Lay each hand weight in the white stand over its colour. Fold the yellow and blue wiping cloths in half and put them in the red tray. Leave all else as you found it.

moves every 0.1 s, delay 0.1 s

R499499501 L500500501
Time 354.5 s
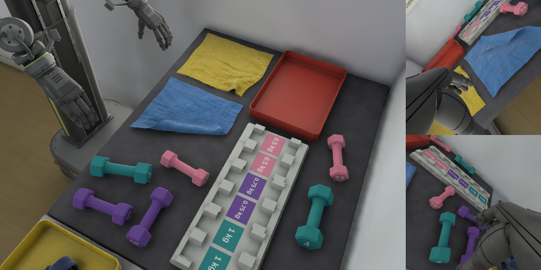C552 R430652385500600500583500444081t513490603i518589604m503590605r489590602l476588586e340582391 L463676480500600500417500556080t513510603i518411604m503411605r489410602l476412586e497587520

R499497501 L500498501
R500492502e501492500 L500492501e500493500
R500484502e502484500 L500485502e500485500
R500477502e501477500 L499477502e500478501
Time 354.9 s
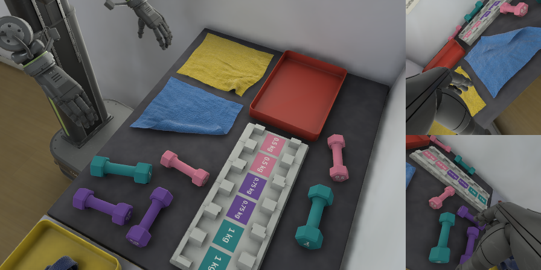C552 R430651385500600500583500444081t513490603i518589604m503590605r489590602l476588586e339582391 L463674480500600500417500556080t513510603i518411604m503411605r489410602l476412586e497587520

R499470502e500474501 L499471502e500472503
R499470501e500474501 L499471501e500472502
R499472501e500474500 L500473501e500474501
R499475501e501474499 L500475501e500475500
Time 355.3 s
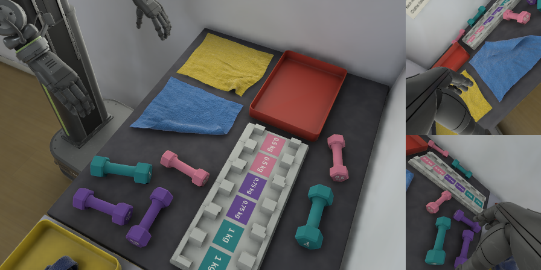C552 R430641385500600500583500444081t513490603i518589604m503590605r489590602l476588586e339573391 L463665480500600500417500556080t513510603i518411604m503411605r489410602l476412586e497578521

R500473501e501473500 L500473501e500474500
R500474502e502474500 L500475502e500475500
R499475502e501474500 L499475502e500476500
R499475502e501474500 L499475502e500475500
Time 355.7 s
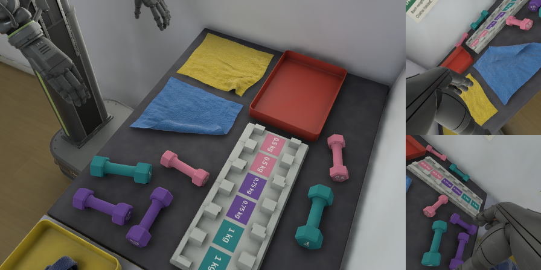C552 R430632385500600500583500444081t513490603i518589604m503590605r489590602l476588586e339565391 L463656480500600500417500556080t513510603i518411604m503411605r489410602l476412586e497569521

R499475501e501475500 L499475501e500476500
R500475501e501476499 L500476501e500476500
R500475501e501475499 L500476501e500476500
R499476502e502475499 L500477502e500477500
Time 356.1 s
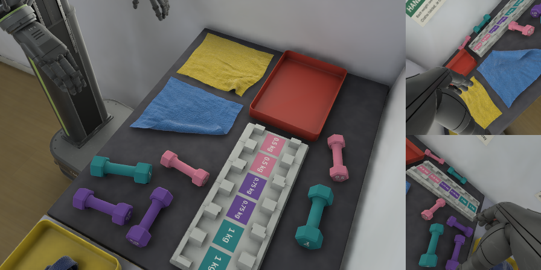C552 R430624385500600500583500444081t513490603i518589604m503590605r489590602l476588586e339556391 L463648480500600500417500556080t513510603i518411604m503411605r489410602l476412586e497560521

R499481502e503476499 L500482502e501481498
R499488502 L500489502
hold
hold
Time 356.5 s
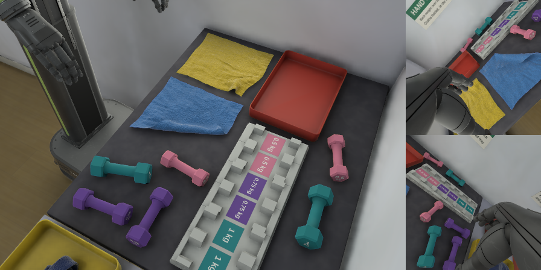C552 R430618385500600500583500444081t513490603i518589604m503590605r489590602l476588586e339548391 L463642480500600500417500556080t513510603i518411604m503411605r489410602l476412586e497554520

hold
B501500499
B506500497
B514501492
L501500500 B522501487
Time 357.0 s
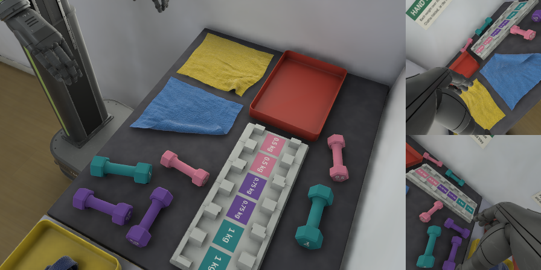C552 R430618384500600500583500444081t513490603i518589604m503590605r489590602l476588586e340548390 L463642479500600500417500556080t513510603i518411604m503411605r489410602l476412586e498553520

B530501483
B537502479
B543502476
B547502473
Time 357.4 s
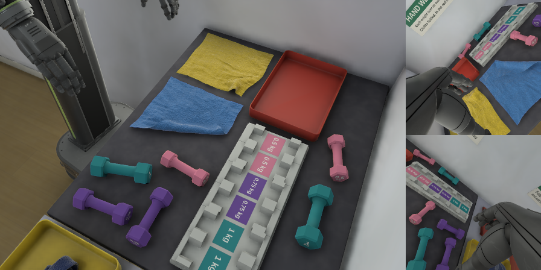C552 R434618375500600500580500440081t513490603i518589604m503590605r489590602l476588586e345548386 L472642469500600500420500560080t513510603i518411604m503411605r489410602l476412586e509553507

B551501471
B553502469
B555502468
B555502468
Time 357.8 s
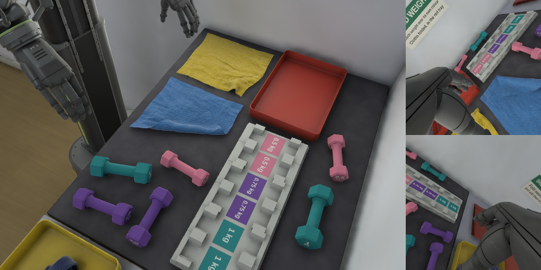C552 R441618359500600500574500433081t513490603i518589604m503590605r489590602l476588586e352548378 L486642449500600500426500567080t513510603i518411604m503411605r489410602l476412586e526553484

B554501470
B551501471
B547502473
B542502476
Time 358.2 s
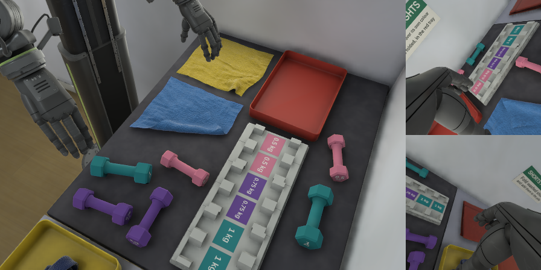C552 R446618341500600500567500426081t513490603i518589604m503590605r489590602l476588586e359548368 L500642426500600500433500574080t513510603i518411604m503411605r489410602l476412586e542553458

B536502479
B529501483
B522501487
B514501492
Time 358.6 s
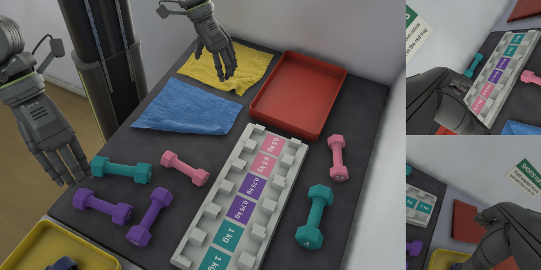C552 R448618329500600500562500422081t513490603i518589604m503590605r489590602l476588586e363548362 L508642410500600500438500578080t513510603i518411604m503411605r489410602l476412586e552553438

hold
hold
hold
hold
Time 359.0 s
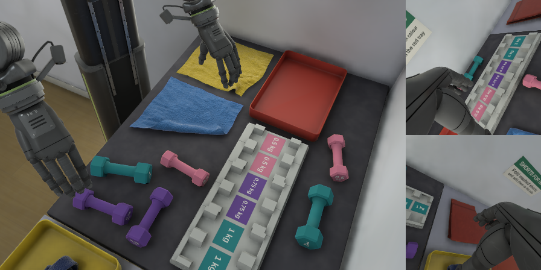C552 R449618326500600500561500421081t513490603i518589604m503590605r489590602l476588586e364548360 L509642406500600500439500579080t513510603i518411604m503411605r489410602l476412586e554553434

hold
hold
hold
Lr500506501l500501500
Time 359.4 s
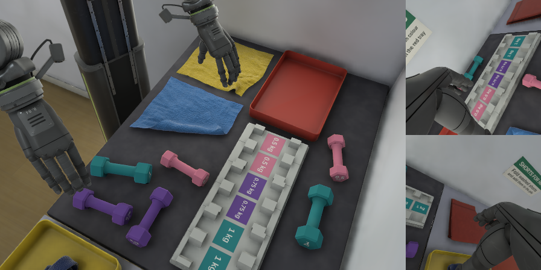C552 R449618326500600500561500421081t513490603i518589604m503590605r489590602l476588586e364548360 L509642406500600500439500579080t513510603i518411604m503411605r489410602l476412586e554553435

L499499503i501500500m501500500r500528499l501515506
Li502500500r501552479l504541500
Lm502500500r502547457l506552478
Lr500525460l504536462
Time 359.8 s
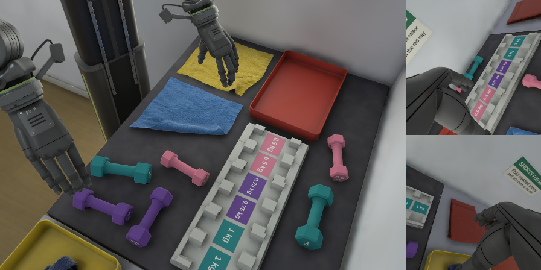C552 R448618326500600500561500421081t513490603i518589604m503590605r489590602l476588586e364548360 L509642407500600500439500579080t513510603i519411604m504411605r491442599l478432592e554553434

Ll502513468
Ll500500485
Lr501500498l500500496
L505502501500499500500t500495501i500508501m500505500r501499496l500499497e500497501
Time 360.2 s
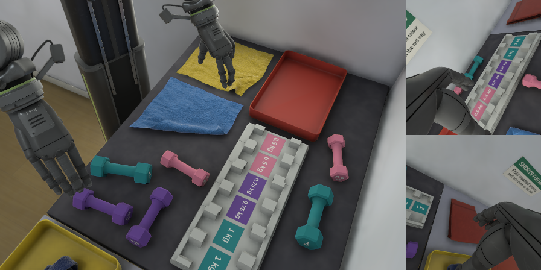C552 R449618326500600500561500421081t513490603i518589604m503590605r489590602l476588586e364548360 L509642406500600500439500579080t513511603i520411604m505411605r491467559l482468553e554553434

L515506498500497500500t500490501i500513501m500511500r500499497e502496505
L528512494500493500500t500489501i500513500m500512500e508498511
L542517491500490500500t500487500i500510500m500512500e514503519
L552521489500487500500t500495500i500505500m500505500e516508522
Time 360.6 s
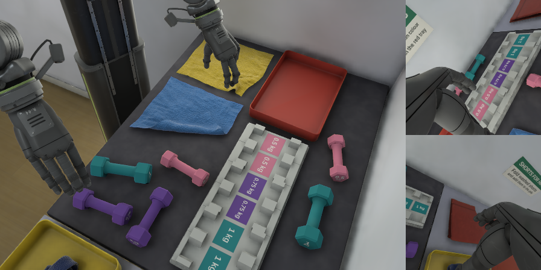C552 R448618326500600500561500421081t513490603i518589604m503590605r489590602l476588586e364548360 L513644405500600500436500577067t513501605i520424605m505420605r492466556l482467551e555552436

L558524488499486500500t500495500i500503500m500505500e516509522
L559524487499486500500t500496500i500502500m500502500e517517524
L558524486499486500500t500488500i500505500m500505500r500500498l501500498e520527529
L558524486500486500500t500499500i500501500m500501500r500500499l500500499e520536532
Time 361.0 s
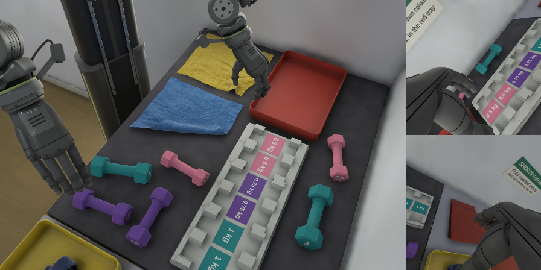C552 R449618326500600500561500421081t513490603i518589604m503590605r489590602l476588586e364548360 L532652400499600500425499566053t513494605i520429605m505428605r491466556l482467551e561556444

L559525487500486499500t500501500i500499500m500501500r500500501e518540532
L560525488500486499500t500504500r500500501e512539527
L560524488499485499500e507534519
L559524488499485499500e501529506
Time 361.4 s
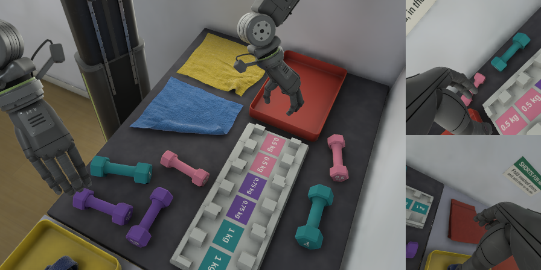C552 R449618326500600500561500421081t513490603i518589604m503590605r489590602l476588586e364548360 L552661395499600501415499552049t513491605i520430605m505429605r491466556l482467550e567568454

L558524487499485499500
L558525486499486500500
L558524485499486500500
L556526486499486499500
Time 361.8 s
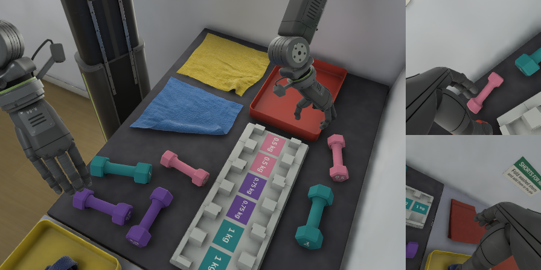C552 R449618326500600500561500421081t513490603i518589604m503590605r489590602l476588586e364548360 L573670390499600501407499536049t513492605i520430605m505429605r491466556l482467550e567577455

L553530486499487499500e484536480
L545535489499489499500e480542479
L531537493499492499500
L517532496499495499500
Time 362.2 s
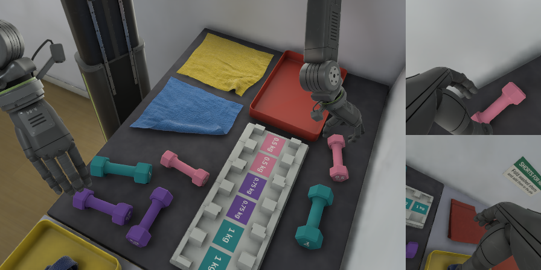C552 R449618326500600500561500421081t513490603i518589604m503590605r489590602l476588586e364548360 L592680385499600501402499521049t513492605i520430605m505429605r491466556l482467550e562588449

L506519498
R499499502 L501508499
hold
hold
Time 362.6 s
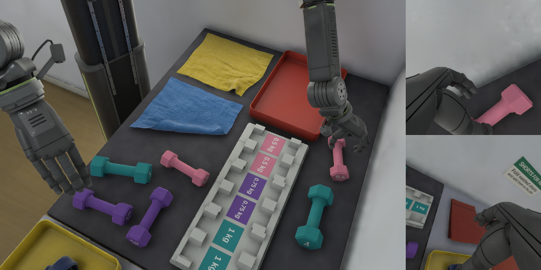C552 R449618326500600500561500421081t513490603i518589604m503590605r489590602l476588586e364548360 L597689384500600500401500517049t513492605i520430605m505429605r491466556l482467550e557596445

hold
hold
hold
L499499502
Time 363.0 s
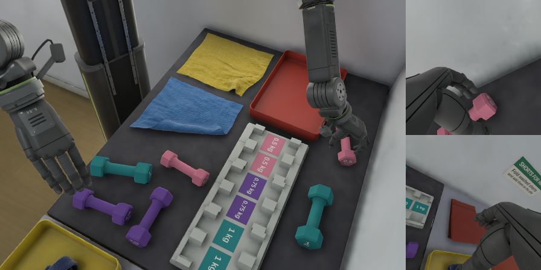C552 R449618326500600500561500421081t513490603i518589604m503590605r489590602l476588586e364548360 L597689384500600500401500517049t513492605i520430605m505429605r491466556l482467550e557596444

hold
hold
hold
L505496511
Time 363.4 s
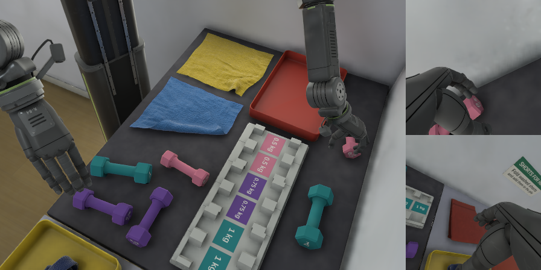C552 R449618326500600500561500421081t513490603i518589604m503590605r489590602l476588586e364548360 L597689384500600500401500517049t513492605i520430605m505429605r491466556l482467550e557596445

L512493521
L522493534
L527496542
L527501542500501501500
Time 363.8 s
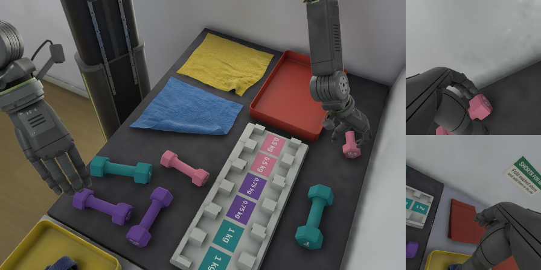C552 R449618326500600500561500421081t513490603i518589604m503590605r489590602l476588586e364548360 L601687390500600500401500517049t513492605i520430605m505429605r491466556l482467550e561594449

L523504537
L515503524
hold
L501500504
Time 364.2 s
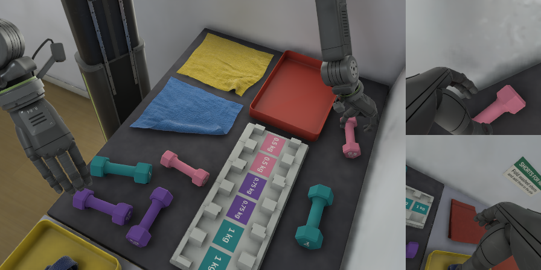C552 R449618327500600500561500421081t513490603i518589604m503590605r489590602l476588586e364548360 L609688402499600500402499518049t513492605i520430605m505429605r491466556l482467550e565593458

hold
hold
L500509501500500499500t500497500i500503500m500503500
L500519501t500495500i500505500m500505500
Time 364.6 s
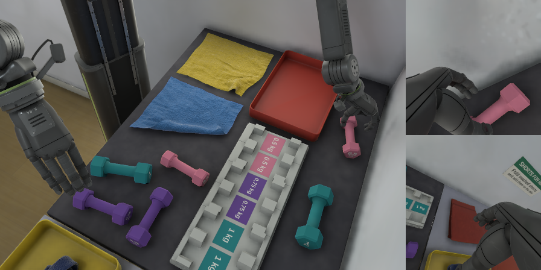C552 R449618326500600500561500421081t513490603i518589604m503590605r489590602l476588586e364548360 L609688403499600500402499518049t513492605i520430605m505429605r491466556l482467550e565593459

L500526501m500505500
L499527501t500496500i500505500m500505500
L499523501t500496500i500505500m500505500
L499518501500500499500t500496500i500505500m500505500
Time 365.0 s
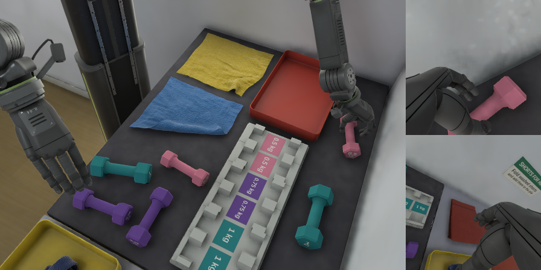C552 R449618326500600500561500421081t513490603i518589604m503590605r489590602l476588586e364548360 L610696403500600500402500518039t513487605i520435605m505435605r491466556l482467550e561599455

L500511501t500496500i500505500m500505500
L499506501t500496500i500505500m500505500
Lt500495500i500505500m500505500
L499501501t500495500i500505500m500505500
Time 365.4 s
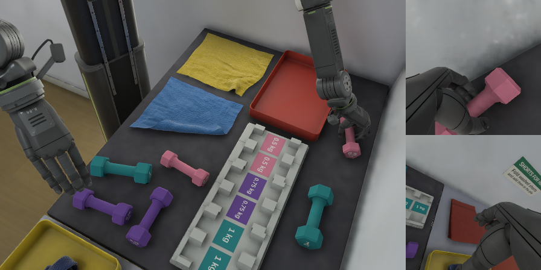C552 R449618326500600500561500421081t513490603i518589604m503590605r489590602l476588586e364548360 L610701403501600500402501518028t513482605i520442605m505442605r491466556l482467550e557604453

Lt500495500i500505500m500505500
Lt500495500i501500500m500500499
Lt500495500i500499500
Lt500499499i500502499m500502499
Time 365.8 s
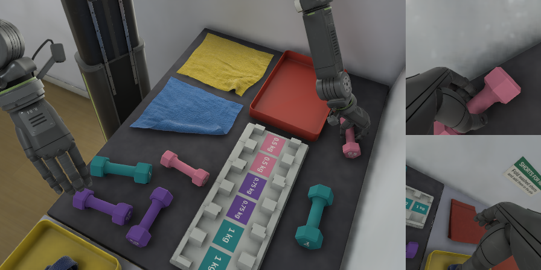C552 R449618326500600500561500421081t513490603i518589604m503590605r489590602l476588586e364548360 L610702403501600500402501518019t513477605i520445606m505445606r491466556l482467550e557605453

Lt500490497i499508498m500508498r500500499
Lt502481493i498513496m499513496r500500497l501500498
Lt503475490i498515495m499515494
L499496501
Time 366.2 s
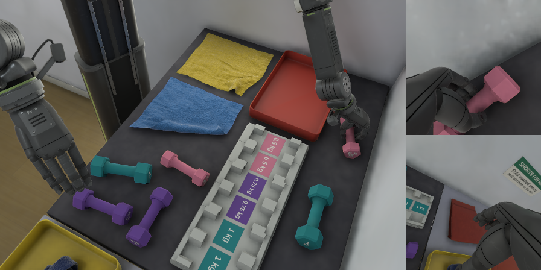C552 R449618326500600500561500421081t513490603i518589604m503590605r489590602l476588586e364548360 L610702403501600500402501518015t513475604i520447605m505446605r491466554l482467549e557605452

L499488501t503475490m500512495r500500498l501500498
L499476501500500501500i498512496r500500498
L498460501500499501500r500500498l500500498
L495448501500497501500
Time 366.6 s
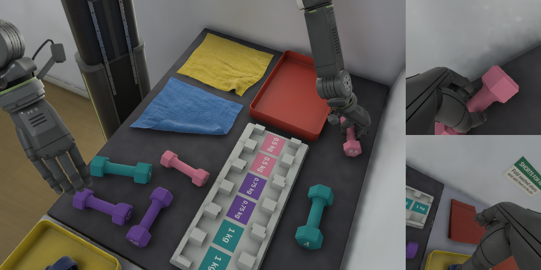C552 R449618326500600500561500421081t513490603i518589604m503590605r489590602l476588586e364548360 L610699403500600500402500518014t513474604i520448605m506447605r492466552l483467547e559602454

L486445500500491500500r500500498l500500498
L476451498500485500500
L468467497500481500500
L465482496500478500500m498513494r500499498l500499499
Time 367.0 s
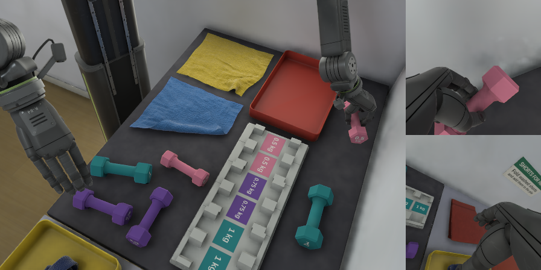C552 R449618327500600500561500421081t513490603i518589604m503590605r489590602l476588586e364548360 L606683402500600500400500509014t513474604i520447605m506447605r492467550l482467544e566589460

L463493496500477500500
L463497496500477501500e493503480
L463499496500477501500e491505478
L464498496501477500500e489506476
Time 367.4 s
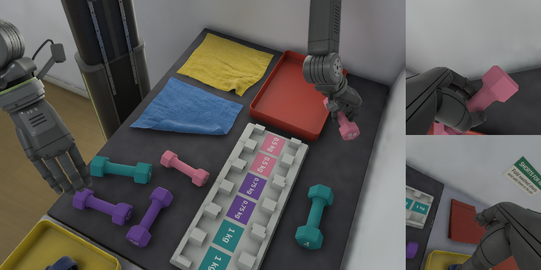C552 R449618326500600500561500421081t513490603i518589604m503590605r489590602l476588586e364548360 L594679401500600499402500482014t513474604i520447605m505447605r492466548l482466544e566588457

L463498496501477500500e488504474
L463498496500477500500e488502474
L463498497500477500500e488499474
L463498497500477501500e486494469
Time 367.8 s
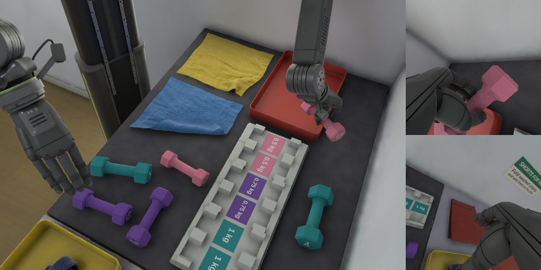C552 R449618326500600500561500421081t513490603i518589604m503590605r489590602l476588586e364548360 L581679399500600500410500456014t513474604i520447605m505447605r492466548l482466544e562589449

L464498497501477501500e483490466
L464498496500477500500e481489465
L465497496500477500500e481492468
L464499497500477500500e480495470
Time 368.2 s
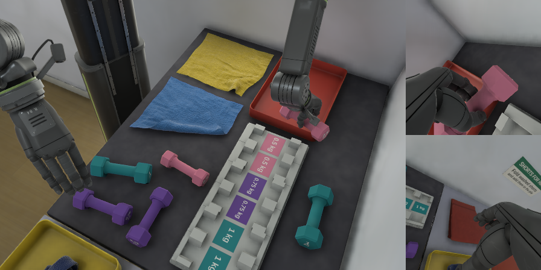C552 R449618326500600500561500421081t513490603i518589604m503590605r489590602l476588586e364548360 L569679398500600500425500433014t513474604i520447605m505447605r492466548l482466544e557586439

L465508497501477500500e477505474
L467518497501479501500e475516477
L475526498500484501500
L485528500500491500500
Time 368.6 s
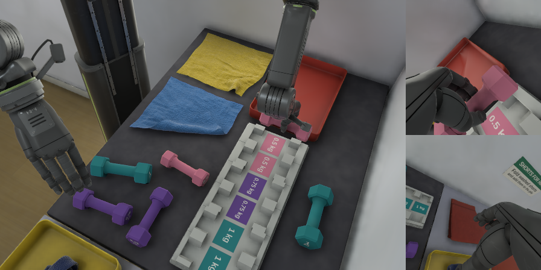C552 R449618326500600500561500421081t513490603i518589604m503590605r489590602l476588586e364548360 L557682396500600500446500416014t513474604i520447605m505447605r492466548l482466544e550587430

L494520501
hold
Lt501476490r500499499l500499499
hold
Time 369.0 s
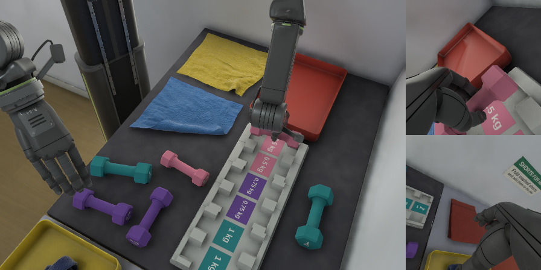C552 R449618326500600500561500421081t513490603i518589604m503590605r489590602l476588586e364548360 L553690396500600501453501412014t513474604i520447605m505447605r492466548l482466544e544594427

hold
hold
hold
hold
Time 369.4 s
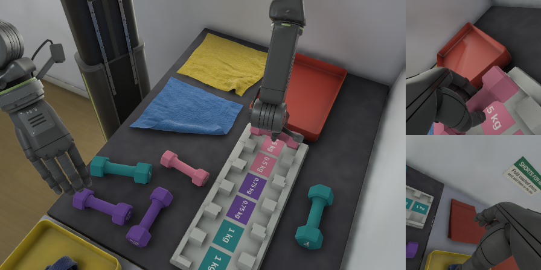C552 R449618326500600500561500421081t513490603i518589604m503590605r489590602l476588586e364548360 L553690396500600500453500412014t512474604i520447605m505447605r492465547l482465543e544594427

hold
L502504502501500502500
L503509502503500504500
L502514502
L501515501
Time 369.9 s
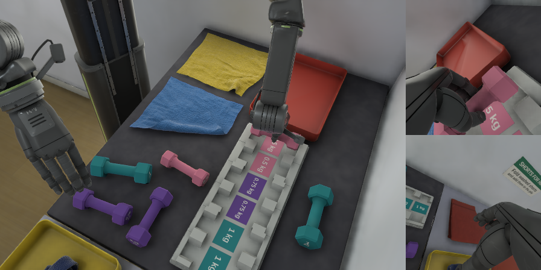C552 R449618326500600500561500421081t513490603i518589604m503590605r489590602l476588586e364548360 L554692396498600502453501412014t512474604i520447605m505447605r492465547l482465543e543596427

L500512501
L500508501
hold
hold
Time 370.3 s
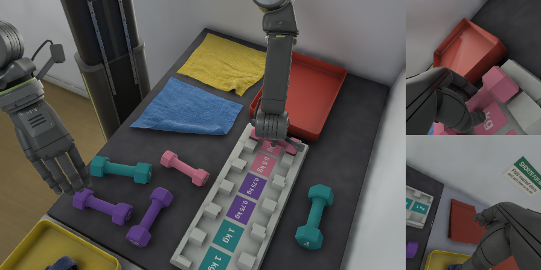C552 R449618326500600500561500421081t513490603i518589604m503590605r489590602l476588586e364548360 L554697396496600503453501412014t512474604i520447605m505447605r492465547l482465543e540601427

L500499502
hold
hold
L499501502t502482494i499510497m500510496r500499500
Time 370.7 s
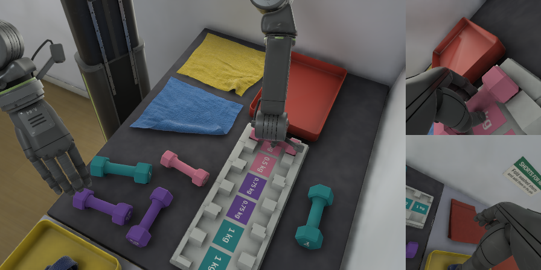C552 R449618326500600500561500421081t513490603i518589604m503590605r489590602l476588586e364548360 L554698396497600503453501412014t512474604i520447605m505447605r492465547l482465543e539602427

L499502502t501494498i500503499m500503499
Lt500501500i500499500m500499500r500501500
Lr500501500
Lt500501500i500498500m500498500
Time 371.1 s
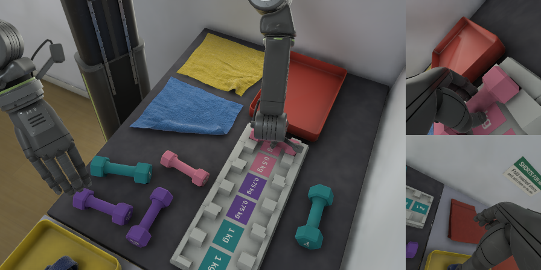C552 R448618326500600500561500421081t513490603i518589604m503590605r489590602l476588586e364548360 L554698396497600503453501412016t513475604i520447605m505446606r492464547l482465543e539602427

L501500501t500502500i500498500m500498500
Lt500505500i500494500m500495500r500500501l500501501
Lt500510500i500490500m500490500r500501503
Lr499499504l500502504
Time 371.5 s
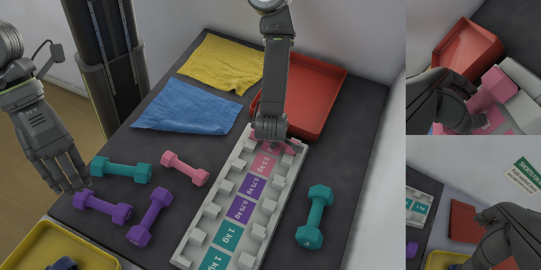C552 R449618326500600500561500421081t513490603i518589604m503590605r489590602l476588586e364548360 L554698396497600503453501412022t512478604i520443605m505443606r492465547l482465543e538603427

Lr500501505l500501503
L500498502i500498500l501501505
L500489502r500501503
L500479502l501500503
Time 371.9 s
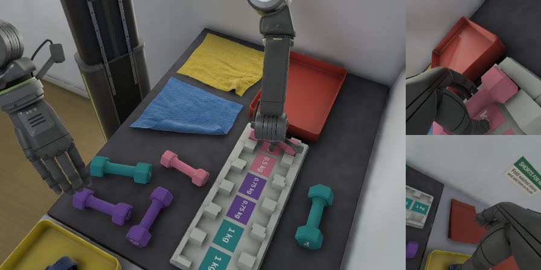C552 R448618326500600500561500421081t513490603i518589604m503590605r489590602l476588586e364548360 L554698396497600503453501412039t512486604i520435605m505435606r492466553l482467547e538603427

L500467501r500500502
L500460501l500500501e519462500
L500459501e515461497
L500464502e511465498
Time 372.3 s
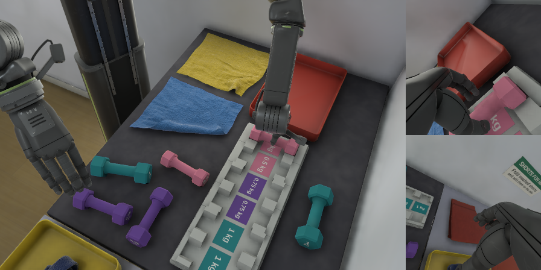C552 R449618326500600500561500421081t513490603i518589604m503590605r489590602l476588586e364548360 L554689396497600503453501412039t512487604i520435605m505435606r492467555l482467550e545593427

L500476502e506478499
Le502490499
hold
hold
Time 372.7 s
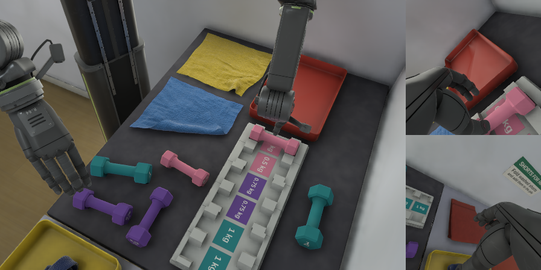C552 R448618326500600500561500421081t513490603i518589604m503590605r489590602l476588586e364548360 L554679396497600503453501412039t512487604i520435605m505435606r492467555l482467550e548584427

hold
B500500501
B502500509
B505500523
B508501538
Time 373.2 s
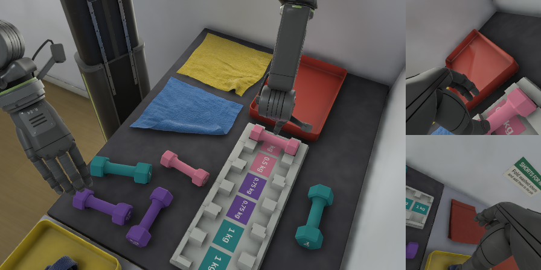C552 R450618326500600500562500422081t513490603i518589604m503590605r489590602l476588586e365548359 L554679397497600503454501411039t512487604i520435605m505435606r492467555l482467550e548584428

B511502551
B514502561
B516502567
B516502569
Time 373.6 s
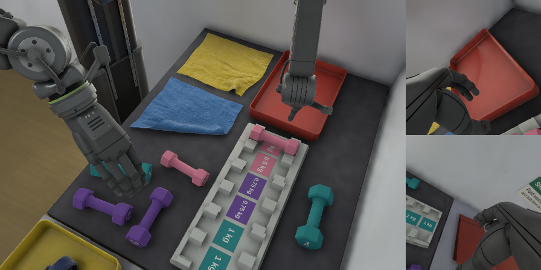C552 R473618325500600500573500432081t513490603i518589604m503590605r489590602l476588586e385548346 L567679411496600503467501406039t512487604i520435605m505435606r492467555l482467550e556584440

B514502566
B513501559
B511501548
B508501534
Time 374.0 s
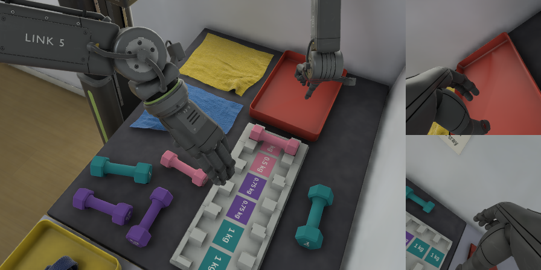C552 R505618330500600500585500447081t513490603i518589604m503590605r489590602l476588586e413548332 L579679432496600502487501401039t512487604i520435605m505435606r492467555l482467550e563584459

B504501518
hold
hold
hold
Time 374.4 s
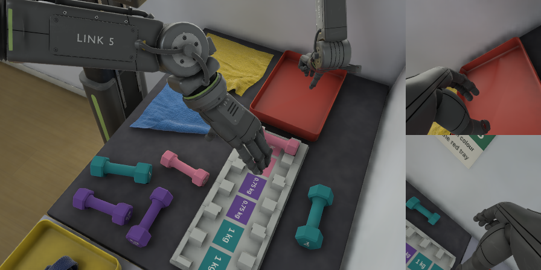C552 R516618333500600500588500453081t513490603i518589604m503590605r489590602l476588586e424548329 L583680440495600501493501400039t512487604i520435605m505435606r492467555l482467550e564584465

hold
hold
hold
hold
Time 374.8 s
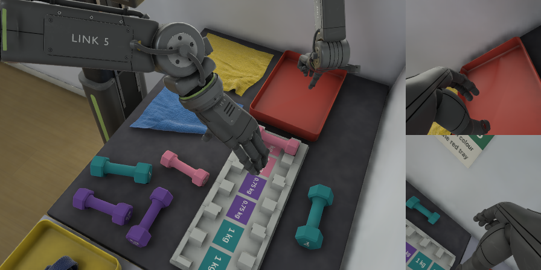C552 R515618333500600500588500453081t513490603i518589604m503590605r489590602l476588586e424548329 L582679439496600501493501400039t512487604i520435605m505435606r492467555l482467550e564584465

hold
hold
hold
Ri501500500r500493501l500499501
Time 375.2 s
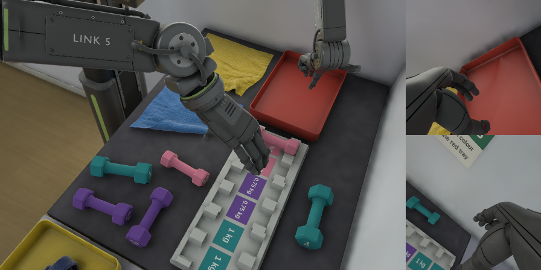C552 R515618333500600500588500453081t513490603i518589604m503590605r489590602l476588586e424548329 L582679439496600501493501400039t512487604i520435605m505435606r492467555l482467550e564584465

Rm501500500r500468497l501483506
Ri502500500m502500500r501447475l505457499
Rr502456458l506448476
Rr501479463l504466460
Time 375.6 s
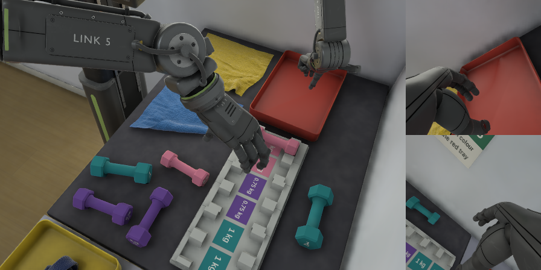C552 R515618333500600500588500453081t513490603i519589604m504590605r490555597l478566592e424548329 L583679439496600501493501400039t512487604i520435605m505435606r492467555l482467550e564584465

Rr500497480
Rr500500492l500501485
Rr501500496
R495504502t500505501i500492501m500494500r501500497l500500498
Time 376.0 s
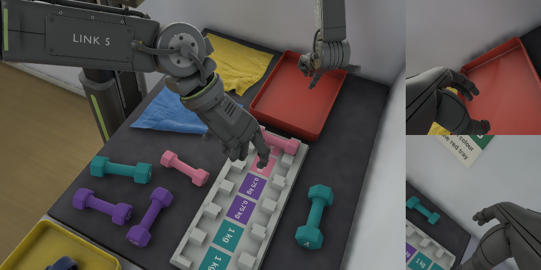C552 R515618333500600500588500453081t513489603i520589604m505590605r491534558l482533552e424548329 L582679439496600501493501400039t512487604i520435605m505435606r492467555l482467550e564584465

R488514503t500511501i500486501m500489500
R478527505t500511501i500487500m500488500
R470539506500499500500t500512500i500496500m500488500e478531502
R465547508t500505500i500496500m500495500e482516504
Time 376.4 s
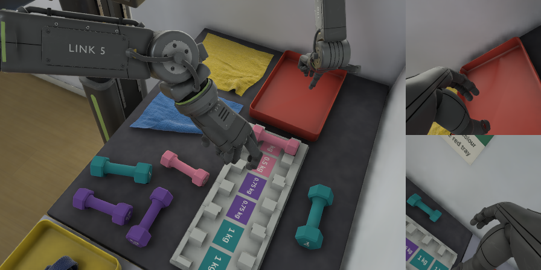C552 R512622333500600500588500453066t513499605i520576605m505580605r492534556l482533550e420554329 L583679439496600501493501400039t512487604i520435605m505435606r492467555l482467550e564584465

R462551509500498500500t500505500m500496500e489501504
R460552510t500507500i500495500m500497500r500500499e493501503
R459553510t500502500i500499500m500498500r499500500e494506501
R459553510500499501500t500507500i500496500m500496500r500500499
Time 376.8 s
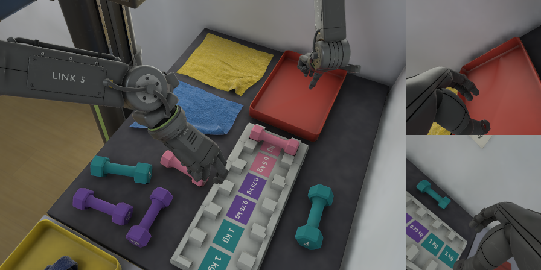C552 R500640335501600500589500455052t513507605i520572605m505572605r492534555l482533550e415557330 L582679439496600501493501400039t512487604i520435605m505435606r492467555l482467550e564584465

R459553509499498501500t500498500i500501500m501500500r500500501
R460553509i500501500m500501500
R461553509
R462553509500499500500
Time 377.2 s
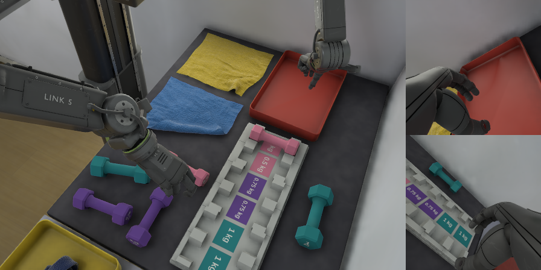C552 R486659338500600500590500456050t513508605i520571605m506571605r492534556l482533550e413563330 L582679439496600501493501400039t512487604i520435605m505435606r492467555l482467550e564584465

R465555508500498500500
R471553507r500500499
R480549505
R488536504
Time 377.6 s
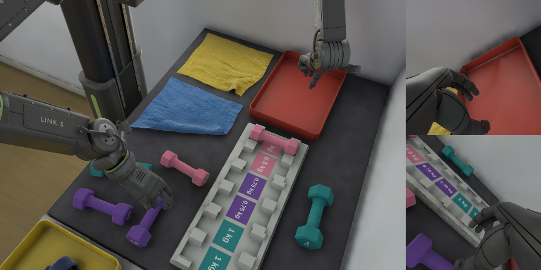C552 R474678341501600500590500457052t513507605i520571605m505572605r492534556l482533550e411574331 L582679439496600501493501400039t512487604i520435605m505435606r492467555l482467550e564584465

R494520502499500501500
hold
hold
hold
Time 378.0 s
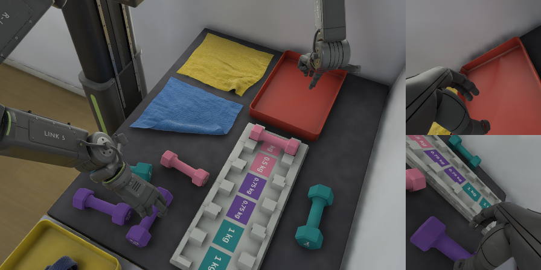C552 R471688341500600500591500458052t513507605i520571605m505572605r492534555l482533550e410582332 L582679439496600501493501400039t512487604i520435605m505435606r492467555l482467550e564584465

hold
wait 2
R499498502
hold
hold
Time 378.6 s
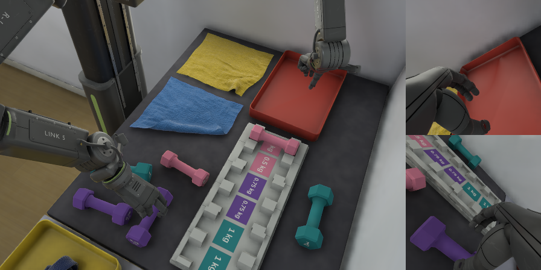C552 R471687341500600500591500458052t513507605i520571605m505572605r492534555l482533550e410582332 L582679439496600501493501400039t512487604i520435605m505435606r492467555l482467550e564584465

hold
R500510501t500503500i500497500m500497500
R500521500t500505500i500495500m500495500
R500528501i500495500m500495500
R500528501t500504500i500495500m500495500
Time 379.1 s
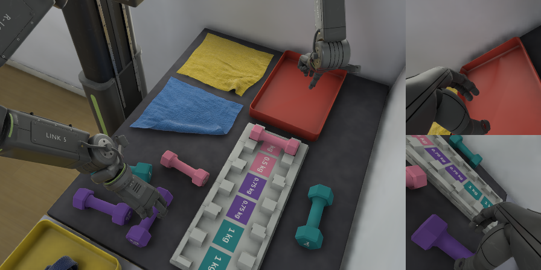C552 R471690341500600500591500457047t513509605i520569605m505569605r492534555l482533550e410585333 L582679439496600501493501400039t512487604i520435605m505435606r492467555l482467550e564584465

R500523501500500499500t500504500i500495500m500495500
R500518501t500504500i500495500m500495500
R499511501t500504500i500495500m500495500
R499507501t500504500i500495500m500495500
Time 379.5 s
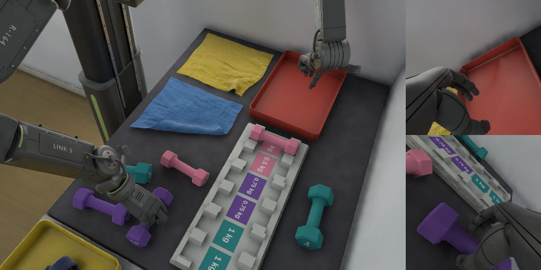C552 R471699341500600500590500457036t513514605i520562605m505563605r492534555l482533550e410593335 L582679439496600501493501400039t512487604i520435605m505435606r492467555l482467550e564584465

Rt500504500i500495500m500495500
Rt500505500i500495500m500495500
Rt500505500i500495500m500495500
Rt500505500i500495500m500495500
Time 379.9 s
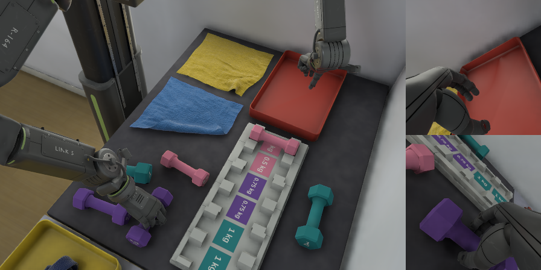C552 R471701341500600500590500457025t513519605i520556605m505557605r492534555l482533550e410595336 L582679439496600501493501400039t512487604i520435605m505435606r492467555l482467550e564584465

Rt500505500i500494500m500495500
Rt500506499i500497499m500497499
Rt501518494i499492497m500492496r500500498l501501498
Rt503528488i498487494m499487493
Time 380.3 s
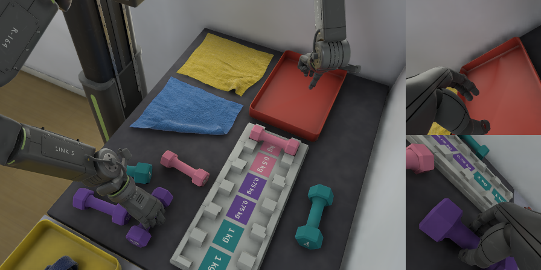C552 R471701341500600500590500457019t513522605i520553606m505553606r492534555l482533550e410595336 L582679439496600501493501400039t512487604i520435605m505435606r492467555l482467550e564584465

Rt503530487i497485494m499486493r500500497l501500498
Rt503530487i497484494m499485493l500500498
Rt503528488r500500498l500500498
R500497501r500500498l500500498
R500496501r500500498l500500498
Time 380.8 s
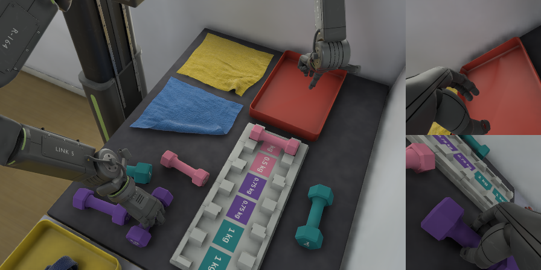C552 R471702341500600500591500457015t513525604i519552605m504552605r492534552l482533547e410595336 L582679439496600501493501400039t512487604i520435605m505435606r492467555l482467550e564584465

hold
Rr500500498l500501498
hold
hold
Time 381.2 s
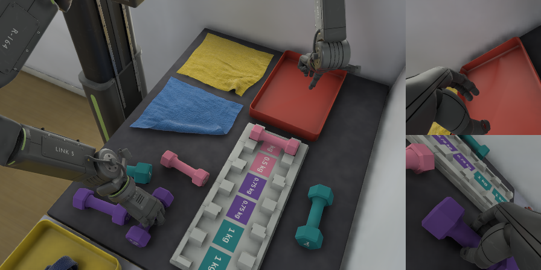C552 R471701341500600500590500457015t513524604i519552605m504552605r492534549l482534544e410595336 L582679439496600502493501400039t512487604i520435605m505435606r492467555l482467550e564584465

R500487502500499501500r500501499l500501499
R500475502
R502457503500498500500
R506446504500495500500
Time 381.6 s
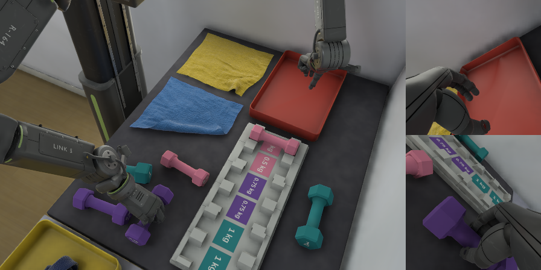C552 R471697341500600500591500458015t513524604i519552605m504552605r492534548l482535543e410592335 L582679439496600502493501400039t512487604i520435605m505435606r492467555l482467550e564584465

R516448508500489500500r500501499
R525455511500483500500
R532471513500478500500
R534484513500476500500
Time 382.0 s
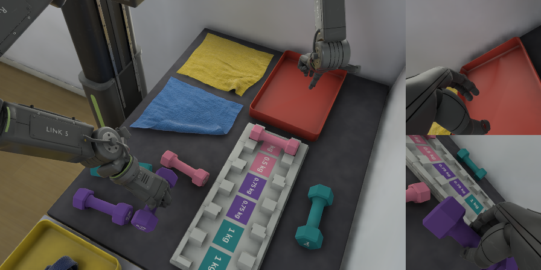C552 R477681343499600500596501471015t513524604i519552605m504552605r492535547l482535543e411579331 L582679439496600502493501400039t512487604i520435605m505435606r492467555l482467550e564584465

R535494513500476500500
R536498513500476499500
R536498513500476499500
R536497514500475499500
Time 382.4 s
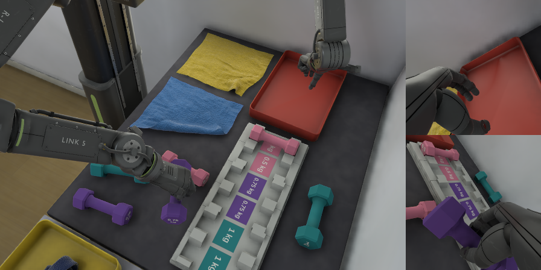C552 R489679347499600500600501500015t513525604i519552605m504552605r492535547l482535543e413583331 L582679439496600502493501400039t512487604i520435605m505435606r492467555l482467550e564584465

R536496514500475499500
R536497515500475499500
R535497514500476499500t502528488r499501500
R535496514500476500500
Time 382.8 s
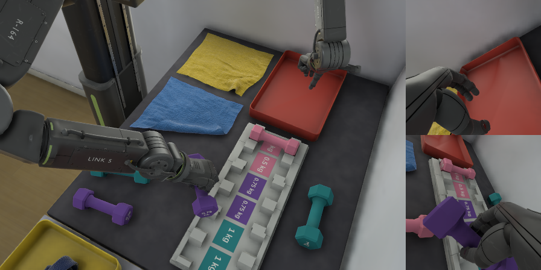C552 R502680352499600500596501529015t513525604i519552605m504552605r492535547l482535543e421590330 L583679439496600501493501400039t512487604i520435605m505435606r492467555l482467550e564584465

R535496514500476500500e539511495
R536496514500475500500
R536496514500475499500
R535496514500475499500
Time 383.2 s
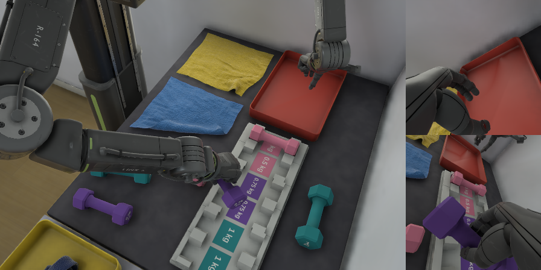C552 R515680356499600500583501556015t513525604i519552605m504552605r491536547l482535543e434594328 L583679439496600501493501400039t512487604i520435605m505435606r492467555l482467550e564584465

R535496515500476499500
R535497514500476499500
R535504514499476500500
R533512513499477500500
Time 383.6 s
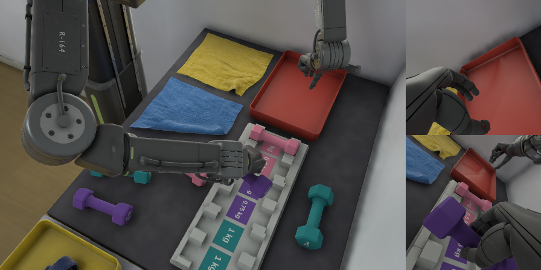C552 R527680360500600501563500578015t512525604i519552605m504552605r491536547l482535543e448600330 L583679439496600501493501400039t512487604i520435605m505435606r492467555l482467550e564584465

R525522511500483500500
R515526507500490499500
R506519504
R500509502
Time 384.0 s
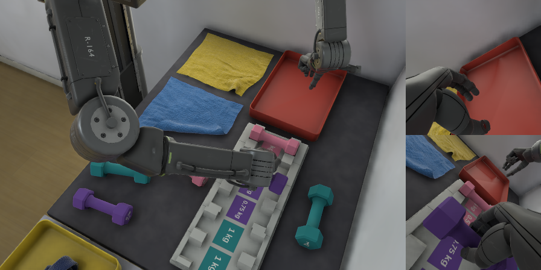C552 R536688363499600501547500588015t512525604i519552605m504552605r491536547l482535543e462608336 L583680439496600501493501400039t512487604i520435605m505435606r492467555l482467550e564584465

R499500501
hold
hold
hold
hold
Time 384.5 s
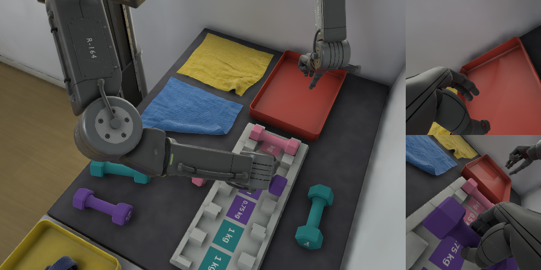C552 R536690363500600501547500588015t512525604i519552605m504552605r491536547l482535543e463610337 L583679439496600501493501400039t512487604i520435605m505435606r492467555l482467550e564584465

R499497502
R499498502
hold
hold
hold
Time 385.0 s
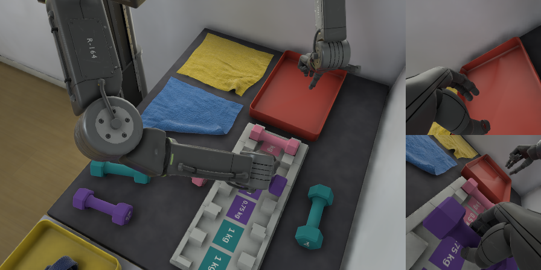C552 R536690363500600500547500588015t512525604i519552605m504552605r491536547l482535543e463610337 L583679439496600501493501400039t512487604i520435605m505435606r492467555l482467550e564584465

R497502501498498498500
R494507501497498496500
R494511501
R496512502499499498500t502528488m501484492
R499510502
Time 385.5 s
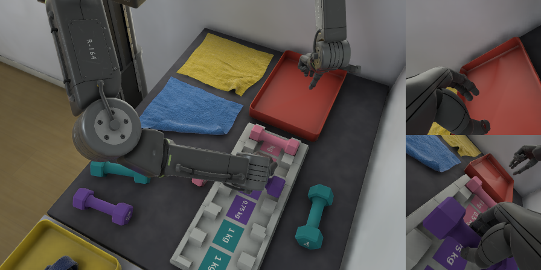C552 R535693363503600498545500589015t512525604i519552605m504552605r491536547l482535543e462611338 L583679439496600501493501400039t512487604i520435605m505435606r492467555l482467550e564584465

R500507501
R500502501
hold
hold
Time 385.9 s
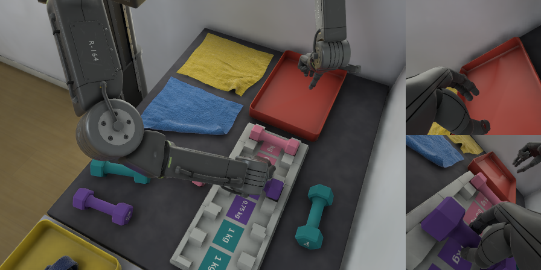C552 R535697363503600498545500589015t512524604i520551605m509552605r491536547l482535543e462613339 L583679439496600501493501400039t512487604i520435605m505435606r492467555l482467550e564584465

hold
R499501502t502522492i498489496m496488494
R499503502t500508498i499496499m498496499
Rt500499500i500501500m501500500
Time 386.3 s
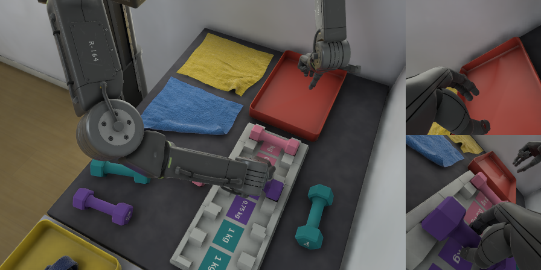C552 R535697363503600498545500589015t512524604i519551605m507552605r491536547l482535543e462613339 L582679439496600501493501400039t512487604i520435605m505435606r492467555l482467550e564584465

Rt500499500i500501500m502501500
R499500500t500499500i500501500m501502500
Rt500499500i500502500m501502500
Rt500495500i500505500m501507500r500499501l500500501
Rt500490500i500511500m499511500r500500503l500500502
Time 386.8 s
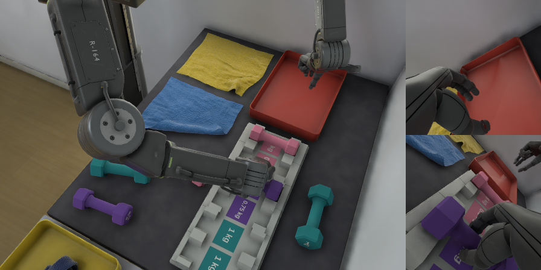C552 R535698363503600498545500589020t513521604i520554605m509555606r491536547l482535543e463614340 L583679439496600501493501400039t512487604i520435605m505435606r492467555l482467550e564584465

Rt500492500m499510499r500499505l500498504
Rt500496500m497506500r500499503l500499502
R499497501t500501500i500501500m497500500r501498503l501499504e503496498
R499486501t500496500i500505500m498504500r500499503l501499503
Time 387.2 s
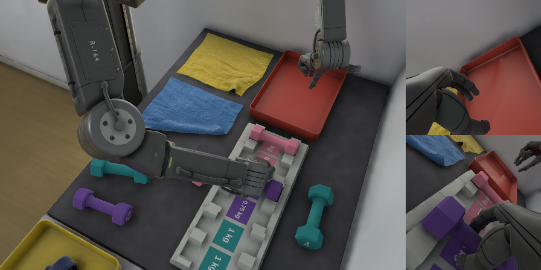C552 R535698363503600498545500589039t513513604i520565606m508565605r491535552l481534546e463614340 L582679439496600501493501400039t512487604i520435605m505435606r492467555l482467550e564584465

R497472500t500493500i500508500m499507500
R488459502500499500500t500493500r500500502l500500501
R476454503500498500500l500500501
R460463506500496500500
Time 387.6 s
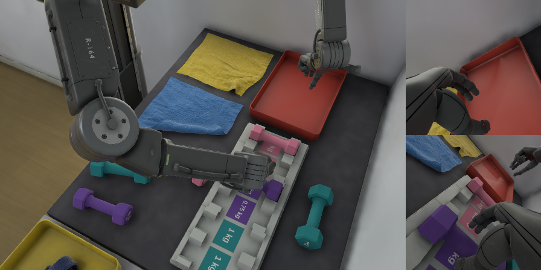C552 R534690363503600498545500589051t513508605i520572606m505571605r492534554l482533549e460609336 L583679439496600501493501400039t512487604i520435605m505435606r492467555l482467550e564584465

R447475508501495501500
R439488509501494501500
R437495509501494502500e459482492
R436499510501494502500e460480494
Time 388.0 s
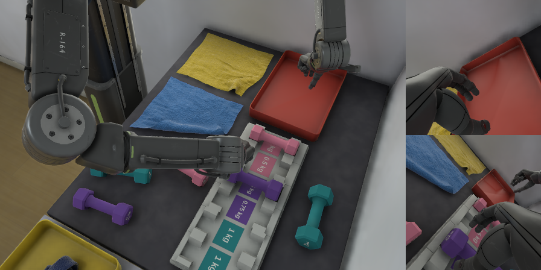C552 R518680365504600498540500592054t513506605i520573606m505572605r492534555l482533550e446601330 L582679439496600501493501400039t512487604i520435605m505435606r492467555l482467550e564584465

R436500510501494502500
R435500510501494501500
R435500509501494501500
R435500509501494501500
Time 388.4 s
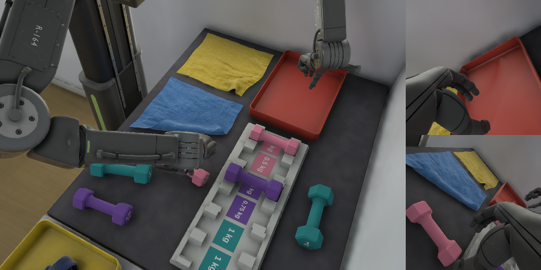C552 R496680368503600499533500594054t513506605i520573606m505572605r492534555l482533550e431593328 L582679439496600501493501400039t512487604i520435605m505435606r492467555l482467550e564584465

R436500509500494502500
R437499510500494502500
R437500510500494502500
R438503510501494501500
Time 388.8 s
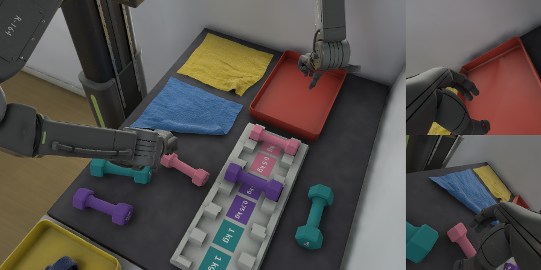C552 R473680371502600499526501596054t513506605i520573606m505572605r492534555l482533550e419585329 L582679439496600501493501400039t512487604i520435605m505435606r492467555l482467550e564584465

R440508509501494501500
R452517507500495501500
R467523505
R483519503500498501500
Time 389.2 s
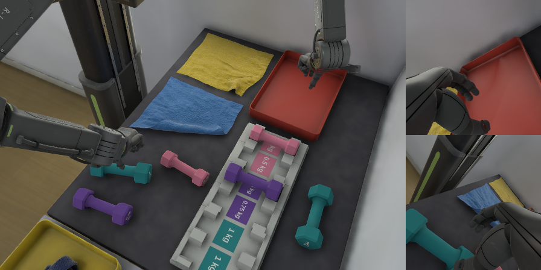C552 R453683374501600500520500598054t513506605i520573606m505572605r492534555l482533550e412579331 L582679439496600501493501400039t512487604i520435605m505435606r492467555l482467550e564584465

hold
R498502501
hold
hold
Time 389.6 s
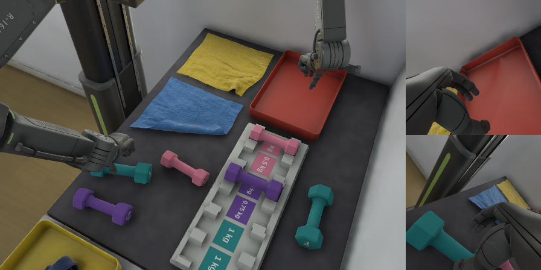C552 R448688374500600500518500598054t513506605i520573606m505572605r492534555l482533550e413581331 L582679439496600501493501400039t512487604i520435605m505435606r492467555l482467550e564584465

hold
hold
R500500501
hold
R500500501
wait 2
R500509501t500505500i500496500m500495500
R500518501
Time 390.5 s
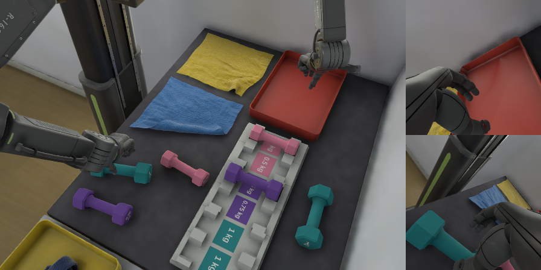C552 R448688374500600500518500598054t513506605i520573606m505572605r492534555l482533550e413581331 L582679439496600501493501400039t512487604i520435605m505435606r492467555l482467550e564584465

R500525501t500505500i500496500m500495500
R500526501t500504500i500495500m500495500
R500523501t500504500i500495500m500495500
R500518501t500504500i500495500m500495500
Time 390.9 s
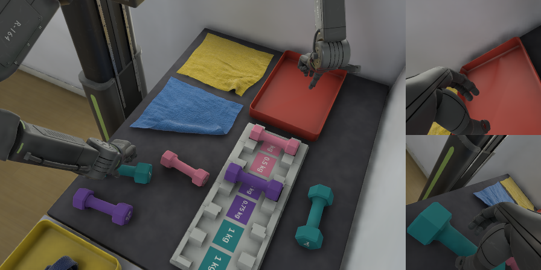C552 R449695374500600500518500598042t513512605i520567606m505566606r492534555l482533550e415588331 L582679439496600501493501400039t512487604i520435605m505435606r492467555l482467550e564584465

R500512501t500504500i500494500m500495500
R499507501t500504500i500494500m500494500
Rt500504500i500494500m500494500
Rt500504500i500494500m500494500
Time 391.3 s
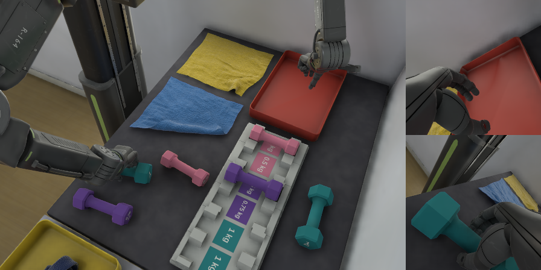C552 R449701374500600500518500598031t513517605i520560606m505559606r492534555l482533550e417592332 L582679439496600501493501400039t512487604i520435605m505435606r492467555l482467550e564584465

Rt500504500i500494500m500494500
R500499501t500505500i500494500m500499500
Rt500505500i500499499m500500499
Rt500506499i499495499m500495498
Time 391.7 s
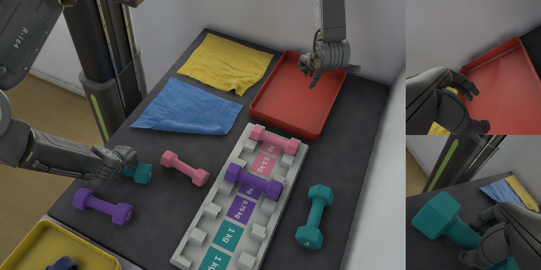C552 R449701374500600500518500598022t513521605i520555606m505555606r492534555l482533550e417592332 L582679439496600501493501400039t512487604i520435605m505435606r492467555l482467550e564584465

Rt501519494i498488496m499487495r500500498l500500498
Rt503531487i497481493m499481492l501500498
Rt504533484i497480492m499480491r500500497
R500497501t504534484i497480492l501501498
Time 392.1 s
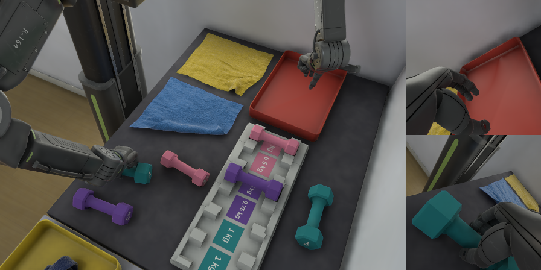C552 R449701374500600500518500598017t513524604i519553605m505553605r492534553l482533548e417592332 L582679439496600501493501400039t512487604i520435605m505435606r492467555l482467550e564584465

R500488501499500499500t504533484i498480492r500500498
R500476501m498481490r500500498l500500498
R503459499r500500498l500500498
R509448496500501500500
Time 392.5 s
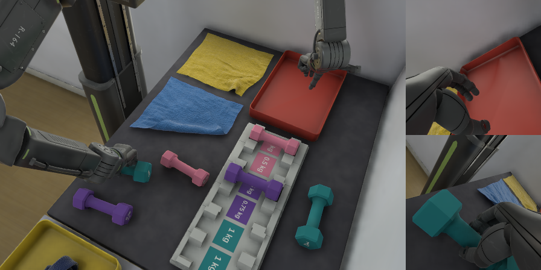C552 R449697374501600499518501598016t514524604i521552605m508553606r492534551l482533546e416590332 L582679439496600502493501400039t512487604i520435605m505435606r492467555l482467550e564584465

R523445488500502500500t503534483r500500498l500500498
R536454480500504500500
R547470472500506500500
R552485468500507500500i496482493m495481490r500501499l500501499
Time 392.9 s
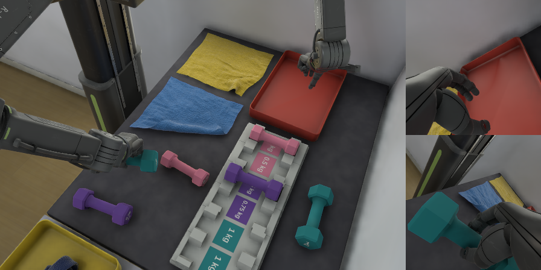C552 R457681368501600499521501598016t513524604i521552605m509553606r492534549l482533544e412578331 L582679439496600501493501400039t512487604i520435605m505435606r492467555l482467550e564584465

R555493466501507500500
R556498466500507500500e526521494
R556498467500507499500t506534483r499501499l500501499e530521494
R555497467499507499500e532521495
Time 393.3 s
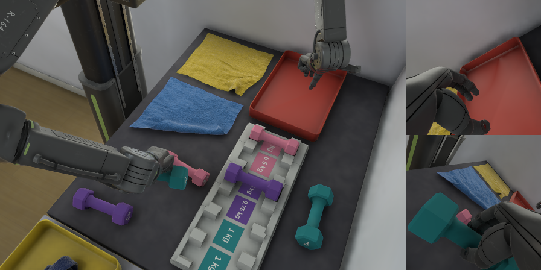C552 R476679356500600500529500596016t512524604i523552606m506553606r492535548l482534543e418583329 L583679439496600502493501400039t512487604i520435605m505435606r492467555l482467550e564584465

R555496467499507499500e534520496
R555496466499507500500e536520497
R556495466499507500500e541520498
R556496467499507500500e542521501
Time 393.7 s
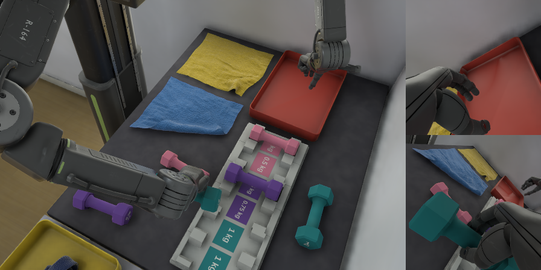C552 R496680344500600500537500593016t513524604i523552606m506553606r491535547l482535543e429590328 L582679439496600501493501400039t512487604i520435605m505435606r492467555l482467550e564584465

R554503468499507499500t506534483i494481492r500501500e547522504
R550511470499507499500e550524508
R536520478e544524511
R522523487498503499500e534523511
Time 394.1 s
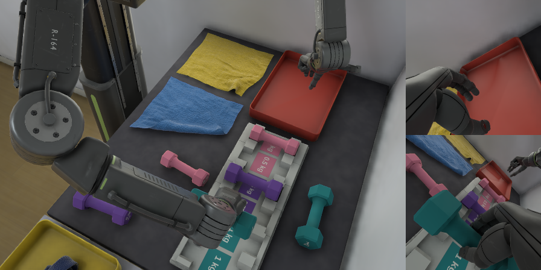C552 R514683332500600501544499590016t516524604i518553606m505551605r491536547l482535543e445598329 L583679439496600502493501400039t512487604i520435605m505435606r492467555l482467550e564584465

R509517496t502534483i499479491m499484491e519514508
R502507500e509508504
Rt500534484m500484492e505502501
hold
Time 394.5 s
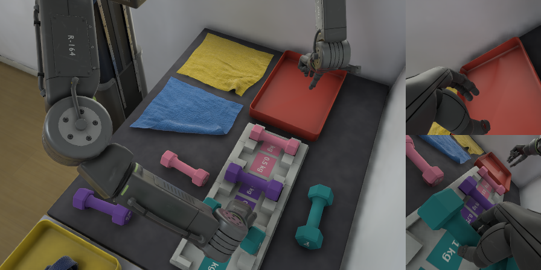C552 R518689330501600500546500589015t517524604i519553606m502550605r491536547l482535543e453604332 L583679439496600502493501400039t512487604i520435605m505435606r492467555l482467550e564583465

hold
R499497501501496501500t500534483
R500497501501491502500
R500497501501489503500
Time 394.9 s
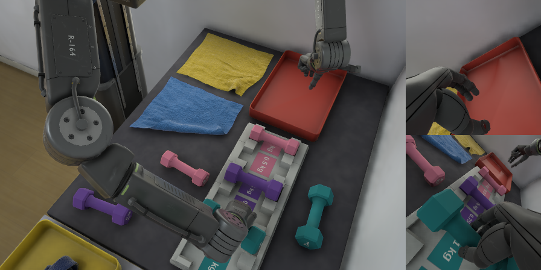C552 R518689329500600500544500590016t515524604i519553606m501551605r491536547l482535543e453604332 L583679439496600502493501400039t512487604i520435605m505435606r492467555l482467550e564584465

R500498501501489503500
R499502502
R499506502500496501500t501534483i497480491m503484491
R499511501
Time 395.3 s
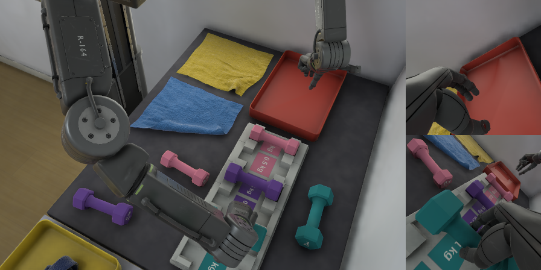C552 R518691329497600502533499594016t514523604i519552606m502551606r491536547l482535543e459606334 L583679439496600502493501400039t512487604i520435605m505435606r492467555l482467550e564584465

R499512501
R499510501
R500506502
R500502502
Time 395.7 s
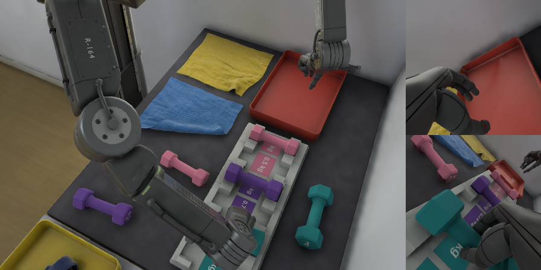C552 R518696329497600502533499595015t513523604i515552605m506551605r491536547l482535543e463609337 L583679439496600502493501400039t512487604i520435605m505435606r492467555l482467550e564583465

Rt500534484m498484492
hold
hold
hold
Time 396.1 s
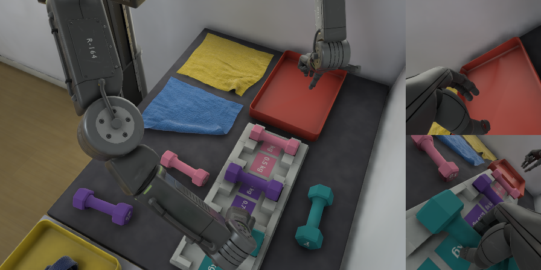C552 R518697330497600501533500595015t513523604i514552605m505551605r491536547l482535543e464610338 L582679439496600501493501400039t512487604i520435605m505435606r492467555l482467550e564584465

R500500501t499526489i503483493m500488494
R500501501t499510498i501495499m500496499
Rt500499500i499500500m500501500
Rt499499500i497501500
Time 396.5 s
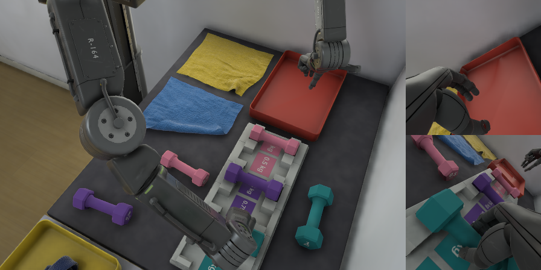C552 R518697329497600501533500594017t515523604i517553606m505551606r491536547l482535543e464611338 L583679439496600501493501400039t512487604i520435605m505435606r492467555l482467550e564584465

Rt499499500i499501500m500502500
R499500501t499498500i499502500m500502500
Rt499495500i499505500m500507500r500499501l500499501
Rt499491500i501511500m500512500r500499504
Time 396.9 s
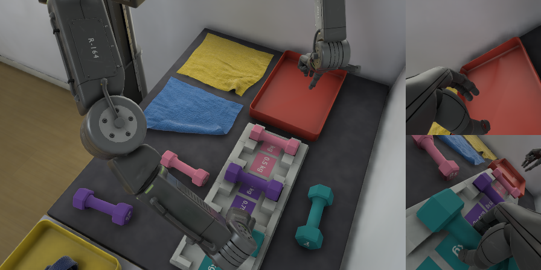C552 R518698329497600501533500595022t514520604i515556606m505554606r491536547l482535543e465611338 L582679439496600501493501400039t512487604i520435605m505435606r492467555l482467550e564584465

Rt499493500r500499503l501498504
Ri503505500r500499505
Rt500499500r500499504
Ri503500500r500499504l500500504
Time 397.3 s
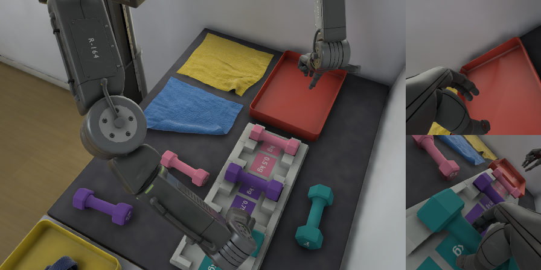C552 R518698329497600501532500595040t513513604i517565606m505565606r492534552l482533546e465611338 L582679439496600501493501400039t512487604i520435605m505435606r492467555l482467550e564584465

R499498502i502500499r500500502
hold
Rr500500501
hold
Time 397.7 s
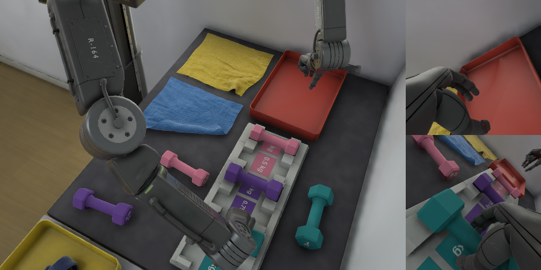C552 R518698329497600501532500595040t513513604i520565605m505565606r492534555l482533550e464611338 L582679439496600501493501400039t512487604i520435605m505435606r492467555l482467550e564584465

hold
R498485502t500495500i500506500m501506499e493489491
R496471503t500494500
R485458505m500505500
R473454508501501499500t500498500
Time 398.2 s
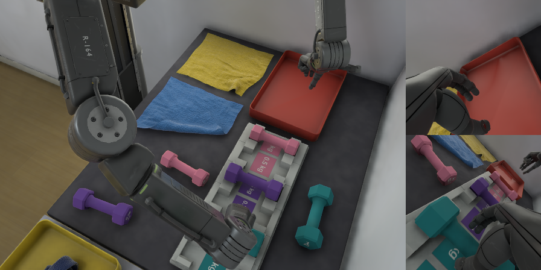C552 R518692330497600501532500595050t513508605i520570605m506571605r492534556l482533550e461607335 L583679439496600501493501400039t512487604i520435605m505435606r492467555l482467550e564584465

R457462512
R445475514500501499500
R437488516
R435495517500501500500e449473497
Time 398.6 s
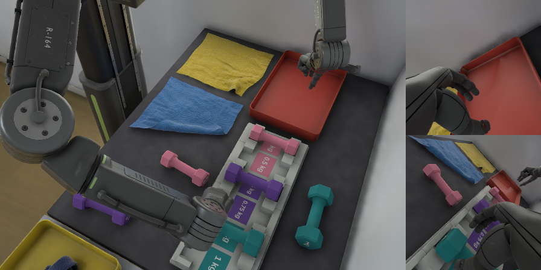C552 R503680333498600500533500594052t513507604i520571605m505572605r492534556l482533550e442597328 L582679439496600501493501400039t512487604i520435605m505435606r492467555l482467550e564584465

R434498517501502500500e454472500
R434499517
R433500516501501499500
R433500516500501499500
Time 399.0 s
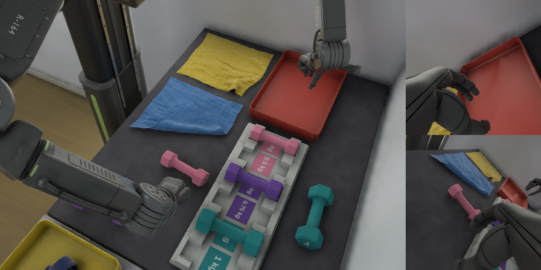C552 R480680339499600500535500594052t513507604i520571605m505572605r492534556l482533550e424587328 L582679439496600501493501400039t512487604i520435605m505435606r492467555l482467550e564584465

R434500516
R434500516500501500500
R435503516500501500500
R438508515
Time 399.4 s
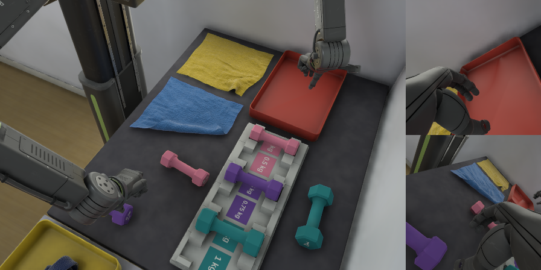C552 R457680344500600500536500593052t513507604i520571605m505572605r492534556l482533550e412576330 L582679439496600501493501400039t512487604i520435605m505435606r492467555l482467550e564584465

R451518512500501500500
R466525509
R482520505
R492510503
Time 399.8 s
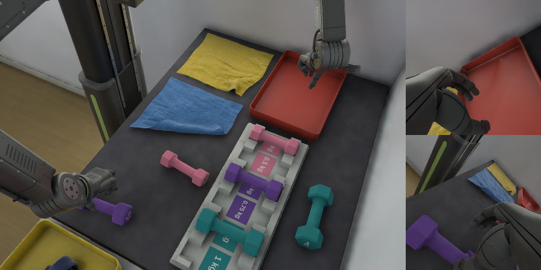C552 R441687348501600500537499593052t513507604i520571605m505572605r492534556l482533550e409573332 L582679439496600501493501400039t512487604i520435605m505435606r492467555l482467550e564584465

R497503502
hold
hold
hold
hold
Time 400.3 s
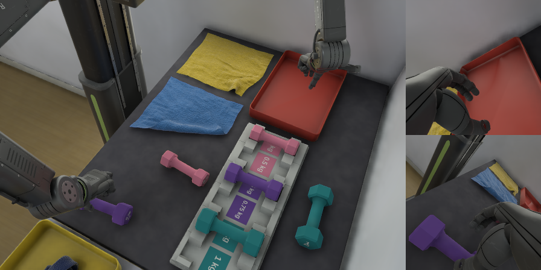C552 R440688348500600500537500593052t513507604i520571605m505572605r492534556l482533550e410575331 L582679439496600501493501400039t512487604i520435605m505435606r492467555l482467550e564584465

R501499500
hold
hold
R500500501
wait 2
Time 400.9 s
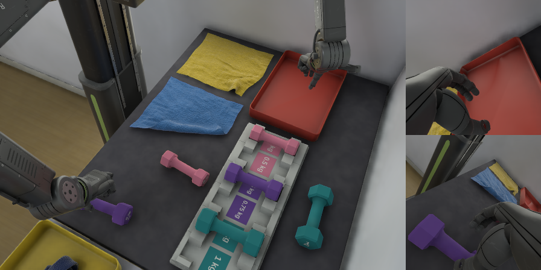C552 R440688348500600500537500593052t513507604i520571605m505572605r492534556l482533550e410575331 L582679439496600501493501400039t512487604i520435605m505435606r492467555l482467550e564584465

hold
R499508501t500505500i500494500m500495500
R499518501499500500500
R499525501t500505500m500495500
R499526501t500504500i500495500m500495500
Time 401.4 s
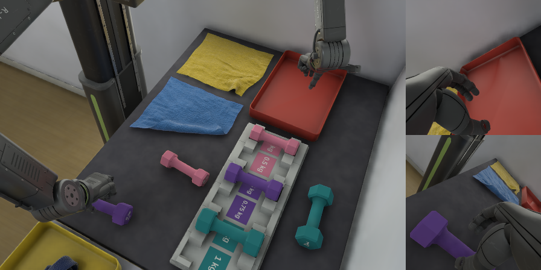C552 R440692348500600500537500593043t513511605i520566605m505568605r492534556l482533550e411577331 L582679439496600501493501400039t512487604i520435605m505435606r492467555l482467550e564584465

R500522501t500504500m500495500
R500518501t500504500i500496500m500495500
R500511501t500504500i500496500m500495500
R499507501t500504500i500496500m500495500
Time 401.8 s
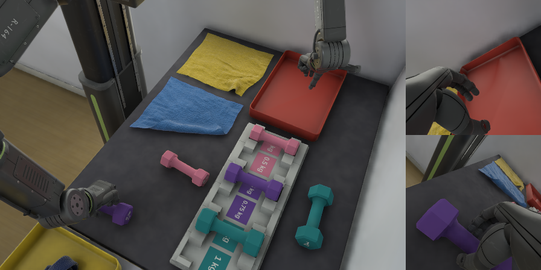C552 R440700348500600500537500593033t513516605i520561605m505562605r492534556l482533550e414585331 L582679439496600501493501400039t512487604i520435605m505435606r492467555l482467550e564584465

Rt500504500i500496500m500495500
Rt500504500i500496500m500495500
Rt500505500i500496500m500495500
Rt500505500i500496500m500494500
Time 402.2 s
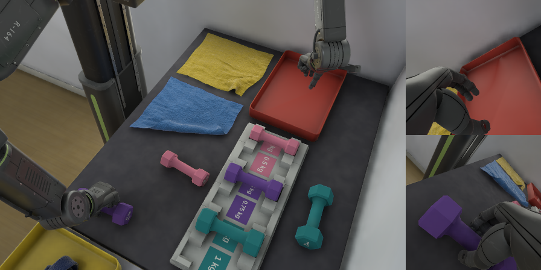C552 R440701348500600500537500593023t513520605i520556605m505556606r492534556l482533550e414587331 L582679439496600501493501400039t512487604i520435605m505435606r492467555l482467550e564584465

Rt500505500i500496500m500499499
Rt500505499i500498500m500497499
Rt501516495i499493498m500491496r500500498l500500499
Rt502526489i498487495m500485493l501500498
Rt503529487i498485494m499484492r500500497
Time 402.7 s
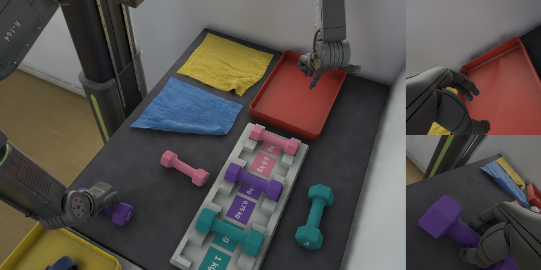C552 R440702348500600500537500593017t513525604i520554605m505554606r492534555l482533549e414587331 L582679439496600501493501400039t512487604i520435605m505435606r492467555l482467550e564584465

R500498502i498485494m499483492l501500498
Rr500500498l500500498
R500491502r500500498l500500498
R500481502r500500498l500500498
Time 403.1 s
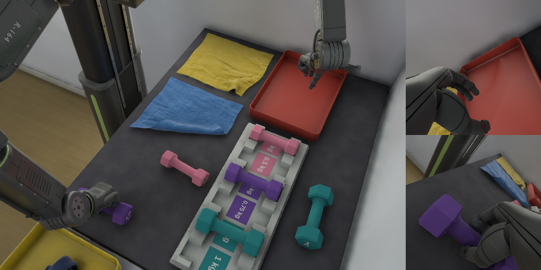C552 R440702348500600500537500593014t514526604i519553605m508553605r492534552l482533547e414587331 L582679439496600502493501400039t512487604i520435605m505435606r492467555l482467550e564584465

R503465502
R508450502501501500500m496483492r500500498l500501498
R521446502
R537450502
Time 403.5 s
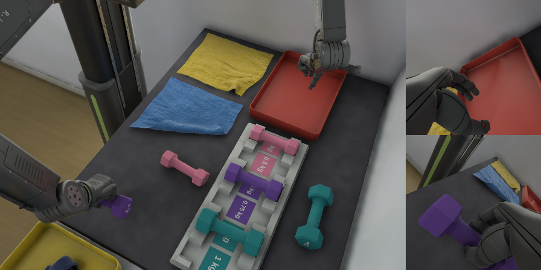C552 R442690348500600500538500593014t514526604i519553605m507553605r492533550l482534544e411579331 L582679439496600502493501400039t512487604i520435605m505435606r492467555l482467550e564584465

R553464501500502500500m498484492r500501498l500501499
R562480500
R567491500500503500500
R569496500500503500500
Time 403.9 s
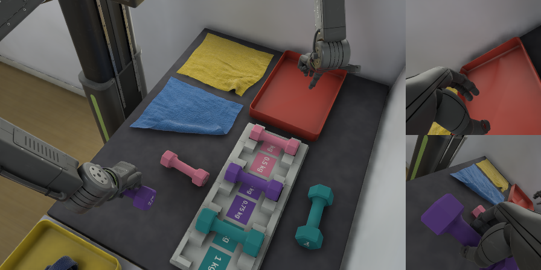C552 R460679348500600500539500592014t514526604i519553605m504552605r492534548l482535543e411574331 L582679439496600501493501400039t512487604i520435605m505435606r492467555l482467550e564584465

R569498500e531533493
R569498501500503499500r500501499e538531493
R569498500
R569497501499503499500
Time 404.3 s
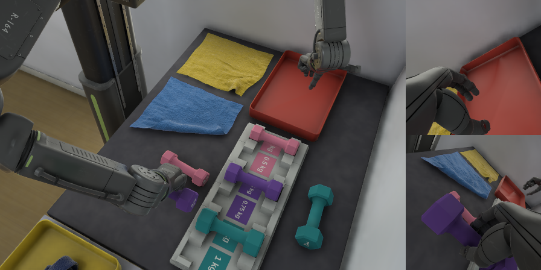C552 R484680347499600501542500591014t514526604i519553605m504552605r492535547l482535543e421585328 L582679439496600502493501400039t512487604i520435605m505435606r492467555l482467550e564584465

R569497500
R569497501499503500500
R567501501
R565509501500503499500e557525509
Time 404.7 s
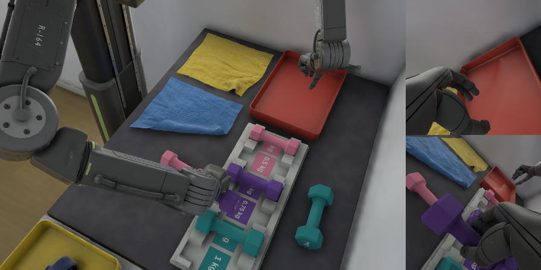C552 R509680346499600500545500590014t514526604i519553605m504552605r492535547l482535543e437595328 L583679439496600502493501400039t512487604i520435605m505435606r492467555l482467550e564584465

R553518501e553523512
R536525501
R518523501
R506514501t501527488r499501500
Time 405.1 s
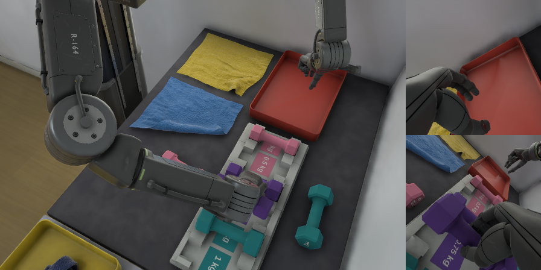C552 R526687346499600501546499589014t514526604i519553605m504552605r492535547l482535543e454603332 L583680439496600501493501400039t512487604i520435605m505435606r492467555l482467550e564584465

hold
hold
R499497502499500500500
hold
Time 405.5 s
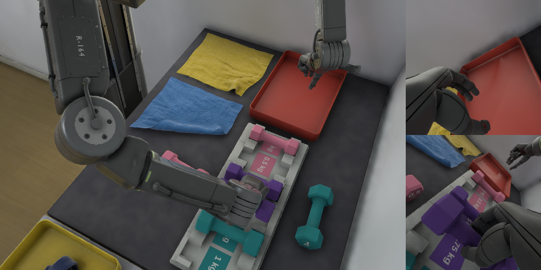C552 R527690346500600501547500589014t513526604i519553605m504552605r491536547l482535543e457606333 L582679439496600501493501400039t512487604i520435605m505435606r492467555l482467550e564583465

hold
hold
R498502501500498498500
R497508501500497497500
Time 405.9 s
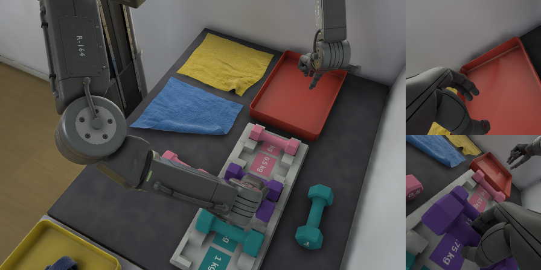C552 R527690346500600500546500589014t513526604i519553605m504552605r491536547l482535543e457606333 L583679439496600502493501400039t512487604i520435605m505435606r492467555l482467550e564584465

R498513501
R499513501
R499510501
R500506502
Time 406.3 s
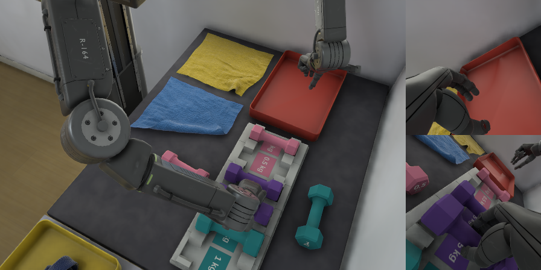C552 R527696346502600500544499590014t513526604i519553605m504552605r491536547l482535543e458609335 L583679439496600501493501400039t512487604i520435605m505435606r492467555l482467550e564584465

hold
R499499502
hold
hold
hold
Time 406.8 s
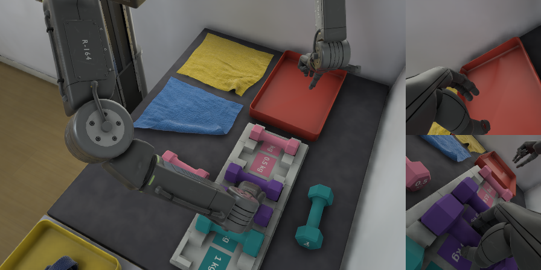C552 R527698346502600500544499590014t513526604i519553605m504552605r491536547l482535543e459610336 L583679439496600501493501400039t512487604i520435605m505435606r492467555l482467550e564584465

hold
hold
Rt500527488
R499496502
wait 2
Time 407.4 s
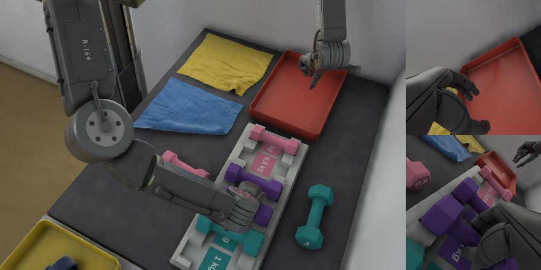C552 R527698346502600500544499590014t512526604i519553605m504552605r491536547l482535543e459610336 L583679439496600502493501400039t512487604i520435605m505435606r492467555l482467550e564584465

hold
R500500501t501514496i500492498m500491497
R500502501t501500500i500499500m500499500
Rt500499500i500501500m500501500
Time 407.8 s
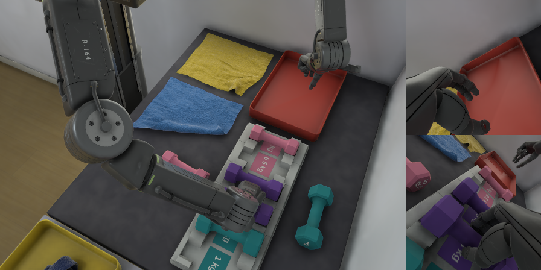C552 R527698346502600500544499590015t512526604i519553605m504553606r491536547l482535543e459610336 L583679439496600501493501400039t512487604i520435605m505435606r492467555l482467550e564584465

Rt499499500i499502500m500502500
Ri500502500m500502500
Rt499499500i500503500m500503500
Rt500493500i500508500m500509499r500500502l500500501
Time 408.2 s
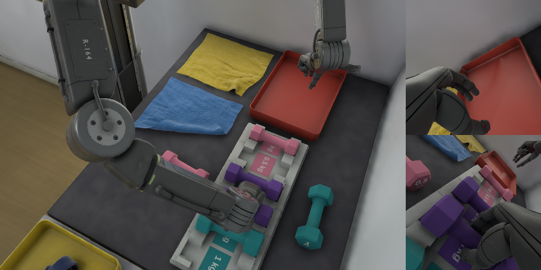C552 R527698346502600500544499590020t512523604i519556605m504555606r491536547l482535543e460611337 L582679439496600501493501400039t512487604i520435605m505435606r492467555l482467550e564584465

Rt501490500i500510500m500510499r500499503l501498503
Ri501507500m501508499r501497504l501498504
Rr500499505l500499502
R499497501m501501500l500500501
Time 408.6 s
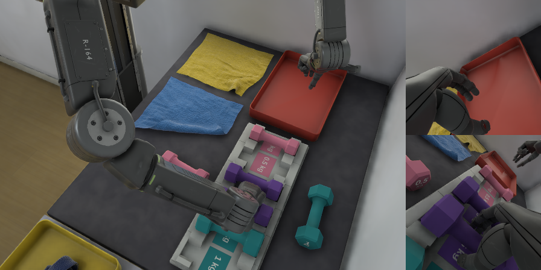C552 R527698346502600500544499590039t512514604i520565605m505565605r492534551l482533546e460611337 L582679439496600501493501400039t512487604i520435605m505435606r492467555l482467550e564584465

R498484502t500494500i500505500m500505500r500501503l500500501
R496469504r500500502
R487456511i500504500l500500501
R476453520500502500500l500500501e465467479
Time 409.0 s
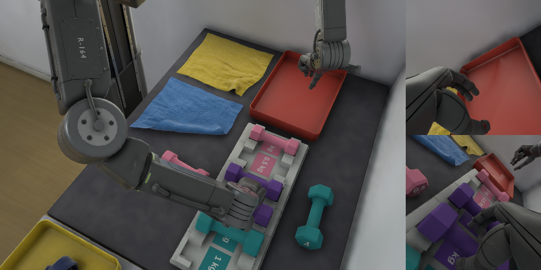C552 R526692347502600500544499590048t512509604i520569605m505570605r492534555l482533548e457608335 L583679439496600501493501400039t512487604i520435605m505435606r492467555l482467550e564584465

R463463531500504500500r500500501l500500501
R453477539500505501500l501500501
R448490544501505501500l501500501
R446497545501506501500
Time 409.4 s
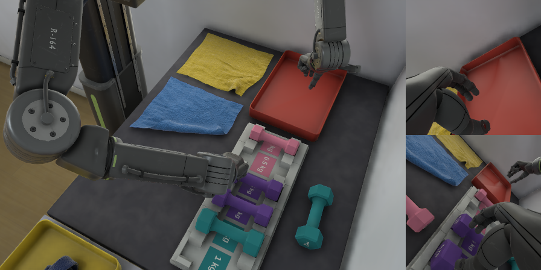C552 R513680357502600499548500588050t512508604i520570605m505570605r492534555l482533549e443598328 L582679439496600501493501400039t512487604i520435605m505435606r492467555l482467550e564584465

R446504545501506501500l500500501
R448510543501506501500
R459519535501504501500
R472526525
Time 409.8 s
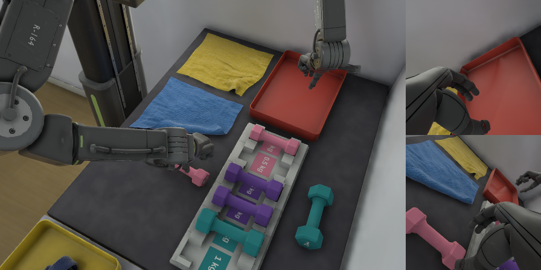C552 R495682371501600499554501584050t512508604i520570605m505571605r492534556l482533550e431593328 L582679439496600501493501400039t512487604i520435605m505435606r492467555l482467550e564584465

R486521514e504509502
R494512507
hold
R499500502500501500500
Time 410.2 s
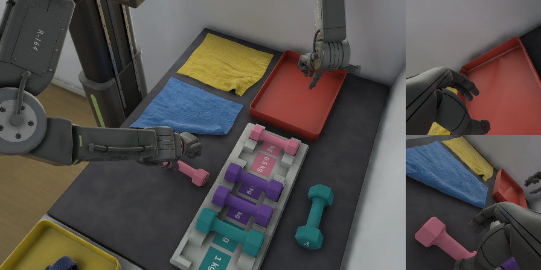C552 R490689376501600499555500583050t512508604i520570605m505571605r492534556l482533550e430596329 L583679439496600501493501400039t512487604i520435605m505435606r492467555l482467550e564584465

hold
R499499501
hold
hold
R501509501t500506500i500495500m500495500
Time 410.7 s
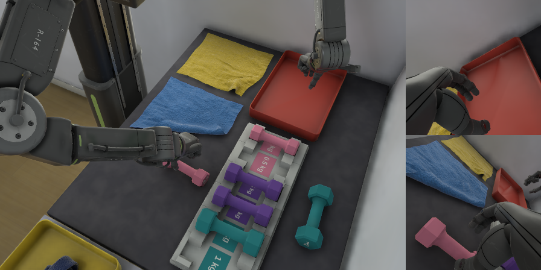C552 R490689376500600500556500583050t512508604i520570605m505571605r492534556l482533550e430596329 L582679439496600501493501400039t512487604i520435605m505435606r492467555l482467550e564584465

R502518501500500501500
R501525501i500495500m500495500
R501526501t500504500i500495500m500495500
R500523501t500504500i500495500m500495500
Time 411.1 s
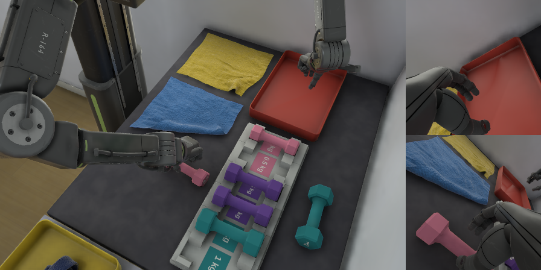C552 R491694376500600500556500583040t512513604i520566605m505566605r492534556l482533550e432599330 L582679439496600501493501400039t512487604i520435605m505435606r492467555l482467550e564584465

R500518501t500504500i500495500m500496500
R499511501t500504500i500495500m500496500
R499506501t500504500i500495500m500496500
Rt500504500i500495500m500496500
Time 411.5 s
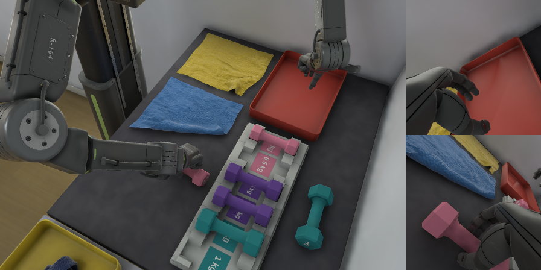C552 R491701376499600500556500583030t512517604i520559605m505560605r492534556l482533550e434604332 L582679439496600501493501400039t512487604i520435605m505435606r492467555l482467550e564584465

R500501501t500504500i500495500m500496500
Rt500504500i500495500m500496500
Rt500504500i500495500m500496500
Rt500504500i500500499m500496500
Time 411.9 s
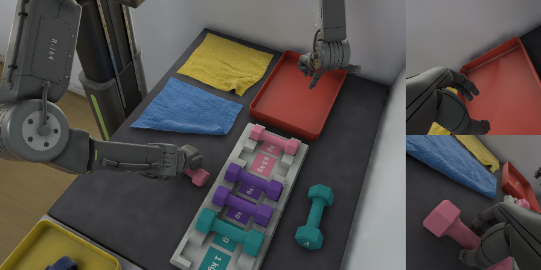C552 R491702376500600500556500583020t513522604i520554606m505555605r492534556l482533550e435604332 L582679439496600501493501400039t512487604i520435605m505435606r492467555l482467550e564584465

Rt500501500i500498499m501500500
Rt501510497i499493498m500496498r500500499l500500499
Rt502520493i498488497m500491496r500500497l501500498
Rt503525490i497485495m499488494
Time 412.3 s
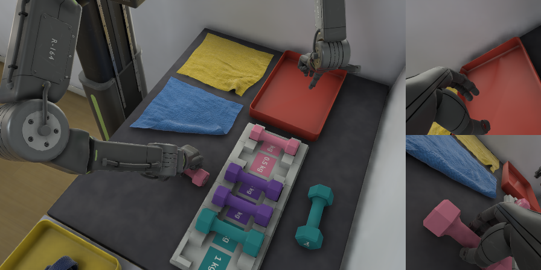C552 R491702376500600500556500583016t513525604i520553605m505554605r492534555l482533549e435604332 L582679439496600501493501400039t512487604i520435605m505435606r492467555l482467550e564584465

R499497502l501500498
R499489502i498485495m499488495r500500498l501500498
R499477502501500499500r500500498
R502461503r500500498l500500498
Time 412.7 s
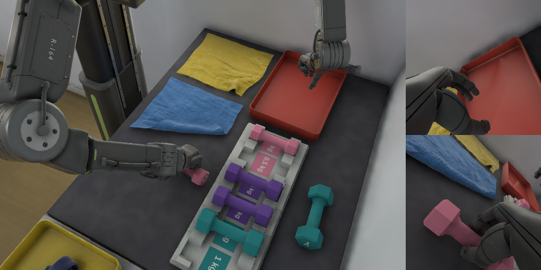C552 R490701376500600500556500583013t513526604i520552606m505552604r492534552l483533547e434604332 L582679439496600502493501400039t512487604i520435605m505435606r492467555l482467550e564584465

R507450503
R521447504500499500500t503524490r500500498l500500498
R536454504500498500500
R549469505500497500500e532503498
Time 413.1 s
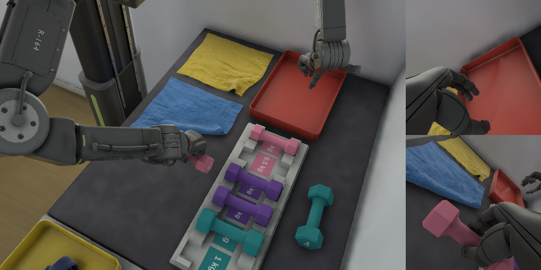C552 R495685376500600500555499583013t513526604i521551606m505552605r492534550l482533545e431596329 L582679439496600501493501400039t512487604i520435605m505435606r492467555l482467550e564584465

R558483506500496500500r500501498l500501499e544512501
R562493506500496500500e551517505
R563497506500496500500e553518509
R563498506500496500500e554517513
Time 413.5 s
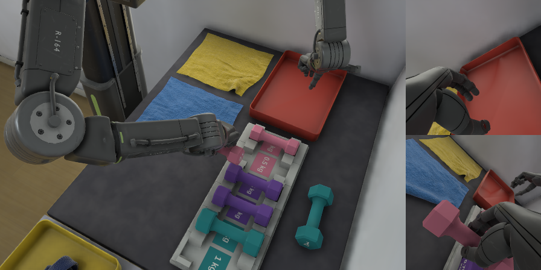C552 R515680378500600501552500586013t513526604i521551606m505552605r492535548l482534543e444599329 L583679439496600502493501400039t512487604i520435605m505435606r492467555l482467550e564584465

R562500506499496499500e554516517
R559508506499497499500e553518522
R553517506499497499500r500501499l500501499e549520526
R537525505e538521526
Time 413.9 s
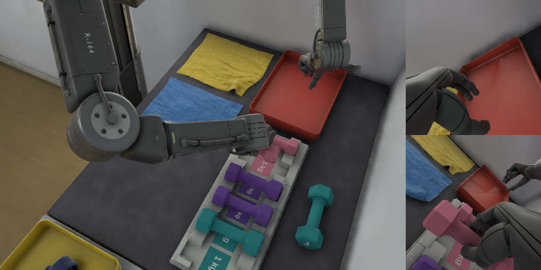C552 R536682379499600501548500588013t513526604i521551606m505552605r492535548l482534543e462605334 L583679439496600501493501400039t512487604i520435605m505435606r492467555l482467550e564584465

R521527503e524519522
R508520502e512512514
Re506506507
hold
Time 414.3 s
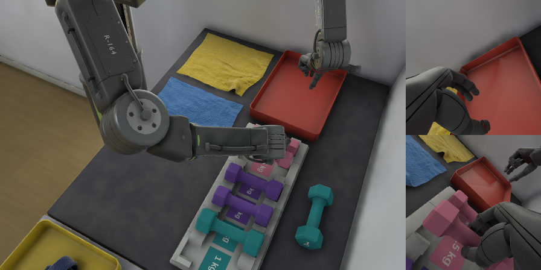C552 R545690380500600501546500589013t513526604i521551606m505552605r492536547l482535542e472611342 L583679439496600501493501400039t512487604i520435605m505435606r492467555l482467550e564583465

hold
hold
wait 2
R498498500
hold
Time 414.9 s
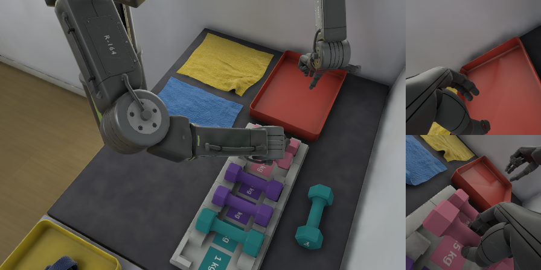C552 R545691380500600500546500589013t513526604i521551606m505552605r492536547l482535542e472612342 L583679439496600501493501400039t512487604i520435605m505435606r492467555l482467550e564584465

hold
hold
R500503500502501501500
R501509499503503502500
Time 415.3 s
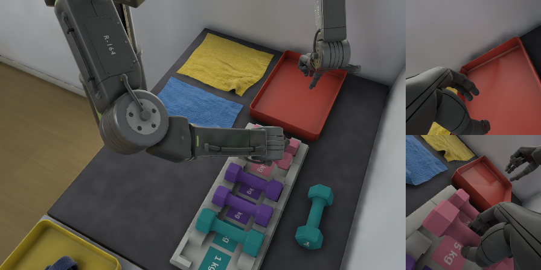C552 R544691380500600500547500589013t513526604i521551606m505552605r492536547l482535542e472612342 L583679439496600501493501400039t512487604i520435605m505435606r492467555l482467550e564584465

R501513500503503502500i496485494r499501500
R500513501
R499511501
R499507501
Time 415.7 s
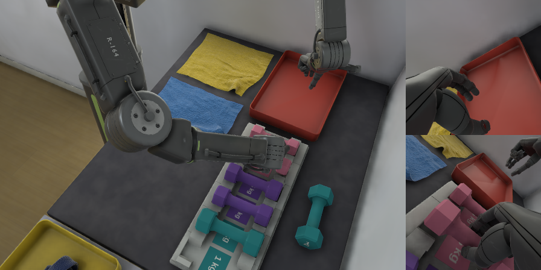C552 R545696379498600504549498587013t513526604i519552606m505552605r491536547l482535542e473615345 L583679439496600501493501400039t512487604i520435605m505435606r492467555l482467550e564584465

R499503501
hold
hold
hold
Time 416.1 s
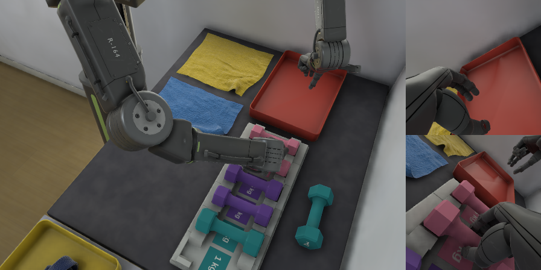C552 R545698380498600504549498587013t512526604i518552606m505552605r491536547l482535542e474616346 L583679439496600501493501400039t512487604i520435605m505435606r492467555l482467550e564584465

hold
R500501501t502512496i500492497m500494497
R500502501t501500500i500499500m500499500
R499502501t500499500i500501500m500501500
Rt500499500i499502500m500502500
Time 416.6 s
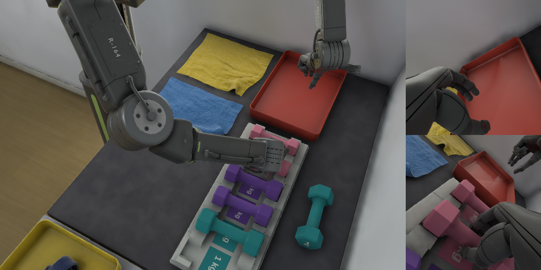C552 R545698380498600504549498587015t513525604i519552606m505552605r491536547l482535542e474616347 L582679439496600501493501400039t512487604i520435605m505435606r492467555l482467550e564584465

Rt500499500i499502500m500502500
Rt500498500i499503500m500503500
Rt500492500i500509500m500508500r500498502l500499503
Rt500490500i501511499m500510500r500499502
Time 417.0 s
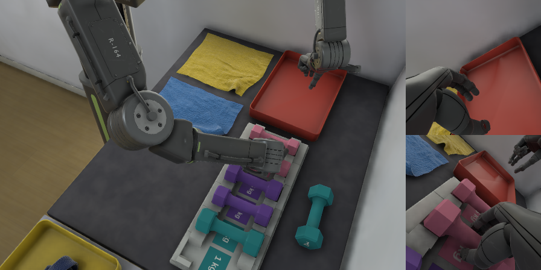C552 R545699379498600504549498587019t512523604i518555606m505555605r491536547l482535542e474617347 L583679439496600501493501400039t512487604i520435605m505435606r492467555l482467550e564584465

Rm500508500r500498505l500498505
Ri501504500r500500504l500499503
R499497500r500500502
R499486500t500494500i501506500m500506500r500500502l501500501
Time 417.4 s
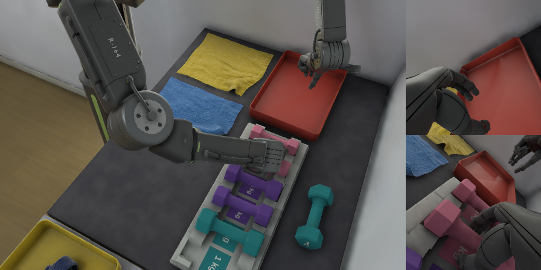C552 R545699380498600504549498587039t512514604i519565605m505565605r491534552l481533547e474617347 L583679439496600501493501400039t512487604i520435605m505435606r492467555l482467550e564584465

R500473500t500493500i501507500m500508500l501500501
R502458497500504500500l501500501e494477479
R504450493500509500500r500500502l500500501e493472476
R507458488501514500500l500500502
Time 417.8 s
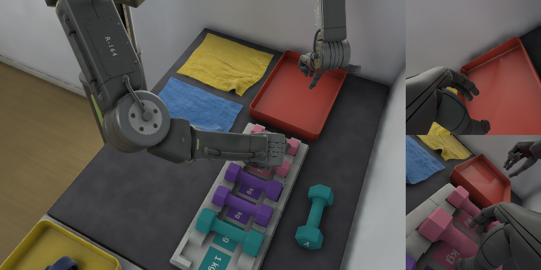C552 R545691379498600503550498587052t512508604i520572605m505572605r491534554l482533548e472613343 L583679439496600501493501400039t512487604i520435605m505435606r492467555l482467550e564584465

R510473484500518500500
R513487482500521500500
R514495481500522499500
R513498481500523499500
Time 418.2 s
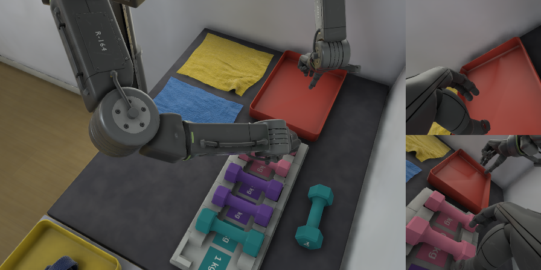C552 R548680374499600503566498575053t512507604i520572605m505573605r491534555l482533550e470606337 L582679439496600501493501400039t512487604i520435605m505435606r492467555l482467550e564584465

R513499481499522499500
R513499481499522500500
R513499481499522500500e505495499
R514499482499523500500e506496500
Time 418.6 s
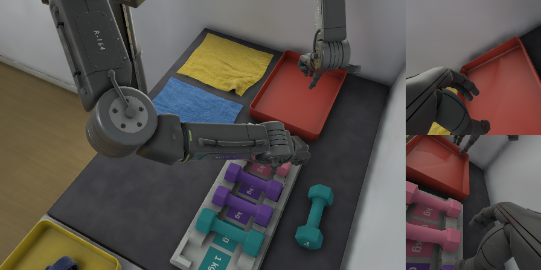C552 R553680367500600503584498554053t512507604i520572605m505573605r491534555l482533550e469605336 L582679439496600501493501400039t512487604i520435605m505435606r492467555l482467550e564584465

R514499482499523500500e506498501
R514499482499523499500
R513499481499522500500
R513499481499522500500
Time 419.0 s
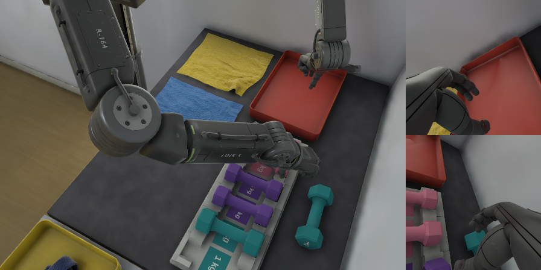C552 R559680360500600502596499529053t512507604i520572605m505573605r491534555l482533550e471604336 L583679439496600501493501400039t512487604i520435605m505435606r492467555l482467550e564584465

R513499481499523500500
R513499482499523500500
R513499481499523500500
R514498481499522500500
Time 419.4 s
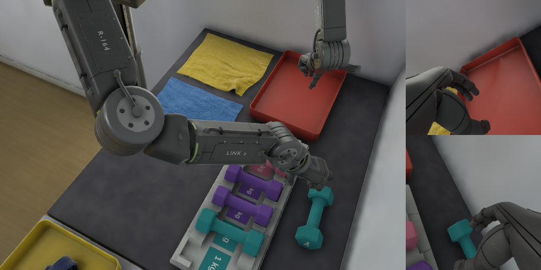C552 R563680352500600501600500503053t512507604i520572605m505573605r491534555l482533550e472606338 L583679439496600501493501400039t512487604i520435605m505435606r492467555l482467550e564584465

R514500481499522500500
R513502481499522500500
R513506482499522500500
R511515486499518500500
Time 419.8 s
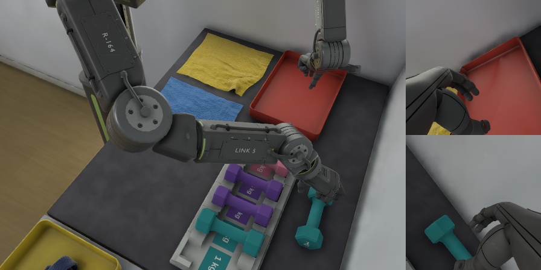C552 R568680345500600501597500476053t512507604i520572605m505573605r491534555l482533550e475609342 L583679439496600501493501400039t512487604i520435605m505435606r492467555l482467550e564584465

R507523490499513500500
R503520495
hold
hold
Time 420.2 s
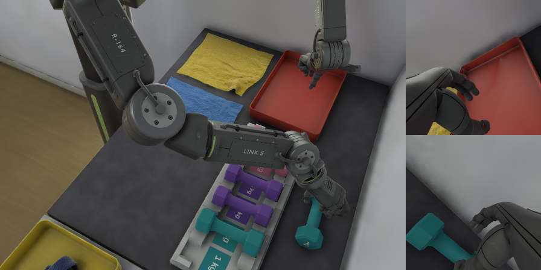C552 R572687341500600500591500459053t512507604i520572605m505573605r491534555l482533550e480613347 L583679439496600501493501400039t512487604i520435605m505435606r492467555l482467550e564584465

hold
hold
hold
R499509502500501500500t500504500i500497500m500497500
R499518502t500506500i500495500m500495500
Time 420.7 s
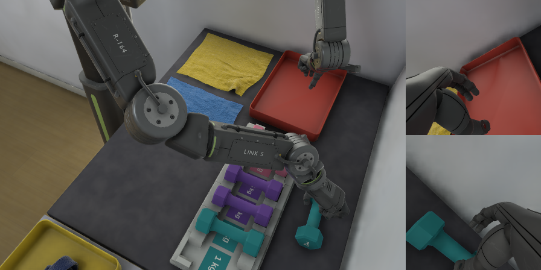C552 R572688341500600500591500459053t512507604i520572605m505573605r491534555l482533550e481613348 L583679439496600501493501400039t512487604i520435605m505435606r492467555l482467550e564584465

R499525502t500506500i500495500
R499525501t500505500i500495500m500495500
R499522501t500504500i500495500m500495500
R499518501t500504500i500495500m500495500
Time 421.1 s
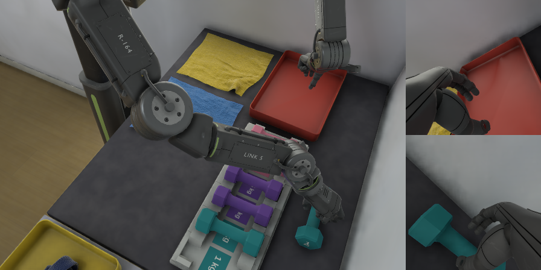C552 R572695341500600500591500458042t512513604i520567605m505568605r491534555l482533550e483616353 L583679439496600501493501400039t512487604i520435605m505435606r492467555l482467550e564584465

R499511501t500504500i500495500m500495500
R499506501i500495500m500495500
Rt500503500i500495500m500496500
Rt500503500i500495500m500496500
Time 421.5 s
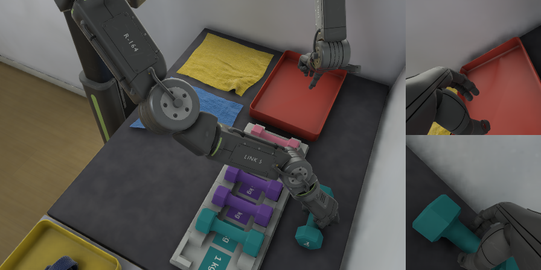C552 R572700341500600500591500458031t512517604i520560605m505561605r491534555l482533550e486618356 L583679439496600501493501400039t512487604i520435605m505435606r492467555l482467550e564584465

Rt500503500i500495500m500496500
Rt500503500i500495500m500496500
Rt500499500m500495500
Ri500500499m500495500
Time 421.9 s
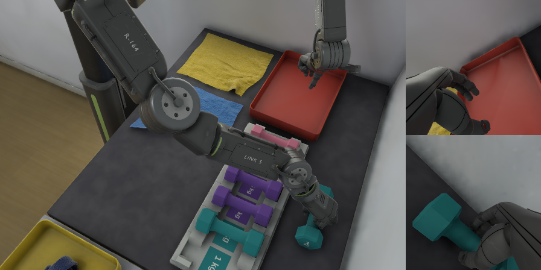C552 R572701341500600500591500458024t512519604i520555606m505556605r491534555l482533550e486618357 L583679439496600501493501400039t512487604i520435605m505435606r492467555l482467550e564584465

Rt501508499i499495499m500498499
Rt502522494i498488496m500492496r500500498l501500498
Rt504533487i497482494m500486493
Rt504534485i497481493m499484492r500500498l501500498
Rt504534485i497480492m499483492r500500498l501500498
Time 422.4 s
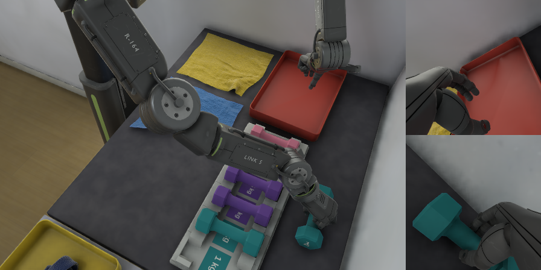C552 R572701341500600500591500458019t513522604i520553605m505554605r491534554l482533549e486618357 L583679439496600501493501400039t512487604i520435605m505435606r492467555l482467550e564584465

Rr500500498
R498496502r500500498l500500498e503496499
Rt504534484r500500498l500500498
hold
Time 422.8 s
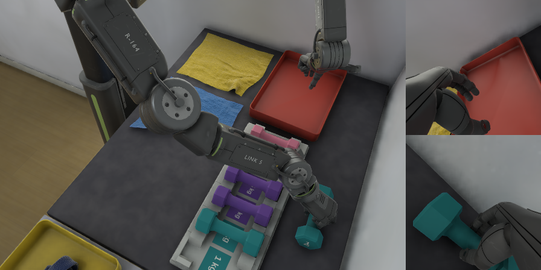C552 R572701341500600500591500458018t513522604i520553605m506553605r491534551l482533546e486618357 L583679439496600501493501400039t512487604i520435605m505435606r492467555l482467550e564584465

R499496502r500500498l500500498
hold
Rr500501498l500501498
R498490502
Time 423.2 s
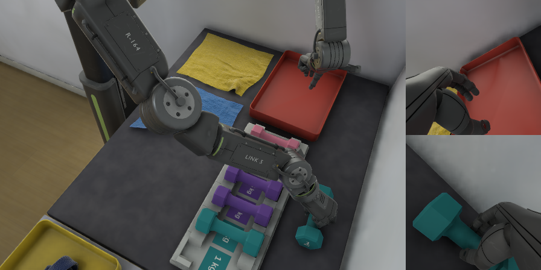C552 R572701341500600500591500458018t513522604i520553605m506553605r492534549l482533544e486617356 L583679439496600501493501400039t512487604i520435605m505435606r492467555l482467550e564583465

R498481501
R496466500500501499500r500501499l500501499
R494450499500503500500
R488442497501507500500
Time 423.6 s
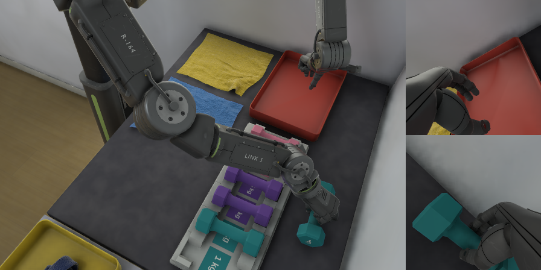C552 R571695341500600500590500457018t512522604i520553605m506553605r492535548l482534543e483616353 L583680439495600501493501400039t512487604i520435605m505435606r492467555l482467550e564583465

R480447493501514500500
R472461489500519500500
R469478488500522500500
R468489487500523500500e482500491
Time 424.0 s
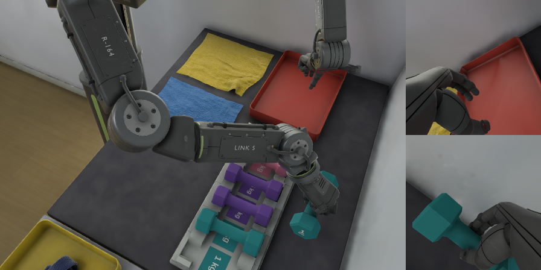C552 R564679338500600500582500443018t512522604i520552605m506553605r492536548l482535543e474612343 L583679439496600501493501400039t512487604i520435605m505435606r492467555l482467550e564583465

R468495487500524500500e484502495
R468497487500524500500e486502496
R467498487500524500500e487502496
R467498487500523501500e487503497
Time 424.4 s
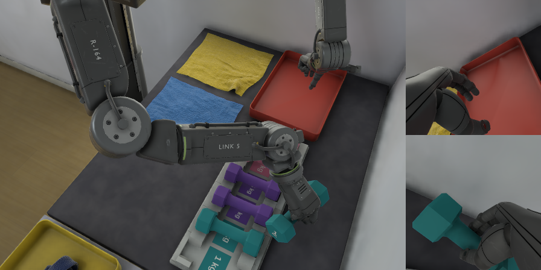C552 R554679333501600501563500422018t512522604i520552605m506553605r492536548l482535543e466612340 L583679439496600502493501400039t512487604i520435605m505435606r492467555l482467550e564583465

R468497487500523501500e488502497
R468496487500524500500e489501497
R468496488500524500500
R468496487500524500500
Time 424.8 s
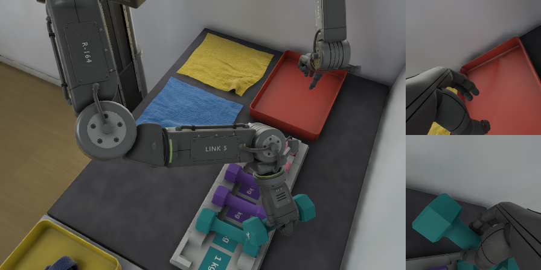C552 R543679328501600501538500407018t512522604i520552605m506553605r492536548l482535543e461613339 L583679439496600502493501400039t512487604i520435605m505435606r492467555l482467550e564584465

R469497488500523501500e494494494
R469496488500523501500e502476485
R468496488500523501500e510462479
R467496486500524501500e512456479
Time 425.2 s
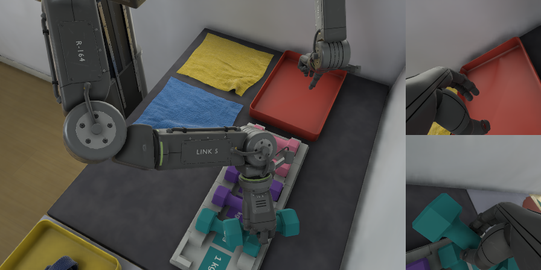C552 R532679323501600501511501401018t512522604i520552605m506553605r492536548l482535543e457611336 L582679439496600502493501400039t512487604i520435605m505435606r492467555l482467550e564584465

R466496485500524501500e512462484
R466496485500524501500e509467488
R466496486500524501500e507473491
R467500487500524500500e507480494
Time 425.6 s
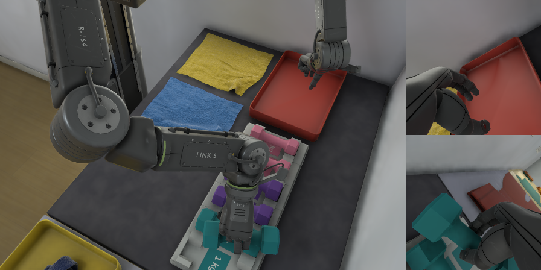C552 R521680318501600501483501402018t512522604i520552605m506553605r492536548l482535543e460597330 L583679439496600502493501400039t512487604i520435605m505435606r492467555l482467550e564583465

R468506487500524500500e508488497
R473515489500520501500e510494500
R481522493500514501500e514503504
R490520497
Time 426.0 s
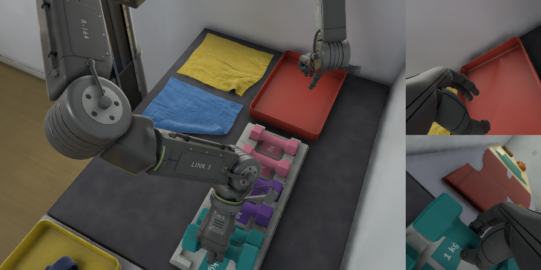C552 R511684314501600501457501410018t512522604i520552605m506553605r492536548l482535543e461592328 L582679439496600502493501400039t512487604i520435605m505435606r492467555l482467550e564584465

R496511500500503500500
R498502501
hold
hold
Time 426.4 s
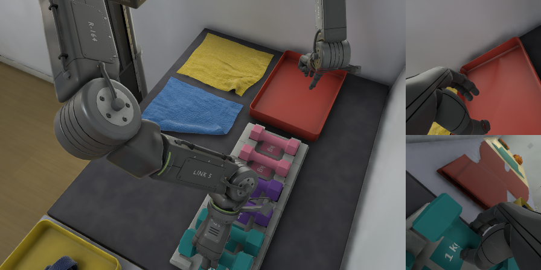C552 R509689313500600501453501412018t512522604i520552605m506553605r492536548l482535543e464594330 L583679439496600502493501400039t512487604i520435605m505435606r492467555l482467550e564584465

hold
R500501500500501501500
R500507498501502501500
R500511499501502501500
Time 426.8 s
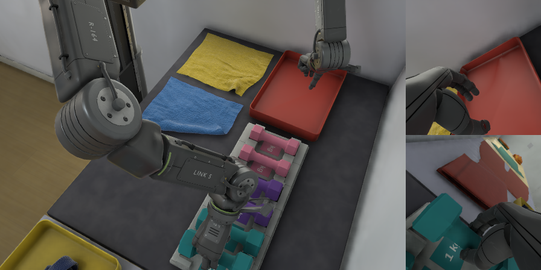C552 R509690312500600501453501412018t512522604i520552605m506553605r492536548l482535543e464594330 L582679439496600502493501400039t512487604i520435605m505435606r492467555l482467550e564584465

R499511500
R499508501
R499505501
hold
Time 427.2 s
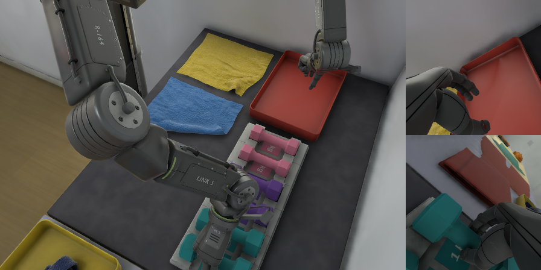C552 R509696312499600502451501413018t512522604i520552605m506553605r492536548l482535543e466598332 L583679439496600502493501400039t512487604i520435605m505435606r492467555l482467550e564584465

hold
hold
R499496502
hold
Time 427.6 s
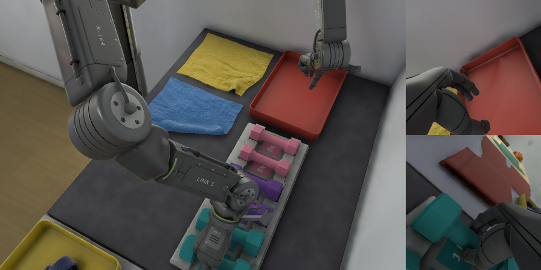C552 R509696312499600502451501413018t512522604i520552605m506553605r492536548l482535543e467599332 L583679439496600502493501400039t512487604i520435605m505435606r492467555l482467550e564584465

hold
Rt506534484m498484492r500501499
hold
R500496502
Rm501486494
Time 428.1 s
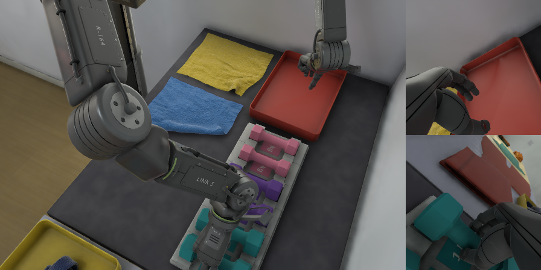C552 R509696312499600502452501413018t513522604i520552605m503553605r492536547l482535542e467599332 L583679439496600502493501400039t512487604i520435605m505435606r492467555l482467550e564584465

hold
R499496502
R499496502500501500500
hold
R499500502t502519494i499490497m501492497
R499501502t501500500i499500500m500499500
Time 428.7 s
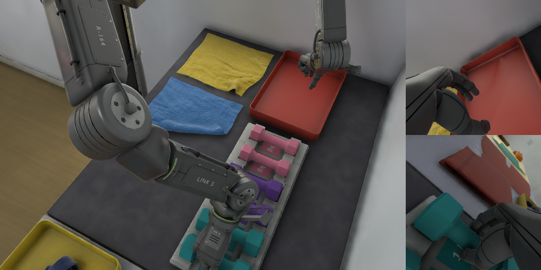C552 R509697312499600502451501413018t513522604i520553605m504553605r492537547l482535542e467599332 L583679439496600502493501400039t512487604i520435605m505435606r492467555l482467550e564584465

R499501502t500499500i500501500m500501500
Rt500499500i500502500m499502500
Rt500499500i500502500m499502500
Rt500498500i500502500m499502500
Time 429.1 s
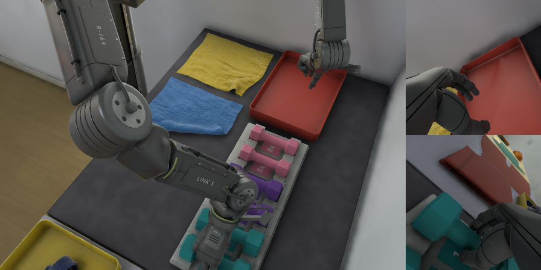C552 R509697312499600502451501413022t512520604i520555606m504555606r492537547l482535542e467599333 L582679439496600501493501400039t512487604i520435605m505435606r492467555l482467550e564584465

Rt500493500i500508500m500508500r500499503l500500501
R500499501t500493500i500510500m501509500l500499504
Rm502507500r500498506l500499503
Rt500498500r500500503l501499505
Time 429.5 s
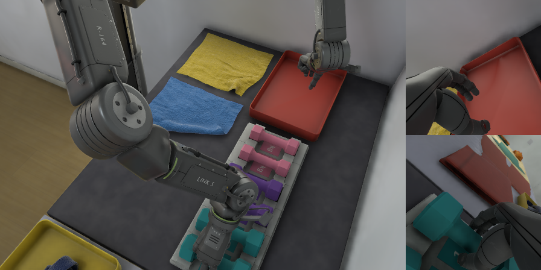C552 R509697312499600502451501413035t512515604i520562606m503562606r492536549l482534544e467599333 L582679439496600501493501400039t512487604i520435605m505435606r492467555l482467550e564584465

Rr500500503
R499490501500499500500r500500502l501499503 L499492501
R500475500 L499479501e503481500
R500460500l500500501e490475487 L499465501e505468500
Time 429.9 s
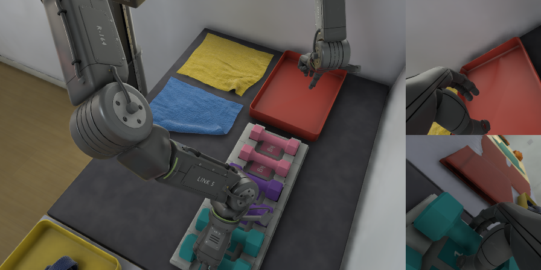C552 R509697312499600502451501413040t512513604i520566606m505565606r492535553l482533549e467599333 L582679439496600501493501400039t512487604i520435605m505435606r492467555l482467550e564583465

R499451501r500499501e490467486 L500455501e505459500
R498457502e495470489 L499460502e502464501
R499473502 L499475502
Rr500500501
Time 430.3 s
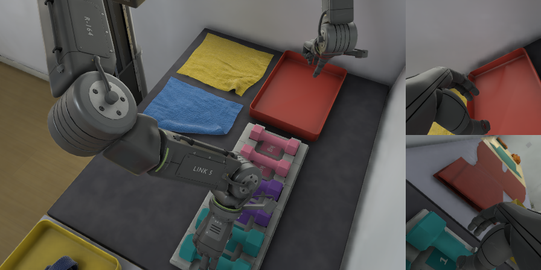C552 R509682312499600502452501412041t512513604i520566606m505565606r492534555l482533550e463589328 L582666439496600501493501400039t512487604i520435605m505435606r492467555l482467550e566570466

hold
hold
hold
L499499501
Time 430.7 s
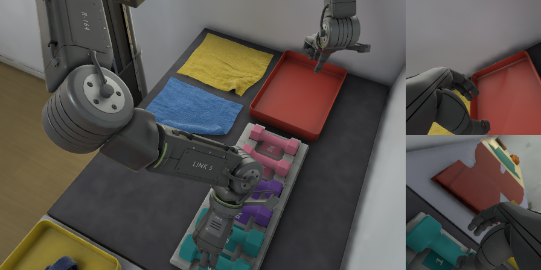C552 R509680312499600502452501412041t512513604i520566606m505565606r492534556l482533550e463587327 L582664439496600501493501400039t512487604i520435605m505435606r492467555l482467550e566568466

B499500500
B494500503
B483501508
B470502514
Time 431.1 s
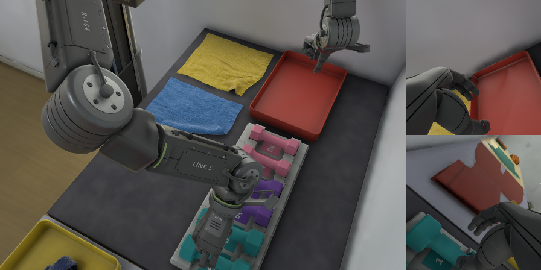C552 R509680312499600502452501412041t512513604i520566606m505565606r492534556l482533550e462587328 L582664440495600502493501400039t512487604i520435605m505435606r492467555l482467550e565568467

B459503519
B450503523
B443503526
B439503528
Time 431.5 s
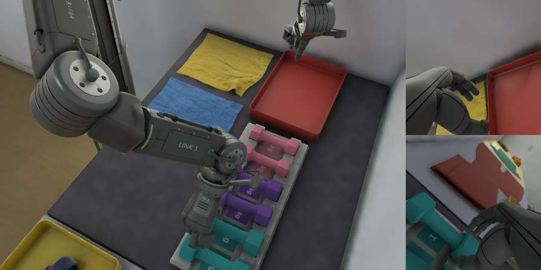C552 R502680324499600502457501410041t512513604i520566606m505565606r492534556l482533550e454587337 L568663456496600501499501400039t512487604i520435605m505435606r492467555l482467550e550567482

B437503529
B437503529
B439503528
B444502526
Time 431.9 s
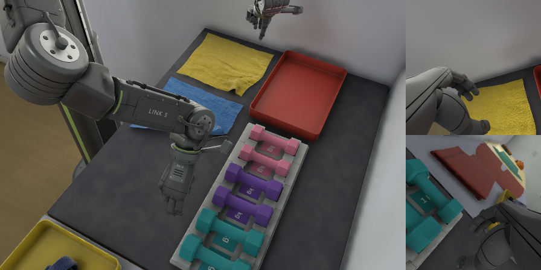C552 R489680343499600502465501406041t512513604i520566606m505565606r492534556l482533550e441587351 L544664479495600501508501400039t512487604i520435605m505435606r492467555l482467550e523568503

B451502523
B461502518
B472502513
B484501508
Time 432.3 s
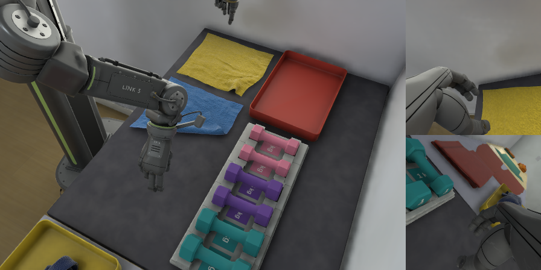C552 R478679357499600501471501404041t512513604i520566606m505565606r492534556l482533550e430587362 L522663497496600500515501401039t512487604i520435605m505435606r492467555l482467550e501568519

hold
hold
hold
hold
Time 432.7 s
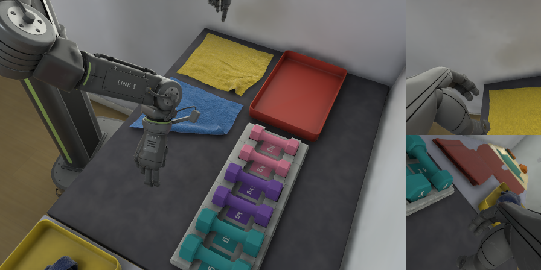C552 R476680359499600502473501404041t512513604i520566606m505565606r492534556l482533550e428587364 L519664500495600500516501401039t512487604i520435605m505435606r492467555l482467550e497569522

hold
hold
hold
hold
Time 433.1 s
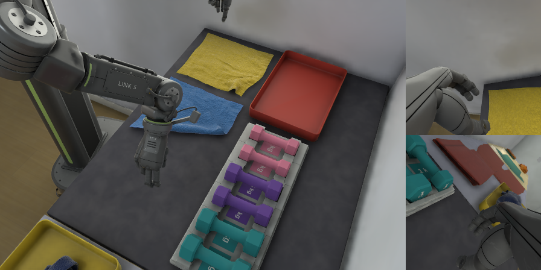C552 R476680359499600502473501404041t512513604i520566606m505565606r492534556l482533550e428587363 L519663500496600500516501401039t512487604i520435605m505435606r492467555l482467550e497568522

hold
hold
hold
hold
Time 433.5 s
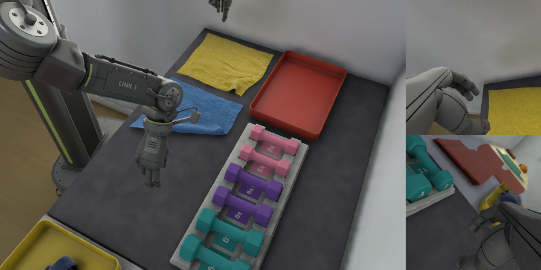C552 R477680359499600502473501404041t512513604i520566606m505565606r492534556l482533550e428587363 L519664499495600500516501401039t512487604i520435605m505435606r492467555l482467550e497568522

L497501499498499500500
L492508493494495501500
L483517482488489503500
L473525469480481504500
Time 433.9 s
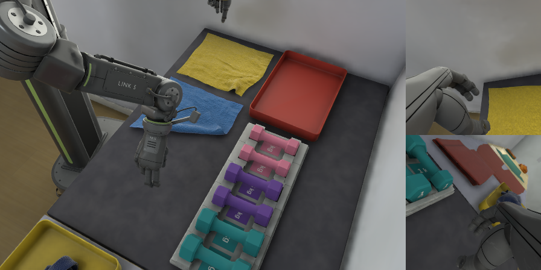C552 R476680359499600502473501404041t512513604i520566606m505565606r492534556l482533550e428587363 L518664498495600498518499402039t512487604i520435605m505435606r492467555l482467550e497569522

L464529455473471506500
L459528441467459509500e498537524
L461521431463447513500e495545531
L471509426461434517500e491550537
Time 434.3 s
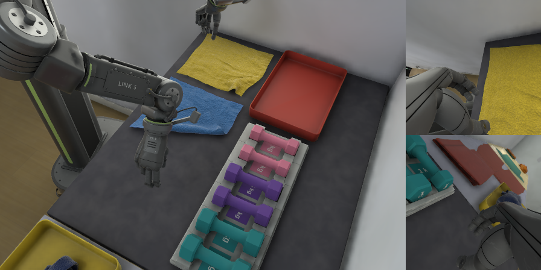C552 R476680359499600502473501404041t512513604i520566606m505565606r492534556l482533550e428587363 L507674483494595469548475416039t512487604i520435605m505435606r492467555l482467550e497577527

L491496430462422523500e485552543
L500499502500500500500
R501498504
hold
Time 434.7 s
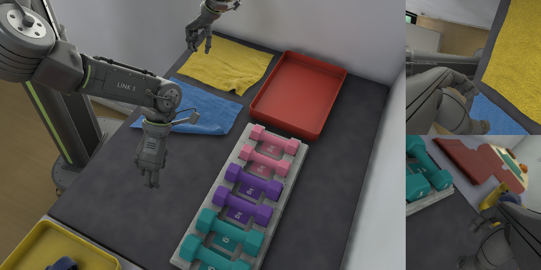C552 R476680359499600502473501404041t512513604i520566606m505565606r492534556l482533550e428587363 L501676470500586449573465441039t512487604i520435605m505435606r492467555l482467550e496584532

hold
hold
L497500490499497500500
L495500478498493499500
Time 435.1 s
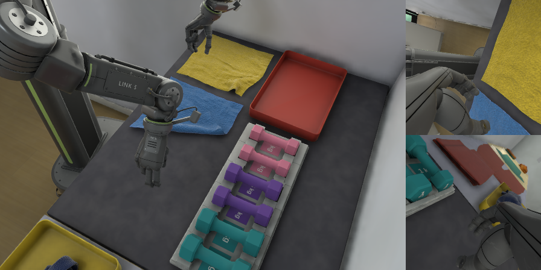C552 R476680359499600502473501404041t512513604i520566606m505565606r492534556l482533550e428587364 L501676470500586449574465442039t512487604i520435605m505435606r492467555l482467550e496585532

L493500463498488498500
L492499453497485498500
L491499453497485498500e495512474
L492499459497487499500e494513478
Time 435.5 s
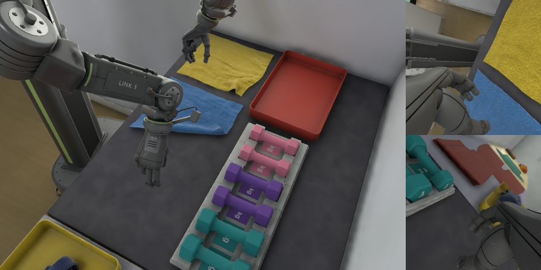C552 R476680359499600502473501404041t512513604i520566606m505565606r492534556l482533550e428587364 L499676456509585447581463454039t512487604i520435605m505435606r492467555l482467550e495586525

L495499475498491499500e496509486
L497499489e498505493
hold
L499499501
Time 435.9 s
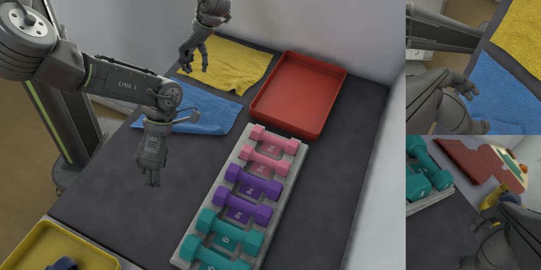C552 R476680359499600502473501404041t512513604i520566606m505565606r492534556l482533550e428587363 L498676447515584447584461463039t512487604i520435605m505435606r492467555l482467550e494589520

hold
L499499501
L493500497498500501500
L479501489493500505500
L459501476486499511500
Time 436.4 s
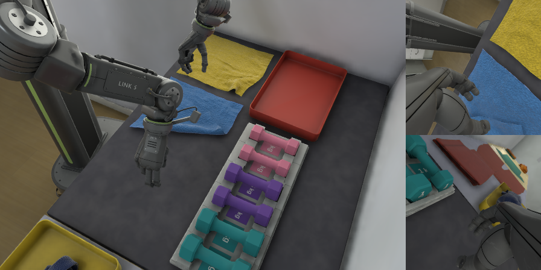C552 R476680359499600502473501404041t512513604i520566606m505565606r492534556l482533550e428587363 L497676447515583446584461463039t512487604i520435605m505435606r492467555l482467550e494589520

L438498462479498518500
L420489450471495524500e484542504
L410475442465491529500e477550506
L412458439461484532500e470557510
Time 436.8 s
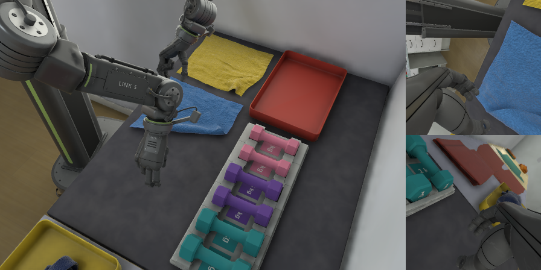C552 R476680359499600502473501404041t512513604i520566606m505565606r492534556l482533550e428587363 L478676435502571430592471473039t512487604i520435605m505435606r492467555l482467550e491599520

L423443442460476534500e461563514
L444432451462468536500e451566518
L470429464467461537500e442565522
L497436481475456537500e433562525
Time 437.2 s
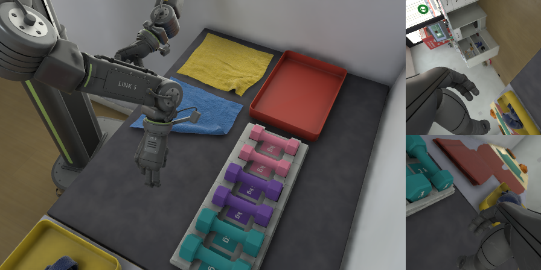C552 R476680359499600502473501404041t512513604i520566606m505565606r492534556l482533550e428587364 L451657413502533406600504504039t512487604i520435605m505435606r492467555l482467550e479618524

L518452499484453537500e426555527
L532473516494454536500
L535494531502458534500
L532511542508464532500e420529527
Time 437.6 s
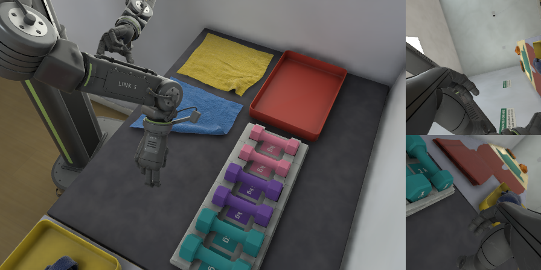C552 R476680359499600502473501404041t512513604i520566606m505565606r492534556l482533550e428587364 L455638409541522412573549547039t512487604i520435605m505435606r492467555l482467550e457637533

L524523548512470529500e424520525
L514529549514476526500e431512522
L505529547514482522500e441505519
L500525541512488518500e451501515
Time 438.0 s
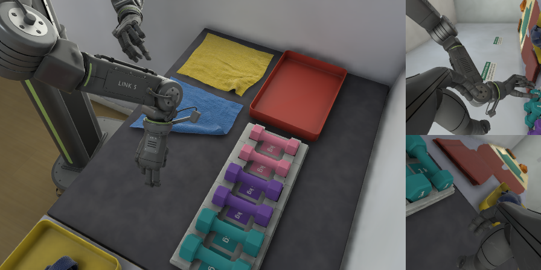C552 R476680359499600502473501404041t512513604i520566606m505565606r492534556l482533550e428587364 L465645425557551436530560574039t512487604i520435605m505435606r492467555l482467550e433645543

L497519532509492514500e463499511
L497512521506495509500e476499506
L497506511e487499503
Le495500500
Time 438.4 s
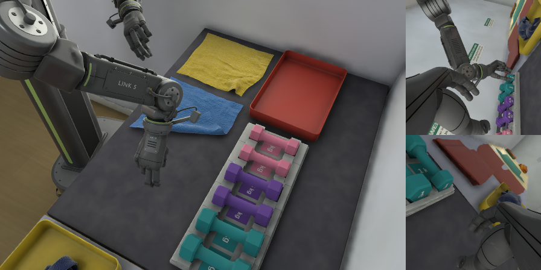C552 R476680359499600502473501404041t512513604i520566606m505565606r492534556l482533550e428587364 L465653437553568449510554583039t512487604i520435605m505435606r492467555l482467550e419645547

L499500502
hold
hold
R503498512500496500500t500496500i500504499m500505499 L506502508501497501500t500505500i500495500m500495500
R507498525499491500500t500493500i500507499m500508499e512497506 L514505516503494503500t500508500i500492500m500492500
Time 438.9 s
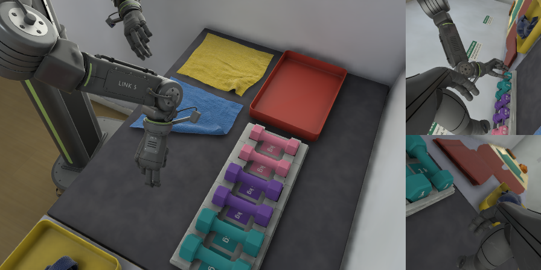C552 R476680359499600502473501404041t512513604i520566606m505565606r492534556l482533550e428587364 L465654438553569451509553584039t512487604i520435605m505435606r492467555l482467550e418645548

R512499541499484500500i500506500e521495511 L524508526505491505500
R516499551498480500500e525498515 L531510534506488507500
R518499558498478500500e526502518 L535512538506486508500
R518498561498477500500e528503521 L537513539506485509500
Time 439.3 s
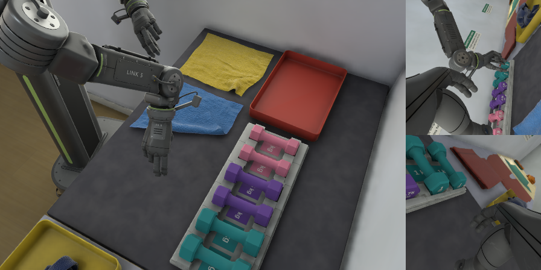C552 R480680370498600500488500401054t512506604i520573605m505573605r492534556l482533550e434586367 L472656445553574459498549587054t512494604i520427605m505427606r492467555l482467550e417644550

R518499561498476499500e530501524 L537513539506484510500
R518499561498476499500e532499528 L537513539506484510500
R518500561498476499500e532499531 L537513539505483510500
R518499561499476499500e530501533 L537513540504483510500
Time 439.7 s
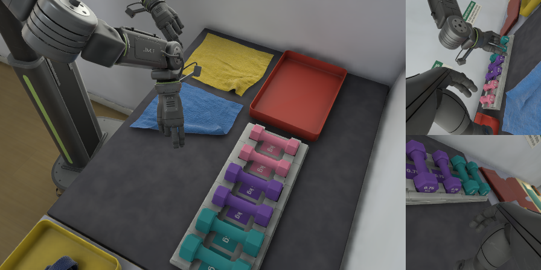C552 R487680391499600497517497401055t512506604i520573606m505573605r492534556l482533550e444587375 L485661459550583474476542588055t512495604i520427605m505427606r492467555l482467550e417644552

R518499561499477499500e528501534 L538513540503483511500
R518499560499477499500e525502534 L538512540503483511500
R518499560499477499500e523505536 L538513539502483512500
R518499560499476499500e521505537 L538513539501483511500
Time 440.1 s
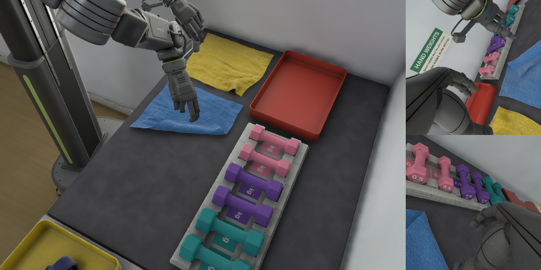C552 R494680412501600495544495410055t512506604i520573606m505573605r492534556l482533550e454587387 L498667473542590487454534582055t512495604i520427605m505427606r492467555l482467550e420644552

R518500560499476499500e518505536 L538513539500483511500
R518500560499476498500e515508536 L538512539500483511500
R518499560499476498500e512509534 L538512539499482512500
R518499560499476498500e511508535 L538513539498482512500
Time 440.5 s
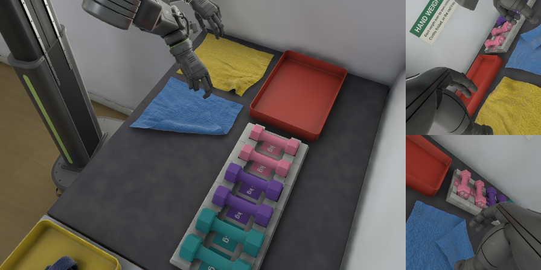C552 R501680433504600494568493427055t512506604i520573606m505573605r492534556l482533550e461589399 L512672487531595495434525571055t512495604i520427605m505427606r492467555l482467550e425644552

R518500560499476498500e510506537 L538514539497482511500
R517504559500477498500 L537517539497482511500
R516516554500479498500e499523533 L534528536497483510500
R513529546501481498500e490540527 L528540531497486509500
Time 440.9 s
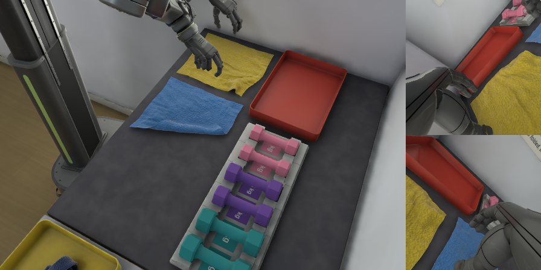C552 R508680455507600494586491449055t512506604i520573606m505573605r492534556l482533550e465592412 L525677501517598497418516554055t512495604i520427605m505427606r492467555l482467550e433643550

R509539530501487499500e482549520 L519546520498490506500
R504540515e479546514 L510543510
R500528504e484532508 L502528503
R498514499500499499500 L499513500
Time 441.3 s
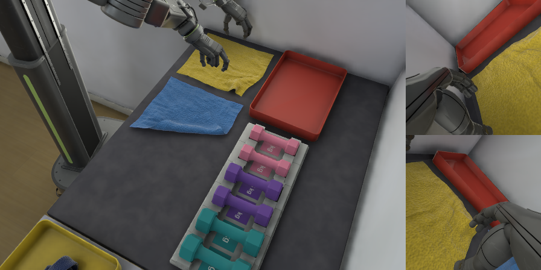C552 R512692468509600496593491465055t512506604i520573606m505573605r492534556l482533550e460606421 L533692509509600495410510542055t512495604i520427605m505427606r492467555l482467550e439642548

L498503500
R499501498
hold
hold
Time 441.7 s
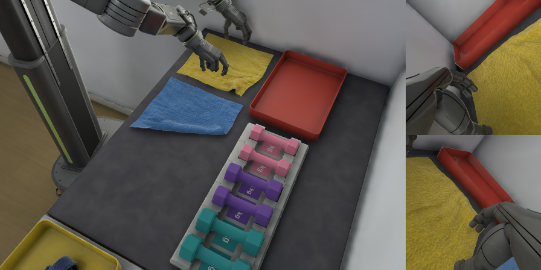C552 R512695468509599496593490466055t512506604i520573606m505573605r492534556l482533550e458610422 L533695509509599495410510542055t512495604i520427605m505427606r492467555l482467550e440642547

hold
R499500498 L499499498
R499500497
L499499498
R499500498
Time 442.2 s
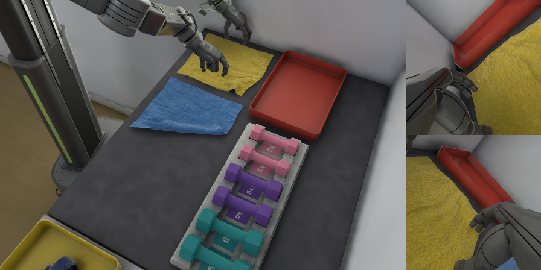C552 R512695468509599496593490466055t512506604i520573606m505573605r492534556l482533550e458610421 L534695509509599496410510542055t512495604i520427605m505427606r492467555l482467550e440642547

hold
hold
R499507500501500500500e495508502 L498507499
R499514500e490516505 L498515499501499500500
R499517500e488519506 L498518498
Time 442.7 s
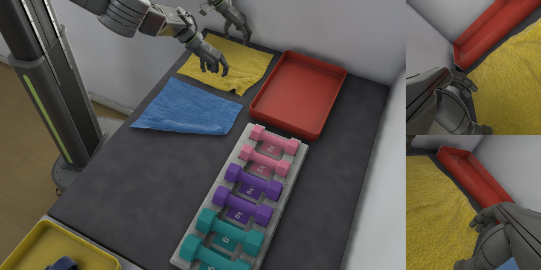C552 R512696467509600496593490465055t512506604i520573606m505573605r492534556l482533550e458611421 L533696509509599496410510542055t512495604i520427605m505427606r492467555l482467550e440642547

R498515499e489516506 L499516499
R498512499500500500500e491513506 L499512499500500500500
R498510500e492510505 L499509499
R499506500e495507504
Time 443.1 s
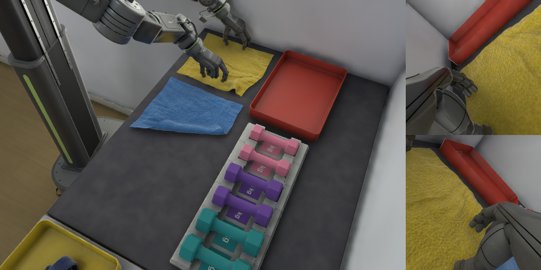C552 R512702467509600497593491465055t512506604i520573606m505573605r492534556l482533550e454616423 L533702509509600496409510541055t512495604i520427605m505427606r492467555l482467550e441642545

hold
Rt501499500
hold
Lt501500501
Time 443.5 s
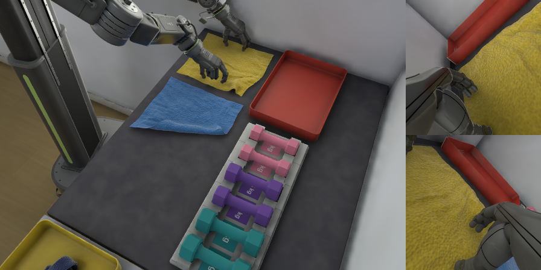C552 R512703467508600497593491465054t512506604i520573606m505573605r492534556l482533550e453618424 L533703509509600496409509541055t512494604i520427605m505427606r492467555l482467550e441642544

Lt502500501
R501502498t502499501 L501502499
R503502497e497504501 L503503498
R505502496t502499501e496505501 L505503497t502499500
R507502496e495506501 L506503496
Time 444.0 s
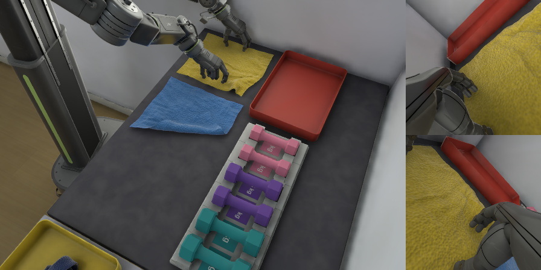C552 R512703467508600497593491465056t512504605i520573606m505573605r492534556l482533550e453618424 L534703508508600497409509541057t512497605i520427605m505427606r492467555l482467550e442642544

R508502495e496505502 L508503495t502495500
R509502494t501505500e496505502 L509502494t503492501
R510502493t501508500e496504502 L510502494t503489501
R511502493t501510500e497504503 L511502493t503487501
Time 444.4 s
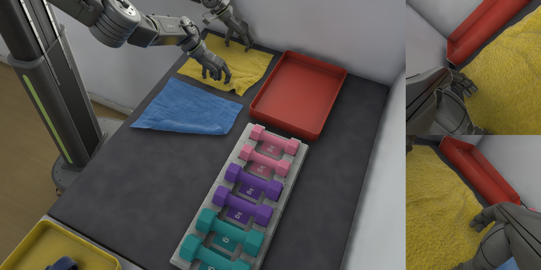C552 R515703466508600497593492465062t513498604i520573606m505573605r492534556l482533550e452619424 L536703507508600497409508541063t512502604i520427605m505427606r492467555l482467550e445642542

R512501492t501512501e497503503 L511502493t502486501
R512501492t500513501e497503504 L512502492t502484501
R513501491t500513500e498503504 L512502492t502484500
R513501492t499510500i500498500m500497500r500500499e498503505 L512502492t502482500
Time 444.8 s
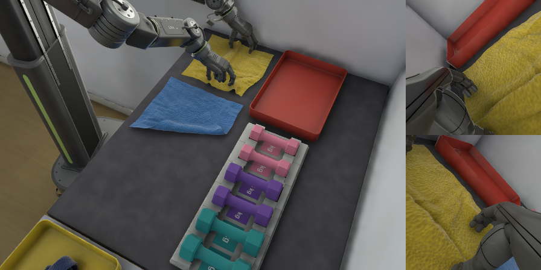C552 R518703464508600497593492465060t514501604i520573606m505573605r492534556l482533550e451620425 L540703505508600497409508542062t513501604i520427605m505427606r492467555l482467550e449640540

R513501492t500515500i500494500m500493500r500500498l500500498e499502506 L512502492t502482500e515494497
R512501492t500517499i500491499m500490499r500500497e499502506 L512502492t502483499e516493498
R509501493t500513499i500494499m500494499l501500498 L509502495
Ri500495500m500496500r500500498l501500498 Lt502486499
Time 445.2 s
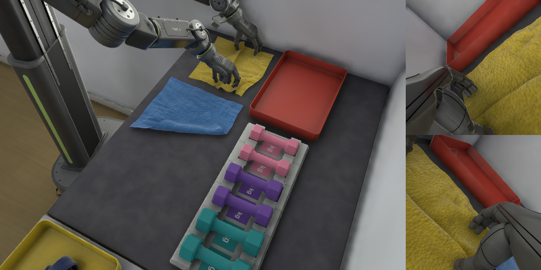C552 R522703461508600497593492465044t514510605i520567605m505567605r492534554l482533548e450621426 L544703503508600497409508542056t513495604i520427605m505427606r492467555l482467550e453638539

Ri500497500m500497500r500500498
Rt499503500r500500498l500500498 Lt501491500
Rm500498500r500501498l500501499
Rt499501500r500501500 Lt500494500
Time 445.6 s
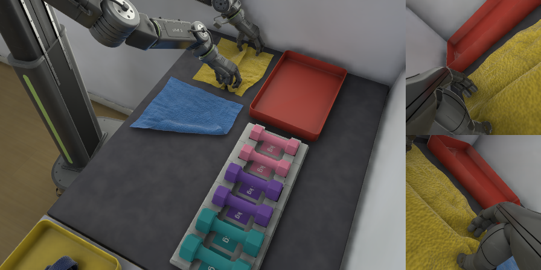C552 R524703461508600497593491465034t513515604i520562605m505562604r492534551l483533546e450621427 L545703502508600497409509542050t514489604i520427605m505427606r492467555l482467550e455638538

Rt499503500i500498500m500499500l500500501 Lt500495500i500503500m500503500
Rt500509499i500496500m500496500 Lt499499500i500505500m500505500
R500500499t500514498i500493499m500494499r499500499l500500499 Lt499500500i500505500m500505500
Rt500515497i500494499m500494499r499500498 Li500505500m500505500
R500499500t501511498i500494499m500494499l500500498 Li500505500m500505500
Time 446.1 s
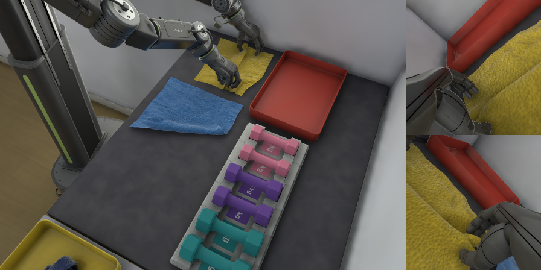C552 R524703460509600497593491465020t513524603i520556604m505556604r492535551l482534546e450621427 L545703502508600497409509541046t513491604i520432605m505432606r492467555l482467550e455638538

Rt500507498i499495499m500495499r500501498l500501498 Lt499500501i500505500m500506500
Rt500505499i499495499m500495499r500501498 Li500505500m500506500
Ri500496500 Li500505500m500506500
Rt500504500i500496500m500497500r500501499l500501499 L499502500i500505500m500506500
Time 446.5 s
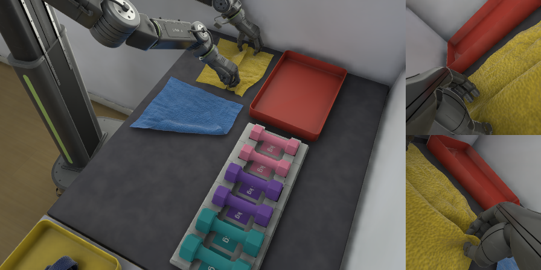C552 R524703461509600497593491465006t513532601i519551603m505550603r491535548l482535544e450621427 L545703502508600497409509541040t513491605i520438605m505439606r492467555l482467550e455638538

Rt500504499m500497500r500501499 Li500505500m500506500
Rt501505499i500496500m500496500 Li500505500m500506500
Rt501506498i500496499m500496499 Lt499500500i500505500m500506500
Ri500496499m500496499 Li500505500m500506500
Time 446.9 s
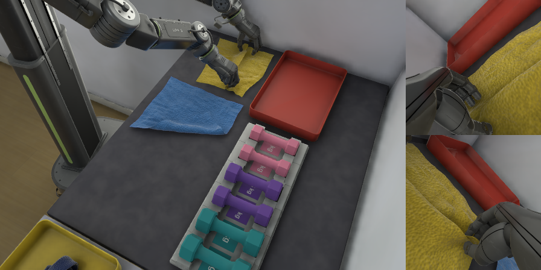C552 R524703461509600497593491465002t513533602i519548604m505548603r491536547l481535543e450621427 L545703502508600497409509541033t513491605i520444605m505446606r492467555l482467550e455638538

Rt500506498i499496499m500496499 Li500506500m500506500
Ri499496499 Li500506500m500506500
Rt501507498i499495499m500496499 Li500506500m500506500
Rm500495499 Li500506500m500506500
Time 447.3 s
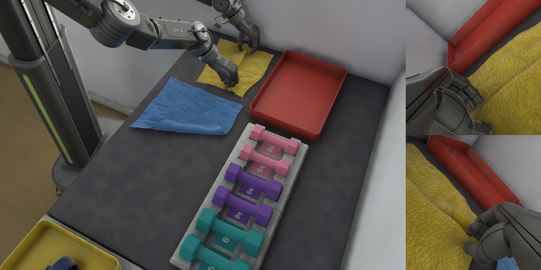C552 R524703461509600497593491465001t513533602i519547604m505547604r491536547l481535543e450621426 L545703502508600497409509541026t513491605i520451606m505454606r492467555l482467550e455638538

Rt501508497 Li500506500m500506500
Ri499495498m499495498e497503501 Li499506499m500506499
Rt500509497i499494498 Li499507498
Lt500489499i499504499m500503498
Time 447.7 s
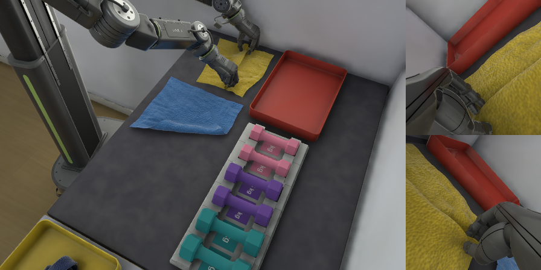C552 R524703461509600497593491465001t513533602i519547604m505546604r491536547l481535543e450621426 L545703502508600497409509541018t513491605i520459605m505461606r492467555l482467550e455638538

R499499500 L498501500t500482498i498504498m499505497r500500498l500500498
R499497500t501510497m500495498 L499499500t501477496i498506497m499507496
R499494500 L500496500t501480496i498505498r500500497l501500498
R499490499 L499491499t501487497i499503498l501500498
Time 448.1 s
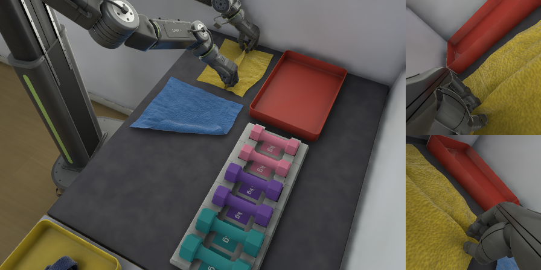C552 R524703461509600497593491465001t513533603i519547605m505546605r491536547l481535543e450622426 L545703502508600496409509541000t513478604i518465603m504466603r492467553l482467548e454638538

R498486500m500494497 L498486500t501486497r500500498
R498483499i499493498 L498482500r500500498l500500498
R498482499t501510496 L498481500r500500498l500500498
R499483500 L499482500r500500498
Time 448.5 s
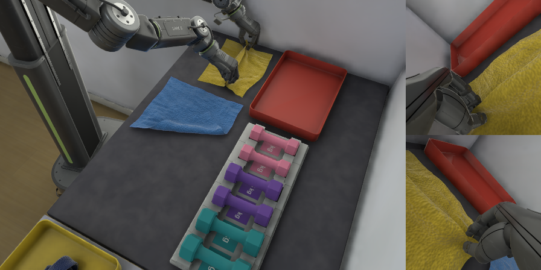C552 R524698460509600497593491465001t513533603i519547605m505546605r491536547l481535543e450621423 L545698502509600496409510541000t513477604i519463603m505464604r492467551l483467546e453639540

R499489500 Lr500500498l500500498
R499494500t501511496m500493497 L499494500
Lr500499499l500499499
Ll500499499
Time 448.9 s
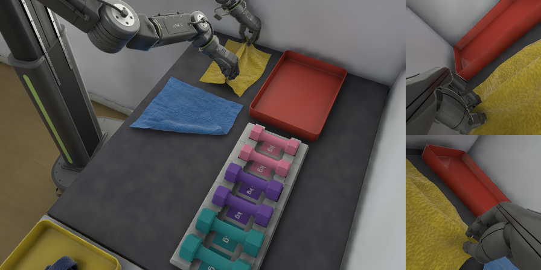C552 R524694461509600497593491465001t514533603i519547605m506546605r491536547l481535543e451620420 L545695502509600496409510541000t513476604i519463603m505464604r492467549l482467544e452639541

Ri499493497 Lr499499499
Ll500499499
Lr500499499
Lr500499499
R498493498 L497493498499500499500
R495482496500499500500 L495482496499500498500r500499499
R493468493500498499500 L492468493498500495500
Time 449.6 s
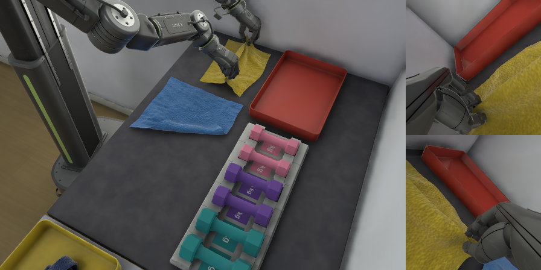C552 R524693461509600497593491465001t514533603i520546605m506546605r491536547l481535543e451620419 L545694502509599496410510541000t513476604i519463603m505464604r492465547l482465543e452639541

R490456490500497499500 L490455491497501493500
R488448489500496499500 L488447489496501492500
R488444489500496499500 L487443488496501492500
R488449490499496499500 L488448489496501492500
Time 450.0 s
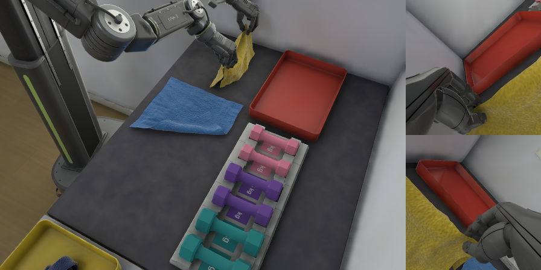C552 R521678457510599497594489469001t514533603i520546605m506546605r491536547l481535543e450616408 L542678499517598492411519542000t513476604i519463603m505464604r492464547l482465543e447641544

R491456491e502482476 L490457492497500493500
R493470494499498500500 L493470495
L496484497499500498500
hold
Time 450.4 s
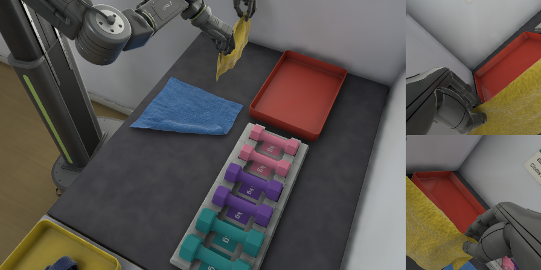C552 R518664455511599497595488472001t514533603i520546605m506546605r491536547l481535543e450610399 L539664496524596489413527541000t513476604i519463603m505464604r492464547l482465543e443642545

hold
hold
hold
hold
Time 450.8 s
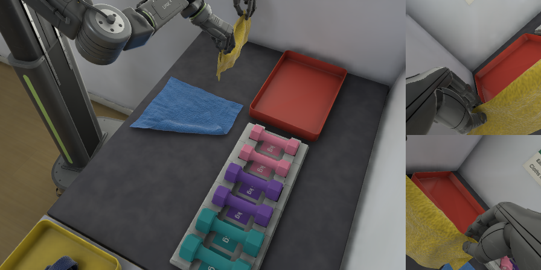C552 R518664455511599497595488472001t514533603i520546605m506546605r491536547l481535543e451610398 L539664496524596489413527541000t513476604i519463603m505464604r492464547l482465543e443642545

hold
hold
R499499501
hold
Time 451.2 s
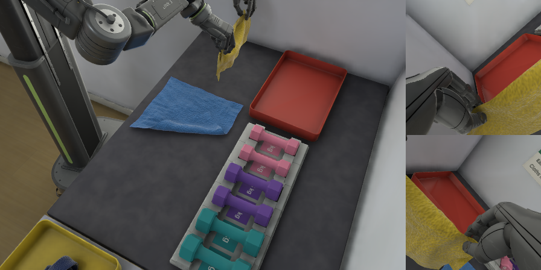C552 R518664455511599497595488472001t514533603i520546605m506546605r491536547l481535543e451610398 L539664496524596489413527541000t513476604i519463603m505464604r492464547l482465543e443642545

hold
hold
hold
hold
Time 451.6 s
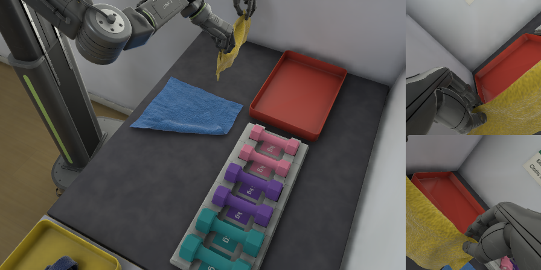C552 R518664455511599497595488472001t514533603i520546605m506546605r491536547l481535543e451610398 L539664496524596489413527541000t513476604i519463603m505464604r492464547l482465543e443642545

B506499499
B516498497
B528496496
B537495495
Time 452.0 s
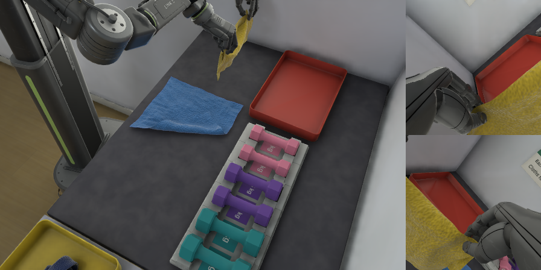C552 R521663453511599496595488472001t514533603i520546605m506546605r491536547l481535543e453610397 L542663494525596488413527542000t513476604i519463603m505464604r492464547l482465543e447642543

R503502497 B544494494
B547494493
B548494493
B545494493
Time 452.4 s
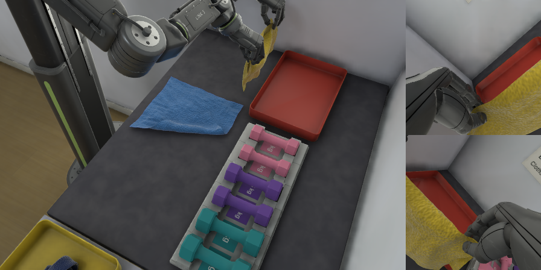C552 R540664442511599496595489470001t514533603i520546605m506546605r491536547l481535543e469610389 L562664482524596488414527543000t513476604i519463603m505464604r492464547l482465543e465642535

B540494494
B532495495
B522497497
B511499498
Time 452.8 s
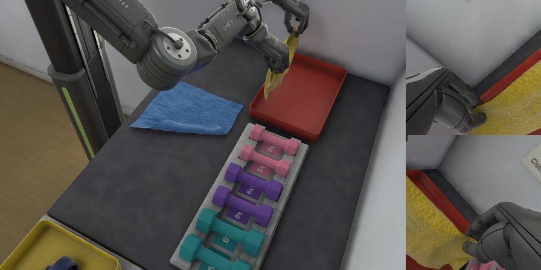C552 R554664433511599496594489468001t514533603i520546605m506546605r491536547l481535543e483610380 L577664473524596488415527545000t513476604i519463603m505464604r492464547l482465543e482642527

hold
hold
hold
hold
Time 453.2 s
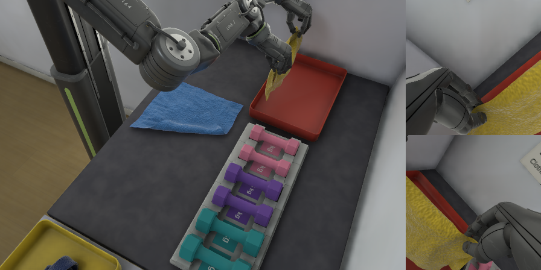C552 R554663433511599496594488468001t514533603i520546605m506546605r491536547l481535543e485610379 L577663473524596487415527545000t513476604i519463603m505464604r492464547l482465543e484642526

hold
hold
hold
hold
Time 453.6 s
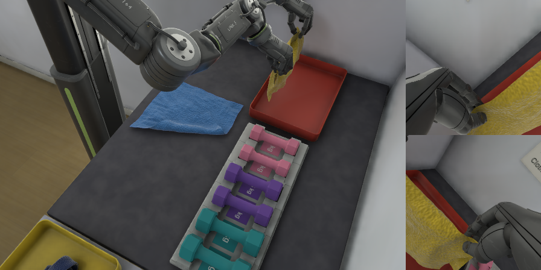C552 R555664432511599496594489468001t514533603i520546605m506546605r491536547l481535543e485610379 L578664472524596488415527545000t513476604i519463603m505464604r492464547l482465543e485642526

hold
hold
R510499496499496498500 L512499495498499496500
R522499491499492496500 L525499490496498492500
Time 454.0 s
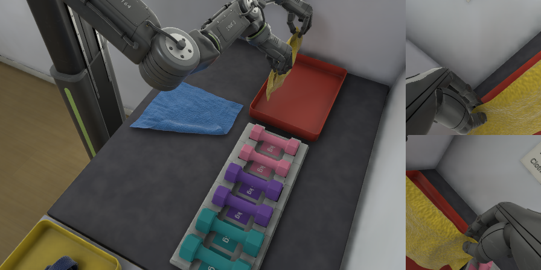C552 R555664432511599496594488468001t514533603i520546605m506546605r491536547l481535543e485610379 L578664472524596487415527545000t513476604i519463603m505464604r492464547l482465543e485642526

R537499483499491494500 L540499482496498491500
R546499477499494494500e509490503 L549498475497499493500e541485479
R553498472499498495500e513489510 L555498471e552476477
R555498469499501495500e516489517 L557499469e559467477
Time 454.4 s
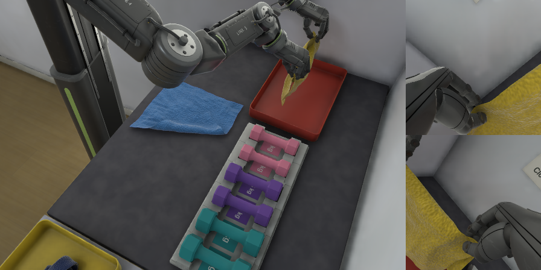C552 R568664427517598496596482477000t514533603i520546605m506546605r491536547l481535543e487608379 L593664466532593484417536542000t513476604i519463603m505464604r492464547l482465543e492640520

R555500469499503495500e517492524 L556501470500500500500e559460469
R549505471499504495500e516496530 L550505473
R526516484499504495500e508505526 L526515486501501501500
R500526498499503495500 L500525499
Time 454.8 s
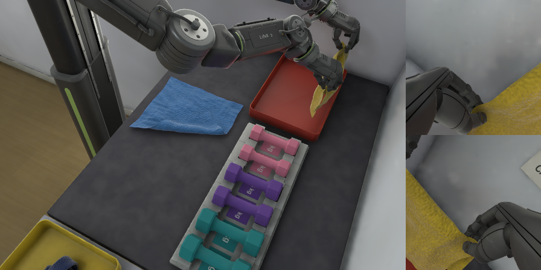C552 R587665416521598494594478474001t514533603i520546605m506546605r491536547l481535543e492605386 L612666455532593484417536542000t513476604i519463603m505464604r492464547l482465543e511628510

R479533510499502496500 L480531511
R470534516499502497500 L470533516
R468534518499502498500 L468533517500500501500
R468534517499502498500 L469534517
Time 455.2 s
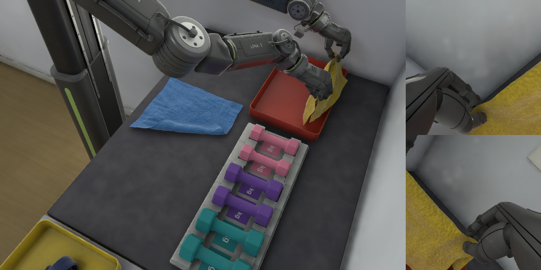C552 R581676419525597492592474472001t514533603i520546605m506546605r491536547l481535543e490611390 L606676459531594484417535543000t513476604i519463603m505464604r492464547l482465543e510629511

R469534517499502498500 L470534517500501501500
R469534516500502498500e487519511 L469534517501501501500
R468534517500502498500e488518512 L468533517
R468533517500502498500 L468532516
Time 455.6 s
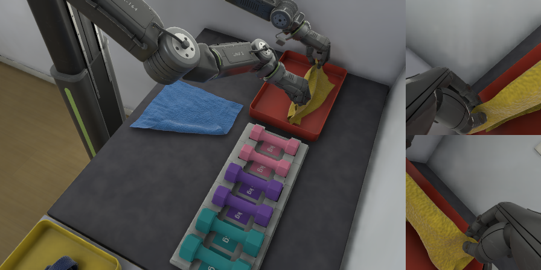C552 R571689425527596491591471470001t514533603i520546605m506546605r491536547l481535543e485619392 L596689465530594484417534544000t513476604i519463603m505464604r492464547l482465543e501635516

R471530515 L471529515500500501500
R476525513499501499500 L476525513
R484516508 L484516508
hold
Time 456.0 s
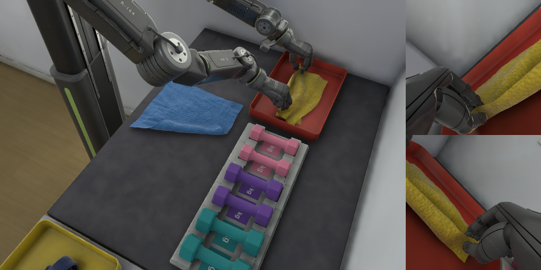C552 R562699430528595490590470468001t514533603i520546605m506546605r491536547l481535543e480625397 L586699470529594484417533544000t513476604i519463603m505464604r492464547l482465543e494639521

hold
hold
hold
L499499500
Rm499494497 Li499505498
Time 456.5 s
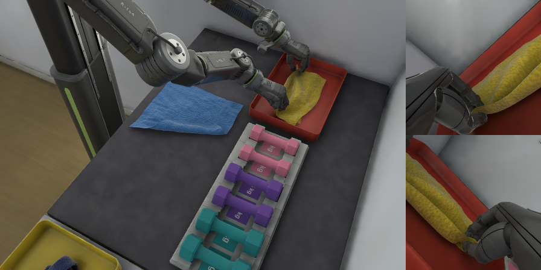C552 R561700431529595489590470468001t514533603i520546605m506546605r491536547l481535543e480626398 L585700470529594485416533544000t513476604i519463603m505464604r492464547l482465543e492639521

R498499500t500504498i500499499m499500498r500500501l500500501 L497499501t500493498i501498501m500497500r500501501l500500501
R496499501t499490501i500510500m500511500r500499502l501498504 L495498502t500503500i502483503m501481502r500501503l501501505
R494498503t499481501i500517500m500518500r500498507l501498504 L492497504t499510500i502474502m501471502r500502506l500501504
R492496504t499480501i500517500m500517501r500499504l501498505 L489496506t499512501i501479501m500478500r500501507l500501505
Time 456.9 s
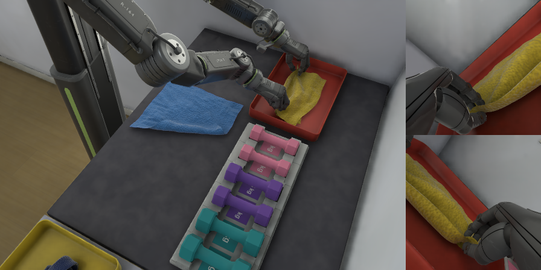C552 R560700431528595489590470468010t513529603i520552605m505552604r492536549l482534545e479626398 L585700471529594485416533544010t513476603i521454606m506453605r492465549l482466546e492640522

R490494505t499488500 L486494507i499485499m500487499
R489490505t500495500i500504500r500500502l500500503 L485491507l501501502
R488483504 L486483507r500500501l500500501
R487476504501500501500l500500501 L486475506500501498500l500500501
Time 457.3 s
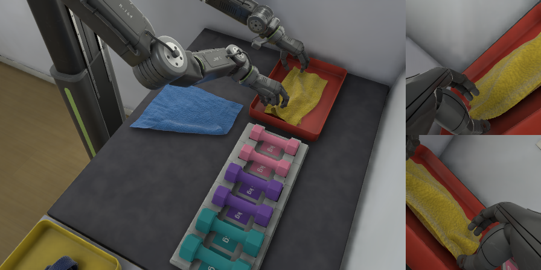C552 R557697433529595489590470468040t513513604i520566605m505565605r492535553l482533549e478626396 L580697473529594484416533544039t512487604i520435605m506435605r492466555l482467549e487641525

R481467506502501504500r500500501e500491477 L482467508498501495500
R474461507503500508500 L478462510496500493500
R470463507503500510500r500499501 L476463511495500491500
R472469506503500509500 L478469510495500491500
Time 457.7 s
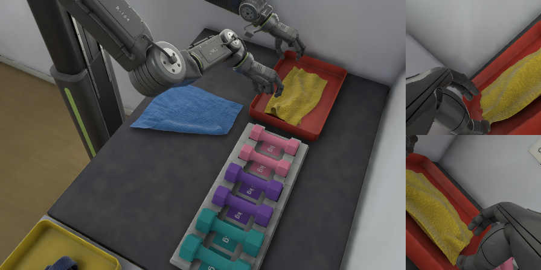C552 R550686435523597492591475467040t513513604i520566605m505566605r492534555l482533550e478624388 L574686476534592482419539543040t512487604i520434605m506434605r492466555l482467550e479642531

R481481504502500507500 L485481507
hold
hold
hold
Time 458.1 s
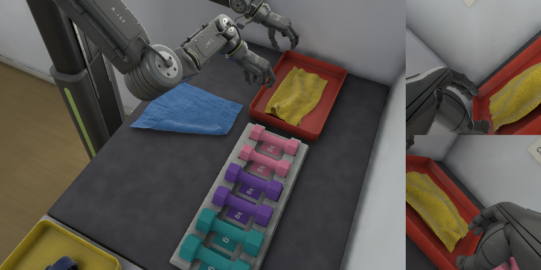C552 R544680437516599494593483467040t513513604i520566605m505566605r492534555l482533550e477622383 L570680479540589479421545542040t512487604i520434605m506434605r492466555l482467550e471642536

R499499500
R497499500500499499500t500503500i500497500m500497500 L496499499t500503500i500497500m500497500
R491499499500496499500t500505500i500495500m500495500 L489499496t500507500i500493500m500492500
R483499497500491499500t500503500i500499500m500499500 L481499493500501500500
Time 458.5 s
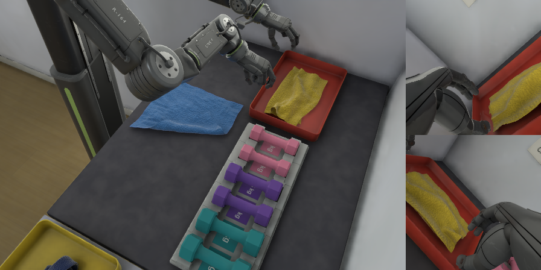C552 R544680437516599494593483468037t513514604i520564605m505564605r492534555l482533550e477622383 L570680478540589479421545542043t512489604i520433605m506433605r492466555l482467550e471643536

R473500494500485498500t501515497i499494499m500494498r500500499l500500499e486494473 L470499488501502500500
R465501492499480497500t500500501i500500501m500499500r500501500l501500500e481492466 L462499485501503501500
R460502491500478497500t500509499i500494500m500494499r500500499l500500499e478490463 L457499483501504501500
R459502491500477497500t499495501i501501500m500501501r500500501l500500501e475489464 L456500482500504501500
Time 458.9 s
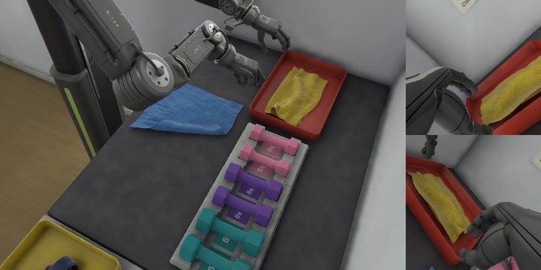C552 R535680435520598497597480485026t513521604i520561605m505560605r492534555l482533550e472621375 L559680474539590478422545544054t512494604i520428605m506427605r492466555l482467550e463643535

R459502492500477497500i500501500e474488466 L455500482500504501500
R460504492500477497500e474487468 L456500483500503501500
R461512492501477497500 L456500483501503501500
R463521492501478498500 L459500484501503501500
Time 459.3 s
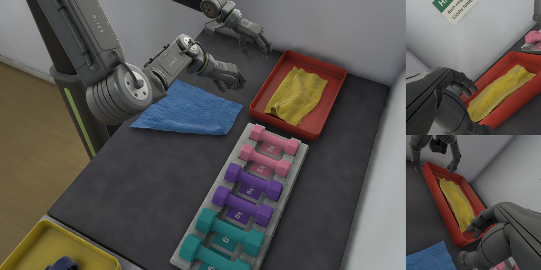C552 R521681432524597503596476513029t512519604i520561605m505560605r492534556l482533551e463617363 L544680468537590477424544548054t512494604i520428605m506427605r492466555l482467550e451643533

R471532494501483499500 L469500488
R481537496501490499500 L480499492500502500500
R491528498500495500500
R497514500500498500500
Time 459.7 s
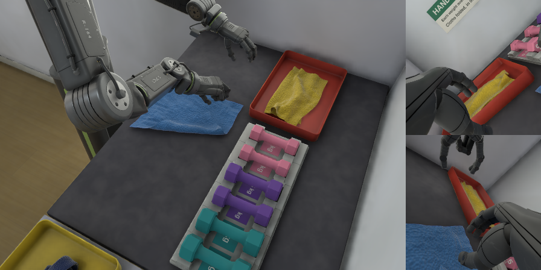C552 R512692430525596508592474530030t512518604i520561605m505560605r492534556l482533551e455617359 L534680464536590477425543550054t512494604i520428605m506427605r492466555l482467550e442642531

L499500501
hold
hold
hold
hold
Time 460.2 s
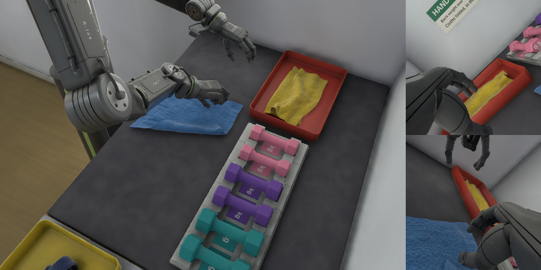C552 R512694430525597509591474531030t512518604i520561605m505560605r492534556l482533551e454619360 L533680464536590477425543550054t512494604i520428605m506427605r492466555l482467550e441642531

L500500501
R501499501 L500500502
hold
hold
hold
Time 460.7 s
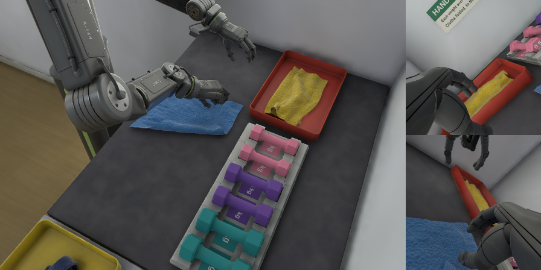C552 R512694430525597508591474531030t512518604i520561605m505560605r492534556l482533551e454619360 L533680464536590477425543550054t512494604i520428605m506427605r492466555l482467550e442642531

R499506500e502502503
R499513500e502505505
R498518500e501507507
R498518499
R498514491
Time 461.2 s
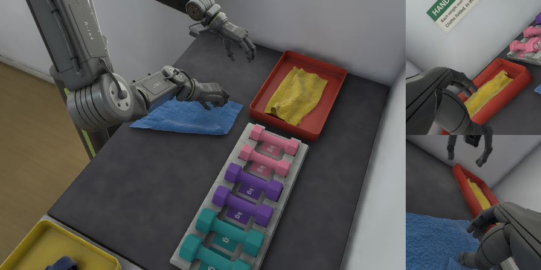C552 R512698430525597509591474531030t512518604i520561605m505560605r492534556l482533551e455620361 L533680464536590477425543550054t512494604i520428605m506427605r492466555l482467550e442642531

R498509482
R498504472
R498501467
R497500466
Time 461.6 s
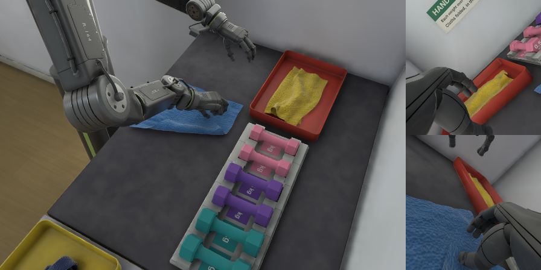C552 R512702425525597508591474531030t512518604i520561605m505560605r492534556l482533551e452620360 L533680464536590477425543550054t512494604i520428605m506427605r492466555l482467550e442642531

R497499465e488487485
R498499465
R498499465
R498500465
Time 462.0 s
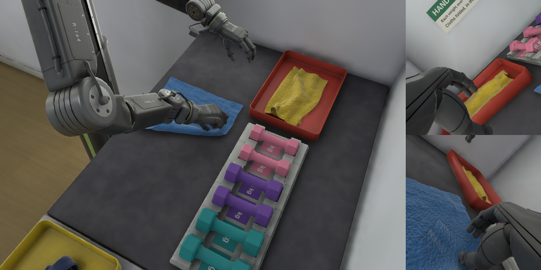C552 R511702413525597509591474531030t512518604i520561605m505560605r492534556l482533551e447616354 L533680464536590477425543550054t512494604i520428605m506427605r492466555l482467550e442642531

R497500465
R498499465
R498499465e487490491
R498499465
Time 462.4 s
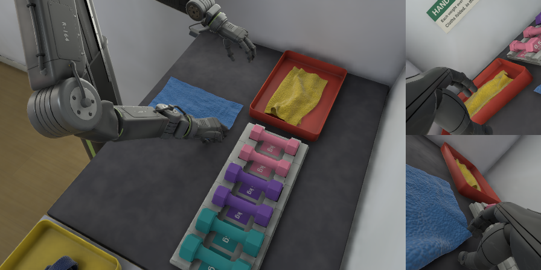C552 R511702400525596509591474531030t512518604i520561605m505560605r492534556l482533551e442613351 L533680464536590477425543550054t512494604i520428605m506427605r492466555l482467550e442642531

R498499465
R498498466
R497495467
R497485474
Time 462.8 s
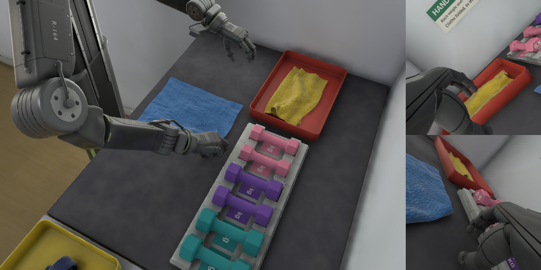C552 R510701388525597509591474531030t512518604i520561605m505560605r492534556l482533551e436610348 L534680464536590477425543550054t512494604i520428605m506427605r492466555l482467550e442642531

R498476481
R499469488
R500469493
R499477497
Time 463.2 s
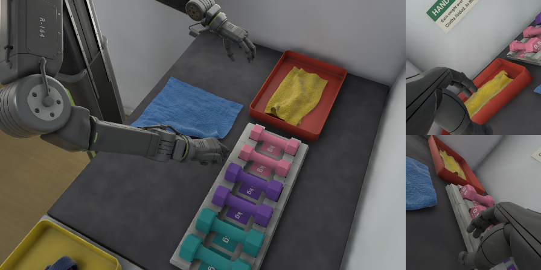C552 R509695380525597508591474531030t512518604i520561605m505560605r492534556l482533551e432605345 L533680464536590477425543550054t512494604i520428605m506427605r492466555l482467550e442642531

hold
hold
hold
hold
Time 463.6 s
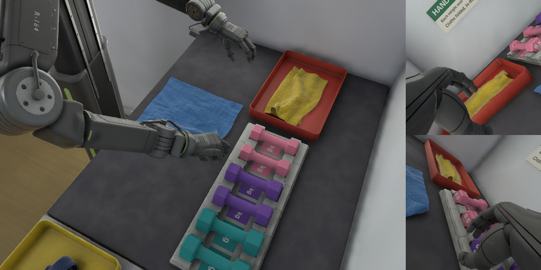C552 R509689379525597508591474531030t512518604i520561605m505560605r492534556l482533551e431600343 L533680464536590477425543550054t512494604i520428605m506427605r492466555l482467550e442642531

R495499507500504501500t500494500i500505500m500506500 L494499498501500502500
R489499512499509501500t500489500i500511500m500511500 L488499495502500503500e495500497
R482499519499514503500t500489500i500511500m500511500 L481499491503500505500e493499497
R476500523499518504500 L475499488504500506500e493499497
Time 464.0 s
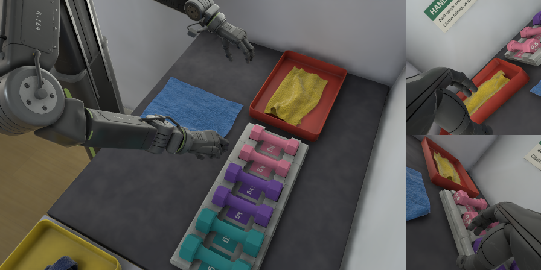C552 R508689381525597507593474525045t512511604i520568606m505568605r492534556l482533551e432599342 L531680463534592478424540551054t512494604i520428605m506427605r492466555l482467550e441642531

R472500527499520505500 L472499486504500507500e493499497
R471500528499521505500 L471499485504500508500e494499497
R471500528499521505500 L471499485505500508500e496499497
R471500528500521505500 L472500485505500508500e498500498
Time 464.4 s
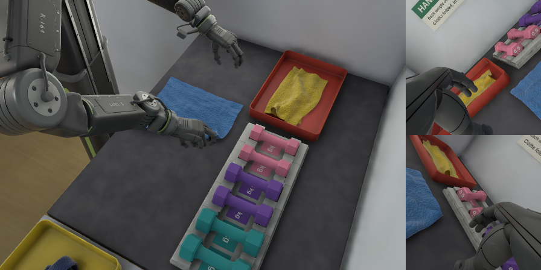C552 R498689390520598501598480502054t512506604i520573606m505573605r492534556l482533551e433600343 L521680458526595483421531553054t512494604i520428605m506427605r492466555l482467550e438641530

R472502528500521505500 L472505486505500508500e502501500
R472505528500521504500 L471512485504500508500e506502502
R473509528500521504500 L471522485505500508500e510502503
R473512528501520504500 L472529486505500508500e513503502
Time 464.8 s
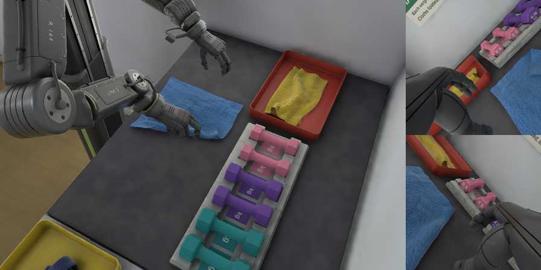C552 R488690399514599497596485477054t512506604i520573606m505573605r492534556l482533551e433608347 L511683453517598489418520554054t512494604i520428605m506427605r492466555l482467550e438641529

R476514525501518504500 L475533488504500507500e517504502
R480513520501515503500e493527521 L479532490503501506500e519504503
R488509513e491518514 L487522495e515503503
R494504506500504501500 L494511498
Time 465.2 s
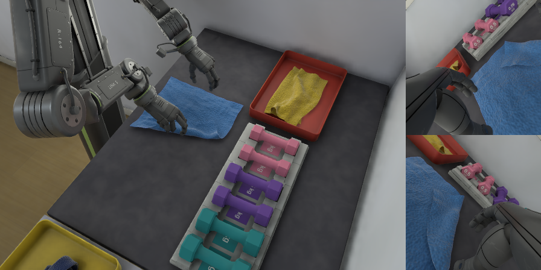C552 R480695407509599496590490457054t512506604i520573606m505573605r492534556l482533551e434618354 L503694448509599494417511555054t512494604i520428605m506427605r492466555l482467550e443643530

L498503500500500501500
hold
hold
R506498503501496498500t500504500i500498500m500497500e496500500 L500500501500500501500
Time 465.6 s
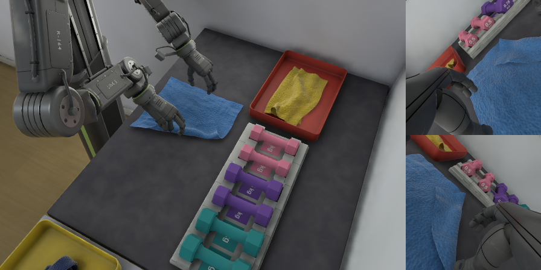C552 R479695408509600495589490455054t512506604i520573606m505573605r492534556l482533551e432621356 L502695448508600494417509555054t512494604i520428605m506427605r492466555l482467550e445643530

R513497506502492495500t500509500i500493500m500492500e494500500 L500501501501500501500
R522495509504488492500t500511500i500489500m500488500 L500503500502500502500e507502499
R529493511505484490500t501504500i500499500m500498500l500500499 L500503500502500503500e511502499
R532493512507482489500t501516497i500493499m500493498r500500498l500500498 L501504500502500504500e514502501
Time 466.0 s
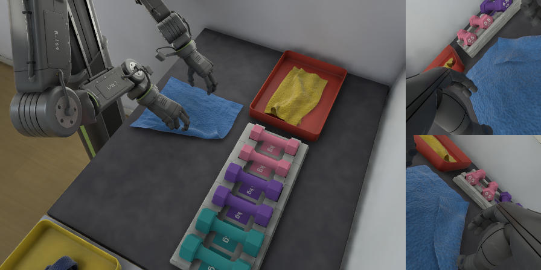C552 R485694410515599500592486464037t512515604i520565606m505563605r492534556l482533551e431620356 L502696448506600496417507555054t512494604i520428605m506427605r492466555l482467550e446643530

R533494512507481489500t500502500i500496500m500497500r500500499l501500500 L501504500502500504500e514502501
R533496512508481490500t500508499i500493499m500494499l501500500 L501504500502500503500e511502499
R533499511508481490500t502518495i499488497m500489497r500500498l500500498 L500504501e506501499
R533502511509480491500t500497501i500501500m500501501r500500501l500500501 L500505501501500501500
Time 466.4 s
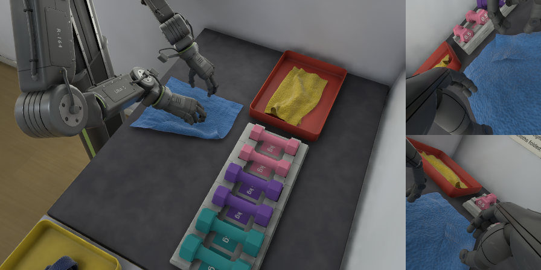C552 R497693414526596512596476484023t513523603i520559605m505559604r492534555l482533550e434618354 L502698448502600498417502555054t512494604i520428605m506427605r492466555l482467550e450644530

R533505511509480491500i500504501l500500501 L499505501
R532507511509480492500m500506502 L500506501
R531509511509481492500 L499506501
R524514508507485494500t500498500 L500508501
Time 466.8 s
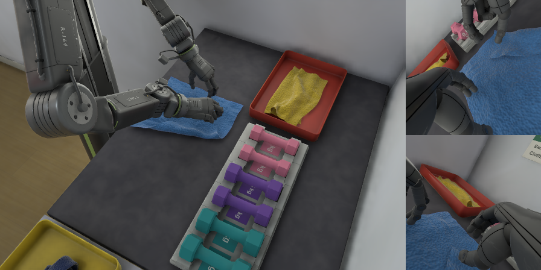C552 R509694418531590529594466503028t513519605i520560605m505560605r492534556l482533550e439618354 L502700448501600499417501555054t512494604i520428605m506427605r492466555l482467550e451644529

R516519506505490497500 L499509501
R507518503502494499500 L499509501
R502515502 L499507501
hold
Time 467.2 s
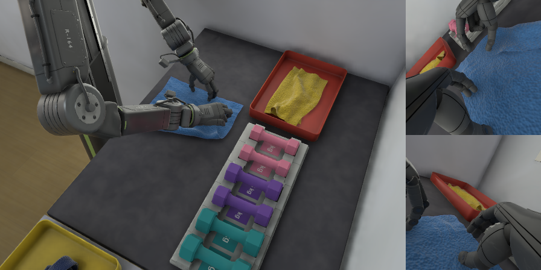C552 R515700420531587538592462513029t513518604i520560605m505560605r492534556l482533550e440623359 L502703448501600499417501555054t512494604i520428605m506427605r492466555l482467550e451644529

hold
hold
R500501501
Lt501500500
Rt499498500
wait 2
R499500494499502498500 L500501500
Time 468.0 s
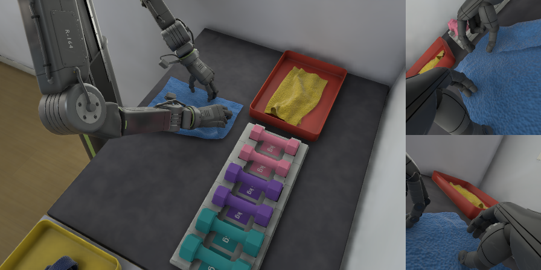C552 R515702420530587538592462513029t513519604i520560605m505560605r492534556l482533550e441624360 L502703448501600499417501555054t512494604i520428605m506426605r492466555l482467550e451644529

R498500486498504497500t499497501 L500502500
R496500480497505496500t498497501e494495494
R495500477497506496500t497497501 L499502501
R496500475496506496500 Lt501500501m499500501
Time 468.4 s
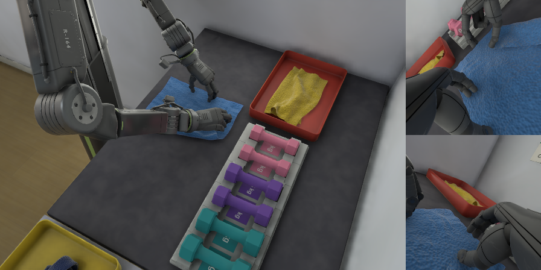C552 R514701416535587535591460510028t515520604i520560605m505560605r492534556l482533550e439623359 L502703448501600499417501555055t512495604i520428605m506427605r492466555l482467550e451644528

R496500475496506497500t496496500
R496500475496506497500t495495500 Lt502500501
R496500475496507497500
R496501475496507496500t495495500
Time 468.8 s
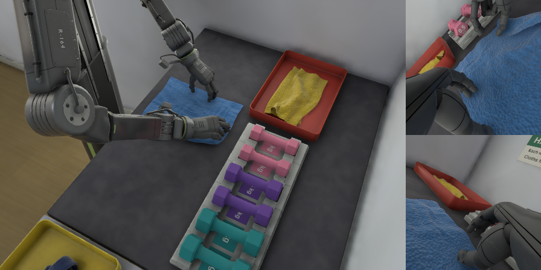C552 R513701407540587529590457506029t514519604i520560605m505560605r492534556l482533550e436621357 L502703448501600499417501555054t512494605i520428605m505427606r492466555l482467550e451644528

R496501475495507496500 Lt502502500i500501501
R496501475495506496500t494495500 Lt501497500i500504501m500503500l500500499
R496501475495506497500t494494501 Lt501493500i499506500m500505499r500500498l500500498
R496501474496507497500 Lt501489500i499506500m500507499l501500498
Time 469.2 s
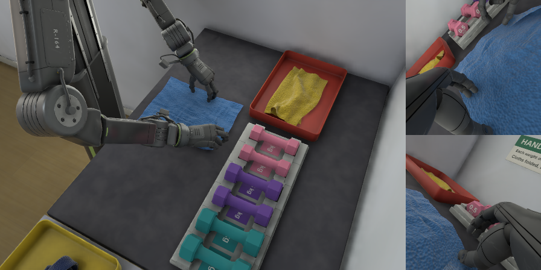C552 R512701398546586521588453501028t514520604i520560605m505560605r492534556l482533550e433620356 L502703448501600499417501556053t512494605i520430606m505427606r492466555l482467550e451644528

R496501474496507497500t494493501 Lt501490499i500504499r500500497l501500498
R496501474496507497500t493492500 Lt501493500l501500498
R496501474495507497500t493492500 Li500502500r500500498l500500498
R497499475495506497500t493491500 Lt501495499m500501500r500500498l500500498
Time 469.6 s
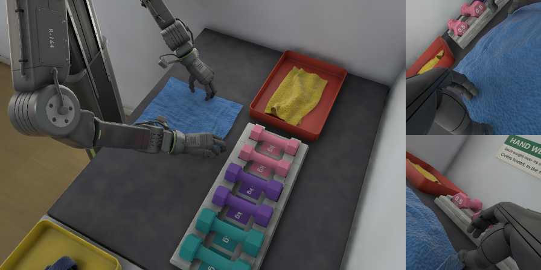C552 R511701390550585514586450496028t514520605i520560605m505560605r492534556l482533550e431619355 L502703448501600499417501555045t512492605i520435605m505434605r492466552l483467547e451644529

R497495477496506497500 Lt501496499r499499499l500499499
R498488482497505498500 Lt501496500
R497480489498504499500t497495500e494486489 Lr500499501l500500501
R491474502498505503500t504504500e491483487 Lr500500502l500501502
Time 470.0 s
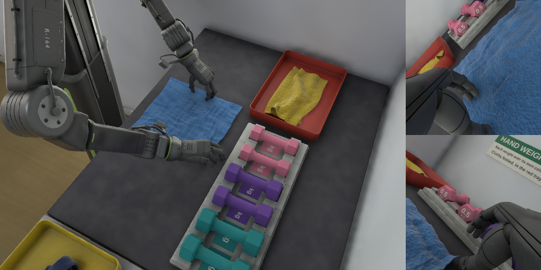C552 R510699382553584507585447493036t507512605i520560605m505560605r492534556l482533550e428617353 L502703448501600499417501555044t512493604i519437605m505435605r491466551l482466546e451644529

R482473513498508507500t505506500e488483488 Lt501496500r500500502
R473481525499511512500e488490494 Lr500500502l500500502
R466491532500514515500e491499500
R463499537501515518500 Lr500500501
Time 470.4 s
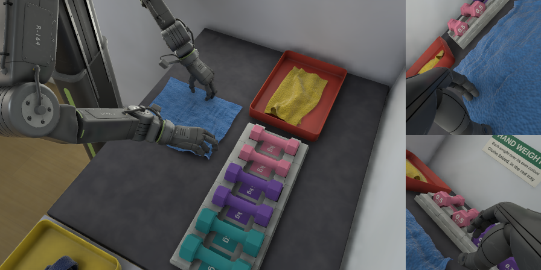C552 R503691386546589500588455484031t512517605i520560605m505560605r492534556l482533550e425612349 L502703448501600499417501555044t512493604i519437605m505435605r492466553l482467548e451644529

R462502537501515519500t501501500 Lt501497500
R462505537502514519500
R462507536502514518500 Lr500500501
R466509532502513516500
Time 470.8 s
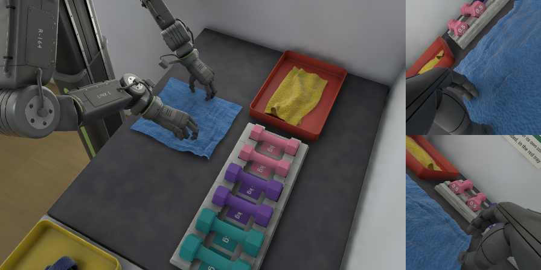C552 R489692399525597496591475467030t513518605i520560605m505560605r492534556l482533550e423616352 L502703448501600499417501555044t512493604i519437605m505435605r492466554l482466549e451644529

R471509527502511514500e492520519
R481506518502507509500e492514514
hold
hold
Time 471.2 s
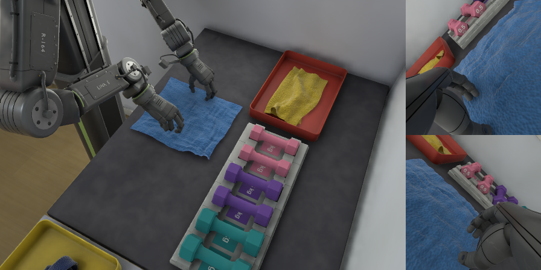C552 R479695407510599496589490456030t513518605i520560605m505561605r492534556l482533550e421623358 L502703448501600499417501555044t512493604i519437605m505435605r492466554l482466549e451644529

Ll500501501
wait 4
R501501500
hold
hold
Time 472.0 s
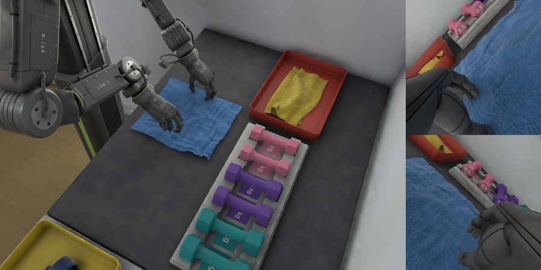C552 R479695408509600496589490456030t513518605i520560605m505561605r492534556l482533550e420623359 L502703448501600499417501555044t512493604i519437605m505435605r492466555l482467550e451644529

hold
R500503501t500498500i500502500m500502500 L500500501499500499500
R499507500499500501500t500492500i500508500m500508500e496504505 L500498501499500498500
R499509500t500488500i500512500m500512500e494505507 L500497501498500497500
R499509500e493505507 L500497500497500495500
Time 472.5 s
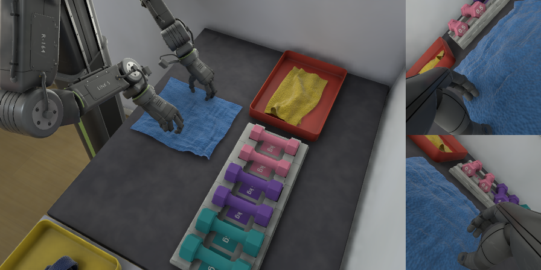C552 R479696407509600496589490456035t513516605i520563605m505563605r492534556l482533550e420624359 L502703448501600499417502555044t512492604i519437605m505435605r492466555l482467550e451644529

R500510501 L499498501497500495500t500503500i501492500m500493501r500500501
R500510501 L499500501497500495500t500504500i501490500m500492501
R500509501 L499502501m500494500
R499508501 L500503501i500497500
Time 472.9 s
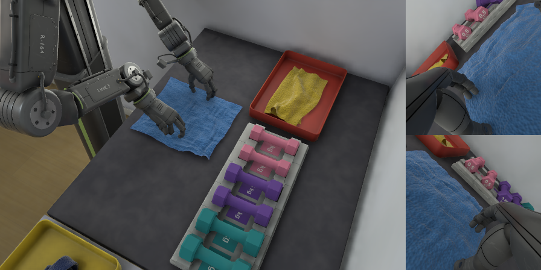C552 R479700407508600496589491456054t513506605i520573605m505573605r492534556l482533550e418625361 L502703448507600496417508555050t512492604i520430606m505429606r492466555l482467550e449644530

R499507501 L500503501t500502500
R500506500 L500504501
R500505500 L500505501
R500504500 Lt501502501
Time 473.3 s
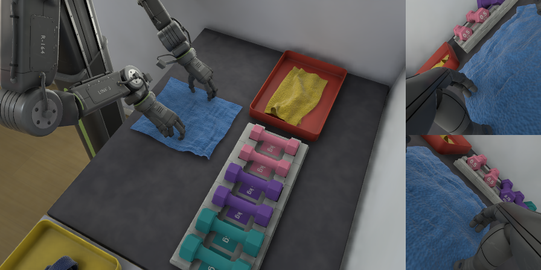C552 R479702407508600496589491456054t513506605i520573605m505573605r492534556l482533550e418626362 L502703448508600495417509555053t512493604i520427605m505427605r492466555l482467550e448644530

R500503501
Lt501503501
hold
Rt501499500
Lt502504500
hold
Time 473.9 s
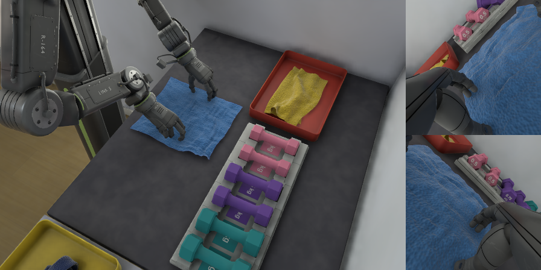C552 R479703407508600496589491456054t512506604i520573605m505573605r492534556l482533550e418626363 L502703448507600495417509555053t512493605i520427605m505427605r492466555l482467550e449644530

R502502499t501499500 L502504500t502504499
R504501498 L504502499t502505499
R506501497t502499500 L506502498
R508501496 L507501497
R509501495 L508501496499500499500t502500500
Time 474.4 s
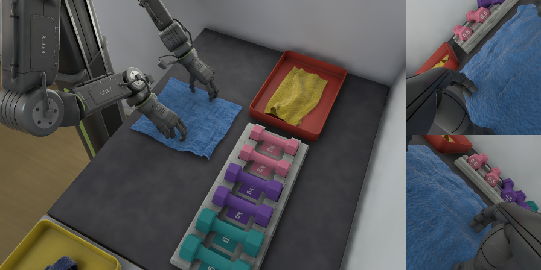C552 R480703407508600496589491456059t512502604i520573605m505573605r492534556l482533550e419626362 L503703447508600495417509555059t513498604i520427605m505427605r492466555l482467550e450644529

R510501494t502505500 L510501496t501498501
R511501494t501506500 L511501495t501496501
R512501493t501507500 L512501494t500494501
R513501493t500508500 L512501494t500491501
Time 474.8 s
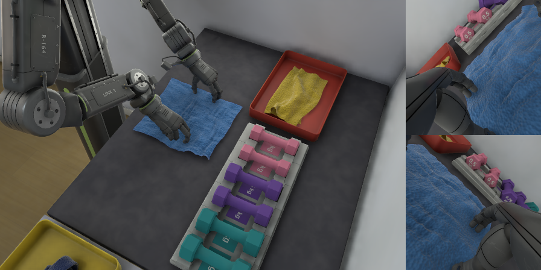C552 R483703405508600496589491456059t514501604i520573605m505573605r492534556l482533550e420626362 L506703446508600495417510555063t514502604i520427605m505427605r492466555l482467550e451645528

R512501493 L513501494t500489501
R512501493t499508501 L513501494t499488500
R512501493 L513501493t499488500
R514501493 L513501493t499488500
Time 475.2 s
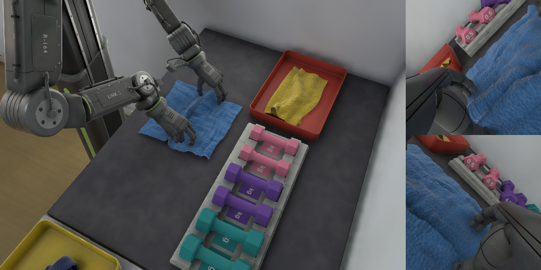C552 R487703403508600496589491456057t514504604i520573605m505573605r492534556l482533550e422626362 L510703444508600495417510555058t513498604i520427605m505427605r492466555l482467550e454645525

R514501493t499508500 L513501493
R510501494t499509500
Rt499510500 L506501498
hold
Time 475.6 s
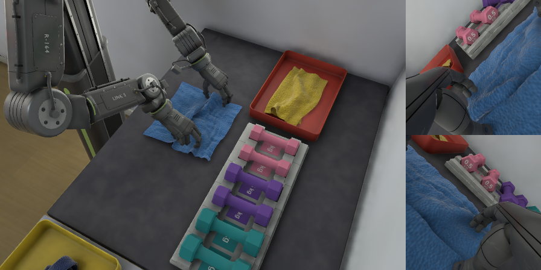C552 R491703401508600496589491456056t513504604i520573605m505573605r492534556l482533550e423626361 L514703441508600495417510555053t513492604i520427605m505427605r492466555l482467550e457646523

L501501500t500495500
Lt499496500
Lt499497500
hold
R501501500i500499500m500499500 Lt499495500
Rt500502500i500495500m500495500 Lt500494500i500504500m500505500
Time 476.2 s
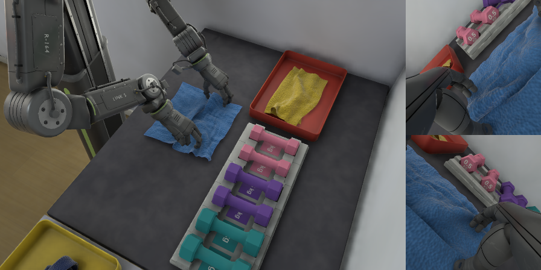C552 R491703401508600496589491456054t513507605i520573605m505573605r492534556l482533550e424626361 L514703441508600495417510555052t513492604i520427605m505427605r492466555l482467550e458646522

Rt500501500 Lt500495500
Rt501500500i500495500m500495500 L501500500i500504500m500505500
Rt500501500i500495500m500495500 Li500505500m500505500
Rt500501500i500495500m500495500 Lt500495500i500505500m500505500
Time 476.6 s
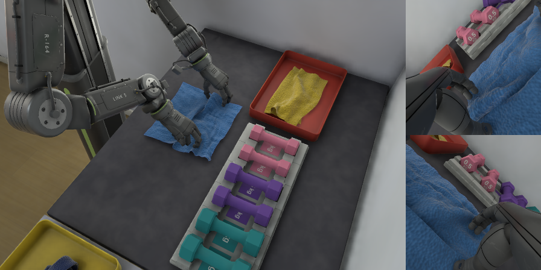C552 R491703401508600496589491456049t513505604i520567605m505567605r492534556l482533550e424626361 L514703441508600495417510555046t513490605i520431606m505432605r492466555l482467550e458646523

Rt500501500i500495500m500495500 Lt500496500i500505500m500505500
Ri500495500m500495500 Lt500496500i500506500m500505500
Ri500495500m500495500 Lt500495500i500506500m500505500
Ri500495500m500495500 Lt500495500i500506500m500505500
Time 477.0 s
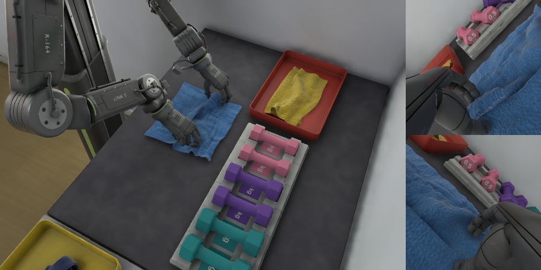C552 R491703401508600496589491456043t513505604i520561605m505561605r492534556l482533550e424626361 L514703441508600495417510555036t513487605i520438606m505439605r492466555l482467550e458646522

Ri500495500m500495500 Li500506500m500505500
Ri500495500m500495500 Lt500495500i500506500m500505500
Ri500495500m500495500 Lt499495500i500506500m500505500
Ri500495500m500494500 Lt499494500i500506500m500505500
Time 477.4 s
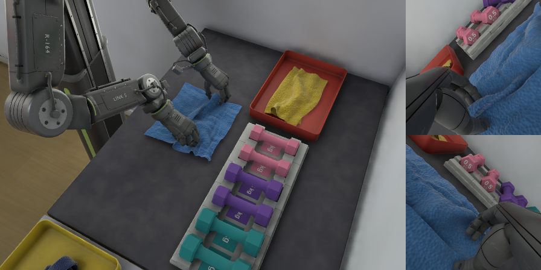C552 R491703401508600496589491456037t513505604i520554605m505555605r492534556l482533550e424626361 L514703441508600494417510555025t513483605i520446606m505445605r492466555l482467550e458646522

Ri500495500m500494500 Lt500494500i500506500m500505500
Ri500495500m500494500 Lt500494500i500506500m500505500
Ri500495500m500494500 Lt500494500i500507500m500505500
Ri500495500m500494500 Lt500493499i500507499m500505500
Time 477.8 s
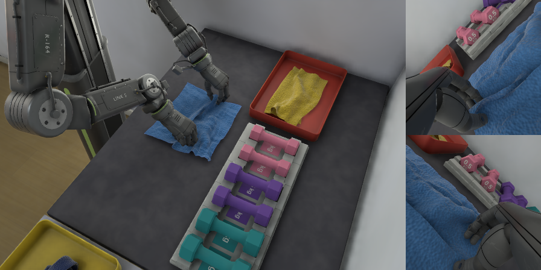C552 R491703401508600496589491456030t513505604i520548605m505547606r492534556l482533550e424626361 L514703441508599494417510555012t513477605i520453606m505451605r492466555l482467550e458646522

Ri500494500m500494500 Lt500493499i499507498m500505500
Ri500494499m500494499 Lt500494500i499506498m500505500
Ri500494498m500495499 Lt500495500m500506500
Rt500510500i499497499m500498499 Lt500493500m500506500
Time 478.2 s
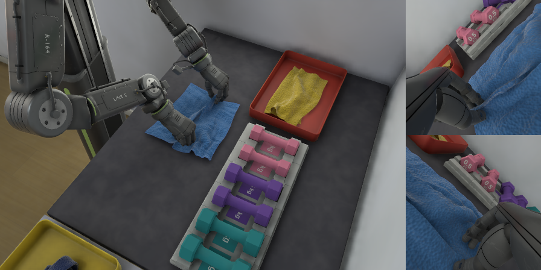C552 R491703401508600496589491456023t513505604i520541605m505540605r492534556l482533550e424626361 L514703441508599494417510555002t513473605i521459605m505456606r492466555l482467550e458646522

Rt501516499i499497499m499496498r500500498l500500498 Lt500493498i499503499m500504498
Rt500511500i500499500m500499500r499500500l501500500 L499501501t500486496i497506498m499507496r500500498l501499499
Rt500509500m500498500r499500500l501500500 Lt501480493i496510496m498510494l501500498
Rt500512499i499496499m500497499r500500499l500500499 Lt501480493r500500497l501500498
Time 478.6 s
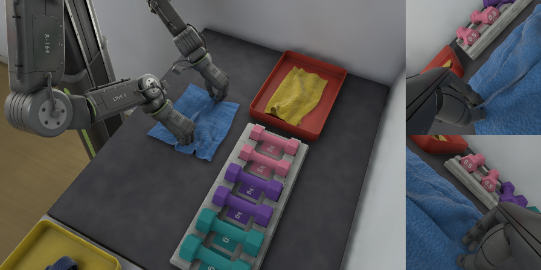C552 R491703401508600496589491456011t513514604i519538604m505537604r491534555l482533549e424626361 L514703441508599494417510555001t513472606i520459605m505457607r492466554l482467549e458646522

Rt500510500i500499500m500501501r501500500l500500501 Lm500510494l501500498
Rt500510500m500502501l500500501 Lr500500498l501500498
Rt500508500r500500501 Lr500500498l500500498
Rt500509499 Lr500500498l500500498
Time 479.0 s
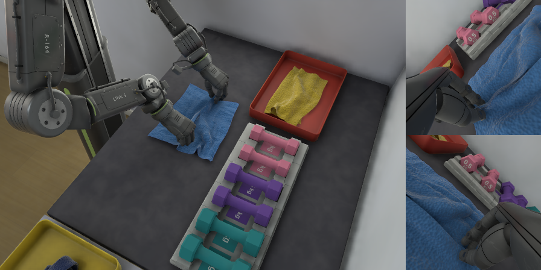C552 R491703401508600496589491456003t512521605i519537604m505537605r492534555l482533550e424626361 L514703441508599494417510555000t513472606i521459605m503459606r492466552l483467546e457646523

Ri500499500m500499499 Lm501509495r500500498l500500498
Rt501512497i499497499m499496498r500500498l500500498 Lr500500498
Rt502516495i498495498m499493496 Lr500500498l500499499
Rr500500497l501500498 Lr500499498l500499499
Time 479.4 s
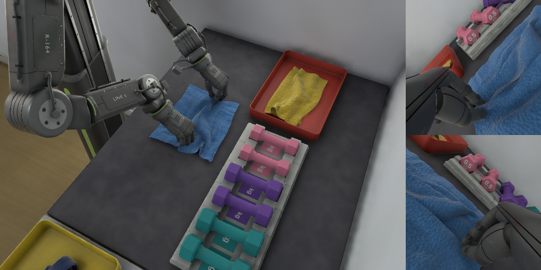C552 R491703401508600496589491456000t512529604i519536603m505536604r492534554l482533549e424626361 L514703441508599494417510555000t513472606i521460605m505459606r492466549l482467544e457646523

Rl501500498
Rr500500498 Ll500499499
Rr500500498l500500498 Lr499499499
Rr500500498l500500498
Rr500500498
Rr500500498l500501498 Lr500499499
Rr500501498
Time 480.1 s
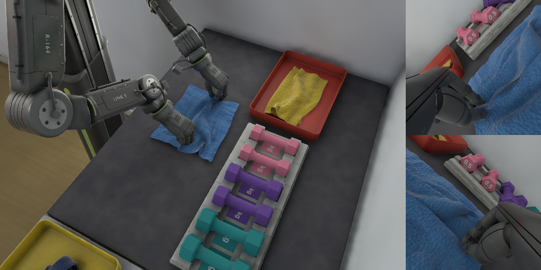C552 R491703401508600496589491456000t513531603i519537604m504534603r492533550l482533545e424626361 L514703441508599494417510555000t513472606i521460605m505459606r491465547l482465543e457646523

Rl500501498
hold
Rr500501499l500501499
hold
hold
Rr499501499
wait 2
R500499501 L500500501
R500498501 L500499501
R500496501 L499496501
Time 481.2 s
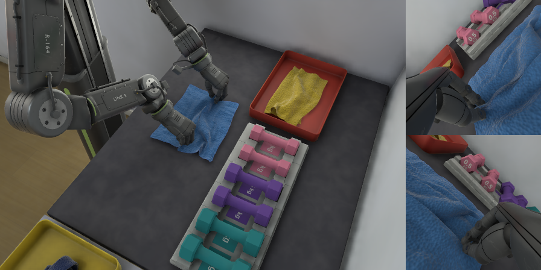C552 R491703401508600496589491456000t513531603i519537604m504534603r491536547l482535543e424626361 L514703441508599494417510555000t513472606i521460605m505459606r491464547l482465543e457646523

R499492500 L499493501
R499488500e502495494 L499489501
R499485501e502494493 L499485501e503499504
R499483501 L499483501e505499505
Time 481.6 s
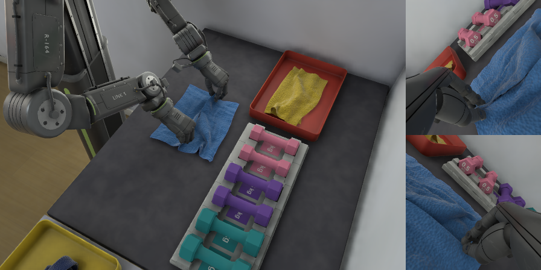C552 R491700400508600496589491456000t513531603i519537604m504534603r491536547l482535543e423625360 L514700441508599494417510555000t513472606i521460605m505459606r491464547l482465543e457646523

R500482501 L500482501e507499506
R500486501 L500486501e507499505
R499492501
R499496501i498498499m501500498
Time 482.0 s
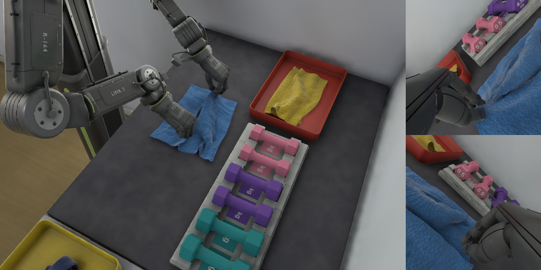C552 R491695401508600496589491456000t513531603i519537604m504534603r491536547l482535543e424623358 L514695441508599494417510555000t513472606i521460605m505459606r491464547l482465543e459646525

hold
Rt500501499i500501500m501504500r500501499l500501499 L499499501
Rt500499500i500501500m500503501r500500501l500500501
Rr500499502l501499502
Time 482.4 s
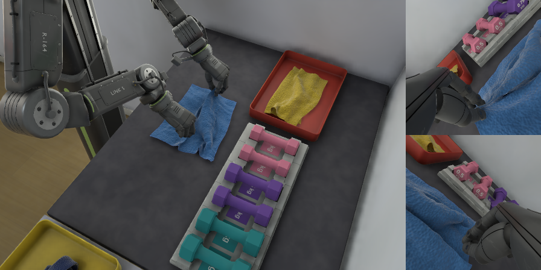C552 R491694401508600496589491456000t513531603i519539604m506538603r491536546l481536542e424623358 L514694441508599494417510555000t513472606i521460605m505459606r491464547l482465543e460645525

Rr500499503
R499500502l501499502
Rt500504499i500498499m500499499r500500502
Rt501509497i499496498m499497498r500500501
R499499501t500507498i499497499m499498499r500501498l500500498
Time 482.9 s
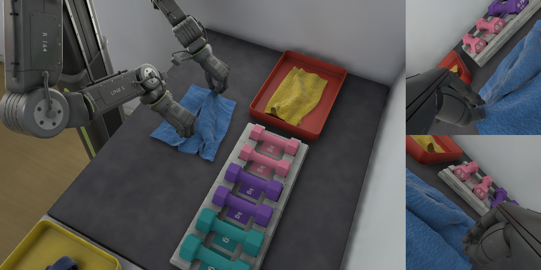C552 R491695401508600496589491456000t513531603i519540604m505539604r491535550l482534545e424623358 L514694441508599494417510555000t513472606i521460605m505459606r491464547l482465543e460645525

Rt500499500i500500501m500501501
Rr500500499l500500499
Rm500502501r500499501l500500501
R499501501t500493501i502511502m501510502l500500502
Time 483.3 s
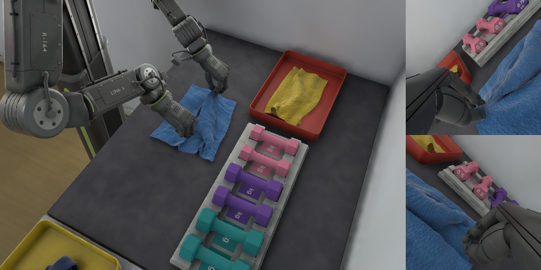C552 R491694401508600496589491456000t513531603i519540605m505539604r492536548l482534544e424623358 L514694441508599494417510555000t513472606i521460605m505459606r491464547l482465543e460645525

R499502501499500499500t500483502i503523503m501521503r500500502l500499502
R499504501499500498500t500477501i502533501m500529501r500499505l501499505
R499505501499500497500t500482500i500523499m500520499
R498505501499500497500i498514497m500514498r500499504
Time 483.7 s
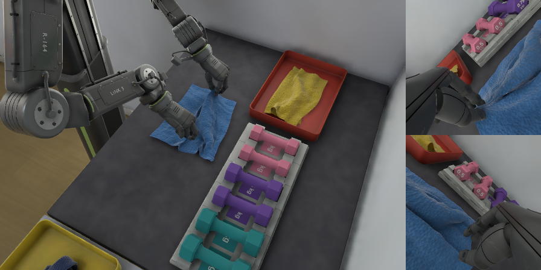C552 R491695401509599495589490456031t513516605i521559609m506559607r492534551l482533547e423623358 L514694441508599494417510555000t513472606i521460605m505459606r491464547l482465543e460645525

R498506501498500497500i499506498
R499506501498500497500
R499507501498500497500t500499500
R499507502499500497500
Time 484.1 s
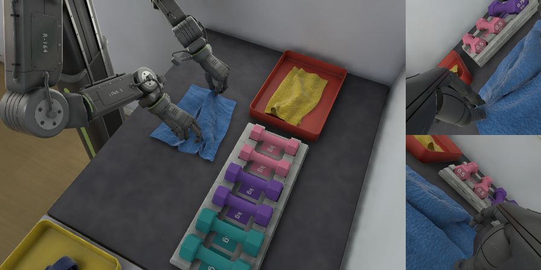C552 R491697401513599493589486456054t513506604i520573605m506573605r492533555l482533550e423624360 L514694441508599494417510555000t513472606i521460605m505459606r491464547l482465543e460645525

R499507502
R499506501
R499504501
R499503500
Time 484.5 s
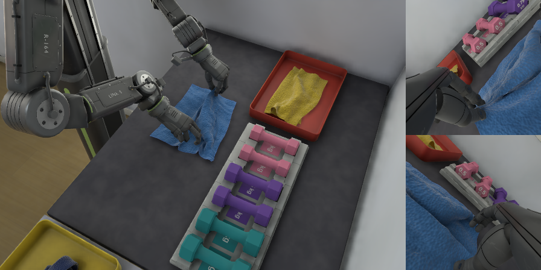C552 R491700401515599493588483456055t513505604i520573605m506573605r492533555l482533550e422626361 L514694441508599494417510555000t513472606i521460605m505459606r491464547l482465543e460645525

R499502501
R499502501
R499502501
R500503501
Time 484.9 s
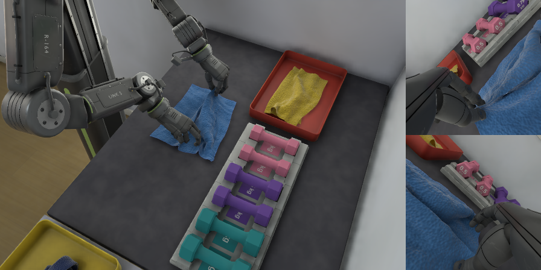C552 R491701401515599492588483456055t513505604i520573605m506573605r492533555l482533550e422626362 L514694441508599494417510555000t513472606i521460605m505459606r491464547l482465543e460645525

R500503501
hold
R498502502
R491501505
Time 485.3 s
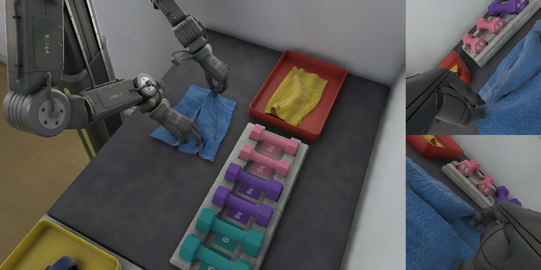C552 R491702401515599493588483456055t512505604i520573605m506573605r492533555l482533550e422626362 L514694441508599494417510555000t513472606i521460605m505459606r491464547l482465543e460645525

R484501509
R479501512
R476501514t500496500
R475501514t500494500
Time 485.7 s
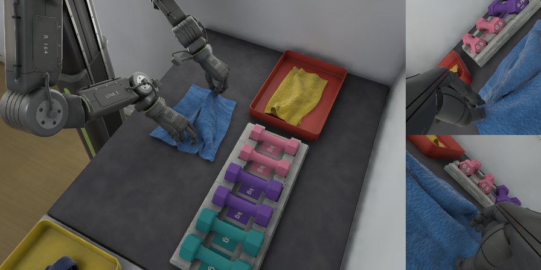C552 R487702403515599493588483456050t513510604i520573605m506573605r492533555l482533550e420627363 L514694441508600494417510555000t513472606i521460605m505459606r491464547l482465543e460645525

R476500514t500493500
R480495512t500492500e483501506
R486491509500500501500t500491500e482500505
R496489503501500503500t500496500e487498501
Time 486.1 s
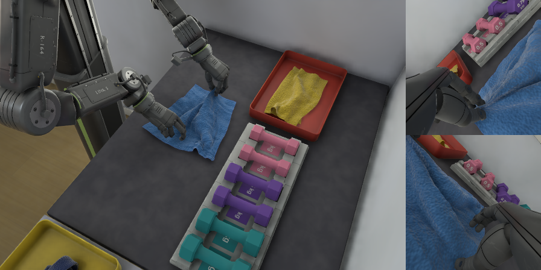C552 R479702407515599493588483456054t513507605i520573605m506573605r492533555l482533550e416627364 L514694441508599494417510555000t513472606i521460605m505459606r491464547l482465543e460645525

R503490498502500505500t500501500e495497498
R505494497t500503500
hold
R501499500
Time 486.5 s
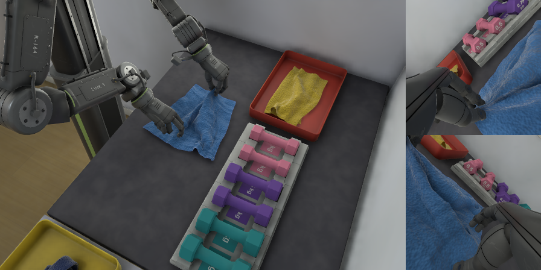C552 R479699408511599494589488456057t513504604i520573605m506573605r492533555l482533550e413626364 L514694441508599494417510555000t513472606i521460605m505459606r491464547l482465543e460646525

hold
hold
R508499497501500502500t500497500i500504500m500504500
R517500493502500504500t500496500
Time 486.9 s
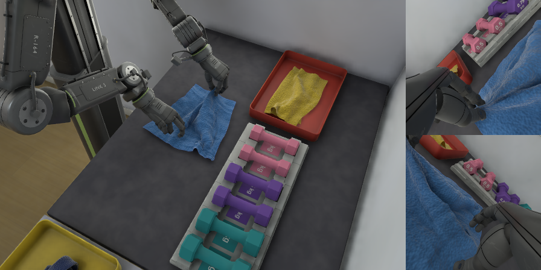C552 R479699407510599495589489456056t513505604i520573605m506573605r492533555l482533550e413626364 L514694441508599494417510555000t513472606i521460605m505459606r491464547l482465543e460645525

R525502489503500505500t500497500
R528505487503500506500
R521509491
R513511495
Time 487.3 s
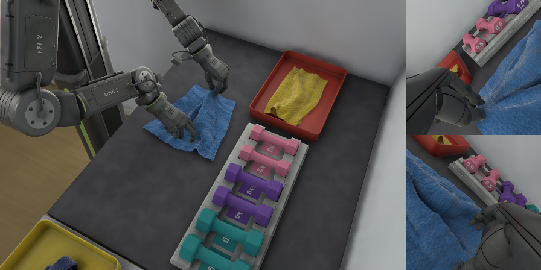C552 R487700403504600498589496456062t513502604i520577605m506577605r492533555l482533550e417626363 L514694441508599494417510555000t513472606i521460605m505459606r491464547l482465543e460645525

R505511499501500501500
R501509500
hold
hold
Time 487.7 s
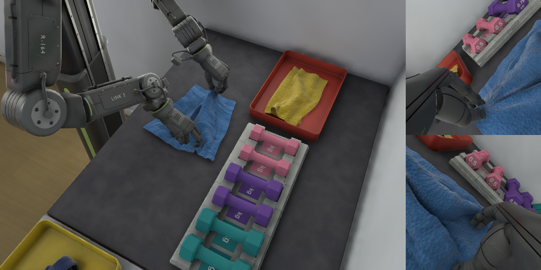C552 R490704403502600499590497456063t512502604i520577605m506577605r492533555l482533550e420628364 L514694441508599494417510555000t513472606i521460605m505459606r491464547l482465543e460645525

hold
R501502499t500503500i500497500m500497500
R502502499t500509500i500492500m500491500
R503502498t500513500i500488500m500488500
R504502498t500506501i500488500m500488500
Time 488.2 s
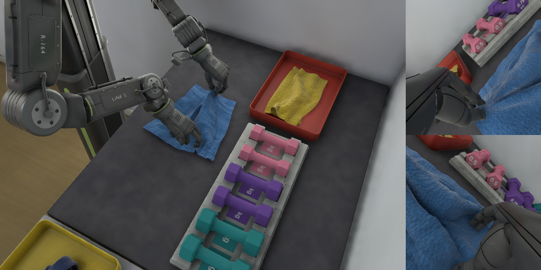C552 R490704402502600500590498456060t512501604i520573605m506574605r492533555l482533550e420628364 L514694441508599494417510555000t513472606i521460605m505459606r491464547l482465543e460645525

R504502497t500502500i500488500m500488500
R504502497t501509501i499498500m500498500
R504502497t501527498i499492498m499493498r500501498l500500499
R503502498t503542492i498486496m499487495r500500497l500500498
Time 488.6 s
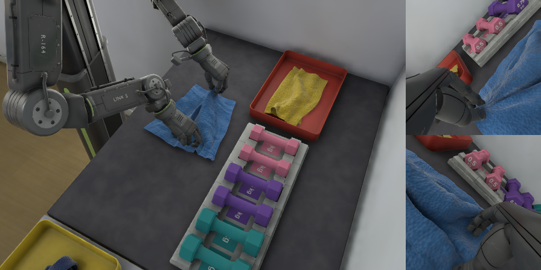C552 R491704402502600500590498456049t512500604i520561606m506562605r492533555l482533550e421628364 L514694441508599494417510555000t513472606i521460605m505459606r491464547l482465543e460645525

R505502497t504545489i498484495m499485494
R506502497t504538486i499485495m500485495r500500498l501500498
R505500498t502517493i499488497m500489498r500500498l501500498
R503500498t501508497i499491498m500493500r500500498
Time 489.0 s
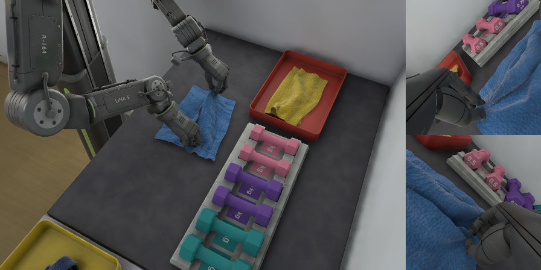C552 R493704401502600499590498456000t514536599i518549602m505549600r492534552l482533548e421628364 L514694441508599494417510555000t513472606i521460605m505459606r491464547l482465543e460646525

Rt500505499i499492499m499495500r500500498l500500498
Rt499501501i500494500m499497501r500500498l500500498
Rt499499501i500495500m500498501r500500498
Rt498498502i500496500m500499501r500501498l500501498
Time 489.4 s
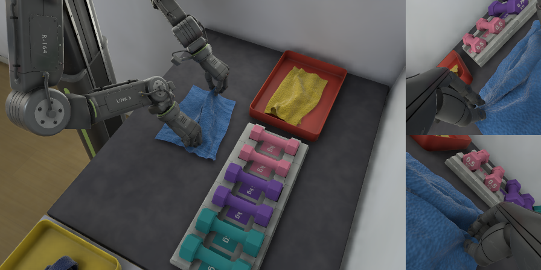C552 R494704400502600499590497456000t515534601i519547604m505546602r492533550l482533545e422628364 L514694442508599494417510555000t513472606i521460605m505459606r491464547l482465543e460645525

Rt498497502i500497500l500501499
Rt499497502i500498500m500500501r499502500l500501500
Rt499497501r499501501l500500501
Rr500500502l500500502
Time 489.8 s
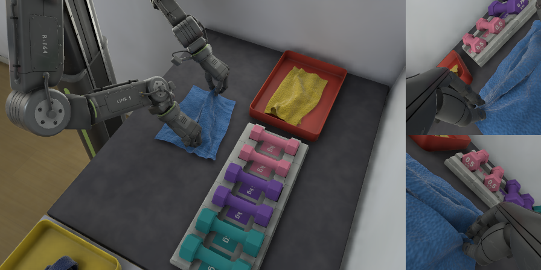C552 R494704400503600499589497455001t514531603i519544605m505545604r492535548l482534544e422628364 L514694441508599494417510555000t513472606i521460605m505459606r491464547l482465543e460645525

Rt499497501m500500501r500499503l500499502
Rt499501500i500497500m500499501l500499502
Rt500506498i499495499m500497499r500500501
Rt500511497i499493498m500495498r500501498l501501499
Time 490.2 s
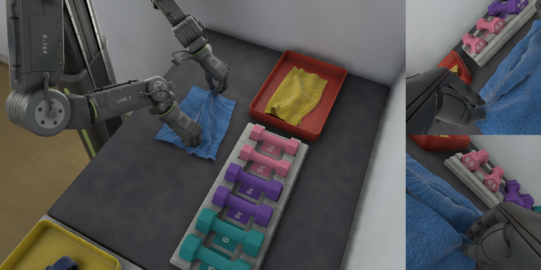C552 R494704400503600499589497455001t514530603i519544605m505544604r492534551l482533546e422628364 L514694441508599494417510555000t513472606i521460605m505459606r491464547l482465543e460645525

Rt500511496i499493497m500494497l501501498
hold
Rt500511496i498493497r500501498l500500498
Rm499495498
R498501501r500501498l500501499
R498501501l500501499
Ri499492497
R498500501
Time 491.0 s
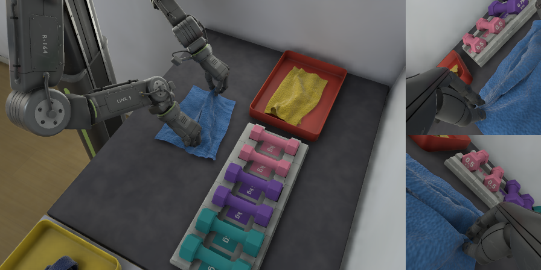C552 R494704400503600499590497456000t513531603i519543605m505542604r492536547l482535543e422628364 L514694441508599494417510555000t513472606i521460605m505459606r491464547l482465543e460646525

hold
R498499501t501512496m500495498
R499498501
R498495501
R498492501
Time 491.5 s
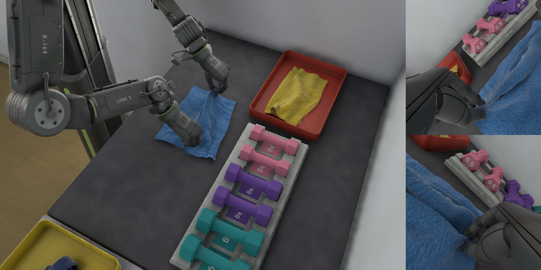C552 R494703400502600499590498456000t514531603i521542605m505542604r492536547l482535543e422628363 L514694441508599494417510555000t513472606i521460605m505459606r491464547l482465543e460646525

R496488502m499494497e500495494
R495484503
R494482504
R495481504
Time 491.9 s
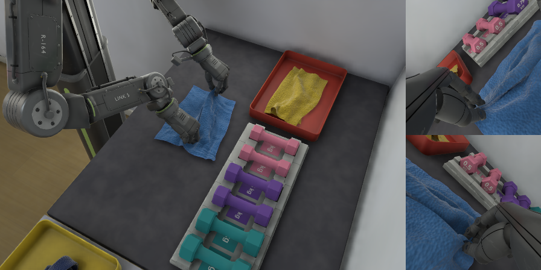C552 R493700400502600499590497456000t514532603i521542605m505541604r492536547l482535543e421626362 L514694441508599494417510555000t513472606i521460605m505459606r491464547l482465543e460646525

R496485503
hold
hold
hold
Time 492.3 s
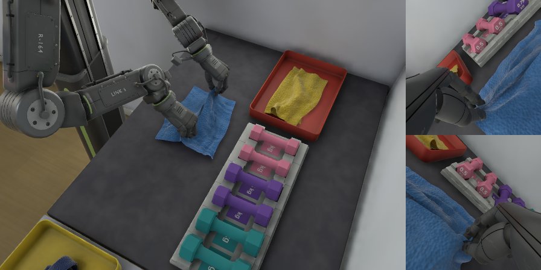C552 R492695401502600499590498456000t514532603i521542605m505541604r492536547l482535543e420625360 L514694441508599494417510555000t513472606i521460605m505459606r491464547l482465543e460646525

R499499501
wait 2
R498487502498499495500 L499485501500498500500
R497475502495498491500 L499470501500497500500
R496461503493497486500 L498453501500496500500
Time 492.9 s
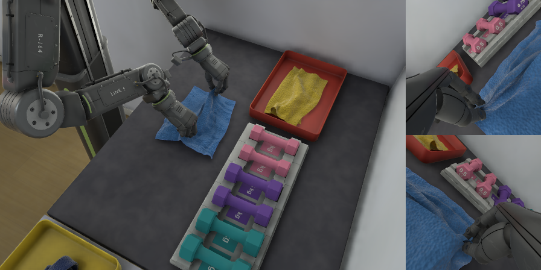C552 R492693401504600499590496456000t514532603i521542605m505541604r492536547l482535543e420624360 L514693441508600494417510555000t513472606i521460605m505459606r491464547l482465543e460646525

R496453504492496483500 L498444502500495500500
R499448506492495480500e476494501 L501439503500495500500e503501490
R505448508491495480500e472501510 L507439506500494500500e509501487
R518454513492495481500e476514523 L521446511500495500500e515501486
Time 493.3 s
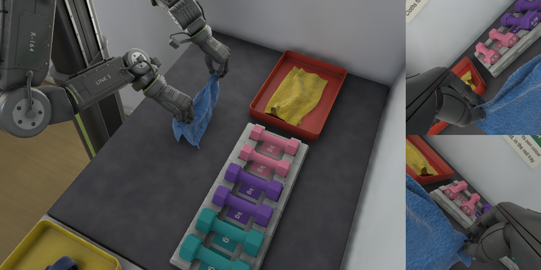C552 R491678402522597491589476461000t514532603i521542605m505541604r492536547l482535543e414621358 L514675442509600495414510550000t513472606i521460605m505459606r491464547l482465543e458646524

R532462518493496483500e491524530 L534456517500495500500e507502478
R545475522494497486500 L547472522500495500500e510501481
R553485524496497490500 L554486525500496499500e519500490
R557493525497497493500 L558495526500497499500e532498503
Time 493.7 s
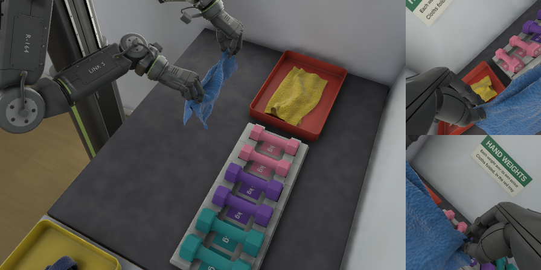C552 R501665407542589484584455469000t514532603i521542605m505541604r492536547l482535543e410628367 L524659446509600495411510545000t513472606i521460605m505459606r491464547l482465543e462646518

R559496526498497494500 L559499526500497499500e544494516
R559497527499497495500 L559499526500497498500e546491519
R559497527499498495500 L559499527500497498500
R558497527499498495500 L558499526499497498500
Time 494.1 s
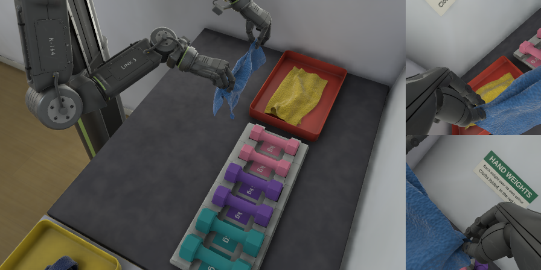C552 R522663415549586483581448472000t514532603i521542605m505541604r492536547l482535543e425638377 L545658455509599496410510541000t513472606i521460605m505459606r491464547l482465543e475645521

R558497526499497495500 L558500526
R558497524499497495500 L558500525499498499500
R559497522499497496500e550498526 L558500523499497498500
R560498516e554491519 L559501516
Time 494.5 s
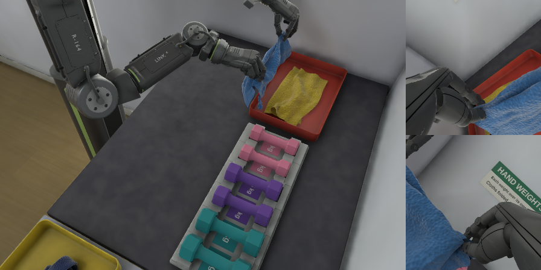C552 R543662424554582483579443475000t514532603i521542605m505541604r492536547l482535543e442641388 L566658464511599495409512539000t513472606i521460605m505459606r491464547l482465543e488641524

R561498508e555486515 L560502507499498496500
R561498495501499502500e552482511 L560503495499499495500
R560497484502500504500e549479508 L559503485498500494500
R559497475502501505500e547475506 L556503476498501493500
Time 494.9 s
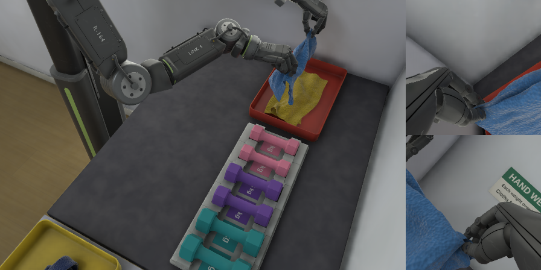C552 R564662427555582483578442477000t514532603i521542605m505541604r492536547l482535543e460638395 L587659467514599494408515536000t513472606i521460605m505459606r491464547l482465543e500635521

R556498470502501506500 L553505471498501493500e539470471
R549504471503501508500 L546511472498501492500e534469472
R539511476503501509500 L536518479497501492500
R516520490503501508500 L513525492497502492500
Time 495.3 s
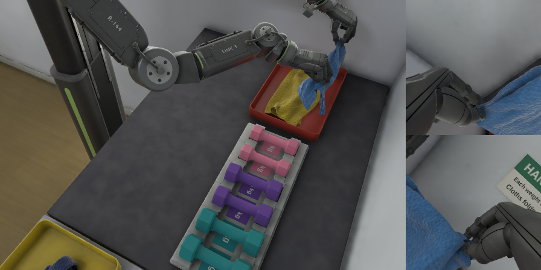C552 R584662419549586485582449475000t514532603i521542605m505541604r492536547l482535543e476629397 L607661458520598491410522537000t513472606i521460605m505459606r491464547l482465543e513626511

R493527503502501506500 L490530503498502493500
R476531512502501505500 L473533512498501495500
R470531515501501504500 L468532515498501495500
R469532516501501504500 L467533516
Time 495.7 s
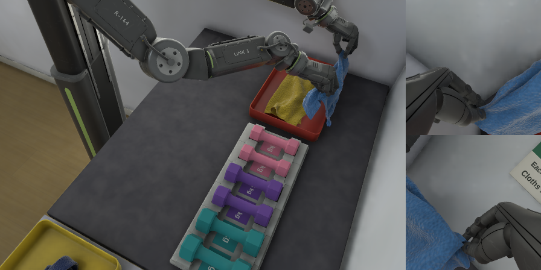C552 R586671418541590487586457473000t514532603i521542605m505541604r492536547l482535543e478627400 L609671458528595488412530537000t513472606i521460605m505459606r491464547l482465543e512627510

R470533515501501504500 L468534516499501496500
R471534515502501504500 L469534516499500497500
R470533516502501504500 L469534516498500496500
R470532516502501504500 L468533516498501497500
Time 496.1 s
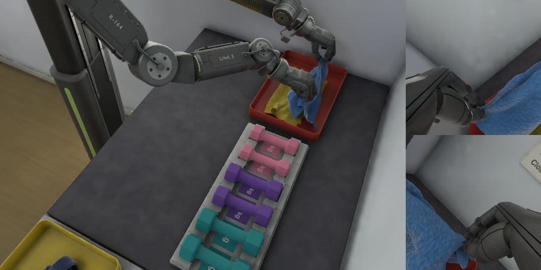C552 R575683423537592488588461471000t514532603i521542605m505541604r492536547l482535543e472633403 L598683464532594486414535538000t513471606i521460605m505459606r491464547l482465543e501635516

R470531516501500504500e488508508 L469532516499501497500
R473528514501500504500e490506507 L472528514499501497500
R478523511e493505507 L478523511
R486515507501500502500e496504505 L486514507
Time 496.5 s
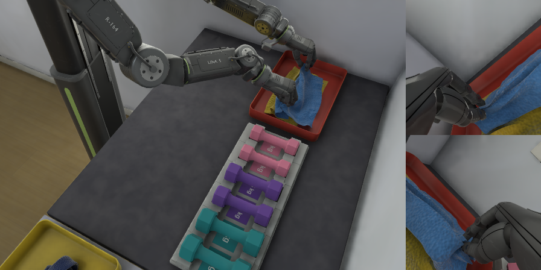C552 R565694429532594489589466470000t514532603i521542605m505541604r492536547l482535543e467636406 L588694469535592484416539538000t513471606i521460605m505459606r491464547l482465543e491640520

L493507503500500499500
hold
hold
hold
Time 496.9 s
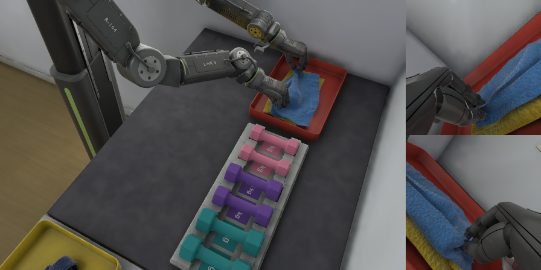C552 R562698431531595490590468470000t514532603i521542605m505541604r492536547l482535543e466637407 L584698471537592484416540538000t513471606i521460605m505459606r491464547l482465543e488641521

hold
hold
R499499499
R499499498 L499499499
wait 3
R494499502501501503500
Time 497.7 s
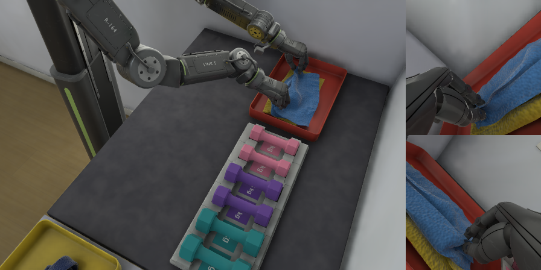C552 R562698431531595490590468470000t514532603i521542605m505541604r492536547l482535543e465637407 L584698471537592484416540538000t513471606i521460605m505459606r491464547l482465543e488641521

R490498505502501506500
R488498506502500507500
R488498506502500507500
R492499504
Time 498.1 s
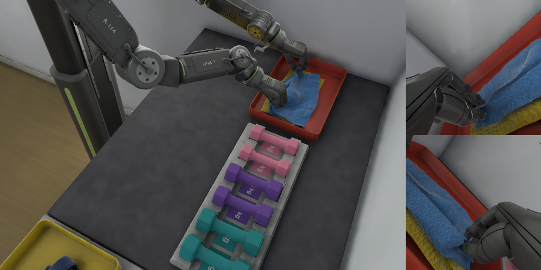C552 R559698432525596491591473469000t514532603i521542605m505541604r492536547l482535543e464638406 L584698471537592484416540538000t513471606i521460605m505459606r491464547l482465543e488641521

R495499502501500503500
hold
hold
R499499500
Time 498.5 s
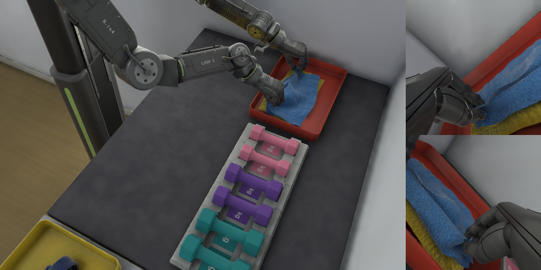C552 R557698433521597492592478468000t514532603i521542605m505541604r492536547l482535543e464638406 L584698471537592484416540538000t513471606i521460605m505459606r491464547l482465543e488641521

Rm500496498
R498498501t500504498i499501500m500504500r500499501l500500501 L497498501t500489496i499500500m500500498r500500501l500500501
R497498501t499488501i500516502m501518502r500499503l500499502 L495498502t500507499i502484502m501483500r500502505l501501504
R496496502t499477501i500528501m500526502r500497506l501498506 L493497503t499519499i501472501m501472500r500501505l501502505
R494494502t499477501i500520500m500520501r500499507l500499504 L491496504t499522500i500473500m500476500r500502507l500501505
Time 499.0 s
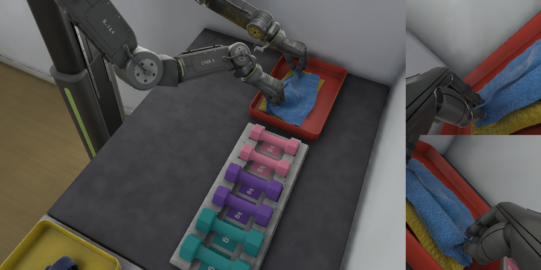C552 R557697433521598492592478468003t513531603i521546606m505547605r492535548l481535544e464638406 L584698471537592484416540538003t513471605i521456606m505454605r492465548l482466544e487641521

R493491502i499514498m500514499 L489494506i499483497m500486499r500501504
R493487503i499506499l500500501 L487491507t500506500i498493498
R492480503500500499500t500498500r500500501l501499502 L488482506r500500501l500500501
R490473504499500498500m500501500l500500501 L488474505499500499500
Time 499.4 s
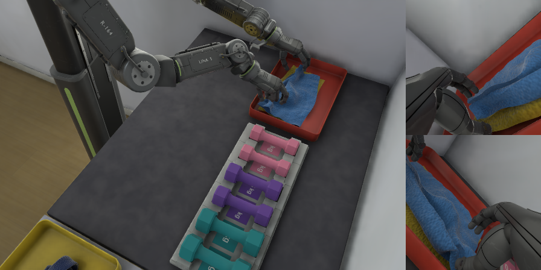C552 R555695434521597493592478468048t512509604i520569605m505570605r492534555l482533548e462639405 L581696473537592484416540538049t512492605i521430606m506430605r492466555l482467549e483642524

R484463505498500494500l500500501 L486461506498500497500
R478455506497500490500l500500501e480506487 L482452507498500495500
R472450507496500486500e476506486 L478445507497500493500
R469449508495500485500e476506488 L477444508497500492500
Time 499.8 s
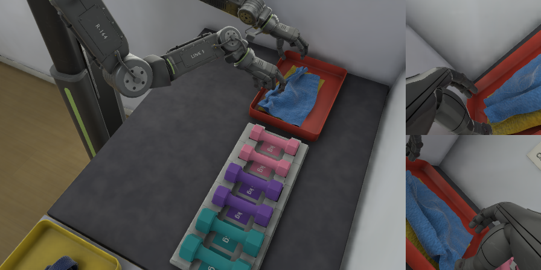C552 R551683436527596491591472469050t512508604i520571605m505571605r492534555l482533550e457641402 L576684475539590482418543537050t512492605i520429605m506429605r492466555l482467550e477643530

R471454508495500485500e478505492 L479450507497500493500
R476462506496500487500e483504494 L483459506497500494500
R485476504 L490474503
R493489502499500496500
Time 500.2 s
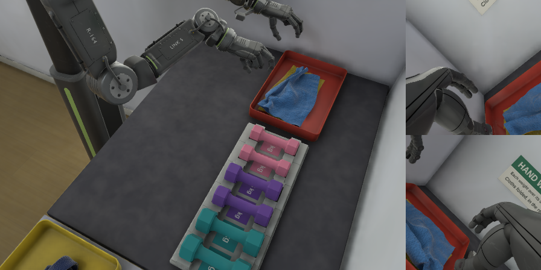C552 R542666438543589485584455471050t512508604i520571605m505571605r492534555l482533550e449642398 L569667478546586479421551535050t512492605i520429605m506429605r492466555l482467550e469642537

L498496500
hold
hold
L508504494501500501500t500499500i500503500m500503500
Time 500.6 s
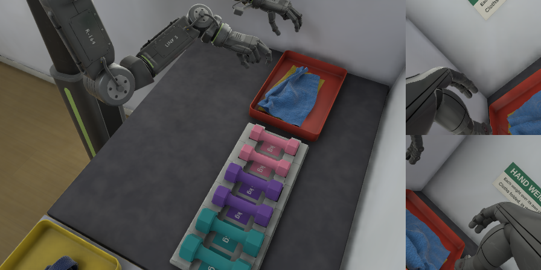C552 R541664439546588485583452472050t512508604i520571605m505571605r492534555l482533550e447643398 L568664478548585479422552535050t512492605i520429605m506429605r492466555l482467550e467642538

L518510488501500502500t500493500i500508500m500508500
L529516481502499504500t500490500i500512500m500512500
L536520477502499505500t500490500i500512500m500512500
L539521475503499505500t500489500i500506500
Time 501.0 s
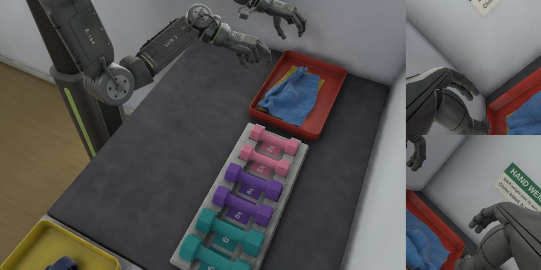C552 R541664439546588485583452472050t512508604i520571605m505571605r492534555l482533550e447643398 L574667475546587480421550535037t512486605i520437606m506437605r492466555l482467550e473643533

L539521475503499505500t500495500i500506500m500505500
L538523475503499505500t500495500m500503500
L536526477502498505500t500496498i500503499m500502499
L530533481502498506500t501490497i500505498m499505498r500500498l501500499
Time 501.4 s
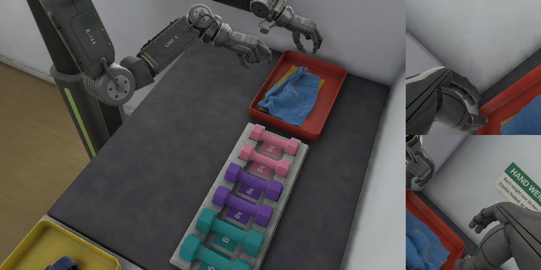C552 R541664439546588485583452472050t512508604i520571605m505571605r492534555l482533550e447643398 L588675466540590483417544536019t512478605i520446606m506446605r492466555l482467550e487641522

L522539485502499505500t500499500i501500500m500501500r500500501l501500501
L512540492502499504500i500499501r500500501
L503537497502499504500m500498501r500500501l500500501
L496529502
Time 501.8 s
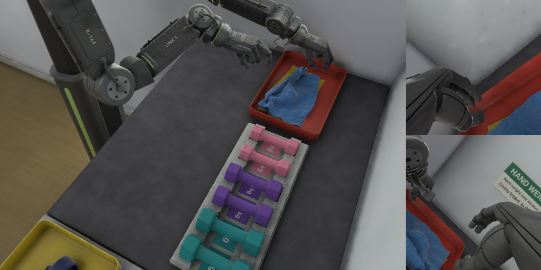C552 R541664439546588485583452472050t512508604i520571605m505571605r492534555l482533550e447643398 L596688461535593486414537535013t513473604i520447605m505448605r492466556l482467550e498637510

L492520504501499503500
L488511507501498503500
L484504509501498503500
L482500510501498503500
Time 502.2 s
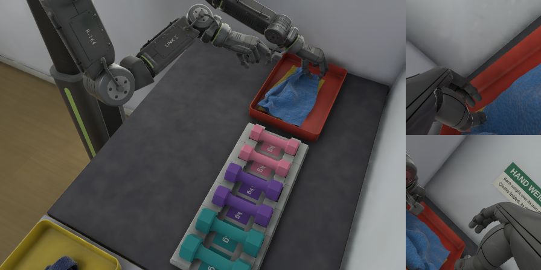C552 R541664439546588485583452472050t512508604i520571605m505571605r492534555l482533550e447643398 L595697462531594488412534534015t512475605i520447605m505447605r492466556l482467550e499636508

L481499511502498503500
L481499512502498503500
L481499511501498503500
L481500510501497504500
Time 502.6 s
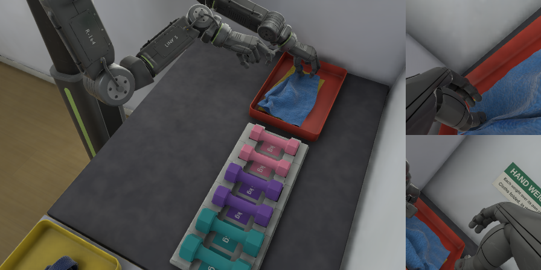C552 R541664439546588485583452472050t512508604i520571605m505571605r492534555l482533550e447643398 L588697466528595490410530533015t512475605i520447605m505447605r492466556l482467550e492640512

L482501510501497505500
L483502509501496505500e491503511
L484501509501497505500e494501515
L488490506500497501500e496501518
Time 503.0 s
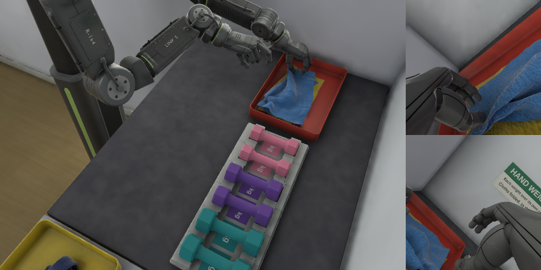C552 R541664439546588485583452472050t512508604i520571605m505571605r492534555l482533550e447643398 L582698469523597492408524530015t512475605i520447605m505447605r492466556l482467550e487642515

L493476504499498497500e494501519
L496459501498498492500e490502516
L496449499497498489500e485503512
L497448498496497487500e484504506
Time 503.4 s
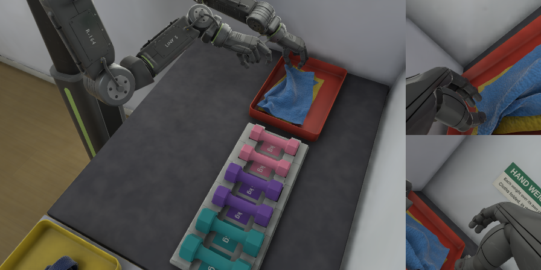C552 R541664439546588485583452472050t512508604i520571605m505571605r492534555l482533550e447643398 L579691471525596492407526527015t512475605i520447605m505447605r492466556l482467550e484642521

L497455498497497488500
L498470499498498492500
hold
hold
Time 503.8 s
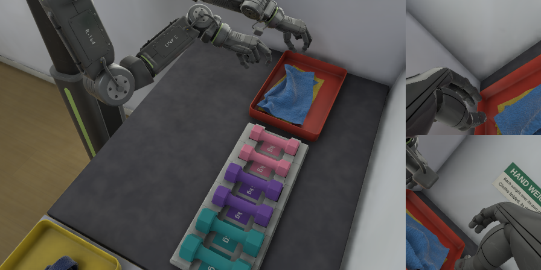C552 R541664439546588485583452472050t512508604i520571605m505571605r492534555l482533550e447643398 L579675470538592490411539523015t512475605i520447605m505447605r492466556l482467550e479644523

hold
L499499500
R500500499 L500498500t500502500i500498500m500498500
R508504495500501501500 L503491501499501497500t500508500i500492500m500492500
R519510489501501503500 L508483503499501495500t500513500i500487500m500487500
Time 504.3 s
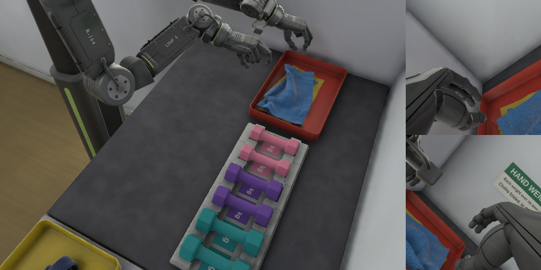C552 R541664439546588485583452472050t512508604i520571605m505571605r492534555l482533550e447643398 L579674470539591489411540522016t512475605i520447605m505446605r492466556l482467550e479644523

R530518483502501506500 L512477505498502493500t500515500i500485500m500485500
R538523479502501508500 L515474506498502492500m500490500
R543524477503501508500e532488500 L514475506498502492500
R544525476503501508500 L511478504498502493500
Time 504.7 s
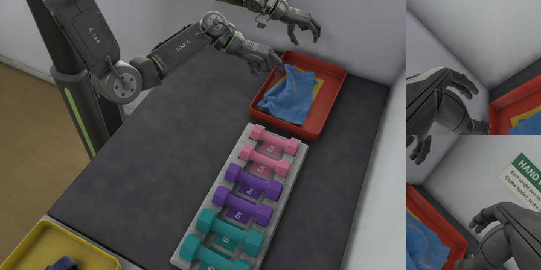C552 R550669434540590485585457470050t512508604i520571605m505571605r492534555l482533550e453641399 L583667472545588487415547523047t512490605i520431606m505431605r492466556l482467550e481643525

R544527476503501508500 L506486503
R540530478503501509500
R532536485503500509500 L500497500
R523541492503500508500
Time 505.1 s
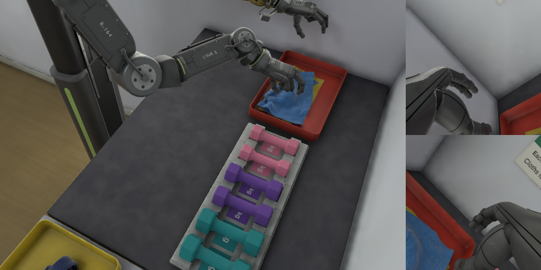C552 R565680426531594488589467468050t512508604i520571605m505571605r492534555l482533550e465636400 L587662473550585485418552524050t512492605i520429606m505429605r492466556l482467550e483642527

R513538497503500506500
R505530501502500505500
R498522503e511493510
R495516505501500502500e508495505
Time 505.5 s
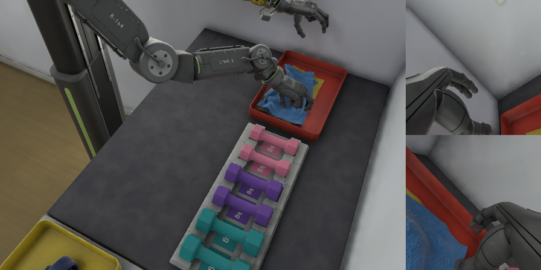C552 R571693424522597491591476467050t512508604i520571605m505571605r492534555l482533550e474632407 L587661473550585485418552524050t512492605i520429606m505429605r492466556l482467550e483642527

R490510506e502498499
R487505507501500501500e496503497
R484501508e491506496
R483499509e489507496
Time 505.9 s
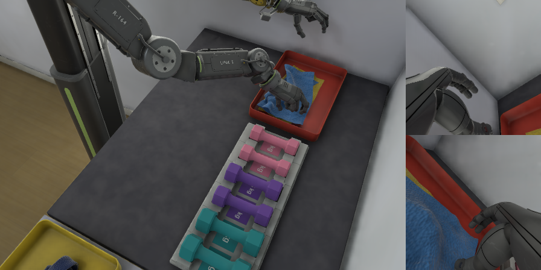C552 R569698427520598492592478466050t512508604i520571605m505571605r492534555l482533550e474632407 L587661473550585484418552524050t512492605i520429606m505429605r492466556l482467550e483642527

R483498509500500501500e489507496
R483498509
R483499508
R485496507501500501500
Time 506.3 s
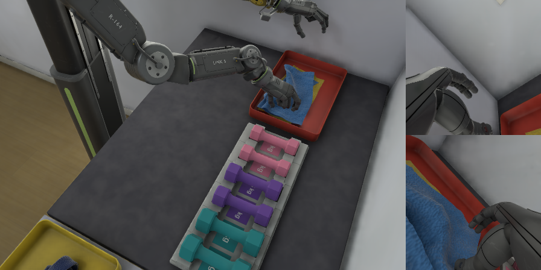C552 R563697430519598492592479466050t512508604i520571605m505571605r492534555l482533550e470634406 L587661473550585484418552524050t512492605i520429606m505429605r492466556l482467550e483642527

R488486505500500499500
R491472502499500496500
R485459502497500492500
R477450506496499489500e477507480
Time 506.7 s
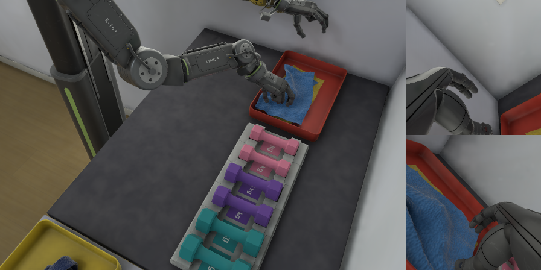C552 R559693432521598492592478466050t512508604i520571605m505571605r492534555l482533550e466637403 L587661473550585484418552524050t512492605i520429606m505429605r492466556l482467550e483642527

R465449511495499486500e470510483
R458453516495498484500e465512490
R458460517495499485500
R464467515496499487500
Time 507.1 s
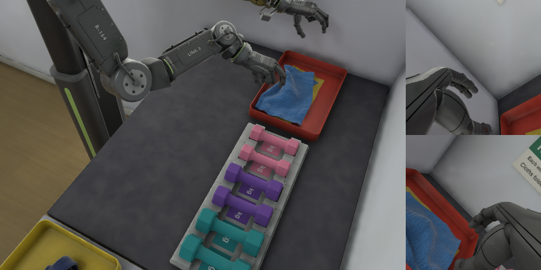C552 R550676435535593488588463469050t512508604i520571605m505571605r492534555l482533550e456640397 L587661473550585484418552524050t512492605i520429606m505429605r492466556l482467550e483642527

R477479510
hold
R496497501
R498499500499500499500
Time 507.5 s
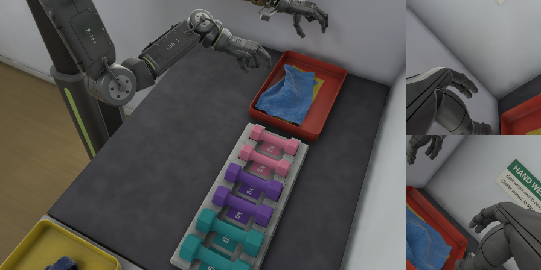C552 R541667439545588485583452471050t512508604i520571605m505571605r492534555l482533550e448642397 L587661473550585484418552524050t512492605i520429606m505429605r492466556l482467550e483642527

hold
hold
hold
hold
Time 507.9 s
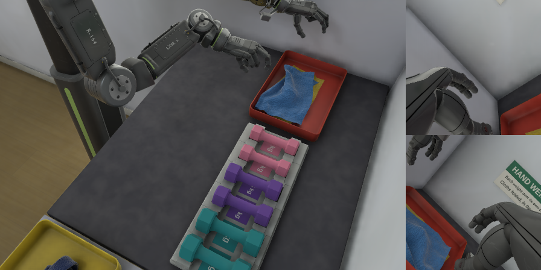C552 R541667439546587484583451472050t512508604i520571605m505571605r492534555l482533550e448642397 L587661473550585484418552524050t512492605i520429606m505429605r492466556l482467550e483642527

L499500500
hold
hold
hold
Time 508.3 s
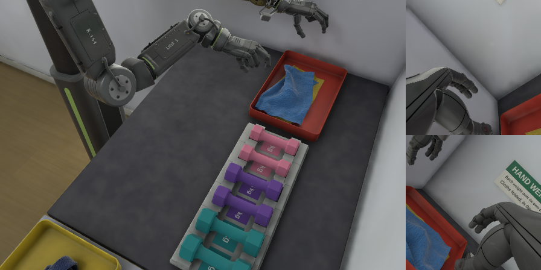C552 R541667439546587484583451472050t512508604i520571605m505571605r492534555l482533550e448642397 L587662473550585485418552524050t512492605i520429606m505429605r492466556l482467550e483642527

hold
hold
hold
hold
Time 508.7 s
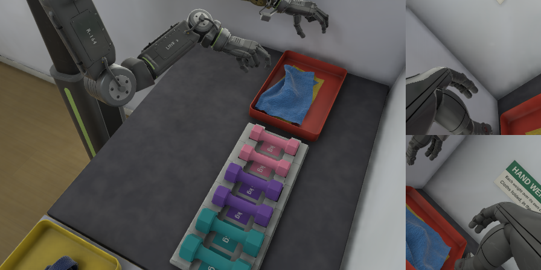C552 R541667439546587484583451472050t512508604i520571605m505571605r492534555l482533550e448642397 L587662473550585485418552524050t512492605i520429606m505429605r492466556l482467550e483642527

done
